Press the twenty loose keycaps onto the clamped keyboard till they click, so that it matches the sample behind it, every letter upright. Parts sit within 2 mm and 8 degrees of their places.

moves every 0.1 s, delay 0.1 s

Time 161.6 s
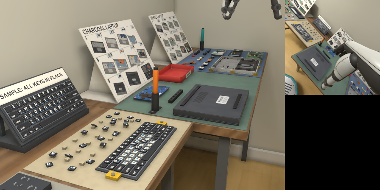C520 R591522512500600500400500509136t521485675i530648677m506649678r482650673l460647646e673458424

hold
Ri499500500m500497500
Ri497500500m500473498r500485502l500497502
Ri494500500m501438479r501441491l502469509
Ri493500499m502423446r502416458l509424494
Rm503445439r503430424l510414454
Rm502477457r501468434l506446436
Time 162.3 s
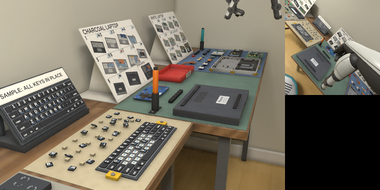C520 R591522512500600500400500509110t521484675i524647677m507585654r483588661l464609655e673458424

Rr501495466l501486452
Rm500499491r501500492l500501478
Ri500501500m500500494r501500498l501501493
R497501499t500506501i500496500l501501495
R492502498500501500500t500511501i500490500
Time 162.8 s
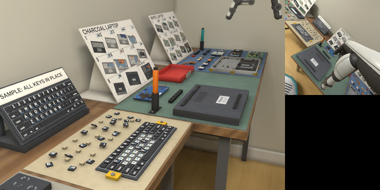C520 R591522512500600500400500509097t521484675i522643678m509562607r486557595l469555587e673458424

R484504496500503500500t500513501i500488500
R475507494500505500500t500513500i500489499
R470508493500505500500t500512500i500488500
R469509492500506501500t500512500i500488500
R470508492501506502500t499513500i499487499
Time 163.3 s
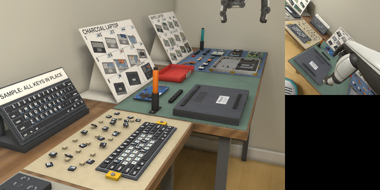C520 R581525510502600500401502515070t522503676i522626678m509562606r486557594l469556585e675457428

R470508492501505502500t500512500i500488493
R469509492500505501500t500510499i500488486
R469509492500506501500t501509494i502488480
R469508492501506502500t500510487i502489486
R469508492501506502500t501509484i502490493
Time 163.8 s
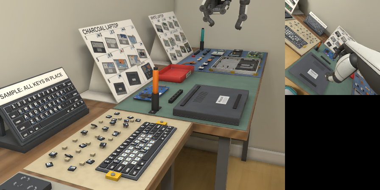C520 R565529505502600499403502526040t522521675i522604663m509562606r486557594l469556585e674456435

R469509492500506501500t499504491i501490499
R469509492500505501500t501506490i501489500
R470508493501505502500t502510494i501495500
R470508492501506502500t502510495i500495500
R470509492500506501500t501508499i500497500
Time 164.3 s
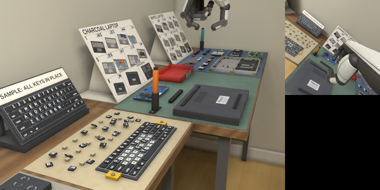C520 R548534501501600500407501536020t523534656i525589657m509562606r486557594l469556585e667454443

R469509492500505501500t500507500
R469509492500505501500t500498499r500501499
R470508492501506501500t500503498i501494497m500500498r500501497l501500498
R472507493501505502500t500501500i500499500m500501500r500501500l501500500
R476507494500504502500t501506500r500500501
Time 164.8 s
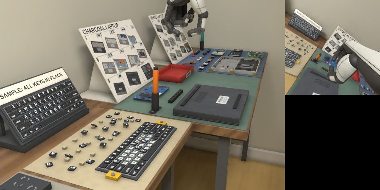C520 R531539497501600500411501546011t524541654i525586656m509561605r486557593l470556584e656454449

R484505496500503501500t501502500i500499500m500500501r500500501
R490502498500502501500t501507498i501493497m500500497r500500497l500500497
R496500499t500501500i500499499m500500501r500499500l500499500
Ri500503501m500500501r500500501
Rl500500502
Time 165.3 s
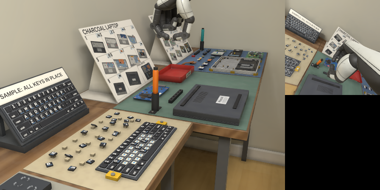C520 R522541495500600500414500551002t525549653i526582655m509562603r486557592l470556583e649455451

hold
hold
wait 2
R502499501
hold
hold
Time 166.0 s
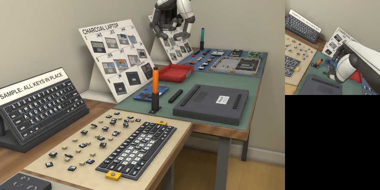C520 R523541495500600500414500550006t525547654i526586657m509562605r486557594l469556585e649455450

hold
B502503500
B509510500
B518520500
B526530500
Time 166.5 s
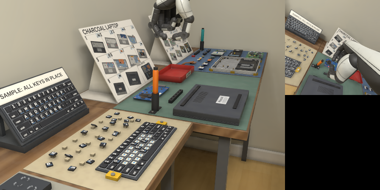C520 R520541493499600499414500550006t525547654i526586657m509562605r486557594l469556585e648455449

B533538500
B537542500
B541546500
B541546501
B539545501
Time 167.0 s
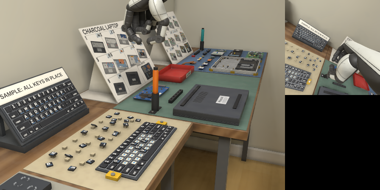C520 R499541473500600500414500550006t525547654i526586657m509562605r486557594l469556585e628455430

B536541500
B531536500
B524528500
B515518500
B507508500
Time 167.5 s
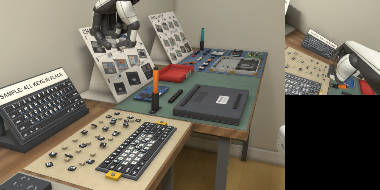C520 R480541454500600500414500550006t525547654i526586657m509562605r486557594l469556585e608455411

hold
hold
R500501500 B500500500
R500505499e499505500
R501510499e500512500
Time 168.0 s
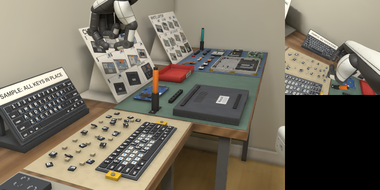C520 R479542454500600500414500550006t525547654i526586657m509562605r486557594l469556585e606455409

R501516500e500518500
R501521500e500521500
R501525500e499522500
R501525500e499522500
R501523500e499521500
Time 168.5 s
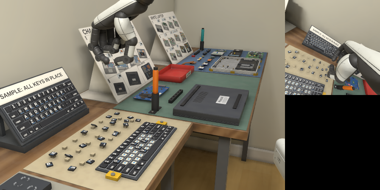C520 R479553454500600500413500550006t525547654i526586657m509562605r486557594l469556585e606464409

R501520500e500520500
R501519500e500520500
R501519500e500520500
R501518500e500520500
R501518500e500520500
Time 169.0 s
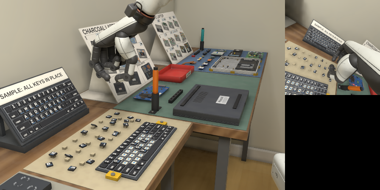C520 R479565454500600500414500550006t525547654i526586657m509562605r486557594l469556585e605475409

R501519500e500520500
R501519500e500520500
R500519500e499520500
R500519500e500520500
R501520500e500521500
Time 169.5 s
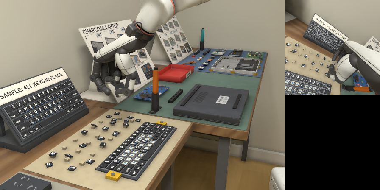C520 R479575454500600500414500550006t525547654i526586657m509562605r486557594l469556585e605486409

R501519500e500521500
R501516500e501521500
R501511500e501518500
R501505500e501510500
hold
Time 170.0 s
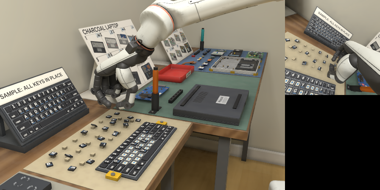C520 R479584454500600500414500550006t525547654i526586657m509562605r486557594l469556585e606497409

hold
hold
hold
R496501493500502501500
R490503483500504502500
R482511469500507503500
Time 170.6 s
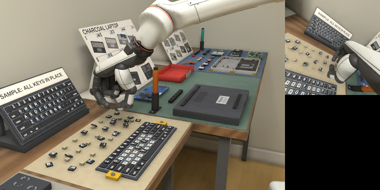C520 R478584452499600500415499552006t525547654i526586657m509562605r486557594l469556585e606498409

R476519459500510504500
R475523458500511504500
R479520464500509504500
R485516475499506503500
R492511487499503502500
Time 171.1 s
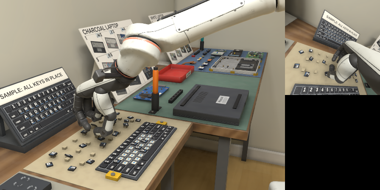C520 R466594432493600501425494566006t525547654i526586657m509562605r486557594l469556585e597499407

R498506495
hold
hold
R501499501
hold
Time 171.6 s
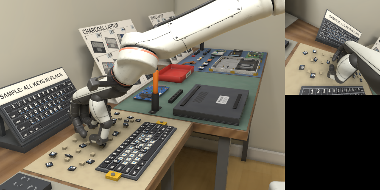C520 R464596430491600500426494567006t525547654i526586657m509562605r486557594l469556585e594500406

hold
R495501497
R490502495
R490502495
R494502497500499501500
R497505498
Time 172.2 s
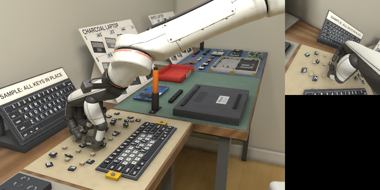C520 R461597429492600500426494567006t525547654i526586657m509562605r486557594l469556585e591501406

R499507500
R500507500
R501505500
R501502500500500500500
Ri499500500
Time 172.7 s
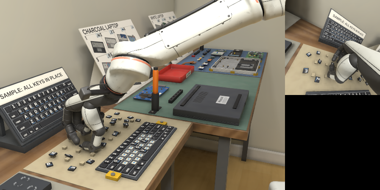C520 R459601428491600500425493566006t525547654i526586656m509562605r486557594l469556585e589502406

Rt500501501
hold
Rt500503501i500498501
Rt500505500i501495500
hold
Rt500504500i501494500
R501501501t500503500i500495500
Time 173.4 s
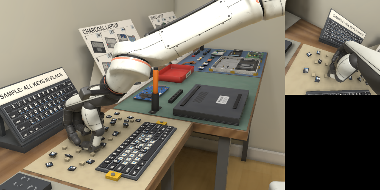C520 R460601428491600500425493566000t525551654i526582657m509561605r486557594l469556585e589502406

Rt500500499i500498498r500500499l501500499
Rt500502498i500497497m500500496r500500496l501500496
Rt501503498i501496497
Rt500504499i501495498m500500495r500500496l501501496
Rm500500495r500500496l501501496
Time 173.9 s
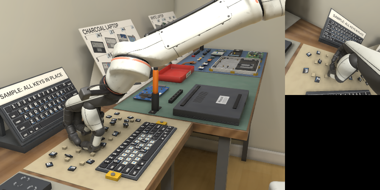C520 R460601428491600500425493566000t525550654i526581657m509562602r486557591l470556582e589502406

Rr500500496
Rm500500496r500501496l500501497
Rm500500496r500501496l500501497
R501500500
R501495500m500500496r499501496l500501497
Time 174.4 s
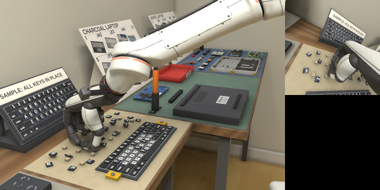C520 R460601428491600500425493566000t525550654i526581657m509562595r486558585l470558577e589502406

R503489500m500501496l500501497
R508485496500498500500
R515485489500496500500m500502498r500502498l500501498
R527489480500494499500
R537493472499491498500
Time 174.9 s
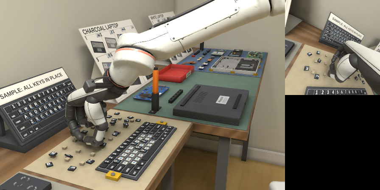C520 R463596426491600500424493564001t524550655i526581657m509563590r486559581l469559573e594500406

R542496468499490498500m500500499r499502499
R541499469499490498500
R537501472498491498500
R531503477498492498500
R520506485499494498500
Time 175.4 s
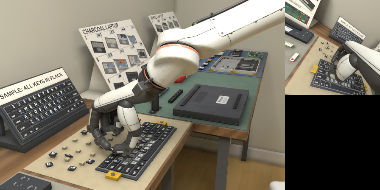C520 R483594410493600498414495550001t524550655i526581657m509564589r485561579l469560572e616497405

R511508492499497498500
R505506497
hold
hold
R500500500
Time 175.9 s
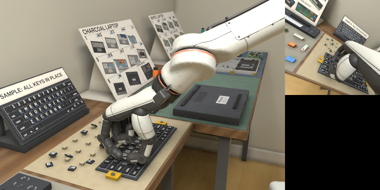C520 R489597405495600497411497546001t524550655i526581657m509564589r485561579l469560572e620497406

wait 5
R500500500
hold
hold
hold
R500502501500499500500t500503499i500498499
R499504501t500501500i500499500
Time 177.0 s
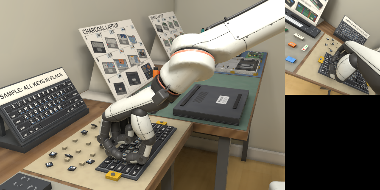C520 R489597405495600497411497546001t524550655i526581657m509564589r485561579l469560572e620497405

Rt500499500i500501500
Rt500498500i500502500
R501498500
R503496500499501500500t500498500
R508496500496503498500t501500500i500502500m500499505r500498503l501498503
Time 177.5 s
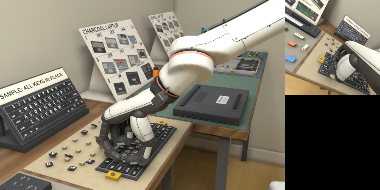C520 R489598405495600496411497545003t524548655i526582657m509564589r485561579l469560572e619497405

R512499500493505497500t500501500m500499508r500499505l500498505
R511501500494504497500m500499508r500497510l501497508
R507502501497503498500m500500509l501498507
R503502501m500500508r500500505l501500504
R501502500499499500500m500498505r500500503l501500502
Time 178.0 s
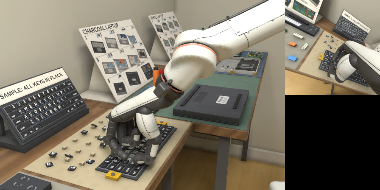C520 R493598405498599489414504551003t524549655i526584657m509562598r485558589l469556580e622497406

R501503501500492499500i499500500m499500503r500500503l501500502
R500503502500486499500
R500506502500490500500r500499502l500500502
R500508502m500500501
R500509501i499501503
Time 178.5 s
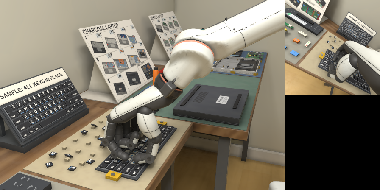C520 R493599405500599489408505539002t524549655i526583655m509562604r486558593l470556583e622497405

Ri499502503
R501509500l501499500
R501509500i499504504
hold
Rm499500500
R501508500t500498501i499507504
R501501500i499508504
R500493501i499509504
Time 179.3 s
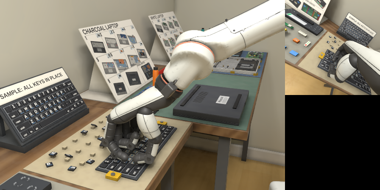C520 R493599406499599488408504539001t524549654i526582655m508561605r486557593l470555584e622497405

R494486508500498500500i498509504
R488483517501497501500i499502501
R478487531503495502500i501497498
R469492543504493503500i501495497m500501501l500500501
R469497544504493503500
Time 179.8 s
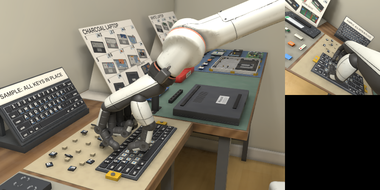C520 R488593413499600490406502534007t524547655i525590659m508561605r486557593l470555584e619497405

R474500538503494503500
R483503525503496503500
R492505514
R498503505i499499500m501500500
R500501501
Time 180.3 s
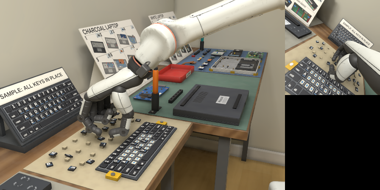C520 R475594429497600495403498525006t524547655i526587657m508562605r486557593l469555585e606498408

R500499500
hold
hold
hold
R498503494
R495507489
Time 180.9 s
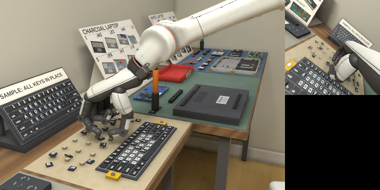C520 R475594430496600495403497525006t524547655i525586657m509562605r486557593l469555585e606498408

R497509492
R499508497
R500506500
R501505500
hold
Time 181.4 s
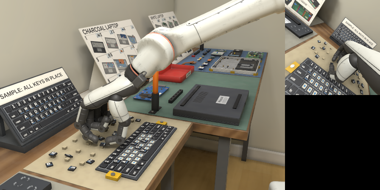C520 R473598427496600495403497525006t524547655i525586657m509562605r486557593l469555585e604498408

hold
hold
Rt500505500i501495500
hold
Ri501494500
Rt500503500i500495500
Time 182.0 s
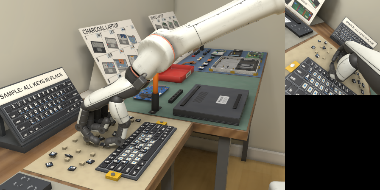C520 R474599427496600495403497525000t524551655i526583657m509562605r486557593l469555585e604498408

Rt500499499i500498499
Rt500502497i500497497m500500498r500500498l501501498
Rt501504497i501496497m500499495r500500496l501501496
Rr500500496
Ri501496498m500500495r500500496l501501496
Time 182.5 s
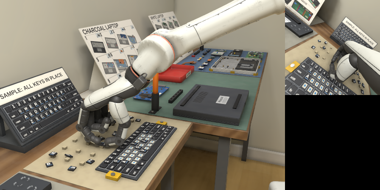C520 R474599427496600495403497525000t524550654i526581657m509562603r486557592l470556583e604498408

Rm500500495r500500496l501501496
Rr500501496
Rm500500496r500501496l500501497
Rm500500496r500501496l500501497
R501496500
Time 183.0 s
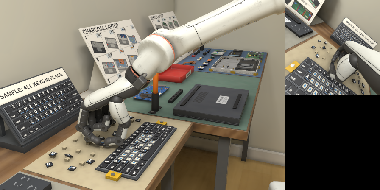C520 R474599427496600495403497525000t524550654i526581657m509561596r486558585l470557577e604498408

R501491500m500501496r500501496l500501497
R502488501500503500500
R505489502500508499500
R508492502500514499500m500502498r499502499l500501499
R510495503501519499500
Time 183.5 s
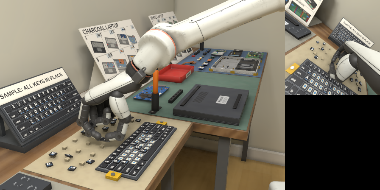C520 R475595427496600495405498531000t524550654i526581657m509562590r486559580l469559573e606498407

R511497504501521499500
R511498504501523499500
R514498505501528499500
R516498506501533499500
R518499507502537499500
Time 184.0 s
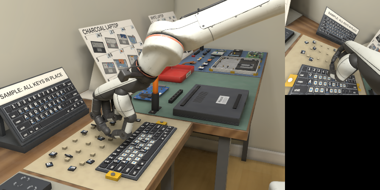C520 R481593429495600497426498567001t524550654i526581657m509564589r485560580l469560572e609498406

R518500507502538498500
R518501507501538498500
R519502507501538499500
R519503507501538499500
R519503507501538499500
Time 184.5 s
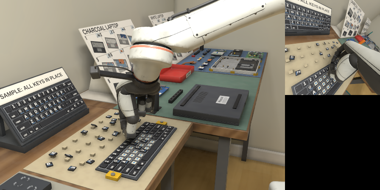C520 R490593433494600502487497599001t524550654i526581657m509564589r485560580l469560572e601499404

R517504506501534499500
R514505505500529499500
R510507504500520499500
R506508502500511499500
R503505501500505499500
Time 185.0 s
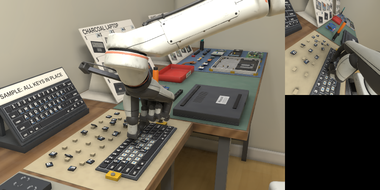C520 R498595436495600506543497590001t524550655i526581657m509564589r485560580l469560572e590502404

hold
R501500501
hold
hold
hold
R501502501499500500500t500503499i500497499
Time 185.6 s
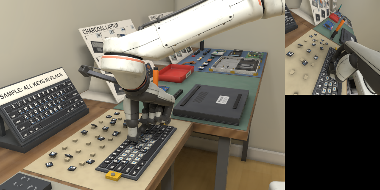C520 R499597437496600506547496588001t524550655i526581657m509564589r485560580l469560572e588502404

R501505501t500501500i500499500
Rt500499500i500501500
R500500500t500498500i500502500
R500497500
R500496499499501501500t500499500i500502500m500498506r500499502l501497503
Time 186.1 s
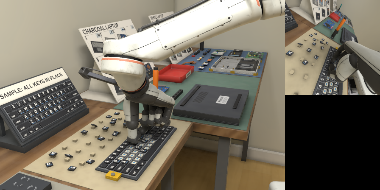C520 R499598437496600505547497588003t524549655i526583657m509564589r485560580l469560572e587502404

R499497494498503504500m500497510r500498509l500498504
R498498489497505506500t500501500m500497511l501497508
R499500490497504505500m500500509r500499505l501499505
R500501494498503504500m499501506r500500503
R501502499m500500503r500500503l500500502
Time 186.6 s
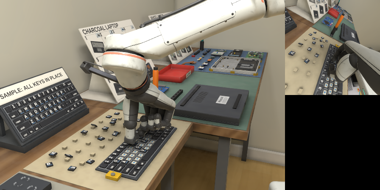C520 R497598433490599502552504585002t524549655i526584657m509561602r486558589l469556580e589502404

R501502500499499500500i499500500m500500502l500500502
R502503501500492500500r500500503l500500502
R503503500500486500500l501500502
R503505500500490500500r500499502
R502508501
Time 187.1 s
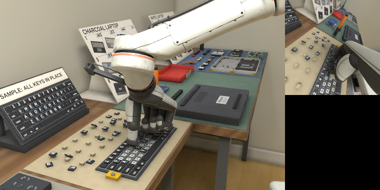C520 R498598433488599501541504591001t524549655i526583655m509561604r486558593l469556583e593501404

R501509501499499500500i499502502l501499501
R501509501i499502503
hold
Ri499503504
hold
Ri499504505
R501507500t500497501i498507505
R501501500
R499493501t500496501i498508506
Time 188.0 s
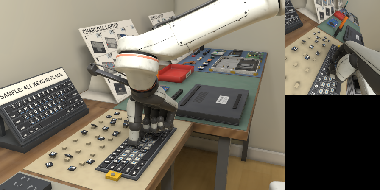C520 R498599433487599500540505592001t524549654i526582655m509561605r486557594l470555584e594500404

R494486506500501498500t500499500i498508505
R485483512501502498500
R471488520501504497500i501498497
R460493527502505496500t500501500i501496496
R460499528502505496500i501496497m500500501
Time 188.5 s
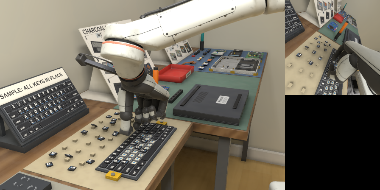C520 R491592438491600502543502590008t524547655i524590660m509562605r486557594l470555584e587503405

R467501524502504497500
R479503516502502499500
R489505508502501500500
R496503504
R499501502
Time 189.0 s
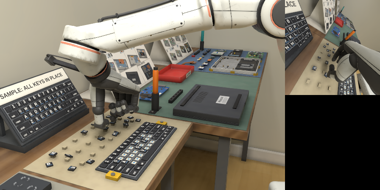C520 R476593448497600505549497587005t524547655i525586657m509561605r486557594l470555584e567513408

hold
hold
hold
R494503505
R490506510500501501500
R492508508
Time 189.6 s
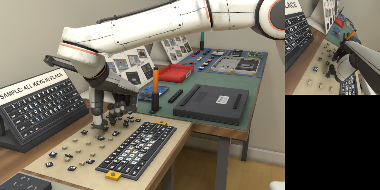C520 R475594449496600506549497587005t524547655i525586657m509561605r486557594l470555584e566513408

R498507503
R501505501
R501504500
hold
R501500500
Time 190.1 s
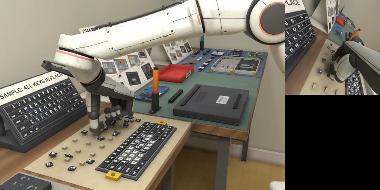C520 R472598452496600506550497587005t524547655i525586657m509561605r486557594l470555584e564515409

hold
hold
Rt500501500i500497500
Rt500504500i501495500
Ri501495500
Rt500504500i501494500
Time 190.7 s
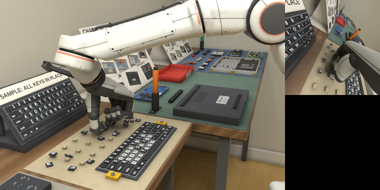C520 R472598452496600506550497587001t524550655i526583657m509561605r486557594l470555584e564515409

Rt500503500i500495500
Rt500500499i500498499
Rt500502498i500497497m500500497r500501497l500501498
Rt501504497i501496496m500499495r500500496l501500496
Rr500500496l501501496
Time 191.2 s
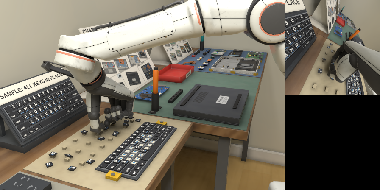C520 R472598452496600506550497587000t524550655i526580657m509562604r486557592l470556583e564515409

Rt501506497i501495498m500500495r500500496l501501496
Rm500500495r500500496l501501496
Rr500501496l500501497
Rm500500496r500501496l500501497
R501498500m500500496r500501496l500501497
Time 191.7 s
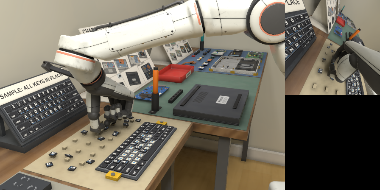C520 R472598452496600506550497587000t525550655i526581657m509561596r486557586l470557577e564515409

R501494500
R502488499t500505498m500501496r500501497l500501497
R508487495
R516489489r499502498l500501498
R529493479500499500500m500502498r499502498
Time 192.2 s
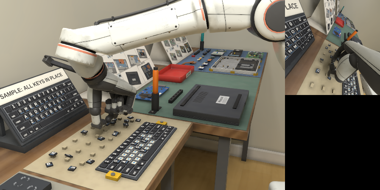C520 R474594450496600506550497587000t524550655i526581657m509562591r486559581l469559573e566514408

R540496471500498499500
R546499467
R545501467500499499500
R541503471
R534504476499499499500
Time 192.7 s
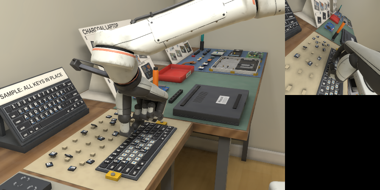C520 R496593434495600506547497588001t524550655i526581657m509564589r486560580l469559572e585503404

R522507484
R512509492
R505507497
hold
R501500500
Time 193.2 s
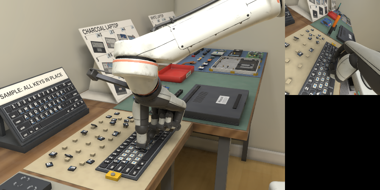C520 R504597428495600506546497589001t524550655i526581657m509564589r486560580l469559572e593501403

hold
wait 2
R501501501t500503499i500497499
R502503501500500499500t499500500i500499500
R501503501t500499500i500501500
Rt500498500i500502500
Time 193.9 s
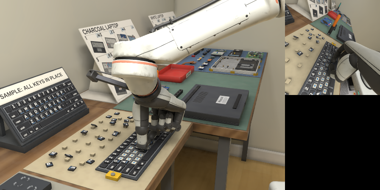C520 R505598428497600505546497589001t524550655i526581657m509564589r486560580l469559572e592501403

R501497500i500503500
R501496499499501501500t501500500i500503500m500498507r500497504l500499502
R500496493498503504500m500497510r500498509l501497508
R498498488497505507500m499499512r500500507l501498506
R499500490497505506500m499500509r500499504l502497505
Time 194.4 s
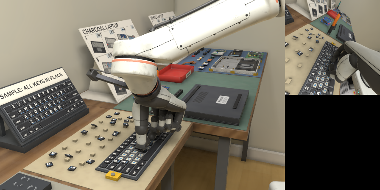C520 R504597427495600504548499588003t524549655i526584657m509562595r486558584l469558575e593501403

R500501494498503503500m500500503r500500503l501498504
R500502498m500500503l501498504
R501503500500499501500r500500503
R502503501500492500500r500500503l500500502
R503503500499486500500l500501502
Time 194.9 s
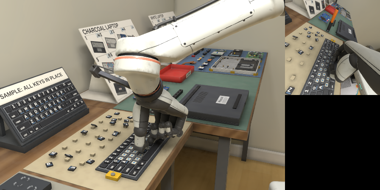C520 R504598424488599502552504585002t525549655i526584656m509561604r486558590l470554582e595500402

R502505501499490500500i499500501r500500502
R501508501500496500500i499501501
R501509501
Ri499502502
R501509501i499502503
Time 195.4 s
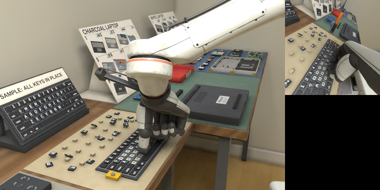C520 R504599424488599501540504591002t525549654i526583655m509561604r486557593l470555584e599499403

Rt499500501
Ri498503504
hold
R500507500t500498501i498506505
R500501500t499498501i498507505
R499493501
R494487504t500499500i498507504m499500501
R485484508500501499500i499503501
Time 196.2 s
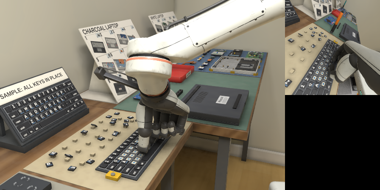C520 R504598424489599501540504591005t524548655i525587658m509562605r486557593l470555584e599499403

R471487513500502498500i501498498
R458492518501503498500i501497497
R453497521501503498500i501497498
R454499521502503498500i501498499
R453500521502503498500
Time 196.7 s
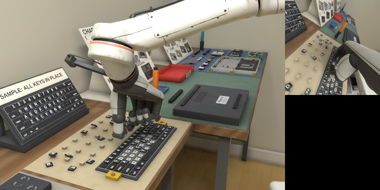C520 R487592431492600502544502590006t524547655i525587657m508561605r486557593l470555584e582504403

R454501520502503499500
R460502518501503500500
R467502516501502500500i499499500m501501500
R479503511501501500500
R488503505
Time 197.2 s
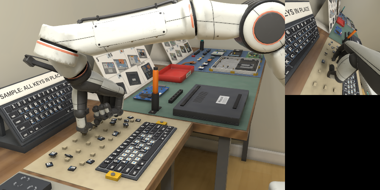C520 R465592441497600504549498587005t524547655i526586657m508561605r486557593l470555584e557521406

R495501502501500502500
hold
hold
hold
R500500500
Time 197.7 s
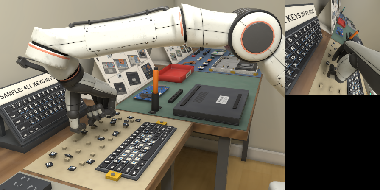C520 R461593443496600505550497587005t524547655i525586657m509562605r486557593l470555584e554524406

hold
hold
hold
R496503506
R491507510
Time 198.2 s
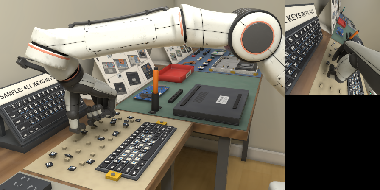C520 R461594443496600505550497587006t524547655i525586657m509562605r486557593l470555584e554524406

R493509508
R498508503500500500500
R500505501
R501504501
hold
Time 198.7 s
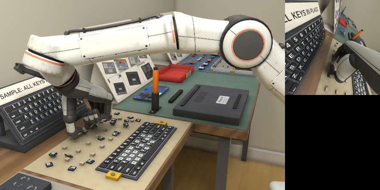C520 R458598445497600505550497587006t524547655i525586657m509562605r486557593l470555584e551527407

hold
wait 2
Rt500502500i500496500
Rt500505500i500494500
hold
Rt500504500i501494499
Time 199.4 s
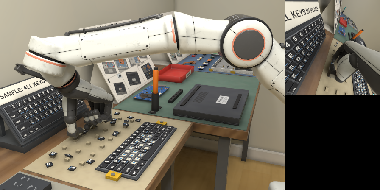C520 R458598445496600505550497587001t524550655i525582658m509562605r486557593l470555584e551527407

Rt500499500i500498499
Rt501501499i501496498m500500499r500500499l500500499
Rt501504497i501495497m500500495r500500496l501500496
Rl501501496
Rt500506498m500500495r500500496l502501496
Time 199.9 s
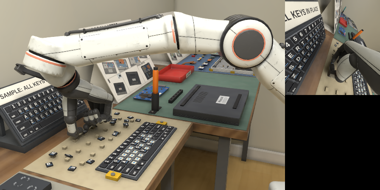C520 R458598445496600505550497587000t525550655i526580657m509562602r486557591l470555582e551527407

Ri501495498m500500496r500500496l501501496
Rm500500496r500501496
Rt501505498m500500496r500501496l500501497
Rt501505497m500500496r500501496l500501497
R501498500m500500496r499501496l500501497
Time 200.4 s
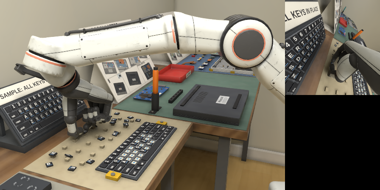C520 R458598445496600505550497587000t524550655i526581657m509562595r486558585l470557577e551527407

R501494500m500500496r499501496l500501497
R501489500500499500500
R503488499500494500500m500501497r500502498l500501498
R506491498500487499500
R510494497500478498500
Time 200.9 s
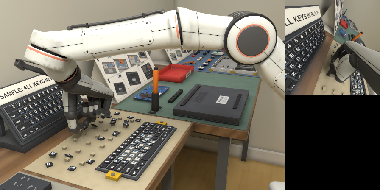C520 R459595445497600505544497590000t524550655i526581658m509563590r486560580l469559573e553525407

R513495496500469498500
R516495495500464499500
R516496495500463499500
R516497494500463499500
R516497495499463499500
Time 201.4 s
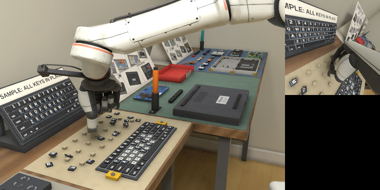C520 R466593443499600503484496599000t524550655i526581658m509563589r486560580l469559572e575508406

R517496495499463499500
R517497495499463500500
R516497496499465500500
R514498497498469500500
R512498497498472500500
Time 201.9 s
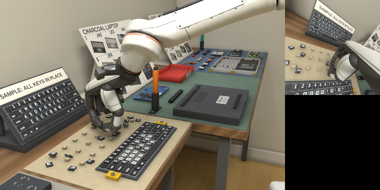C520 R474593439501600502426499567000t525550655i526581658m509563589r486560580l469559572e598499407

R511498498498476500500
R510498498499478501500
R509499498499479501500
R509499498498479500500
R509500499498480500500
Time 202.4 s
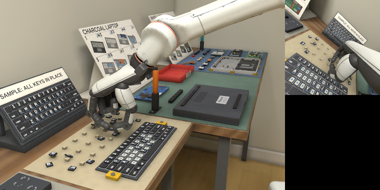C520 R479593438501600501404500529000t525550655i526581658m509563589r486560580l469559572e607498408

R509500499498480500500
R510500498498479500500
R510500497498477500500
R510500497498476500500
R510500497498475499500
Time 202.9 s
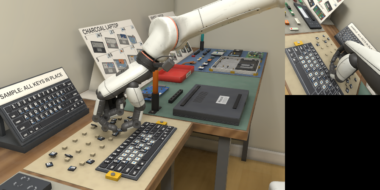C520 R484593436501600500401501488000t524550655i526581658m509563589r486560580l469559572e607498409

R511501497497472499500
R513502497497469500500
R514502496497466500500
R515502495497464499500
R514503496497467499500
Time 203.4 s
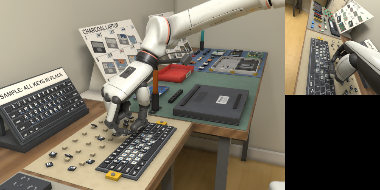C520 R491594434501600498423500436000t524550655i526581658m509563589r486560580l469559572e600499414

R512504497496472499500
R508504498497480498500
R504505499498488498500
R502503499
R502502500499498499500
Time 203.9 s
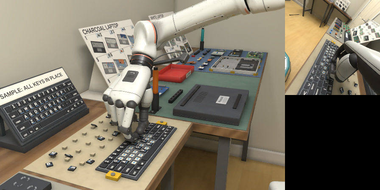C520 R495596432503600496454497411000t524550655i526581658m509563589r486560580l469559572e591502420

hold
R501499500500500499500
hold
hold
R501502499t501504498m500501500
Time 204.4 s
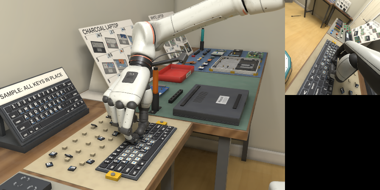C520 R495597432504600495454498411000t524550655i526581658m509563589r486560580l469559572e590503420

R501505498t500502499i500498499
Rt500499500i500501500m500499500
Rt500499500m500499500
R501497500t500498500i500503500
R501496502500501499500
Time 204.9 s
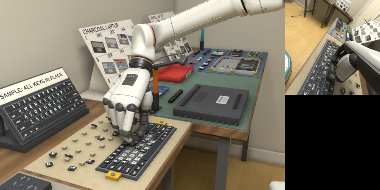C520 R496598432504600495454498411001t525549655i526581657m509563589r486560580l469559572e589503420

R502497507502504496500t499500500i499503500m500499505r500498503l501498503
R503499512503505494500t500501500m500498509r500499505l501497508
R503500509502504495500i500501499m500499512r500499505l500499506
R503501505502503497500i500500499m500500509r500498509l500499504
R502502502m500501506r500498507l500500502
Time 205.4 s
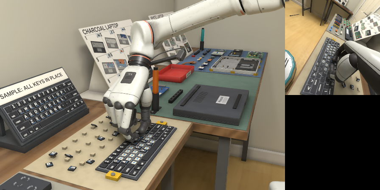C520 R497597436511599498449504414002t524549655i526585657m509561600r486559585l469557579e588503421

R501502500500499500500r500499507l501500502
R499502500500492500500m499500503l501500502
R498502500500486500500l500500502
R499505499500489500500i500500501l500500502
R500507499l500500502
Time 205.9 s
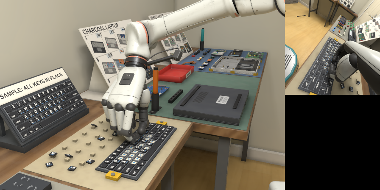C520 R496598436511599500459504409002t524549655i526583655m509561605r486557594l469556582e585505422

R501508499m500501500
R501509499501500499500i499502503l501499501
Rl501499501
Ri499503504
Ri498504504
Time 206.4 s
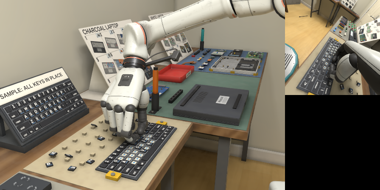C520 R496599436512599500460505408002t524549654i526582655m509562605r486557594l470555584e584505423

Rt500501501
R501507500t500499501i498507504
R501500500i498508505
R501492501t500498501i498509505
R500486504500505501500
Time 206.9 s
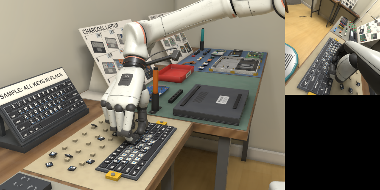C520 R496598436512599500461505408004t524548655i525585657m509562605r486557594l470555584e584505423

R498484509501512502500i500502500
R495487517501521503500i501497498
R493491525501529503500i501496497
R493495528501533504500
R493497528501534505500m500500501
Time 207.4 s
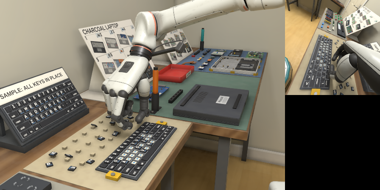C520 R493592445509600498431504428007t524547655i525588657m509562605r486557594l470555584e591503421

R492498528501534505500
R492499527501533505500
R494500525500529504500
R495501520500524504500
R497503513501516503500
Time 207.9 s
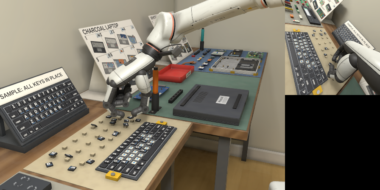C520 R488592459500600493402499479006t524547655i525587657m509562606r486557594l470555584e599500418

R499503506501509502500i500499500
R499502503
hold
R501500500501500500500
hold
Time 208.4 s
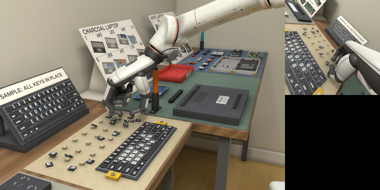C520 R487593461498600494400497491006t524547655i525587657m509562606r486557594l470555584e601499417

hold
hold
R500505492
R499510486501501500500
R499510489
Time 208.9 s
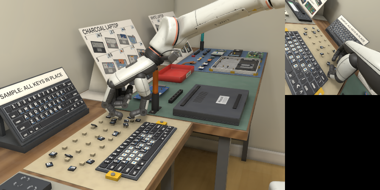C520 R487595459498600494400497492006t524547655i525587657m509562606r486557594l470555584e602499416

R500508495500500500500
R501506499
R501504500
hold
hold
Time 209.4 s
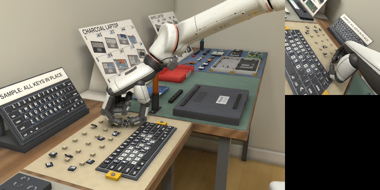C520 R487599457498600495400497492006t524547655i525587657m509562606r486557594l470555584e601499416

hold
Rt500505500i500494500
hold
Ri500494500
Rt500503500i501494500
Rt500499499i500498499
Rt501502498i501496497m500500497r500500497l500501498
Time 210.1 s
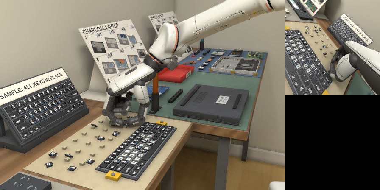C520 R487599457498600495400497492000t524551655i525582658m509562605r486557594l470555584e601499416

Rt501504497i501496496m500499495r500500496l501500496
Rr500500496l501501496
Rt500506497i500495498m500500495r500500496l501501496
Rm500500495r500500496l501501496
Rr500500496
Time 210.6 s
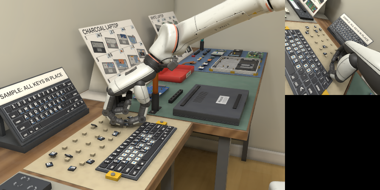C520 R487599457498600495400497492000t525550655i526581657m509561600r486557589l470556580e601499416

Rt501505498i501495498m500500496r500501496l500501497
Rm500500496r499501496l500501497
R500496500
R500491500m500501496r499501497l500501497
R501488498500503500500
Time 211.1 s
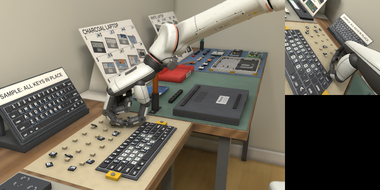C520 R487598457498600495400497492000t524550655i526581657m509561593r486558583l470558575e601499416

R501489495500508500500r500502498l500501498
R502492492501513500500m500502498r500502498l500501499
R503496490501516499500
R503497489501518499500r499502499
R502498489501519499500
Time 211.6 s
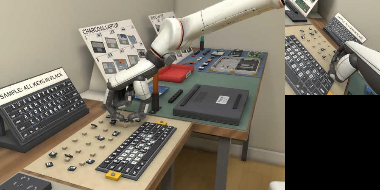C520 R487594455498600495401498510001t524550655i526581657m509564589r486560580l469560572e607498411

R502497489501518500500
R502498490501517500500
R502498490501517499500
R501499489501517499500
R502499489501518499500
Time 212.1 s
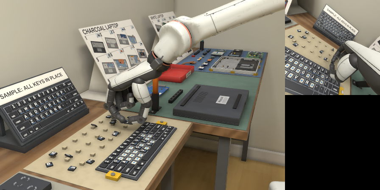C520 R488593449497600497410499543001t524550655i526581657m509564589r485561580l469560572e613497407

R503499489501519499500
R502499488500520499500
R502500486500523499500
R503500484501528499500
R504500483502531499500
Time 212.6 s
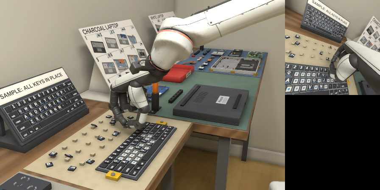C520 R489593443497600498433499574001t524550655i526581657m509564589r485561580l469560572e614497406

R503501481501533499500
R503503481500534499500
R504503480500534499500
R504504480500534499500
R504504481500534499500
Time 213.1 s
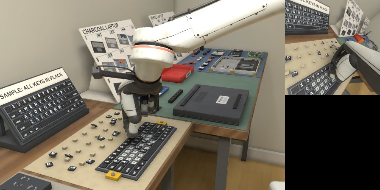C520 R491593433495600502488497599001t524550655i526581657m509564589r485561580l469560572e601499404

R504505482500532499500
R504505484499528499500
R503506488499521499500
R502507493499512499500
R502506497499506499500
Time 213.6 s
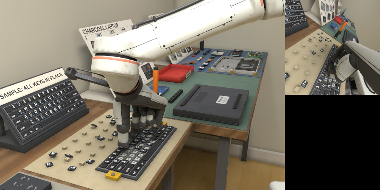C520 R492595425495600506541496591001t524550655i526581657m509564589r485561580l469560572e584504401

R502503499
hold
R501500500
R501500500499500500500
hold
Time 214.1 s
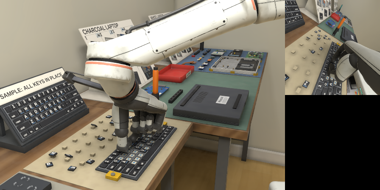C520 R493597424497600506546497589001t524550655i526581657m509564589r485561580l469560572e582505401

hold
R501501501t501504499i501496498
R501503502t500501499i500499499
Rt500499500i500501500
Rt500498500i500502500
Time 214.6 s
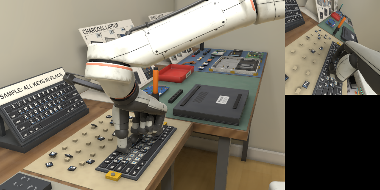C520 R493598424497600505546497589001t525550655i526581657m509564589r485561580l469560572e582505401

R501498500t500498500i500503500
R500496498499500501500t500499500
R499496493498503504500i499502500m500499505r500498503l501498503
R498498489497505507500t500501500m500498510r501496505l500498505
R498501490497504506500m500497511r500497509l501497508
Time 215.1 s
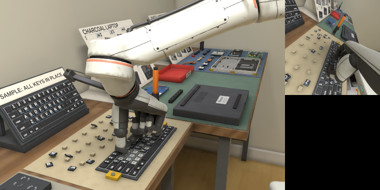C520 R492597422493600503549501587004t524548655i525584657m509563592r485560581l469558574e583504401

R500501495498503503500m500499509r500499506l501498507
R501502499m500500506r500500504l501500504
R501502500499499501500r500500503l501500502
R502503500499492500500i500499500m500501502r500500503l500500502
R503503500500486500500i500499500r500500503
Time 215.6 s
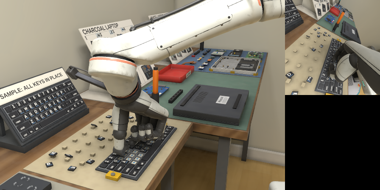C520 R491598420488599501550505587002t525549655i525585656m509561604r486557590l470556582e584504401

R503506501500490500500r500500502l500499502
R502508501
R501509501l501500501
Ri500502503
Ri499502504
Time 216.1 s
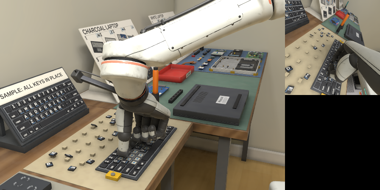C520 R492599420488599500540505592001t525549655i526582654m509562604r486557593l470556584e588502401

R500507500499499499500i499503505
hold
Ri499504505
R500507499t500498500i498507506
R500500499i498508506
R500493501i498509506
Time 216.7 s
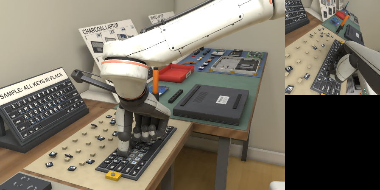C520 R492599420488599500539504592002t524548655i526582655m509562604r486557593l470556584e588502401

R498487509499501499500i498509504
R495484520500502499500
R489487536501503498500i501497497m500500501r500500501
R485492548502504497500
R483497554502505497500i501495497
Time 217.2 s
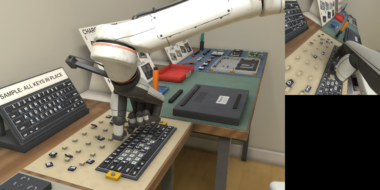C520 R489592431491600501542503591007t524547655i525589659m509562605r486557593l470556584e586503403

R484499554502505497500
R486500549502504498500
R488501540503503499500
R492503526503502499500
R496504514
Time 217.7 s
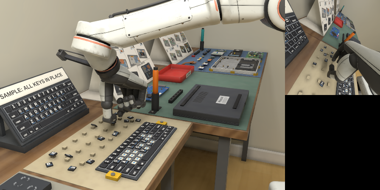C520 R481592456497600504549498587005t525547655i525586657m509562605r486557594l470556584e572510410

R499502505
hold
hold
hold
R501500501
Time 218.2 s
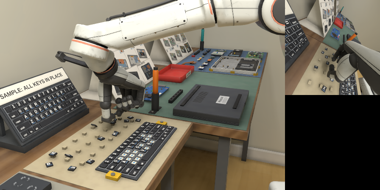C520 R480593459497600505549497587005t525547655i525586657m509562605r486557594l470556584e570511411

hold
R501499500
hold
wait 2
R495503505
R491507509499501500500
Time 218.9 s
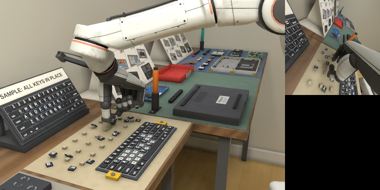C520 R480594459496600506549497587005t525547655i525586657m509562605r486557594l470556584e570511411

R493510508
R498508503
R501505500
R501503500
hold
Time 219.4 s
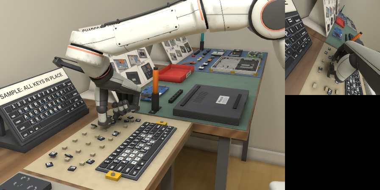C520 R477598461497600505550498586005t525547655i525586657m509562605r486557594l470556584e566514412

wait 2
Rt500504500i501495500
hold
Ri501495500
Rt500503500i500495500
Rt500499499i500499499
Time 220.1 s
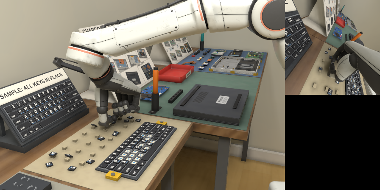C520 R477598461497600505550498586000t525551655i526582657m509562605r486557594l470556584e566514412

R501500500t500501498i500497498m499500499r500500499l500500499
Rt501503498i501496497m500499495r500500496l501500496
hold
Rt501505498i501496498m500500495r500500496l501501496
Rt500505498m500500495r500500496l501501496
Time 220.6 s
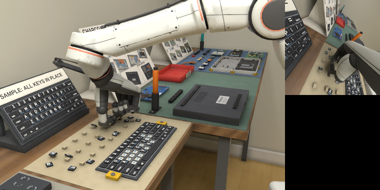C520 R477598461497600505550498586000t525550654i526581657m509561601r486557590l470556581e566514412

Rr500501496
Ri500495498m500500496r500501496l500501497
Rm500500496r500501496l500501497
R501496500
R501491500m500500496r500501496l500501497
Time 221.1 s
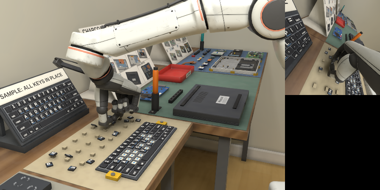C520 R477598461497600505550498586000t524550654i526581657m509562594r486558584l470558576e566514412

R503487497500497500500
R505489492500492500500m500501497r499502498l500501498
R508492483500484500500
R513495474500474499500m500502499r499502499
R516495467500468500500
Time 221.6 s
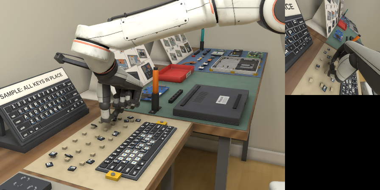C520 R479594458497600504539498592000t524550655i526581657m509562590r486560580l469559573e573509410

R517497465499467500500
R517498466499467500500
R517499466499466500500
R517499466499466501500
R517500467499467501500
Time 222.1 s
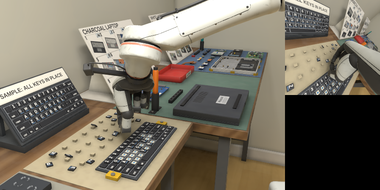C520 R487593439496600501477498597001t524550655i526581657m509564589r486560580l469559572e600499405

R517501466499466501500
R517501466499466501500
R515502469499469501500
R513503473498473501500
R510504481498480501500
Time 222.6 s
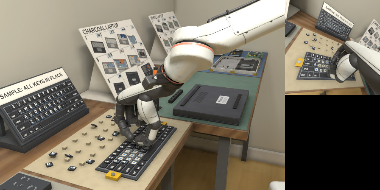C520 R496595421496600499424497565001t524550655i526581657m509564589r486560580l469559572e624497405

R506505490498488501500
R503505495498494501500
R501503498
hold
hold
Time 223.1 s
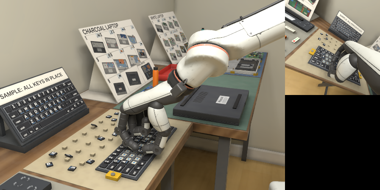C520 R499597415495600497412497547001t524550655i526581657m509564589r486560580l469559572e630498405

hold
hold
R500503500t500502499i500498499
R500505501500499499500t500499500i500499500
R500504501i500501500
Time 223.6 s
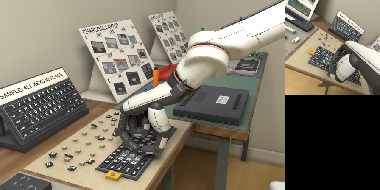C520 R499598415495600496412497547001t524550655i526581657m509564589r486560580l469559572e630498405

Rt500498500i500502500
R501498500i500504500m500500502r500499501l500499501
R502496500499501500500t500499500m500499505r500498503l500499502
R507497498496503499500t500501500m500499508r500499505l500499505
R512499497493505497500m500500508r500499504l501499504
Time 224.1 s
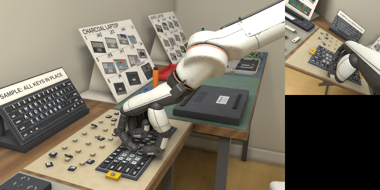C520 R499598415496600495412499548004t524548654i526584657m509563593r486559582l469558574e629498405

R511500498494505497500m500500508r500499509l501498507
R506501499497503498500m500500503l501498506
R502503500m500500503r500499506l501499505
R501503501499499499500m499500503r500500503
R501503502500492499500l501500502
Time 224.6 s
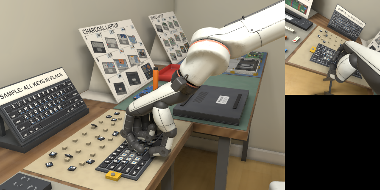C520 R503598413498599488415505552003t524549655i526584656m509563602r486557592l470556583e631498405

R500503502500486500500i499500500m500500502r500500501
R500506502500490500500m500499502
R500509502
R500509501i499501502
R501509501i499502503
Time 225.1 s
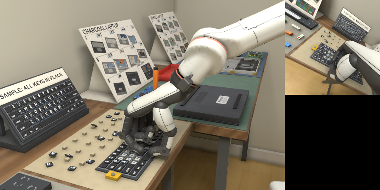C520 R502599414500599488409505541001t524549654i526583655m509561605r486557594l470556584e631498404

hold
Rt500500502i499503504
hold
R501509500i499504504
R501508500t500498502i499507504
R501501500t500497502i498508504
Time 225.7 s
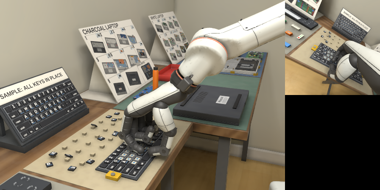C520 R502599414499599488409504541001t524549654i526582655m509561605r486557594l470556584e630498404

R500493501i498509504
R496485507503500498500i498508504
R490482514507502497500t500500499i500501500
R481485525513504495500i501497498
R473491535518505493500i501496497
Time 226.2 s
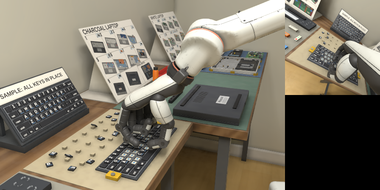C520 R501594417502600493409505542008t524547655i524590659m509561605r486557594l470556584e629498404

R469497540520506492500i500497498
R469500540521506493500
R473502535520505494500
R478502529517504496500
R485504519512503498500
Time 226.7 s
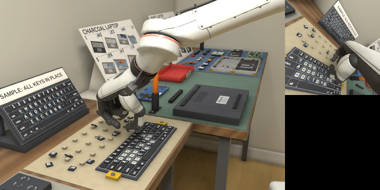C520 R486592439516596525415501552006t524547655i525587657m509561605r486557594l470556584e605498406

R492504511508501499500
R497503505
hold
hold
hold
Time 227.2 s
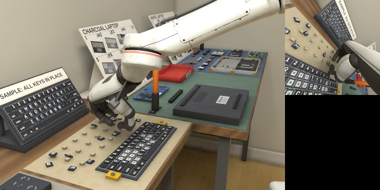C520 R482593445520591535416497554006t524547655i525587657m509561605r486557594l470556584e597500406

hold
R499504499
R496508498501500500500
R496509498
R498506499501500501500
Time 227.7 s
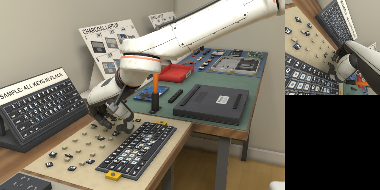C520 R481596445519591536416496554006t524547655i525587657m509561605r486557594l470556584e596500406

R500505501
R502506503
R502506503
R502504502
hold
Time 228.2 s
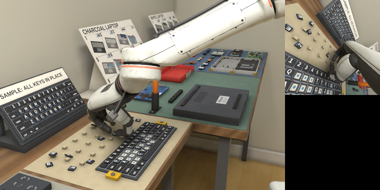C520 R480599445519591537416495554006t524547655i525587657m509561605r486557594l470556584e594500406

hold
Rt500501500i500497500
Rt500504500i501495500
Ri501495500
Rt500504500i501494500
Rt500503500i501495500
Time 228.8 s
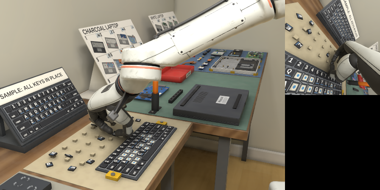C520 R481599445519591537416495554000t524551654i526583657m509561605r486557594l470556584e594500406

Rt500499500i500498500
Rt501501499i500498498m500501500l500500499
Rt501503498i500496497m500500496r500500496l500500496
Rt501504498m500500495l501500496
Rt500503499i500496499m500500495r500500496l501501496
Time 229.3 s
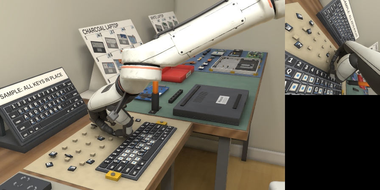C520 R481599445519591537416495554000t524550655i526581657m509562603r486557591l470556582e594500406

Rt500502499i500497499m500500495r500500496l501501496
Rm500500496r500501496l500501497
Rm500501497
R500499500
R500494500
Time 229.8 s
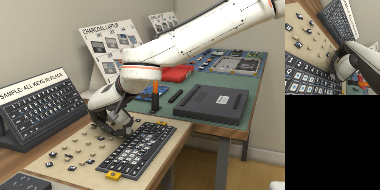C520 R481599445519591537416495554000t524550655i526581657m509562596r486558586l470557577e594500406

R501488498499500500500
R508485497496499502500
R517487495492498504500
R529491494486496507500
R538495491481495509500
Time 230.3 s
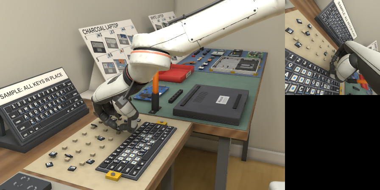C520 R485594443514594530415496553000t524550655i526581657m509563596r486558586l470557577e601499406

R539497492480495510500t501504498m500500499r500501499
R533500492482495509500i501496498m500500498r499502498l500501498
R527503494485496508500t501505498m500500497r499501497
R518506497490498506500m500501496r500501496l500501497
R510508498494499503500l500501497
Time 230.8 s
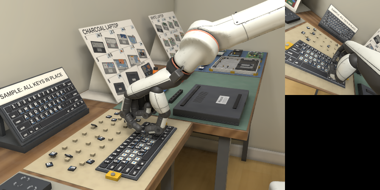C520 R501595437496600500411497545000t524550655i526581657m509563593r486559584l469558576e628498403

R505506499m500501497r500501497
Rr499502498
R500500500t500503499i500497499m500499500r499501500l501500500
Ri500498499m500499503r500500502l501499502
Rm500499504r500499503l501499503
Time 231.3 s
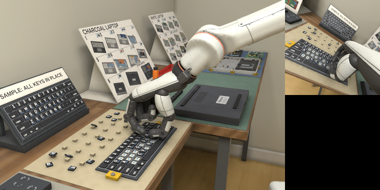C520 R503597436495600496411497545001t524550655i526581657m509563590r485561581l469559573e631498402

Rm500499504r500499503l501499503
Rm500500503r500499503
hold
Rt500501499m500500501
R500503501t500501500i500499500m500500499r500500499
R500505501t500499500i500501500l500500499
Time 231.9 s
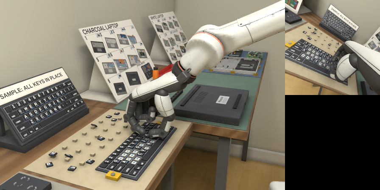C520 R503597436495600496411497545000t524550655i526581657m509562595r486559585l469558577e630498402

R500503500t500498500i500502500
Ri500503500
R501497500t500499500
R503496499498501499500m500500503r500500502l500500502
R508497498495504498500m500499506r500498504l500500504
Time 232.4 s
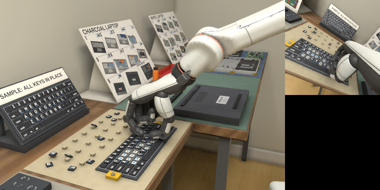C520 R503598436495600496411497545003t524549655i526584657m509562594r486559584l469557576e630498402

R511499497494505497500i500500499m500499508r500499507l500500504
R509501498495504497500m500500503r500499506
R505502499497502498500m500500503r500500503l501500502
R502503500m500500503r500500503l501500502
R501503501500498499500l500500502
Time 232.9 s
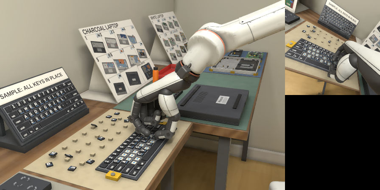C520 R507598435498599488414505551003t524549655i526584657m509562601r486557591l469557580e631498401

R500502502500491499500m500501503l500499502
R500503502500487500500t500501500
R500506502500491500500l501499501
R500508501i499501502l501499501
R500509500
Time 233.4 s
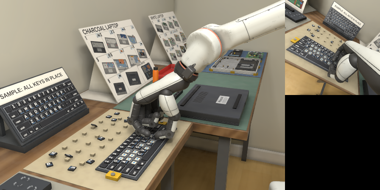C520 R507599436500599489408505538002t524549655i526582655m509562605r486557594l469556583e629498401

R500509500i499503503
R501509500t501500501i499504504
Ri499505504
Ri498505504
Ri498506505
R501506500t501497502i498509505
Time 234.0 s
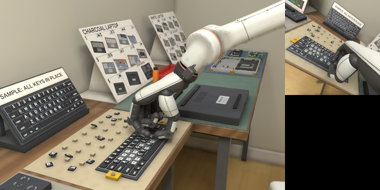C520 R506599436500599489408504538001t524550654i526581655m509562605r486557594l470556584e629498401

R501499500i498510505
R500492502t500496502i497511505
R495488508500500500500
R488488516501501501500t499500500i499501500
R480492528502502501500t500501499i501496497l500500501
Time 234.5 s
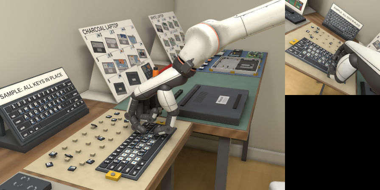C520 R505595438500599489408504538010t525546656i524592660m509562605r486557594l470556584e629498401

R474496537502502501500t500501499i501494497
R472498541502502501500
R471499541503502502500
R471499540504502503500i500499499
R473500539504502503500
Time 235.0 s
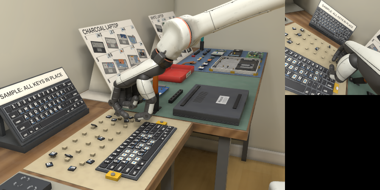C520 R490594458498600492409502542006t524547655i525586657m509562605r486557594l469556585e612497408

R477501535503502503500
R481502528503502502500
R488502517
R494503508502501502500
R498501503
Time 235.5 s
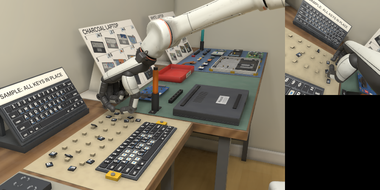C520 R480595473496600496410499544006t524547655i525586657m509562605r486557594l469556585e599500416

hold
R501499500
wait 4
R501499499
hold
hold
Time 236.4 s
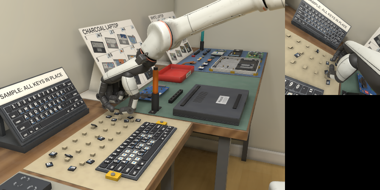C520 R479595473495600497410497544006t524547655i525586657m509562605r486557594l469556585e599500416

R497503495
R494505491
R495505491
R497503494499500500500
R498505497
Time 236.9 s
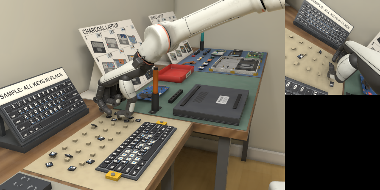C520 R477597470495600497410497544006t524547655i525586657m509562605r486557594l469556585e598500416

R499507499
R501506499
R501503499
R501501500
hold
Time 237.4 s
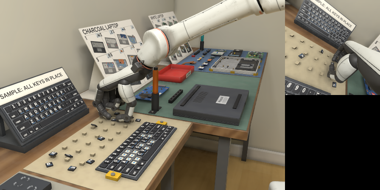C520 R477600470495600496410498544006t524547655i525586657m509562605r486557594l469556585e596500417

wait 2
Rt500504500i501495500
hold
Rt500504500i501495500
Rt500503500i500495500
Rt500498500i499500500
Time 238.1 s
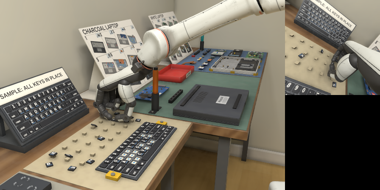C520 R477600470495600496410498544000t525551655i526582657m509562605r486557594l469556585e596500417

Rt500501498i500498498m499500499r500500499l501500499
Rt501504497i501496497m500499495r500500496l501501496
Rt501505498i501495498
Rm500500495r500500496l501501496
Rm500500495r500500496l501501497
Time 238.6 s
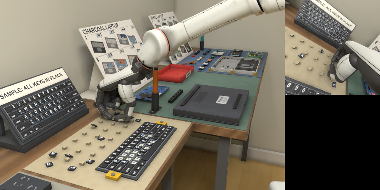C520 R477600470495600496410498544000t525550654i526581656m509561601r486557590l470556581e596500417

Rt500505498r500500496l501501497
Rm500500496r500501496l500501497
Rm500500496r500501496l500500497
R501496500m500500496r500501496l500501497
R501491500m500500496r499501496l500501497
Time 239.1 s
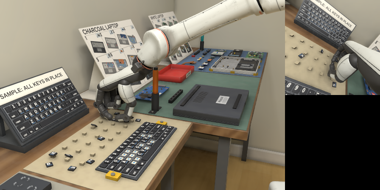C520 R477600470495600496410498544000t524550655i526581657m509562595r486558585l470558577e596500417

R503487496
R506487489500501500500m500501497r499502498l500501498
R512489477
R519492463500501500500m500502498r500502498
R523495455500502500500
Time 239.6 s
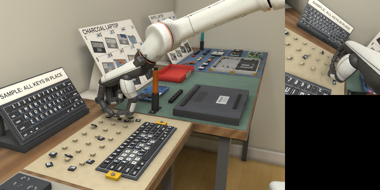C520 R479595465495600496411497545000t524550655i526581657m509563590r485560580l469559573e602499413

R524497453
R524499453500501499500
R524500452499502499500
R522502455
R519503461499501499500
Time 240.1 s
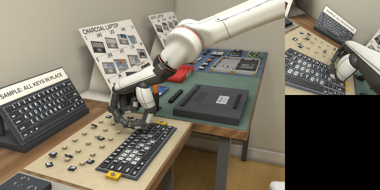C520 R492594440494600497413496548001t524550655i526581657m509564588r486561579l469560572e621497404

R514505472
R509507483
R505508491
R502504497499500499500
hold
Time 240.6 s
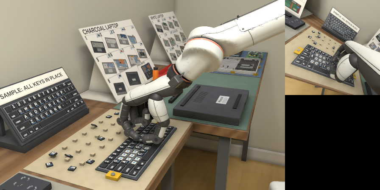C520 R499597427494600497413496549001t524550655i526581657m509564588r486561579l469560572e629498404

R500500500
hold
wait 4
R500500501
hold
hold
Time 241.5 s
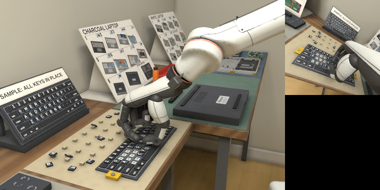C520 R499597427495600497413497549001t524550655i526581657m509564588r486561579l469560572e629498404

hold
R500502501t501502499i501497499
R499504501t501500500i500499500
Rt500499500i500501500
Rt499498500i499502500
R501498500
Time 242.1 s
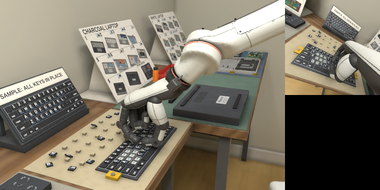C520 R498598427495600497413497549002t525550655i526581657m509564588r486561579l469560572e628498404

R502497500499501499500t499500500i500503500m500498507r500497504l500500503
R508497499496503498500t500501500m500499508r500497509l501497507
R512498499493505497500m500499508r500497509l500498505
R511500499494505497500m500500509r500499503l501497507
R506501500497503498500m500500508r500500503l501498505
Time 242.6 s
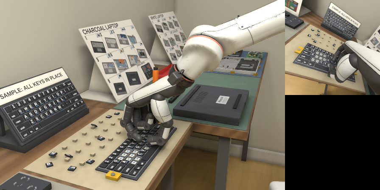C520 R502598426497599490416503554003t524549655i526585657m509562597r486557588l469557578e630498403

R503502500m500499505r500500503
R501503500500499500500m499500503r500501505l501500503
R500503501500492500500r500500503
R500503503500486499500i499500500r500500502
R500506503500490500500
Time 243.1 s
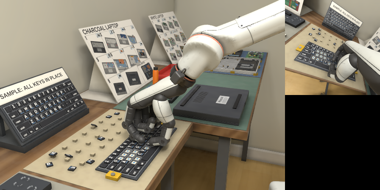C520 R503598426499599489413505549002t524549655i526584656m508562605r486557593l470555585e630498403

R500508502499496500500r500500501
R501508500
R500509500i499502503
hold
Ri499503503
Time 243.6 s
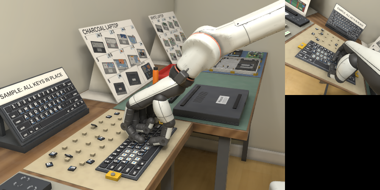C520 R503599427499599488410504543002t524549654i526582655m508562605r486557594l470556585e628498403

Rt501501501
Rt501501502i500504504
R501507500t501499502i499507504m499500501
R501501500t501498502
R499493500i498508504
R491486498501501500500t500497501
R479483496t500499499i500501500
R462487493502501500500t499500499i501497498
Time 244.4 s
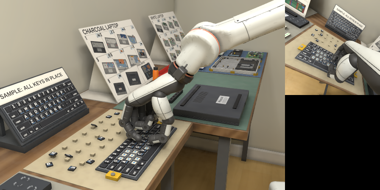C520 R501596427499599489410504544007t525547656i525590659m508562606r486557594l470556585e629498403

R447492491502502501500
R442497489502502501500i501497498
R440499489503502502500
R440500489503503503500
R441500489502503504500
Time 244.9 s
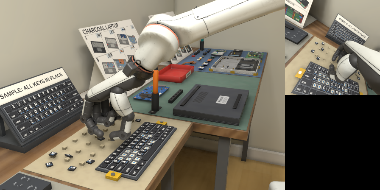C520 R474592422499600493412503547006t524547655i526587657m508562606r486557594l470556585e605498406

R448501491502502503500
R458501493502502503500
R473502496
R486502498501500503500
R494501500i499500500m501500500
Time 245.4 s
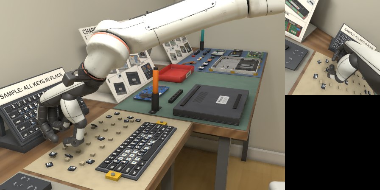C520 R449593418497600496413499550006t524547655i527586657m508562606r486557594l470556585e582504406

R499500500
hold
hold
hold
hold
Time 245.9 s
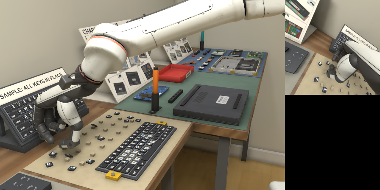C520 R447594417495600497413497550006t524547655i526587657m509562605r486557594l470556585e581505406

R495503495
R491507491500501500500
R493510493
R498508497
R501505500
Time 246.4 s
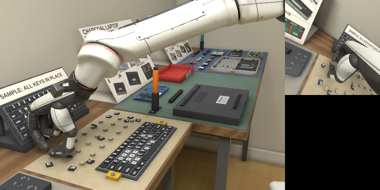C520 R444597415495600497414498551006t524547655i526587657m509562605r486557594l470556585e578506405

R501503501
R501501501
hold
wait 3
Rt501502500i500497500
Rt500505500i500495500
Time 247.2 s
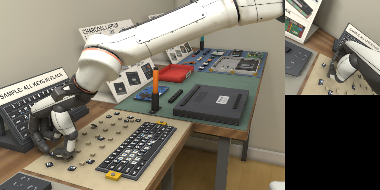C520 R444599415495600497414497551005t524547655i526587657m509562605r486557594l470556585e578507405

Ri500495500
Rt500504500i500495500
Rt500503500i500495500
Rt500499499i500498499
Rt501502498i501496497m500500497r500500497l500500497
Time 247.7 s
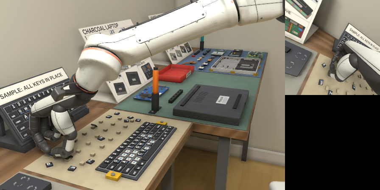C520 R444598415495600497414497551000t524551655i525582658m509561605r486557594l470556585e578507405

Rt501503497m500500495r500500496l501500496
Rt501505498i501495498r500500496
Rm500500495r500500496l501501496
Rm500500496r500500496
Rm500500496r500500496l501501497
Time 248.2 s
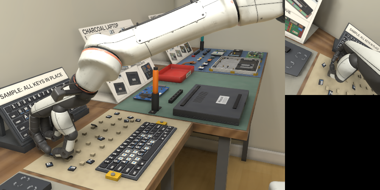C520 R444599415495600497414497551000t525550655i526581657m509562599r486557588l470556579e578507405

Rm500500496r500501496l500501497
Rm500500496r500501496l500501497
R501494500m500500496r499501496l500501497
R502488501500499500500m500501496r499501497l500501497
R508486503500494500500
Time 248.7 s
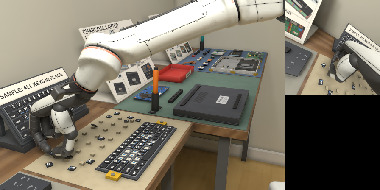C520 R444597415495600497414497550000t525551655i526581657m509562592r486558582l470558575e578506405

R515490505500489500500t500505498m500502498r500502498l500501498
R521494506500485500500
R525496507500482500500
R526497508500480500500m500500499r499502499
R526498508500480499500
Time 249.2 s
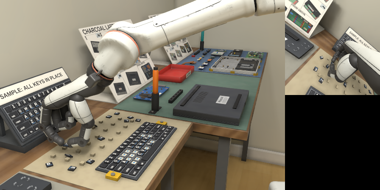C520 R454593417496600497404497527001t524551655i526581657m509564590r486560580l469559572e587502407

R526498508500481499500
R526498508500481499500
R526499508499481499500
R528499508499480499500
R530500508499478499500
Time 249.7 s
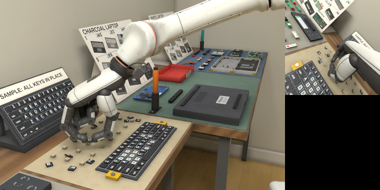C520 R468593421498600497401498490000t524551655i526581657m509564589r485561579l469559572e597500410

R530499508499477499500
R533501509499475498500
R537501510499472498500
R541501512498469499500
R543502512498467498500
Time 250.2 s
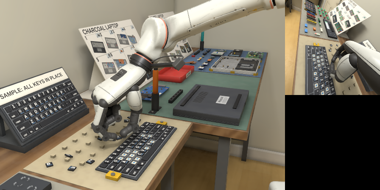C520 R486593426499600497416498445000t524551655i526581657m509564589r485561579l469559572e601499412

R542503512498467497500
R537504510498471497500
R528506508498479497500
R518507505499487496500
R509506502499494496500
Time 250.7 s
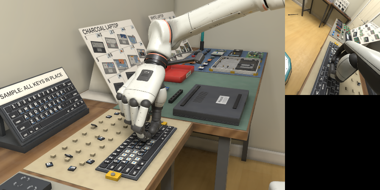C520 R504595431501600496453496412000t524551655i526581657m509564589r485561579l469559572e599500416

R504504500500497497500
hold
R501499500500500499500
hold
hold
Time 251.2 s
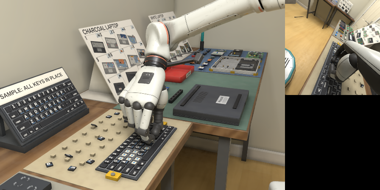C520 R506597432504600496456498410000t524551655i526581657m509564589r485561579l469559572e597500417

hold
R500503499t500502499i500498499
R500505499t500501500i500499500
R501503499499500500500t500499500i500501500
Rt500498500i500502500
R501498501500500500500t500498500i500503500
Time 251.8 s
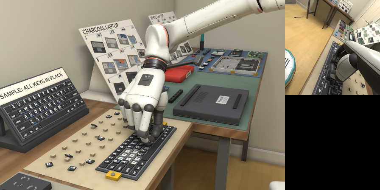C520 R506598431504600495456497410001t524550655i526581657m509564589r485561579l469559572e596501418

R501496502501501499500t500499500i500503500m500500502r500499501l500499501
R501497507502503496500m500499506r500498505l501498504
R502499511503505494500m500499508l500498504
R503501510503504495500m500500509r500496506l501498508
R502501506502502497500i499499500m500500508r500498508
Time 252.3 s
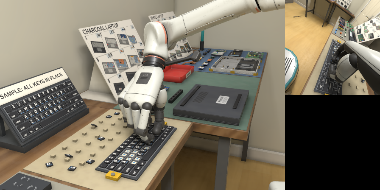C520 R507598435510599497451503413004t524549655i526585657m509562596r486559584l469557576e596501418

R501502502m500500503l501500504
R500502500i500499499m500500503r500501505l501500502
R499503500501493500500m500500503l501500502
R499503500500486500500
R499505500500489500500m500500502r500500501l500499502
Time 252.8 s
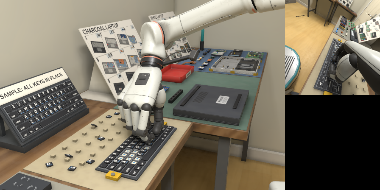C520 R507598436512599500457505410003t524549655i526583656m509562603r486557592l470556583e594501419

R500508499i499501501
R501508499t500501500i499501502
R501509500i499502503
Rt501501501
Ri499503504
Rt501501502
hold
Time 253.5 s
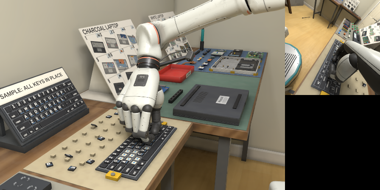C520 R506599435511599500463504407002t524549654i526582655m509562604r486557593l469555584e591502420

R501507500t501498502i498506505
R501501500i498507505
R500493499t501497502
R492489496501504500500i498508504
R482489492501508501500t500499499i499503500
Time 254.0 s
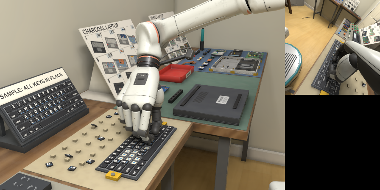C520 R506597435512599500463504407006t525548656i525587659m509562604r486557593l469555584e591502420

R467492485501514502500i501498498m500500501
R453494480501519502500i501496497
R447496476501522503500
R446497476501523504500r500500501
R447498477501523505500
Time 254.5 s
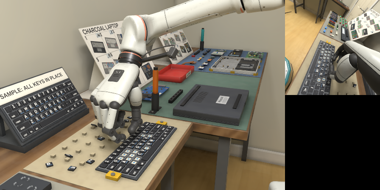C520 R486594427511599499438506421006t525547655i525587657m509562605r486557593l469555584e587503418

R446499477500523505500
R447499476500523505500
R448499476500522505500
R454500479500519505500
R461501483500517505500
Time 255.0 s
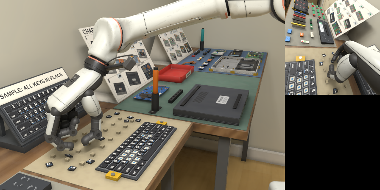C520 R457594414507600496411505454006t525547654i525587657m509562605r486557594l469555584e577507414

R475501489500511504500
R487501494501506503500
R495501498501503503500
R499500500
hold
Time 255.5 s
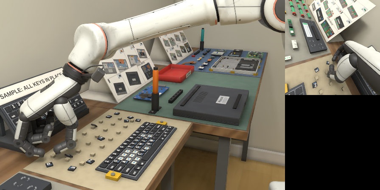C520 R444595409503600496404502471006t525547654i525587657m509562605r486557594l469555584e572510412

hold
hold
R501503495
R501505490499500500500
R502505490
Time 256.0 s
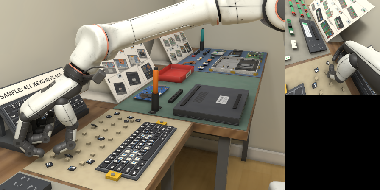C520 R444596408502600496404501471006t525547654i525587657m509562605r486557594l469555584e573510411

R501503494
R501504497
R501507499
R501507500
R501504500
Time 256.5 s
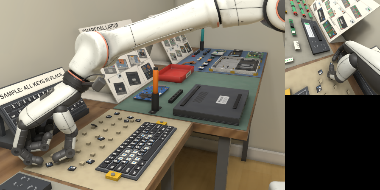C520 R444599405502600495404501471006t525547654i525587657m509562605r486557594l469555584e572510411

hold
hold
Rt500504500i501495500
hold
Ri500495500
Rt499503500i500495500
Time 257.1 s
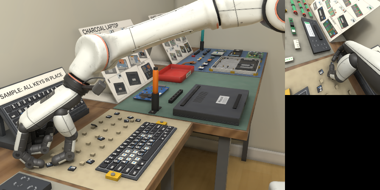C520 R444600405502600495404501471002t525550655i526583657m509562605r486557594l469555584e572510411

Rt499503500i500495500
Rt500499499i500499499
Rt501502498i501497498m500500498r500501497l501501498
Rt501504497i501496497m500499495r500500496l501501496
Rt501504498r500500496
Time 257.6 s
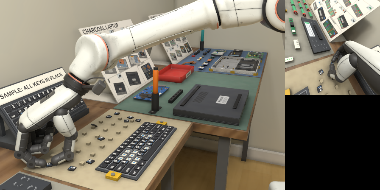C520 R444600405502600495404501471000t524550655i526581657m509562605r486557593l470555584e572510411

R501499500t501505498i501495498m500500495r500500496l501501496
Rm500500495r500500496l501501497
Rr500501496l501501497
Rm500500496r500501496l500501497
R501496500m500500496r500501496l500501497
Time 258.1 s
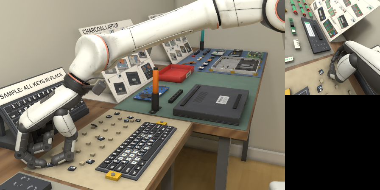C520 R444600405502600495404501471000t525550655i526580657m509562596r486557587l470557578e572510411

R501491500
R505487502500498500500m500501496r499501496l500501497
R512487504500495500500
R525489508500490501500
R540492512499485501500m500501498r500502498l500501499
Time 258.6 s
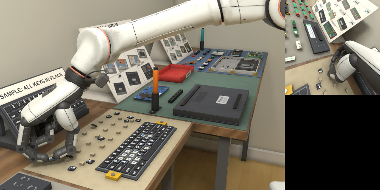C520 R447596406502600495405501468000t525550655i526580657m509563591r486559581l469559573e574509411

R549495516499482500500
R551497516499480499500
R551498516499479499500
R551499516499479499500
R552499516499480498500
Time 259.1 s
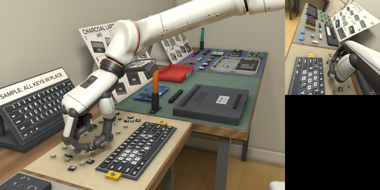C520 R471594413501600496421498439001t525550655i526580657m509564589r486560579l469560572e588502413

R551500516499480498500
R547502515499481498500
R541504513500483497500
R532505510500487497500
R519507506499492497500
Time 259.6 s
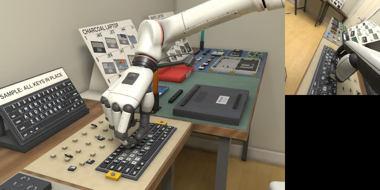C520 R496595421501600496448497415001t525550655i526580657m509564589r486560579l469560572e598500414

R509506503
R504504501
hold
hold
hold
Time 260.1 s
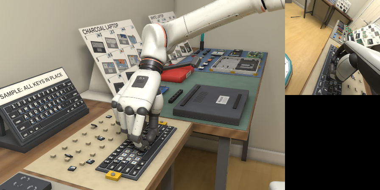C520 R502597423503600495454497412001t525550655i526580657m509564589r486560579l469560572e597500415

hold
R501502500500499500500t501503499i500498499
R501505500t500501500i500499500
Rt500499500i500501500
Rt500498500i500502500
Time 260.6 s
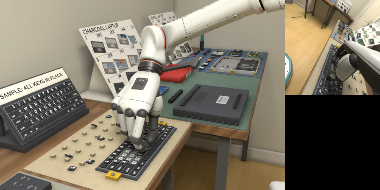C520 R502598423504600495454497411001t525550655i526580657m509564589r486560579l469560572e597500415

R501498500501500500500t500498500
R501496502501501499500t500498500i500502500
R502496507502503496500t500499500i500503500m500499503r500499502l500499502
R504498512503505494500t500501500m500499508r500499505l501497504
R503500510503504495500i499501500m499500510r500498505l501497508
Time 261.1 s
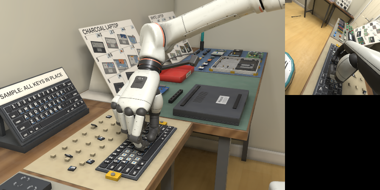C520 R503597425508600497452501413004t525548655i526584657m509563590r486560581l469559573e597500415

R502502506502502497500m499500509r500498509l501499504
R501503502501501498500m500500508l501497505
R501502501500499499500m500500503r500499506l501498504
R500503500500492500500m500500503
R499503500500487500500m500500502r500500502
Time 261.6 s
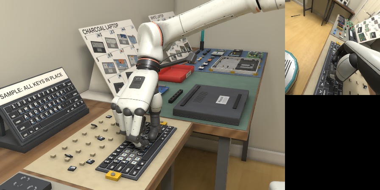C520 R503598427512599499451505413003t525549655i525584656m509562602r486557592l470555582e595501416

R499506500500490500500l500501502
R499509499l500501501
R500509500501499500500
R501509500
Rt499501501i499502503
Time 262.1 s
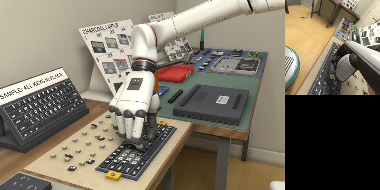C520 R502599427511599500461504408003t525548654i526583655m509562604r486557593l469556584e591502418

hold
Rt499502501i499502504
Ri499503504
R501508500t499499501i498505504
R501501501i498506504
R500493500i498507505
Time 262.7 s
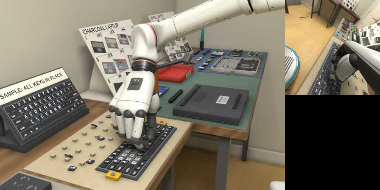C520 R502599427511599500461504408002t524549654i526583655m509562604r486557593l469556584e591502418

R493489496500499500500t500498501i498507504
R483488490500498501500t500499500i499503501
R468491483499496501500i501498498m500500501r500500501
R456494477498495502500i501497497l501500501
R450498474498495502500
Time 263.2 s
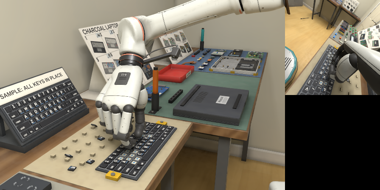C520 R492594421511599500465503406007t524547655i525588658m509562605r486557593l469556584e587504418

R451499474498495503500
R450500474498495504500
R451500474498495504500i500499500
R456501476498496504500
R465502481498497504500
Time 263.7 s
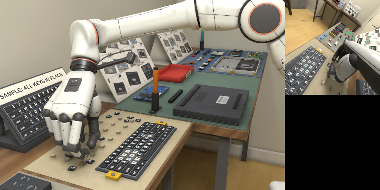C520 R465594407508600498474500403006t524547655i525587657m509562605r486557594l470556585e564516418

R477503489498498504500
R488503494
R495501498
hold
R500499501500500501500
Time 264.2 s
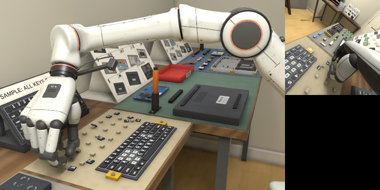C520 R455595402505600496477497403006t524547655i525586657m509562605r486557594l470556585e555524418

hold
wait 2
R505502498
R509505496
R508505497
R505503498500499500500
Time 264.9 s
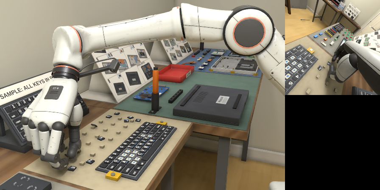C520 R457597402505600496477497403006t524547655i525586657m509562605r486557594l470556585e557522417

R503504499
R502506499
R501506500
R501504500
hold
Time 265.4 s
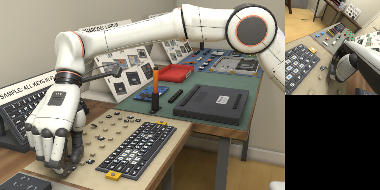C520 R458600401505600496478497403006t524547655i525586657m509562605r486557594l470556585e557522417

hold
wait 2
Rt500502500i500497500
Rt500505500i500495500
Ri501494500
Rt501504500i501494500
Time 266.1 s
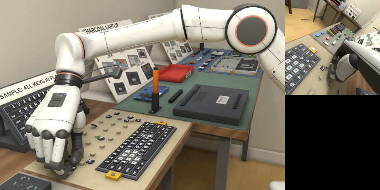C520 R458600401505600496478497403001t524550655i525583657m509562605r486557594l470556585e557522417

Rt500499500i500498500
Rt501501498i500497498m500500499r500500499l500500499
Rt501504497i501496497m500500495r500500496l500500496
Rl501500496
Rt501506498i501495498m500500495r500500496l501501496
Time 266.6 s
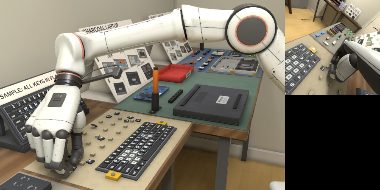C520 R458600401505600496478497403000t524550655i526581657m509562602r486557591l470556582e557522417

Rm500500496r500500496l501501496
Rm500500496r500500496
Rm500500496r500501496l500501497
Rm500500496r500501496l500501497
Rm500500496r499501496l500501497
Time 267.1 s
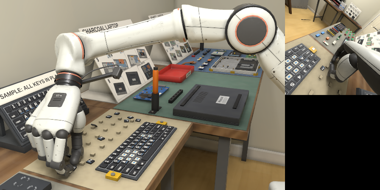C520 R458600401505600496478497403000t524550655i526581657m509562595r487557585l470557577e557522417

R501494500m500500496r499501496l500501497
R501488501500501500500
R503487501500506500500m500501497r500502498l500501498
R505491502500512500500
R508494503501522500500
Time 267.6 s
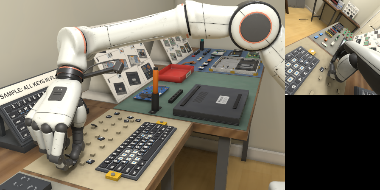C520 R459596401505600496471498404000t524550655i526581657m509563590r486559581l469559573e559520417

R511495505502531500500m500501499r499502499
R514494506503536501500
R514495505503536501500
R513496504502535501500
R511497504502533501500
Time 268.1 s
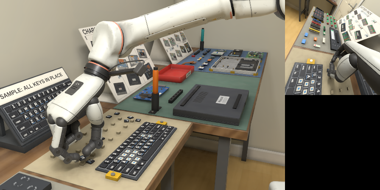C520 R464595404504600497422501437001t524550655i526581657m509564589r485561580l469559572e580506413

R511497504503530501500
R510497504503526501500
R510498503503525501500
R509498503502523501500
R508498503502522501500
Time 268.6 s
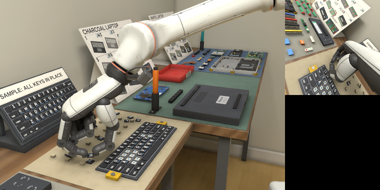C520 R469594406502600498401502485001t524550655i526581657m509564589r485561580l469559572e597500408

R508499503502521501500
R508499502502521501500
R508499502502522500500
R508499503502522500500
R509500503502524500500
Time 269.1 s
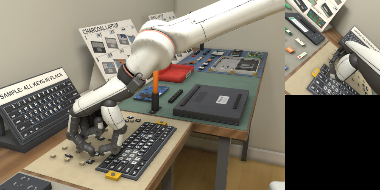C520 R473594408500600499404501527001t524550655i526581657m509564589r485561580l469559572e604498405

R510499504502527500500
R510499504502530500500
R511500505502533500500
R512500505502535500500
R512501505502536500500
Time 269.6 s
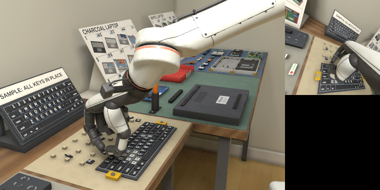C520 R479594410498600500432499574001t524550655i526581657m509564589r485561580l469559572e604498403

R512502505502536500500
R512502506501536500500
R512502506501536500500
R513503505501536500500
R512503505500535500500
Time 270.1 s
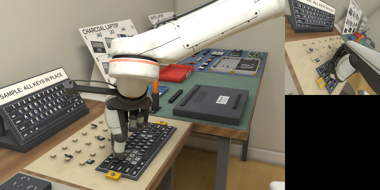C520 R485594413496600503494497600001t524550655i526581657m509564589r485561580l469559572e592501400

R511503505500531500500
R509503504500525500500
R506505502500517500500
R504505502500509499500
R502503502500504499500
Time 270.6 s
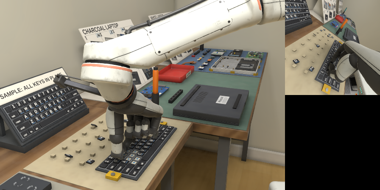C520 R489596415495600505539497592001t524550655i526581657m509564589r485561580l469559572e582505398

hold
hold
hold
hold
R502502501t500503499i500496498
R502504501t500501500i500499500
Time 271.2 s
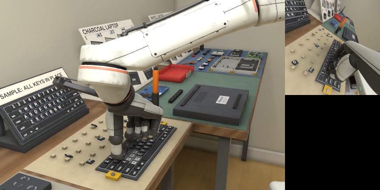C520 R490597415496600505541497591001t524550655i526581657m509564589r485561580l469559572e580506398

R501503501t500499500i500501500
Rt500498500i500502500
R501497501t500497500i500503500
R500495499499501501500t500499500i500503500m500498506r500499502l501498504
R498496494498506504500m500497510r500497509l500498504
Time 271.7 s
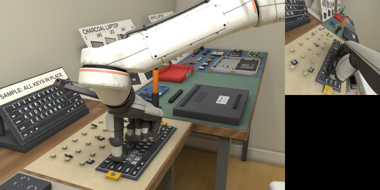C520 R490598415496600505541497591004t524548655i526583657m509564589r485561580l469559572e580506398

R496498490497510506500m500498512r500499507l501497508
R496501491497509505500m499500509r500499504
R498501495498505504500m499501506r500500503l501500504
R500502498499502502500t500501499i499500499r500500503l501500502
R501502500499499500500m500500502r500500503l500500503
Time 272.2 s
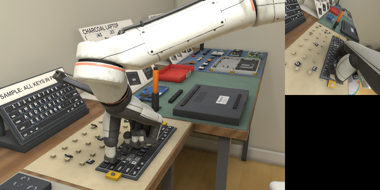C520 R487598411488599502552504585003t524548655i526585657m509562603r486558589l469556581e579506398

R502502500499492500500t500501500i499499500r500500503
R504502500499485500500
R504502501500482500500r500499502l501500501
R504502501500483500500
R503505501500489500500r500499501
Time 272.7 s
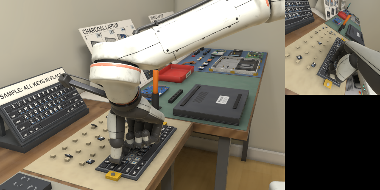C520 R488598411488599499533504594001t524549655i526583656m509561604r486558593l469556584e585504398

R502508501
R501509501i499502502
R501509501i500502502
Ri500502503
Ri500503503m499500501
Ri499503504
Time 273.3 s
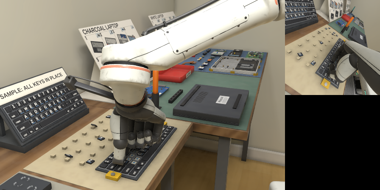C520 R489599411488599499527504596001t525549654i526582655m509561605r486557593l470556584e588502399

hold
R500507501t499498501i498506505
R501501500t499497501i498507505
R500494502499500499500i498508505
R496489508499505499500i499508504
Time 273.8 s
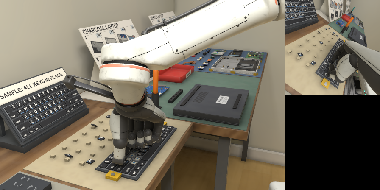C520 R489598411488599499527504596004t524547655i525584657m508561605r486557593l470556584e588502399

R490488517499512498500t500500499i500504501
R481491528499521497500i501498497
R474495537500527497500i501496497
R473499540500529496500r500500501
R476501537500527497500
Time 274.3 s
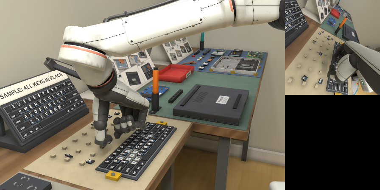C520 R480593424493600501559503581006t524547654i526588657m508561605r486557593l470556584e573509401

R482504528501520498500
R490506516501512499500i500499499
R496504507501505500500
R499501503
Ri499499500m501501500
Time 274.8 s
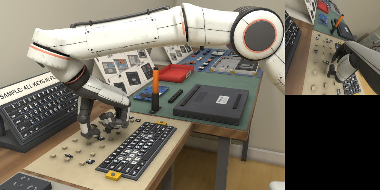C520 R473595435497600503578500563006t524547654i526587657m508561605r486557594l470556584e555523406

hold
Rt500500501
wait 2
R498502505
R495505510
R496506510
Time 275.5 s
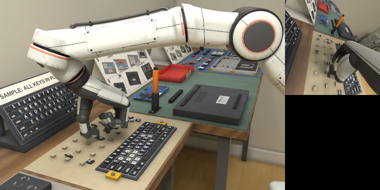C520 R472596436496600504578500563006t524547655i525586657m509562605r486557594l470556584e555523406

R497503507
R499504503500501501500
R500507501
R501506501
R501503501
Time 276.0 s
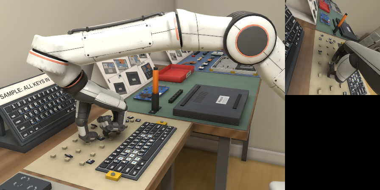C520 R470599438496600504578501562006t524547655i525586657m509562605r486557594l470556584e553525407

hold
hold
hold
Rt500505500i500495500
hold
Ri501495500
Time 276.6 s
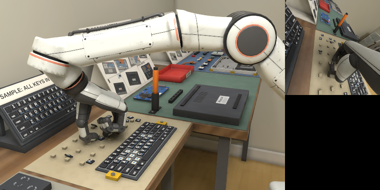C520 R470600439496600504578501562002t524549655i525584657m509562605r486557594l470556584e553525407

Rt501503500i501494500
Rt500499499i500499499
R501500500t500501498i500497498m500500499r500500498l500500499
Rt501504497i501496497m500499495r500500496l501500496
Rr500500496
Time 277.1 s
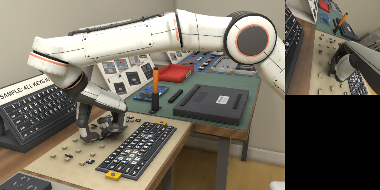C520 R471600439496600504578501562000t524550655i526581657m509562604r486557593l470556584e553525407

Rt501505498m500500495r500500496l501501496
Rm500500495r500500496l501501496
Rr500501496
Rm500500496r500501496l500501497
Rm500500496r500501496l500501497
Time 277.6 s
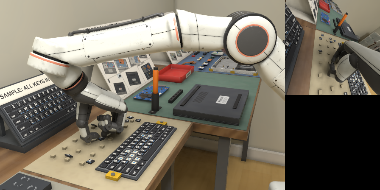C520 R471600439496600504578501562000t525551654i526581657m509561596r486557586l470557577e553525407

R501496500
R501491500m500500496r500501496l500501497
R502488498500497500500
R505489496500491500500m500501497r499502498l500501498
R509491492500482500500
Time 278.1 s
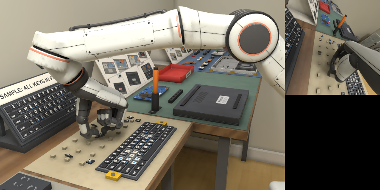C520 R471597438496600503576501565000t525551654i526581657m509562591r486558581l469559573e554524407

R513493487500473499500m500502499r499502499
R516495483501467499500
R518496481501464500500
R518496481500464500500
R518496482500464500500
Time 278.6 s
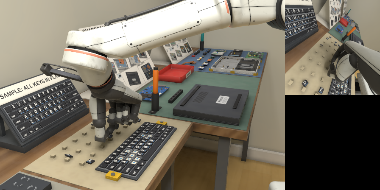C520 R478595430496600501529500596001t525551654i526581657m509564589r485560580l469559573e573509402

R517497482500465501500
R518498482500465501500
R518498483500465501500
R518498483500464501500
R518499482500464501500
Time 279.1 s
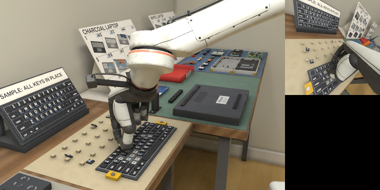C520 R487594420496600499463499593001t525551654i526581657m509564589r485560580l469559572e601499403

R518500482500465502500
R517501484500467502500
R514502487500471502500
R510503491499479501500
R506504495499487501500
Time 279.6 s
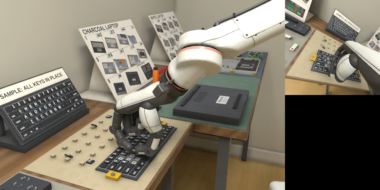C520 R495596411495600498417497555001t525551654i526581657m509564589r485560580l469559572e624497406

R503504498499494501500
R502503500499498500500
hold
hold
hold
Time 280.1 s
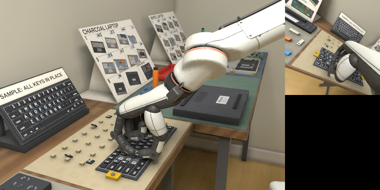C520 R497597410495600497412497548001t525551654i526581657m509564589r485560580l469559572e627498406

hold
R500502500t500502499i500498499
R499504500t501500500i500499500
Rt500499500i500501500
Rt500498500i500502500
R501498500
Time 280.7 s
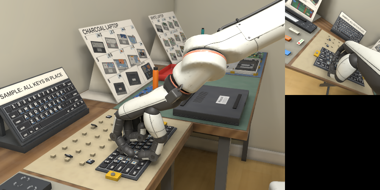C520 R496598410495600497412497548001t525550655i526582657m509564589r485560580l469559572e626498406

R502497500499501500500t500499500i500502500m500498506r500498505l500500504
R507497499496503498500m500497510l500499505
R512498499493505497500t500501500m500498511r501496506l501496506
R511500499494504498500m500500509r500499508l501497506
R507501500496503498500i499500500m500501506l500500504
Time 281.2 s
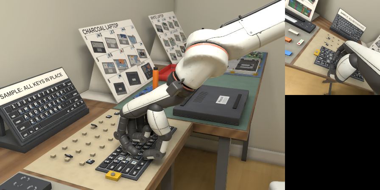C520 R500597409497599490415503553002t525549655i526584657m509561600r486557586l469556578e629498406

R503502500r500501505l500501504
R500503501500499499500r500500503l501500502
R500503502500492500500m500500501
R500503503500486500500l501499501
R500505503500490500500l500499501
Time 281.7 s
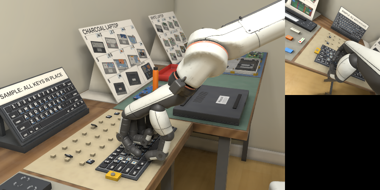C520 R501598409499599488412505547001t525549655i526583656m509561605r486557593l470556583e629498405

R500508502
R500509500i500503502
R501509500i499504503
hold
Rt499499502i498505504
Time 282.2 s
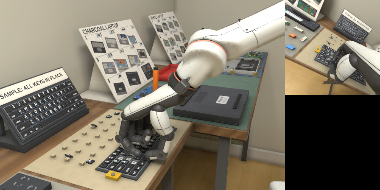C520 R500599410499599488409504542000t525550653i526581655m509561605r486557594l469555584e629498405

hold
Ri498506504
R500507500t499497502i498509504
R500501500t499496502
R499493501i498510505
R492490502499501501500i499508504
R480489504498502503500t501500500i500502501
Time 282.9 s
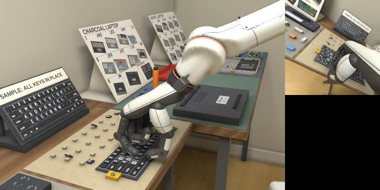C520 R500597410499599488409505542008t524546655i524590659m509562605r486557594l469555584e629498405

R463492508496505505500t501501499i501496498
R450495511494508508500i501495497
R444499513494509509500i500496498
R443500512494509510500i500498499
R449501511494508509500
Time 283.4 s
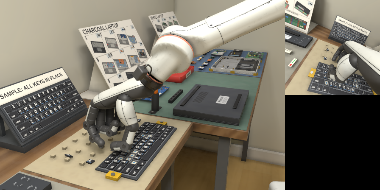C520 R475594414487597480415499552006t525547655i525587657m509562605r486557594l469555584e613497406

R460501509495506508500
R474502507497505506500
R486503504498503504500
R495502502
hold
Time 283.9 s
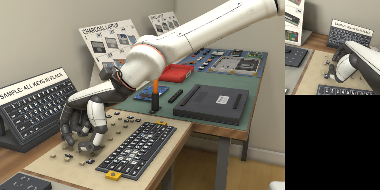C520 R458596417477594474419497559005t525547654i525587657m509562605r486557594l469555584e598499407

R500499501
hold
hold
hold
R497500497500500501500
R493501493
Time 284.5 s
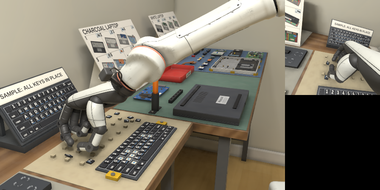C520 R458596417476594474420496559005t525547654i525587657m509562605r486557594l469555584e597499407

R493502493
R495502496
R497504498
R498505498
R499505498
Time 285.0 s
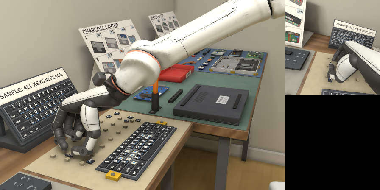C520 R455598415475593474420495559005t525547654i525587657m509562605r486557594l469555584e594500407

R500503499
hold
R501500500
hold
hold
Rt500502500i501497500
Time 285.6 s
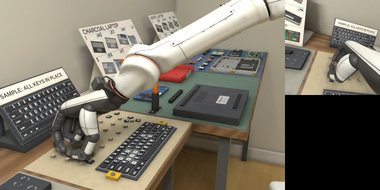C520 R454600414475593474420495559005t525547654i525587657m509562605r486557594l469555584e593501407

Rt500504500i501494500
hold
Rt500503500i500494500
Rt499503500i500494500
Rt500500499i500498498
Rt501503497i501496496m500500496r500500496l501501497
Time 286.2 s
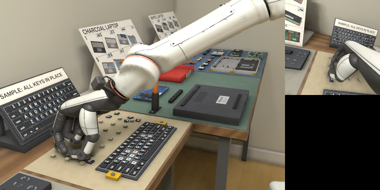C520 R454599414475593474420495559000t524550655i526581658m509562605r486557594l469555584e593501407

Ri501496496m500499495l502501496
Rt501505498i501495498m500500495r500500496
Rm500500495r500500496l501501496
Rm500500495r500500496
Rm500500496r500501496l500501497
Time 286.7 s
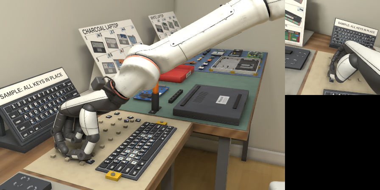C520 R454600414475593474420495559000t525549655i526580657m509562599r486557589l471556580e593501407

Rm500500496r500501496l500501497
R501498501m500500496r500501496l500501497
R502493501m500500496r500501496l500501497
R504488501m500501497r499501497l500501497
R510486501503499499500
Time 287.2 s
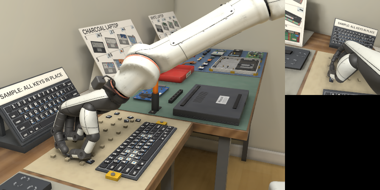C520 R454599414475593474420495559000t525549655i526580657m510561592r486558583l470558574e593500407

R519488500506498497500m500502498r499502498l500501499
R534491499510496495500
R547494498513493492500
R553496497515492490500
R553499497515493490500
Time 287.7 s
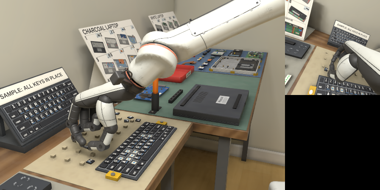C520 R469594415483598486416493554001t525550655i526580657m509564589r486560580l469560572e606498406

R547502498513493490500
R539504499510494491500
R526507499507496493500
R514508499504498495500
R506506500
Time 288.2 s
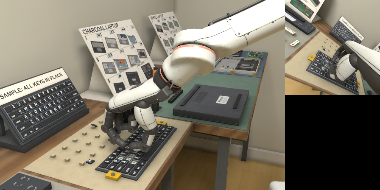C520 R492595415496600507410494543001t525550655i526580657m510564589r486560580l469560572e622497406

R502503500
hold
hold
hold
R500502500t500503499i500498499
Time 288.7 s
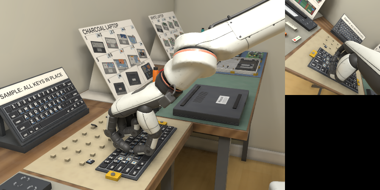C520 R493597415499600508409496542001t525550655i526580657m510564589r486560580l469560572e622497406

R500504500500499500500t500501500i500499500
R500504500t500499500i500501500
R500501500t500498500i500502500
R501498500499500500500
R503496500497501500500t500498500i500502500
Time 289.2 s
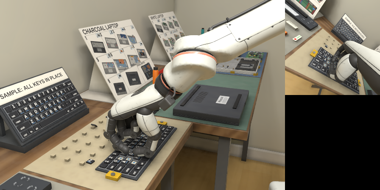C520 R493598415499600508409496541003t525548655i526581657m510564589r486560580l469560572e621497405

R508497500491504500500t500501500i500503500m500499503r500499502l500499502
R513499500485505500500i500502500m500499508r500499505l501497504
R511501500487504500500m500499508r500499505l501497508
R507501500492503500500m499500509r500498509l500499505
R503502500m499500508r500499507l500499503
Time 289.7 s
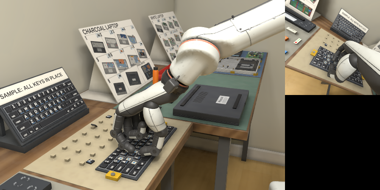C520 R497598413499600490412504547003t525549655i526584657m509562597r486558585l469556578e626497405

R501503501499499499500m499500507r500499507l501500502
R500503502499492499500m500500503r500500503l501500502
R500503503500487500500i499500500m500500502r500500502l501500502
R500506502500490500500l500500502
R500508501i499501501l500500502
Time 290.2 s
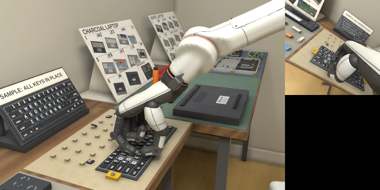C520 R497599414500599489407505536002t525549655i526583655m509562605r486557593l469556582e626497405

R500509501i499502502l501500502
Ri499503503l501499501
R501509501t499501501
Ri499504504
Rt499501501
hold
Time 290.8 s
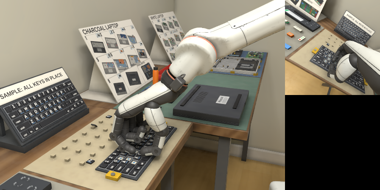C520 R497599414500599488406504535002t525549654i526582655m509562605r486557594l470555584e625497404

R501508500t499499501i499507504m499500500
R501501500t499499502i499508505
R501493502500501499500t499498502i498509505
R498489510501505499500i498509504
R495488520501512499500t500499499i499503500
R492491535502522498500i501497497l500500501
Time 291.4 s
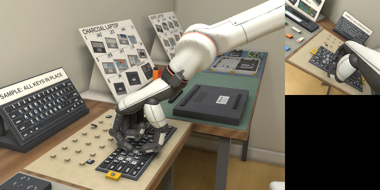C520 R497596416500599489408505538007t524547656i525590660m508562605r486557594l470555584e626498404

R489494549504531498500i501495497
R487497557504535498500m500500501
R487498560505537498500
R487500560505537499500
R487500559506537500500
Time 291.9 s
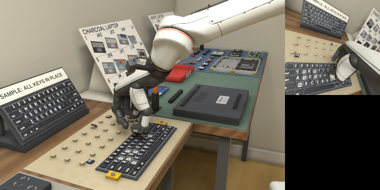C520 R491594441499600492442505581006t524547654i526587657m508561605r486557594l469555585e612497406

R487500560506537500500
R487501559505536500500m501500500
R489502553504533501500
R491503545504528501500
R494503530503519501500
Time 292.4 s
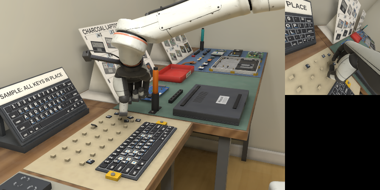C520 R484594473496600500505500600006t524547654i526587657m509561605r486557594l469555585e586503413

R497504516502511500500
R499501507502505500500
hold
R500499500
hold
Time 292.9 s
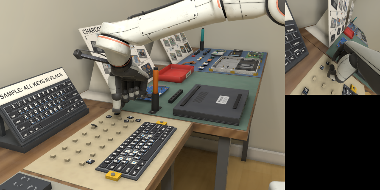C520 R482595482495600504525497597006t524547654i526587657m509561605r486557594l469555585e577508417

hold
hold
R495503503
R489508506
R491510505
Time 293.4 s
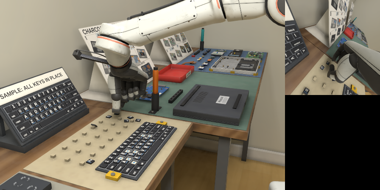C520 R481596482495600504525497597006t524547654i526587657m509561605r486557594l469555585e576508417

R498507502
R501505500
R501504500
hold
hold
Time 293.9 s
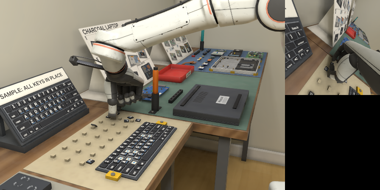C520 R478600484496600504525497597006t524547654i526587657m509561605r486557594l469555585e573510418

hold
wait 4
Rt500504500i500495500
hold
Rt500504500i500495500
Rt500503500i500494500
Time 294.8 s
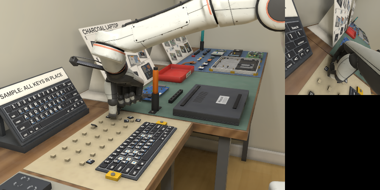C520 R478600484495600504525497597000t524550654i526583657m509561605r486557594l469555585e573510418

Rt500503500
R501499499t500500499i500498498
Rt501502498i501496497m500501497r500500497l501501497
Rt501503497m500499495r500500496l501501496
Rt501505498i501495498m500500495r500500496
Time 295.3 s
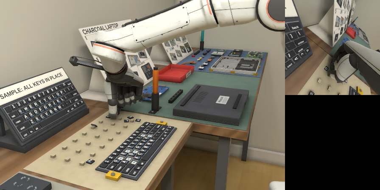C520 R478600483495600504525497597000t524550655i526581657m509562603r486557592l470556583e573510418

Rm500500495r500500496l501501496
Rm500500495r500500496
Rm500500496r500501496l501501497
Rm500500496r500501496l500501497
R501496500m500500496r500501496l500501497
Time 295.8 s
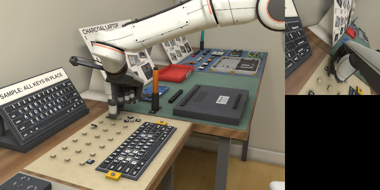C520 R478600483495600504525497597000t524550655i526581657m509561596r486558586l470557577e573510418

R501490500m500500496r500501496l500501497
R502487495500497500500m500501496r500501496l500501497
R504488487500492500500
R508491473500483500500m500502498r499502498l500501498
R512493457500474499500
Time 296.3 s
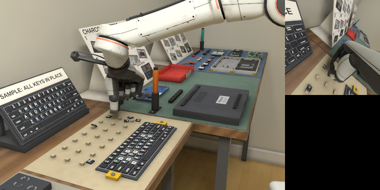C520 R479596479495600504516497599000t524550655i526581657m509563590r486559580l469559573e577508417

R515494447500468499500
R516496443499466500500
R516497443499465500500
R516498444499466500500
R515499444498466500500
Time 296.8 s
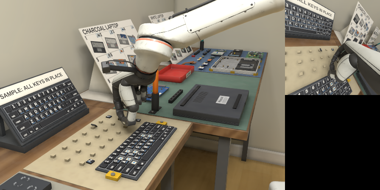C520 R487594450496600502456496590001t524550655i526581657m509564589r486560580l469560572e603498408

R515500444498465501500
R514501449498468501500
R513502455498472501500
R509504467498479501500
R506506480497487500500
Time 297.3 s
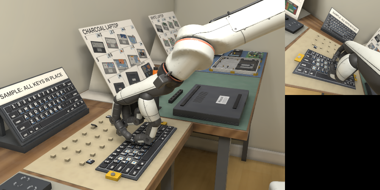C520 R494595423495600499414496551001t524550655i526581657m509564589r486560580l469560572e624497405

R503506491497494500500
R501503497498498500500
R500501499
hold
hold
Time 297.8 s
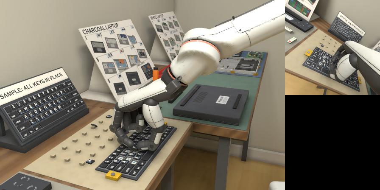C520 R495597419495600497410497543001t524550655i526581657m509564589r486560580l469560572e626498405

hold
hold
hold
R500500501
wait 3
R500503500t500503499i500498499
R500505501t500501500i500499500
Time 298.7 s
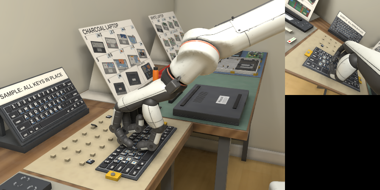C520 R495597419495600496410497544001t524550655i526581657m509564589r486560580l469560572e626497405

R500504501t500499500i500501500
Rt500498500i500502500
R501498500t500497500
R502496500499501499500i500502500
R507496498496503498500t500499500i500502500m500499503r500499502l500499502
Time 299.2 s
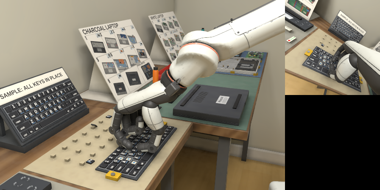C520 R495598419495600496410497544004t524548655i526582657m509564589r486560580l469560572e625497405

R512499497494505497500t500502500m500499508r500499505l501498505
R511501498495504497500m500499508r500499505l502495506
R506501499496503498500m500500509r500498509l501499505
R503502500m499500508l500500505
R501503501500499500500m500498505r500499506l500500505
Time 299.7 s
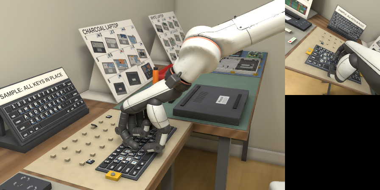C520 R499598418499599488413505550003t524549655i526584657m509562600r486557588l469556579e628498404

R501503502500492500500i499500500m500500503r500500503l501498504
R501503502500486499500i499500500r500500502l501500502
R500506502500490499500l501500501
R499509502500496500500
R500509501
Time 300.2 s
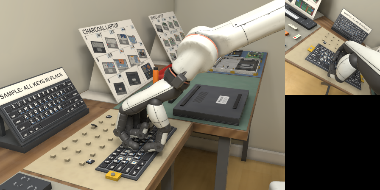C520 R499599418500599489407505537001t524549654i526582655m509562604r486557593l470556584e627498404

R501509500i499503503
R501509500
Ri499503503
Ri499504504
Rt500500502
R501508500t500497502i498507504
R501501500i498508504
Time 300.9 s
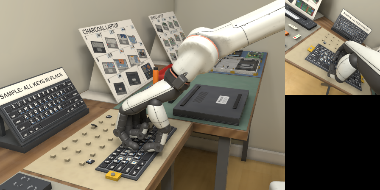C520 R499599418499599489407504537001t524550654i526582655m509562604r486557593l470556584e627498404

R501493501500501498500t500496502i498509504
R498489507500506499500i498508504
R494488513501512499500t500500499i499502501m500500501
R490491522502520498500t500501499i501497498
R487495529502526498500i501495497r500500501l500500501
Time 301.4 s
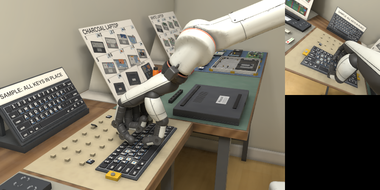C520 R498595422500599489413505549009t524546655i524591660m509562605r486557593l470556584e626498404

R485497534502530498500
R484498538503534498500
R483499540504536498500
R482499540504537498500
R482500541504537498500
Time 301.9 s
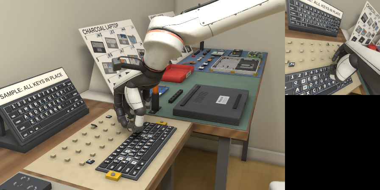C520 R489593442498600492457506590006t524547655i525587657m509562605r486557594l470556585e610497406

R482501541504537498500
R482501541504537499500
R482501541503537500500
R484502538503534500500
R487503533502530500500
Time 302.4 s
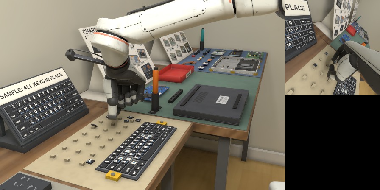C520 R479593465496600499526502597006t524547655i525587657m509562605r486557594l470556585e580506412

R491504524502522501500
R495504515501513500500
R497502507501506500500
R499501503
hold
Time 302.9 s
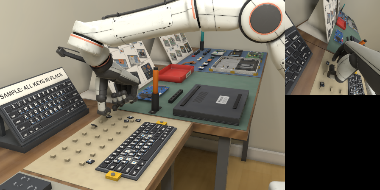C520 R475595474495600502553501585006t524547655i525587657m509562605r486557594l470556585e564516418

R501500500500500500500
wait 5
R501498500
hold
hold
hold
R496504505
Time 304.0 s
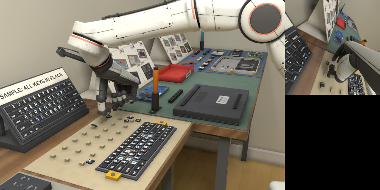C520 R475595474495600502553501585006t524547655i525587657m509562605r486557594l470556585e564516418

R491508509
R493509508
R498507503
R501505500
R501504500
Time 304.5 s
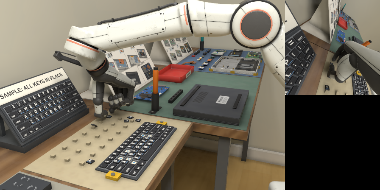C520 R472599477496600502553501585006t524547655i525587657m509562605r486557594l470556585e561519419

hold
R501500500
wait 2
Rt500501500i500497500
Rt500503500i501495500
Ri501495500
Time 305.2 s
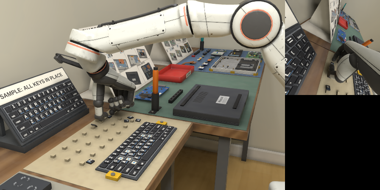C520 R472600477495600502553501585005t524547655i525586657m509562605r486557594l470556585e561519419

Rt500504500i501495500
Rt500503500i500495500
Rt500504500i500495500
Rt500501499i500498498r500500499l500500499
Rt501503497i501496496m500500496r500500496l500500497
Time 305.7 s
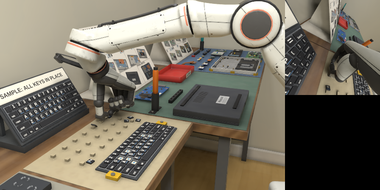C520 R472600477495600502553501585000t524550656i526580658m509562605r486557594l470556585e561519419

Rt501504497l501501496
Rt501506497i501495498m500500495r500500496l501501496
Rm500500495r500500496l501501496
Rr500500496
Rm500500496r500501496l501501497
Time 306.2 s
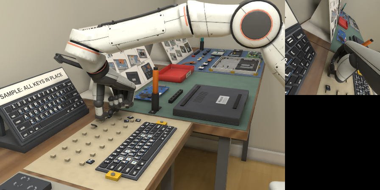C520 R472600477495600502553501585000t524550655i526580657m509562599r486557589l470557579e561519419

R501498500m500500496r500501496l500501497
R501493500
R502488498m500500496r500501496l500501497
R507486492m500500496l500501497
R514487483
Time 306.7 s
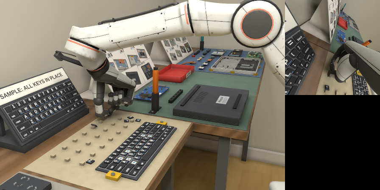C520 R472598477495600502553501585000t524550655i526580657m510562593r486558583l469558575e561519419

R526490468501499500500m500502498r499502498
R535494454501498499500
R540497449502497499500
R540499450
R536501455500498498500
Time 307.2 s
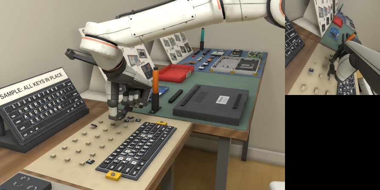C520 R487594458495600504550499587001t524550655i526580657m510564589r486560580l469559573e577507411

R529503463
R520506476500499498500
R511508487
R505506495
hold
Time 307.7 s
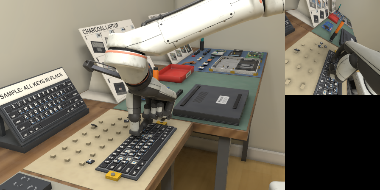C520 R500596442496600506548497588001t524550655i526580657m510564589r486560580l469559573e589502405

R501500500
hold
hold
hold
R501502501t500503499i500497499
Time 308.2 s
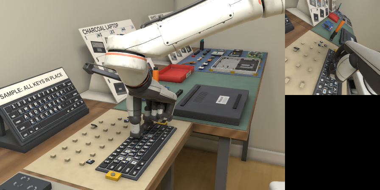C520 R500597441496600505548497588001t524550655i526580657m510564589r486560580l469559573e589502405

R500504501t501500500i500499500
R500503501t500499500i500501500
Rt500498500i500502500
R501498500t500498500i500503500
R501496498499501501500t500499500i500504500m500499504r500499502l500499502
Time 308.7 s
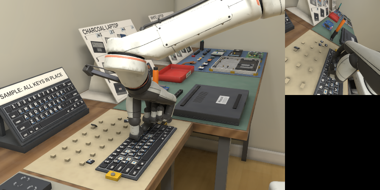C520 R500598442497600505548497588003t524548655i526581657m510564589r486560580l469559573e588502405

R499497493498503504500t500501500m500498506r500497504l501498505
R498498488497505506500i500501500m500498510r500498508l500498504
R498500490497504506500m499499510l502496505
R499501494498503504500m499500508r500500504l501497504
R500502498m500500503r500500503l501498504
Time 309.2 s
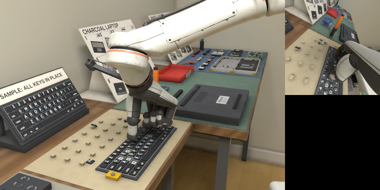C520 R499597437489599502553504585003t525549655i526584657m509562601r486557588l470555579e590501405

R501502500500499500500m500500503r500500503
R502503500500492500500i499500500m500500502r500500503l501500502
R503503500499486500500i499500500r500500503l501501502
R503506501499490500500
R502508501500496500500l500501501
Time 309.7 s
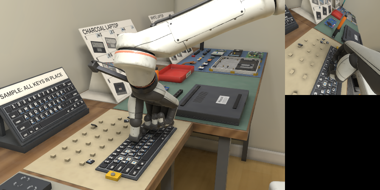C520 R499598437488599500543505590002t525549655i526584656m509562605r486557592l470554583e594500405

R501508501l500501501
R501509501
Rt500501500i499501502
Ri499501503
Rt500501501i499502503
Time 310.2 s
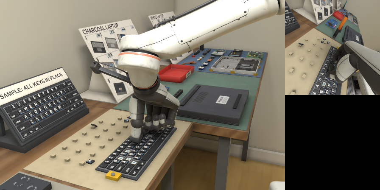C520 R499599437487599501542505591002t525549654i526583655m509562605r486557593l470555584e595500405

Ri499502504
R501507500t499499501i498505504
R501501500
R501493502499500499500i498506504
R500489509499503499500i499506503m499500500
R497487518499506499500t501499500i500502500
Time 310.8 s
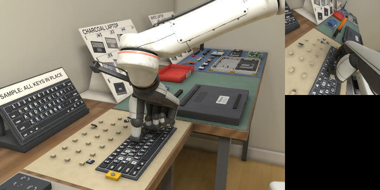C520 R500598437488599501542504591005t524548655i525586658m509562605r486557593l470555584e595500405

R493491531499511499500i501498498
R491494543499515498500r500500501
R490498549498517498500m500500501
R490500548499517498500m501500501
R491501543500516498500
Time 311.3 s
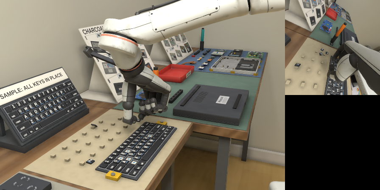C520 R496593455491600500561505579006t525547655i525587657m508562605r486557594l470556584e584504410

R493502535500513499500
R496503523501508500500
R498504513501504500500
R499502504
hold
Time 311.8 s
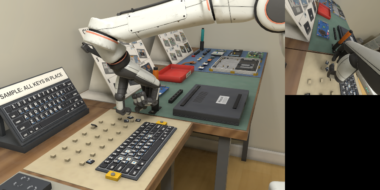C520 R492595471494600501576504565006t525547655i525587657m509561605r486557594l470556584e572511418

R501500500
hold
hold
hold
R499502504
R496505508
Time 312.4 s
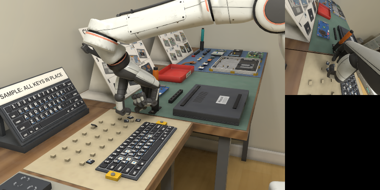C520 R492595472494600501576504565006t525547655i525587657m509561605r486557594l470556584e571511418

R496506509
R498504506
R499504502
R500506500
R500506500
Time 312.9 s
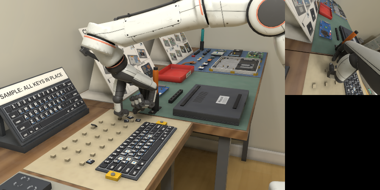C520 R490598475494600501576504565006t525547655i525587657m509561605r486557594l470556584e569513420

R500504500
hold
hold
Rt500503500i500497500
Rt499505500i500495500
Ri500495500
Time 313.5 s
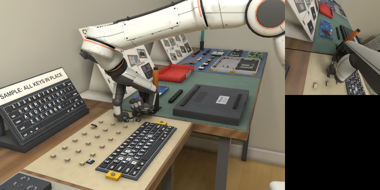C520 R490600475494600501576504565005t525547655i525586657m509561605r486557594l470556584e568513420

Rt500504500i501495500
Rt500503500i500495500
Rt500500499i500498499r500500499
Rt501502497i501497497m500500497r500500497l500500498
Rt501503497i501496497m500499495r500500496l501500496
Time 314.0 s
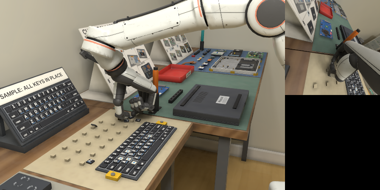C520 R490600475494600501576504565000t524551656i525582658m509561605r486557594l470556584e568513420

Rt501505498i501495498r500500496l501501496
Rm500500495r500500496l501501496
Rm500500495r500500496l501501496
Rr500501496
Rm500500496r500501496l500501497
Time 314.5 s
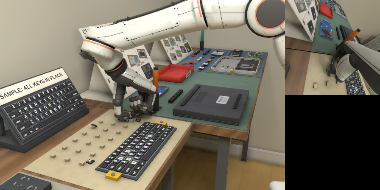C520 R490600475494600501576504565000t524551655i526581657m509561598r486557587l470557578e568513420

R501498500m500500496r500501496l500501497
R501493500
R502488499500499500500m500501496r499501497l500501497
R502488494500495500500
R501491487501488500500r499502498
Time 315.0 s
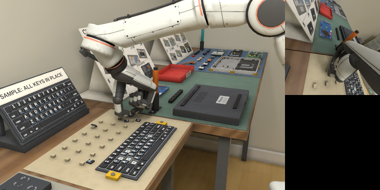C520 R490598475494600501576504565000t524551655i526581657m509561592r486558582l470558574e569513419

R500493477501477500500m500502498r500502498l500501499
R501494469501469500500
R501495465502465500500
R501496464502464500500
R501497465501465500500
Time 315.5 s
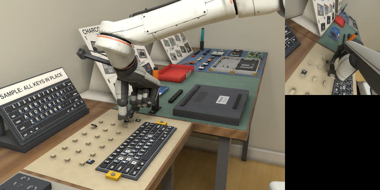C520 R490595462494600500539502592001t524551655i526581657m509564589r486560580l469560572e583504411

R502497464501464501500
R502498464500464501500
R501498465500464501500
R501499466500465501500
R501499465500465502500
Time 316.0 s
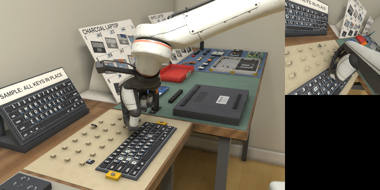C520 R490594443495600499473500596001t524551655i526581657m509564589r486560580l469560572e605498406

R501500465500464502500
R501501467500465502500
R501501471500469502500
R501502476499475501500
R501504484499483501500
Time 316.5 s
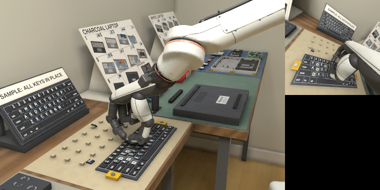C520 R491595425496600498420497560001t524551655i526581657m509564589r486560580l469560572e620497405

R500505492499490501500
R500503497498496501500
R500502500
hold
hold
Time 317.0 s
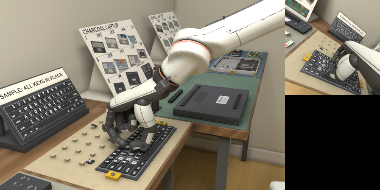C520 R491597420495600497411497545001t524551655i526581657m509564589r486560580l469560572e621497405

hold
R500502500t500502499i500498499
R499505500t500501500i500499500
Rt500499500i500501500
Rt500498500i500502500
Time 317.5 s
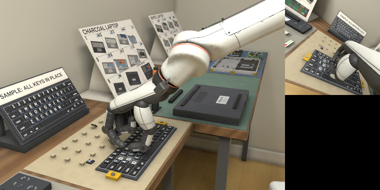C520 R490599420495600496411497545001t524550655i526581657m509564589r486560580l469560572e621497405

R501498500
R502497500499501500500t500499500i500502500m500499505r500499502l501498503
R507497499496503498500m500499508l501497504
R512498498493505497500m500498510r500498508l501497508
R511499498494504497500m500499510l500499505
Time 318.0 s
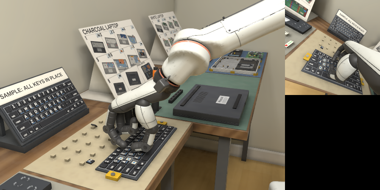C520 R492598419497600492412501548003t524549655i526584657m509563595r486559582l469557575e621497405

R507501500497503498500m499499508l500499503
R503503501m499500503r500500503l500500502
R501503501499499500500m500500502r500500503l501500502
R500503501500492500500i499500500r500500503l501500502
R500503502500486499500r500500503l501500502
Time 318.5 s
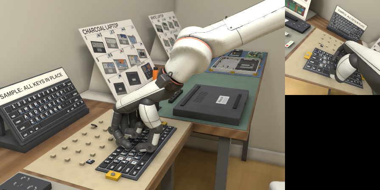C520 R495598418498599488413504549002t524549655i526583656m509561604r486558590l469556581e623497405

R500506502500490499500r500500503l500500503
R500508502500496500500
R500509501t500501500i499503502r500499501
R500510500i499503503
Ri499504503
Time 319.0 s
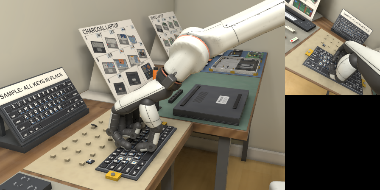C520 R494599419499599488408504538001t524549654i526582655m509561604r486557593l469556584e622497405

Ri499505504
Rt500501502i498505504
Ri498506504
R501508500t500499502i498508505
R501501500i498509505
R500493502499500499500t500498502i498510505
R495490508498501500500t500498501i498509504
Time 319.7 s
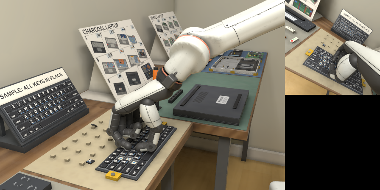C520 R495599419500599488408504538002t524549655i525583656m509561605r486557593l469556584e622497405

R490491517496502502500t500499500i499503501
R482494531493502504500t500500499i501496497
R476496543490503506500t500500499i501495497m500500501
R473499549488504507500i501495497r500500501
R472500550489505508500
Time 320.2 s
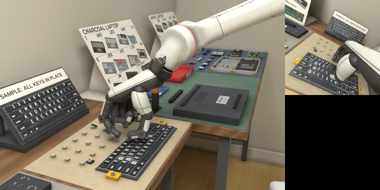C520 R487595431495597478409504541006t524547655i525588658m509561605r486557593l469556584e614497406

R472500550489505508500
R472501549489505507500
R475502544490504507500
R480503535492504506500
R488503522495503504500
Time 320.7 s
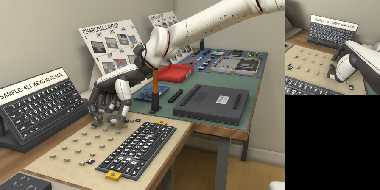C520 R471595455482589458411503546005t524547655i525586656m509561605r486557594l469556584e595501419

R494504511497502503500
R498502504
hold
hold
hold
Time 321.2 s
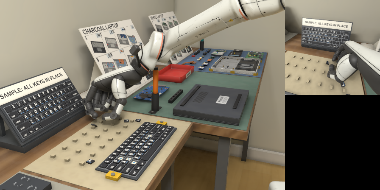C520 R467596462477586454412503548005t524547655i525586656m509561605r486557594l469556584e590504424

hold
R494500493
R489502487
R491504488
R497505494501501501500
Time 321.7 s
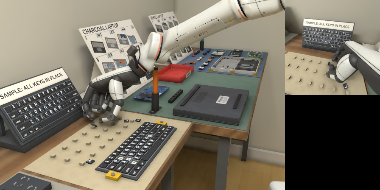C520 R464597459477586454413502548005t524547655i525586656m509561605r486557594l469556584e589504424

R500504497
R500503497
hold
hold
hold
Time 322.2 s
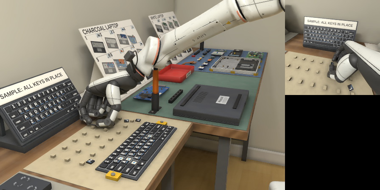C520 R463599457476586455413501549005t524547655i525586656m509561605r486557594l469556584e589504423

Rt500501500i500497500
Rt500503500i500495500
hold
Rt500504500i501495500
Rt500504500i501495500
Rt500499500i500498500
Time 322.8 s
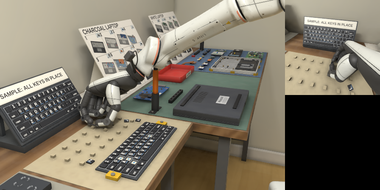C520 R463599457476586455413501549000t524550655i526581657m509561605r486557594l469556584e589504423

Rt500501498i500498498m499501499r500500499
Rt501503497i501496497m500500496r500500496l501500497
Rt501504498m500499495l501501496
Rt501505498i501496498m500500495r500500496
Rm500500495r500500496l501501496
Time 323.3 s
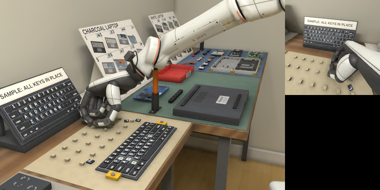C520 R463599457476586455413501549000t525550654i526581657m509561601r486557590l470557581e589504423

Rm500500495r500500496
Rm500500496r500500496l500501497
R501498500m500500496r499501496l500501497
R502494501m500500496r499501496l500501497
R503489501500499500500m500500496r500501496l500501497
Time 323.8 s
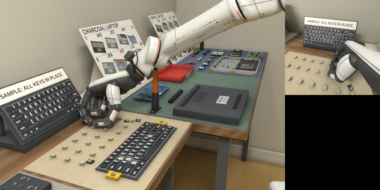C520 R463599457476586455413501549000t525550654i526581657m509562594r486557584l470558576e589504423

R504488496503495502500
R506490488506490504500m500502498r500502498l500501497
R511492477511483507500
R515493469515476509500
R517495465517472509500m500501499r499502499
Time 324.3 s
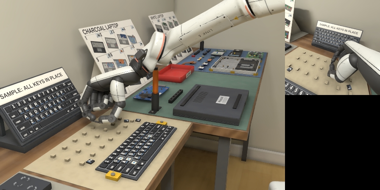C520 R466594451477590462405489530001t525550654i526581657m509563590r486559580l469560572e593502421

R517497464517470509500
R517498463516469507500
R517498462516468506500
R517499463515468504500
R517500463515467503500
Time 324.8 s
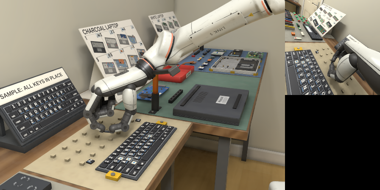C520 R476593432480596482409475468001t525550654i526581657m509564589r486561580l469560572e600499415

R517501464515468501500
R517501463515468500500
R515502466513471498500
R512503473510476497500
R509505482507483498500
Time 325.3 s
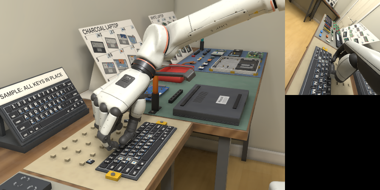C520 R484594414483599499442490419001t525550654i526581657m509564589r486561580l469560572e601499411

R505506490504490498500
R503504496
R501502499
R501500500499500500500
hold
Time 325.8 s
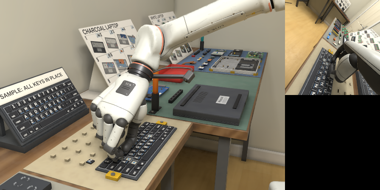C520 R486596410485599503453495412001t525550654i526581657m509564589r486561580l469560572e599499411

R501500501
hold
hold
hold
R501502500t500503499i500498499
R501504500t500501500i500499500
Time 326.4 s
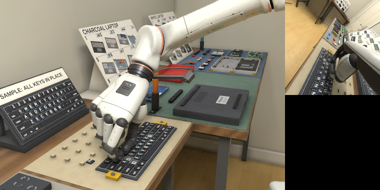C520 R486597410484599502453495412001t525550654i526581657m509564589r486561580l469560572e599499411

R500503500t500499500i500501500
Rt500498500i500502500
R501497501500500499500
R501496502499500496500t500499500
R501497508498503488500t500501500i500502500m500498507r500498506l500499502
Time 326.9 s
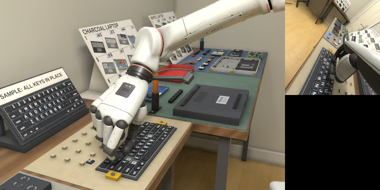C520 R486597410486599502453495412004t525548655i526582657m509564589r486561580l469560572e598499411

R501500513497506480500i499501500m500497510r500498505l501497508
R500502511497505482500m500498511r500496506l501498505
R500502506498503488500m500500509r500499507l501498507
R501502502m500502505r500499506l501499506
R501502501500499499500m500500503r500501505
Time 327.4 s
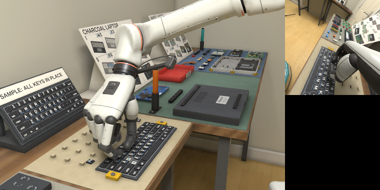C520 R487598415512599498447505415002t525549655i525584657m509561602r486557589l469556580e587503415

R500502500500492500500m500500502r500500503
R499503500500487500500i500501500r500500502
R499506499501490500500
R500508499
R501508499i499502502
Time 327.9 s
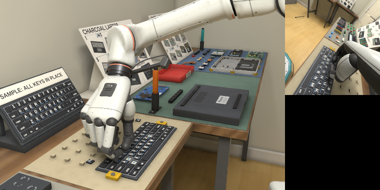C520 R487599415511599500459505409001t525549654i526582654m509562605r486557593l470556584e582505417

R501508499i499502503
R501508500i499503503
Rt499501501i499503504
Ri499504504
Rt499501502i499504505
Ri498505505
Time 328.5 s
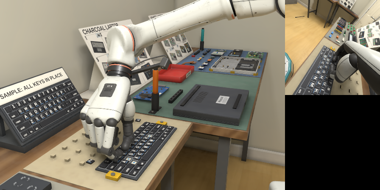C520 R487599414511599500459504409001t525549654i526582655m509562605r486557593l470556584e582505417

R502507500t499498502i498508505
R502501500i498509505
R501494500500500499500t499497502i498509505
R500490499500505500500t500497501i498509504
R498490498502512501500t500499499i499504501
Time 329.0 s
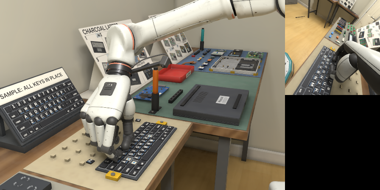C520 R487597415512599499459504409005t524548656i525588659m509562605r486557593l470556584e582505417

R496491498503523501500i501497497l500499501
R495494498503532502500t501500499i501495497
R494495498502536503500i501495497
R494496497502536504500
R494497497503533503500
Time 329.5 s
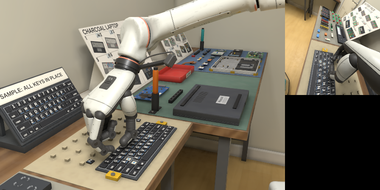C520 R484594413511599498423507437006t524547655i525587657m509562605r486557593l470555585e594500412

R495498498503529503500
R495499498502526503500
R496498498502524502500
R496498498502523502500
R496499498502522502500
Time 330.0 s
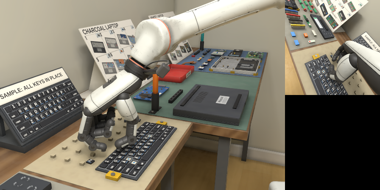C520 R481594412507600496401506487006t524547655i525586657m509562605r486557593l470555585e605498407

R496499498501521502500
R496499498501521501500
R496499498501522501500
R496500498501524501500
R495500498501526500500
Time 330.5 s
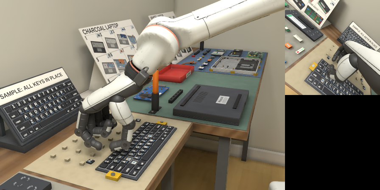C520 R478594411503600495404504528006t524547655i525586657m509562605r486557593l470555585e607498406

R494500498501527500500
R494501498501531500500
R494501498501534500500
R493501498500531500500
R494502498500526500500
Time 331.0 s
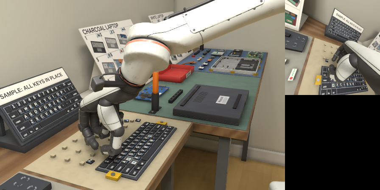C520 R475594410499600494434504575006t524547655i525586657m509562605r486557593l470555585e599499403

R497503499500518500500
R499503500500510499500
R500502501500504499500
hold
hold
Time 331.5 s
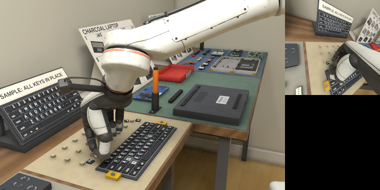C520 R472595410497600494458504591006t524547655i525586657m509562605r486557593l470555585e590501401

hold
hold
R496503499t500499500i500501500
R491505497
R491505497
R493503499
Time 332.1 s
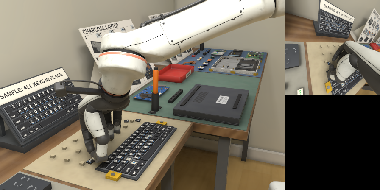C520 R470597409498600494458505591007t524546655i525587657m509562605r486557593l470555585e588502400

R497505500
R500506500
R501506500
R501504500
hold
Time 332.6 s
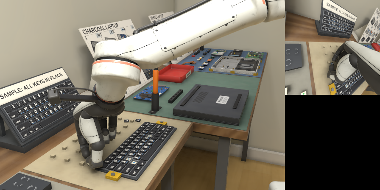C520 R468600408498600494458504591007t524546655i525587657m509562605r486557593l470555585e585503400

hold
Rt500503500i500498500
Rt500505500i500495500
Rt500505500
Rt500504500i501495500
Rt500503500i501495500
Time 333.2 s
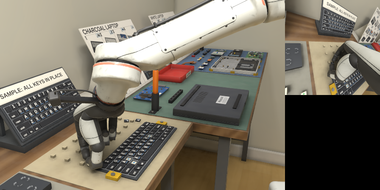C520 R468600408497600494458504591001t525550655i525584656m509562605r486557593l470555585e585503400

Rt500503500i501495500
Rt500500499i500499499
Rt500502497i500497497m500500497r500501497l501501497
Rt500503497m500499495r500500496l501501496
Rt501505498i501496498r500500496
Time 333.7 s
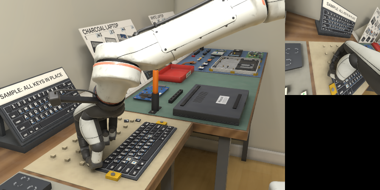C520 R468600408498600494458504591000t524550655i526581656m509562604r486557593l470555584e585503400

Rm500500495r500500496l501501496
Rm500500495r500500496
Rr500501496l501501497
Rm500500496r500501496l500501497
Rm500500496r500501496l500501497
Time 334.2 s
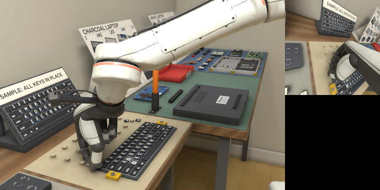C520 R468600408498600494458504591000t525551655i526582656m509561596r486557586l470557578e585503400

R501499501
Rm500501497r499501497l500501497
hold
Rm500502498r499502498l500501498
hold
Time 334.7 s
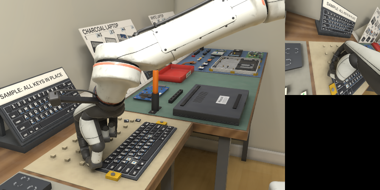C520 R468600408498600494458504591000t525551655i526582656m509562591r486559581l469559573e585503400

Rm500502498r500502498
R501496501
R501491501
R502487501501497500500
R505488500501492500500
R508491499500483501500
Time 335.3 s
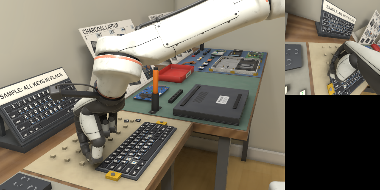C520 R469597409498600495455504589001t525551655i526582656m509564589r486561579l469559572e586503400

R512493499500474501500
R515494499500468501500
R516495499500466502500
R516496499500467502500
R514497500500472502500
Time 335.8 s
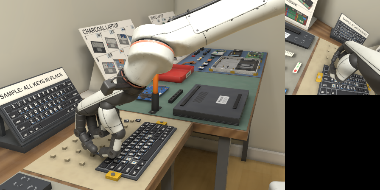C520 R475595408500600495416503554001t525551655i526582656m509564589r486561579l469559572e602498404

R511497500499476501500
R510498500499477501500
R510498500499478501500
R510499500499480501500
R509499500499480501500
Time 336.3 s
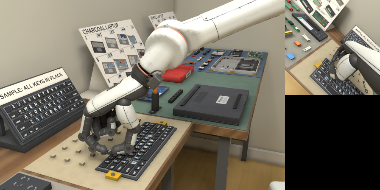C520 R481594407501600496401501512001t525551655i526582656m509564589r486561579l469559572e611497406

R509499500499479501500
R509499500499479501500
R510500500498479500500
R511501499498477500500
R511500499499474500500
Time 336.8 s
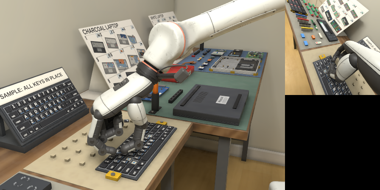C520 R486594407501600496404500472001t525551655i526582656m509564589r486561579l469559572e612497406

R512500499499471500500
R514501499498468500500
R514503499498468500500
R513503499498472500500
R510504499498478499500
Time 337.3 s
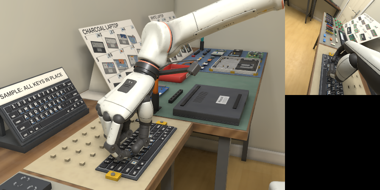C520 R493595406501600496433498426001t525551655i526582656m509564589r486561579l469559572e605498409

R506505499498486499500
R503505499499493498500
R502503500
hold
hold
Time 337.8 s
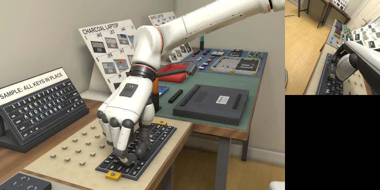C520 R495597405503600495448498415001t525551655i526582656m509564589r486561579l469559572e599499411

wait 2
R500502500t500503499i500498499
R500504500499499500500t500501500i500499500
R501503500t500499500i500501500
R501500500t500498500i500502500
R501498500
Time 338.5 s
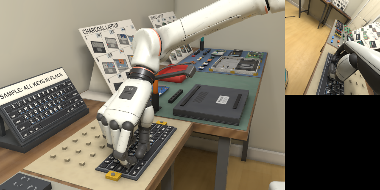C520 R495598405504600494449497414001t525551655i526582657m509564589r486561579l469559572e597500412

R501496502501501499500t500499500m500498506r500500504l501498503
R502496508502504496500m500497510r500498505l501496505
R502498512503505494500m500497511r500497510l501497507
R501500510502504495500m499500509l500499504
R501502506501503497500m499501506r500500505l500500503
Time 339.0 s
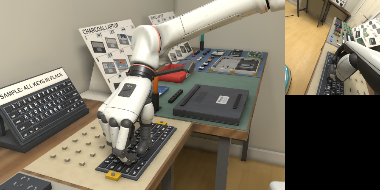C520 R496597408509600497445502417002t525549655i526584656m509561598r486558585l470556577e597500412

R501503503501501498500m500500503r500500503l501500502
R501502501501499499500i499500500m500500502r500500503l501500502
R500502500500492500500m500500502l501500502
R499502500500486501500r500499502l500500503
R499505500500490500500
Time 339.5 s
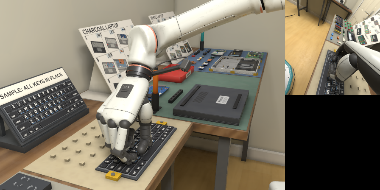C520 R496598410512599498447504415002t525549655i525583656m509561604r486558592l470556582e594501413

R499508499
R500509499i499502502
Ri499503503
R501508500
hold
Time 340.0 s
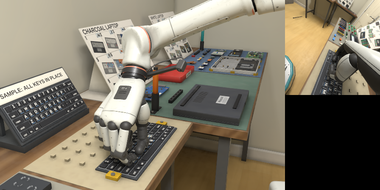C520 R495599410511599498454504411002t525549654i526582655m509561605r486557594l469556584e591501413

Rt499501501i498504504
hold
R501507500t499499501i499507504
R501501500t499499502i499508505m499500500
R501493501
R501488508502505500500t500498501i499508504
R501488518504512501500i499502500
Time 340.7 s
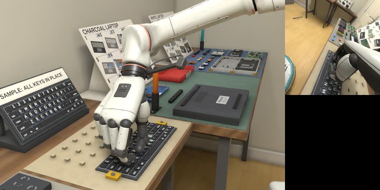C520 R495597410512599499454504412006t524548656i525589660m508561605r486557594l469556584e592501413

R503490534505523502500t501500499i500497498m501500500
R504493547506532503500i500496497
R505495554507536505500i500496498
R504497555508537505500
R504498555508537506500
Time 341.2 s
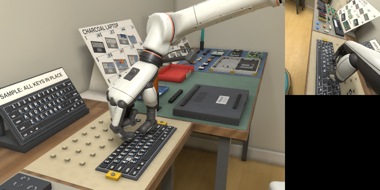C520 R496593432508600503415509447005t525547655i525587657m509561605r486557594l469556584e604498411

R504499554508536506500
R504499551508534506500
R503499548507532506500
R503500543506529506500
R503501539506526506500
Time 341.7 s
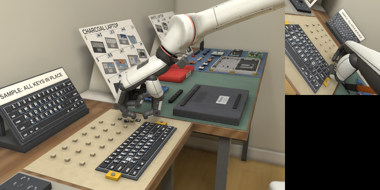C520 R498593461503600509401502510005t525547655i525586657m509561605r486557594l469556584e614497407

R502502530505520505500
R501503517504512503500
R501502508503505501500
hold
hold
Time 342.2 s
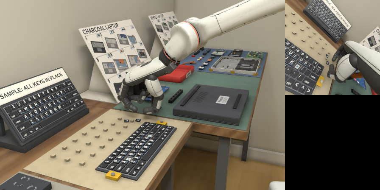C520 R498595472500599513407495536005t525547655i525586657m509561605r486557594l469556584e614497407

R500500500501500500500
hold
R501500500
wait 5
R500500499
hold
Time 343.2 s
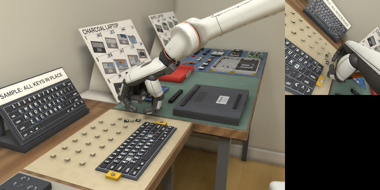C520 R498595472500599514407495536005t525547655i525586657m509561605r486557594l469556584e614497407

hold
R500500499
R498504497
R495507495
R495507495
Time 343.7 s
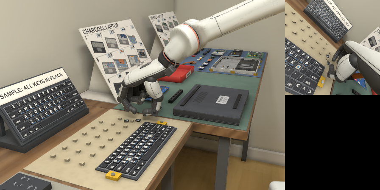C520 R497596471500599514407495536005t525547655i525586657m509561605r486557594l469556584e614497407

R497505496
R499505499
R500507501
R501506501
R501504500
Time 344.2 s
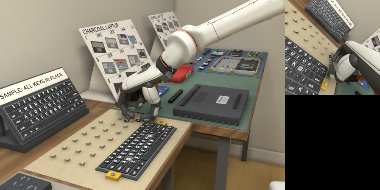C520 R496600470500599514407495536005t525547655i525586657m509561605r486557594l469556584e612497408

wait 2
Rt500501500i501497500
Rt500504500i501495500
Ri501495500
Rt499504500i500494500
Rt499503500i500494500
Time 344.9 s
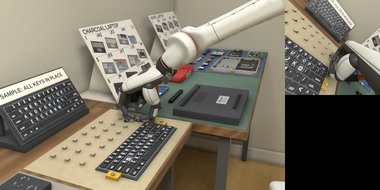C520 R496600470500599514407495536000t525551655i526583657m509561605r486557594l469556584e612497409

R501501500t500503500i501494500
Rt501501498i501497498
Rt501503497i501496496m500500496r500501496l501500497
Ri501495496r500500496l501501496
Rt500505498m500500495r500500496
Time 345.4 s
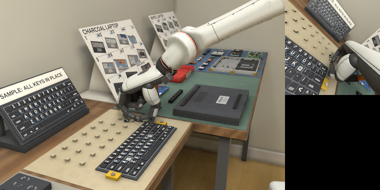C520 R496600470500599514407495536000t525551654i526582657m509562603r486557591l470556582e612497409

Rm500500495r500500496l501501496
Rr500500496
Rm500500496r500501496l501501497
R501499499m500500496r500501496l500501497
R501495499
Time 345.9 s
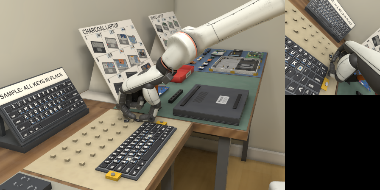C520 R496600470500599514407495536000t525551654i526582657m509562596r486557585l470557577e612497409

R500489498500501500500t500504498i500495498m500500496r499501496l500501497
R499485492500506500500t500502499i500496499m500501497r499502498
R499486486499511500500i500497499m500501500r499502500l500500501
R499491481499514501500m500501503r500501502
R499495480499516501500t501503499r500500502l501499503
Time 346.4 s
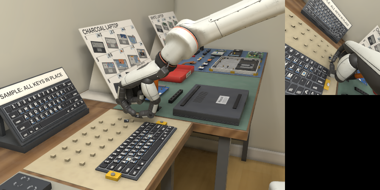C520 R496595466501599513412495546000t524550655i526581657m509562592r486559582l469558575e614497407

R499497479499517500500t501504498i501496498l501499501
R498497478499518500500m500500499r500500499
R497498471499523501500t500505498i501495498m500500498r500501498l500501498
R497498463498530501500m500501497r500501497
R497499458498534500500m500501497l500501497
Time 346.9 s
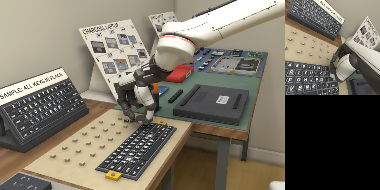C520 R495593452503599510436494577000t525550655i526581657m509563593r486560583l469558575e615497406

R497499456498536499500m500501497r499501497l500501498
R497501454498537498500
R496502455498536497500
R497504455498536497500
R497504455498536496500
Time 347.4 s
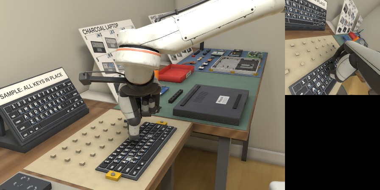C520 R493593429506600505499495600001t524550655i526581657m509564590r485560580l469559573e596500403

R498505459498532496500
R498506464498528496500
R499507475498520497500
R500508486498512498500
R501506494498505498500
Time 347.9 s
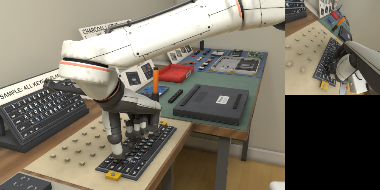C520 R492595411510599501547495588001t524550655i526581657m509564590r485560580l469559573e574509397

R501503498
Rr500501499
R501500500499500500500t500503499i500497498m500500501r500500501
Rm500499503r500499503l501499502
Rm500499505r500499504l501498503
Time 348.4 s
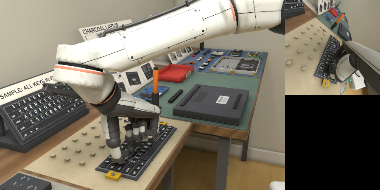C520 R492597409511599499550495587001t524550655i526581657m509564590r485560580l469559573e571510397

Rr500499504l501498504
Rm500499503
hold
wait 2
R502498501
Rm500500501r500500501l501500501
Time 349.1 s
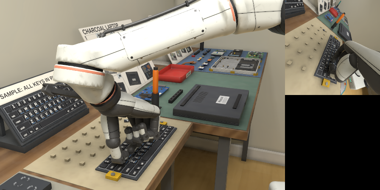C520 R492597409512599499550495587000t524550655i526581657m509562595r486559585l469557577e571511397

hold
hold
R501502501t500502499i500498499
R501504502t500501500i500499500
Rt500499500i500501500l500500499
R501499501t500498500i500502500
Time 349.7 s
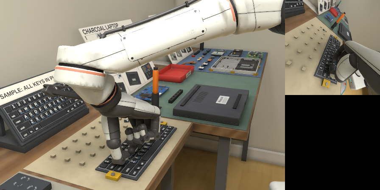C520 R492597410512599499550495587000t524550655i526581657m510562596r486559586l470557578e571510397

R501497500500501501500
R500496499500502503500t500499500i500502500m500500503r500499502l500500502
R499497494502506510500r500498504l501498504
R498499490503510517500t500501500m499502505r500498505l501498504
R498500490503510516500m499500503r500499504l501499504
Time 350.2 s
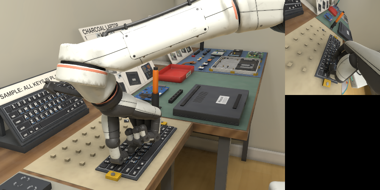C520 R492597409505600500554498584003t524548655i526584657m510562598r486558588l469556579e573509397

R499501495502506510500m500500503r500500503
R500502498500502504500m500500503r500500503l501500502
R502502500499499501500m500500503l500500502
R502501501500492500500m500500503
R503501501500485500500
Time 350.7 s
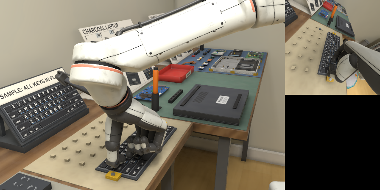C520 R490598406488599503561505579002t524549655i526584656m509562603r486557593l470555584e578507396

R504501501500482500500i499501500
R504502501500483500500l501500500
R503504501500490500500i499502501
R502507501
R502508501
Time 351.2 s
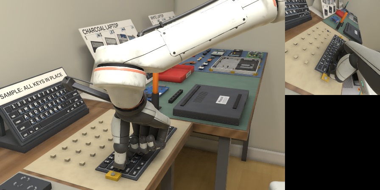C520 R491598406488599500538504592001t524550655i526583655m509562605r486557594l470555585e586503397

R502508501499500499500i499503503
Ri499503504
Ri499503504
hold
Rt500500501i498504504
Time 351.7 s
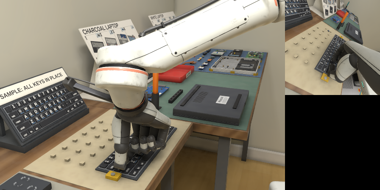C520 R491599406488599500538505593002t524549654i526582655m509562605r486557594l470555585e586503397

R501507501t500498501i498507505
R501500501i498508505
R501493502t500497501i498509505
R502490509500499500500
R501490519500496500500t500499500i499504501
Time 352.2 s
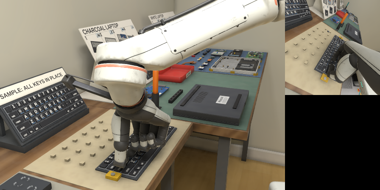C520 R491597407489599500537504593007t524547655i524589660m509562605r486557594l470555585e587503397

R500492535500493499500t500501500i501497498
R500494548501491499500i501495497
R501496555501490499500
R501497555502489499500
R500498555502489499500i500499499
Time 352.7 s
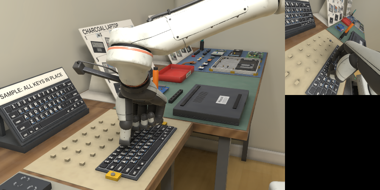C520 R491594429491600498522503597006t524547655i525587657m509562605r486557594l470555585e592501403

R500498554502490499500
R501499554502490499500
R501499554502489499500
R501500548502491500500
R501501539502493500500
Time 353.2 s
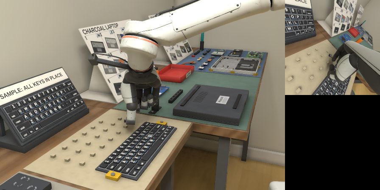C520 R491594458495600498502502600005t524548655i525586657m509562605r486557594l470555585e596500408

R500502526502495500500
R500503514
R500502505502499501500
R501500501
R501499500
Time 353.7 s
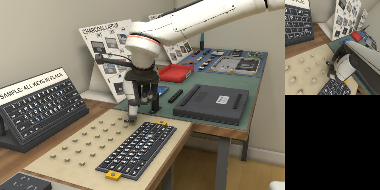C520 R491595468495600499495501600005t524548655i525586657m509562605r486557594l470555585e596500411

hold
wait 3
R500500499
hold
hold
hold
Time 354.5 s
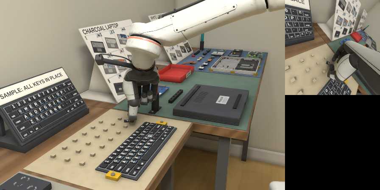C520 R491596468495600500495500600005t524548655i525586657m509562605r486557594l470555585e596500411

R495502501
R490505502
R491505502499501500500
R494503501
R497504500
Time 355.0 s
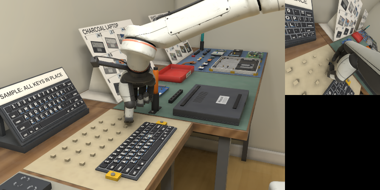C520 R488597468495600499496501600005t524548655i525586657m509562605r486557594l470555585e592501412

R499506500
R501506500
R501504500
hold
R501500500
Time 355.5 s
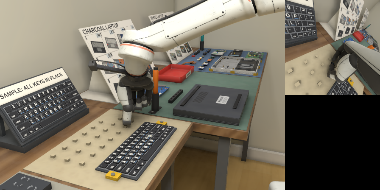C520 R487600468495600499496501600005t524548655i525586657m509562605r486557594l470555585e591502412

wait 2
Rt500502500i500497500
Rt500505500i501495500
hold
Rt500504500i501495500
Rt500499499i500499499
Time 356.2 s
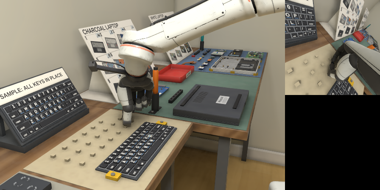C520 R487600468495600499496501600000t524552655i526582657m509562605r486557594l470555585e591502412

Rt500501498i500497498m500500499r500500499l500500499
Rt500504497i500496497m500499495r500500496l501500496
Rt501504498
Rt501505498m500500495r500500496l501501496
Rm500500495r500500496l501501496
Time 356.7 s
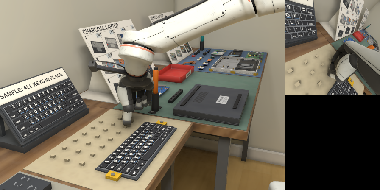C520 R487600468495600499496501600000t524551655i526582656m509561600r486557590l470555581e591502412

Rr500500496
Rm500500496r500501496l500501497
Rm500500496r500501496l500501497
R501498500
R501493500m500501496r500501496l500501497
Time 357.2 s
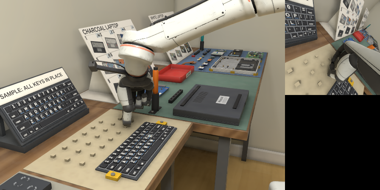C520 R487600468495600499496501600000t524551655i526582656m509562594r486557584l470557576e590502412

R501488499500501500500
R500487498501505500500
R499489497501510500500m500502498r499502498l500501499
R497493495501518499500
R495497493502525499500
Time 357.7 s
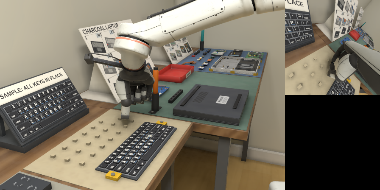C520 R487595467494600500507500600001t524551655i526582656m509564589r486559580l469559573e590502412

R494500493502526499500r500502499
R496502494501522499500
R498505496501515499500
R499507498501508500500
R500509499500503500500
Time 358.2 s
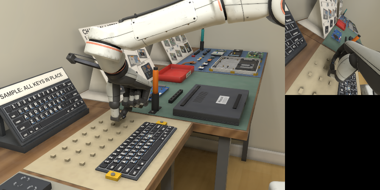C520 R484596465496600505544497590001t524551655i526582656m509565589r486561579l469559573e576508412

R501510500
R501509500
R501505500
hold
hold
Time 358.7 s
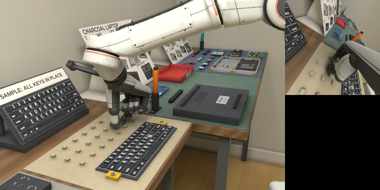C520 R484600464496600505545497589001t524551655i526582656m509565589r486561579l469559573e574509412

Rt500503499i500497499
Rt500501500i500499500
Rt500499500i500501500
Rt500498500i500502500
hold
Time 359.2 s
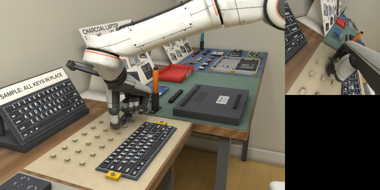C520 R484600464496600505545497589001t524550655i526582656m509565589r486561579l469559573e574509412

R501497500t500499500m500498506r500498505l500499502
R501495500m500497510l501497508
Rm500497511r500497510l500499506
Rm499500509l500499503
Rm499501506r500500505l500500502
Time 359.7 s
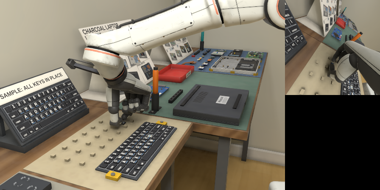C520 R484599464496600505545497589002t524549655i526584657m509561600r486558588l469557579e574509412

Rm500500503r500500503l501500502
R501498500t500498500i499502500m500500502r500500503l501500502
R501494500m500500502l500500502
R501490500500499500500r500500502l500500502
R501489501500494500500l500500502
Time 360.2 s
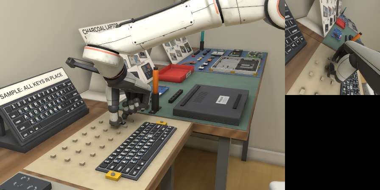C520 R484598465496600505545497589005t524547655i525586657m509562605r486558593l469557582e574509412

R502491501500487500500
R503493502499477499500l501499501
R503494502499467499500l501499501
R503496503500463500500
R504497503500462501500
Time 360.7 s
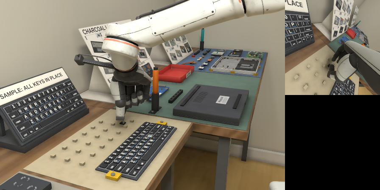C520 R485594465497600502506498600006t524547655i525586657m509562605r486557594l470556584e585504411

R504498502499462501500
R504498502500463502500
R504498503500467502500
R504498503499473502500
R503499503499475502500
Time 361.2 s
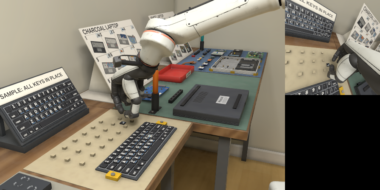C520 R486594466497600499442499582006t524547655i525586657m509562605r486557594l470556584e603498410

R502500502500478502500
R502500502500480502500
R502501502499483502500
R502501503499488502500
R502502502500493501500
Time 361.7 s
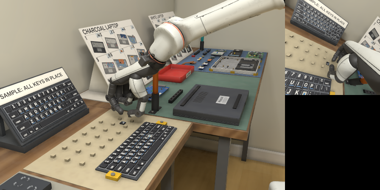C520 R487595467496600497416498554006t524547655i525586657m509562605r486557594l470556584e607498411

R501502501500497501500
hold
hold
hold
hold
R495504494500501500500
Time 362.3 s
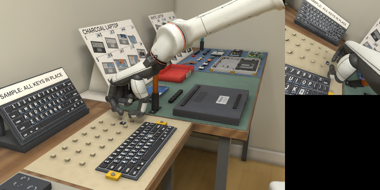C520 R487596467495600497414497551006t524547655i525586657m509562605r486557594l470556584e607498411

R491508489500502500500
R493509491500502500500
R498508497
R501506499
R501504499
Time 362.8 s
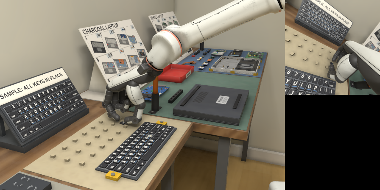C520 R484600464495600497415497553006t524547655i525586657m509562605r486557594l470556584e604498412

R500501500
hold
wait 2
Rt500505500i501495500
hold
Rt500505500i501495500
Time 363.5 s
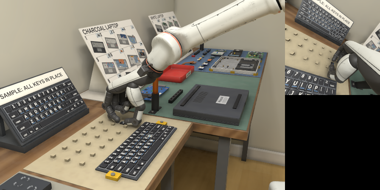C520 R484601464495600497415497553004t524548655i525585657m509562605r486557594l470556584e604498412

Rt500503500i500495500
Rt500499499i500498499
Rt500502498i500496497m500500497r500500497l500500498
Rt501503497m500499495r500500496l501500496
Rt501504498r500500496l501501496
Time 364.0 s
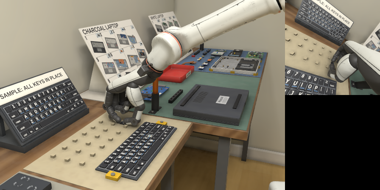C520 R484601464495600497415497553000t524550655i526581657m509562605r486557593l470556584e604498412

Rt501505498i501496498m500500495r500500496l501501496
Rm500500495r500500496l501501497
Rr499500496l500501497
Rm500500496r499501496l500501497
Rm500500496r500501496l500501497
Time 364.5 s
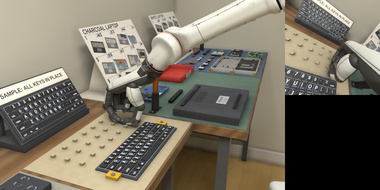C520 R484601464495600497415497553000t525550655i526581656m509561597r486557587l470557578e604498412

R501496500
R501491500m500501496r500501496l500501497
R502487498500503500500
R505487494500509500500
R508490491500514499500m500502498r499502498
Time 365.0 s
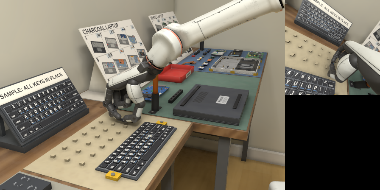C520 R484597464495600497416497554000t525550655i526581656m509562591r486559581l469559573e605498411

R509494489500518499500
R510496488500520499500
R510497488500521499500
R512498485500525498500
R516499481500532498500
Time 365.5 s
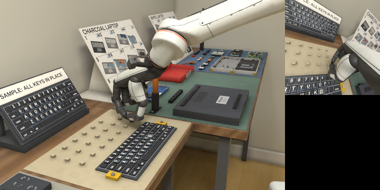C520 R489594459494600498439498579001t525550655i526581656m509564589r486560580l469559572e610497408

R517499480501536498500
R518500479501537498500
R518502478500537498500
R518503478500537498500
R516504480500534498500
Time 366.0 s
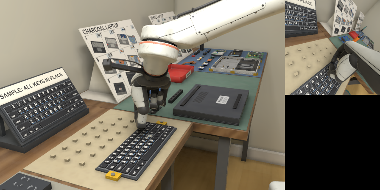C520 R498593448494600503500497600001t525550655i526581656m509564589r486560580l469559572e605498406

R514505483499529499500
R511506488499521499500
R507508493499513498500
R504507497499506498500
hold
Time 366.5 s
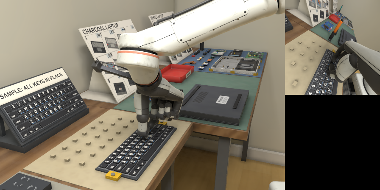C520 R505596441496600506545497589001t525550655i526581656m509564589r486560580l469559572e594500405

R501500500
hold
hold
R501502501t500503499i500497499
R500504501t500501500i500499500
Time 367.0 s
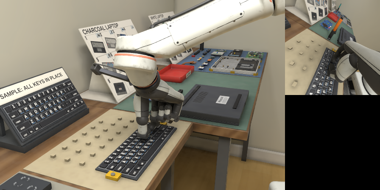C520 R505597440497600505547497588001t525550655i526581656m509564589r486560580l469559572e593500405

R500504501t500499500i500501500
Rt500498500i500502500
R501498500499500501500
R501496498
R500496493498503504500t501500500i500501500m500499504r500499502l500499502
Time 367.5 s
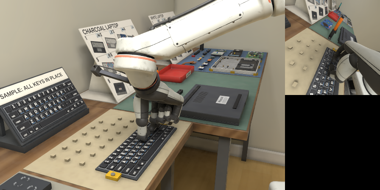C520 R505598440496600504547498588003t524549655i526583657m509564589r486560580l469559572e593501405

R498498489497505507500t500501500i500501500m500499508r501496505l501496504
R499500491497505506500m500499508r500498508l501497507
R500501495498503503500m500500509l501499504
R500502498m500500504r500500504l501500503
R501502500500499500500m500500503r500500503l501500502
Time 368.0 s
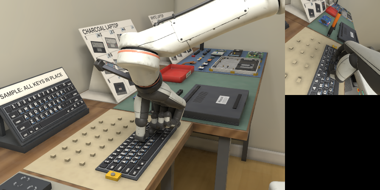C520 R504598436488599501552505585003t524549655i526584657m509563600r486558587l469556579e595500405

R502503500500492500500m500500503r500500503l500500502
R503503500500486500500i499500500r500500503l500500502
R502505500500490500500m500500503r500500503l500500503
R502508501500496500500i499501501r500500503
R501509501l501500502
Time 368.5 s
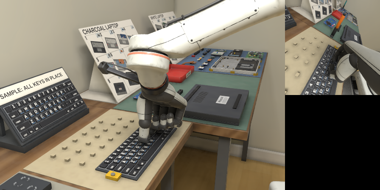C520 R504599436488599500540504591002t524549654i526583655m509562603r486557592l469556583e599499405

R501509501i499501503
Ri499502503
Ri499502504
Rt500501501
Ri499503504
R501508500t500499501i499506504
R501501500t500498501i498506504
R502493500i498507505
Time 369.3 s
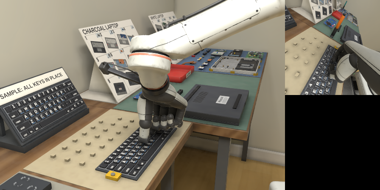C520 R504599436488599501540504591002t525549654i526583655m509562604r486557593l470556584e600499405

R507486500499500500500i498507504
R511482500i499503501m499499501
R511485499499500500500i501498498
R508491499i501496497m500500501l500500501
R504495500
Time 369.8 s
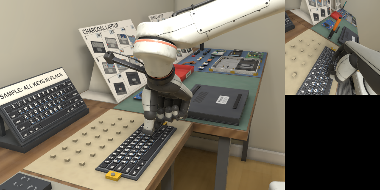C520 R508592436488599500540505591007t524547655i524589659m509562605r486557593l470556584e606498405

hold
hold
hold
hold
R502492502501495500500t500494499i499506499
R504484504501487499500t499489499i498511499
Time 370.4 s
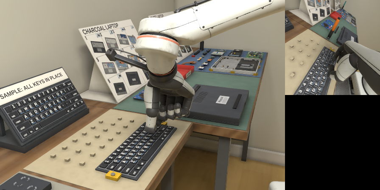C520 R509591436488599499540505591006t524547655i525586657m509562605r486557594l470556585e607498405

R507480508502477498500t499488500i498512500
R509481512504468498500
R511480514504464498500
R511480514503464498500
R511481514503464498500
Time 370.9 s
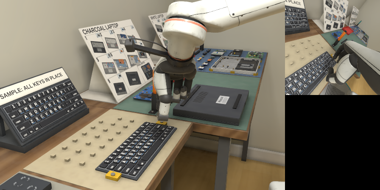C520 R513582441493600499494500600025t523534655i523599657m509562605r486557594l470556585e625497405

R511481514503464498500
R510483512502468499500
R508484511501472499500
R507486510501475499500
R507488510501476499500
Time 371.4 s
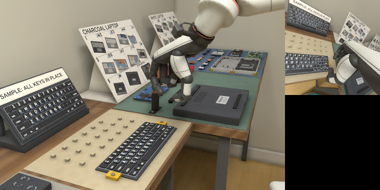C520 R518573447498600499437500577026t523534655i523599657m509562605r486557594l470556585e643501399

R507490509501478499500
R504494507500484500500
R502497504500491501500
hold
R501500501500499500500
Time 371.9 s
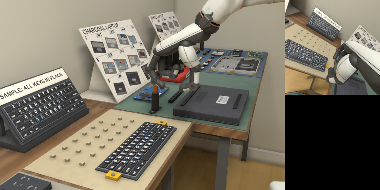C520 R520569451500600500414500551026t523534655i523599657m509562605r486557594l470556585e643502392

hold
hold
hold
hold
hold
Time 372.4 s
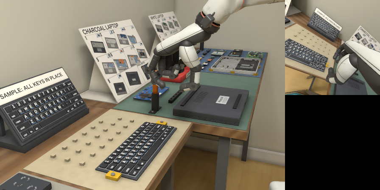C520 R521569451500600500413500550026t523534655i523599657m509562605r486557594l470556585e643502392

hold
hold
hold
hold
hold
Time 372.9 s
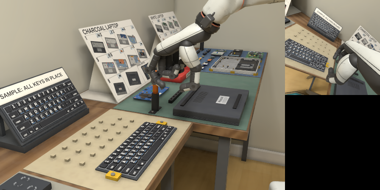C520 R521569451500600500413500550026t523534655i523599657m509562605r486557594l470556585e643502392

done
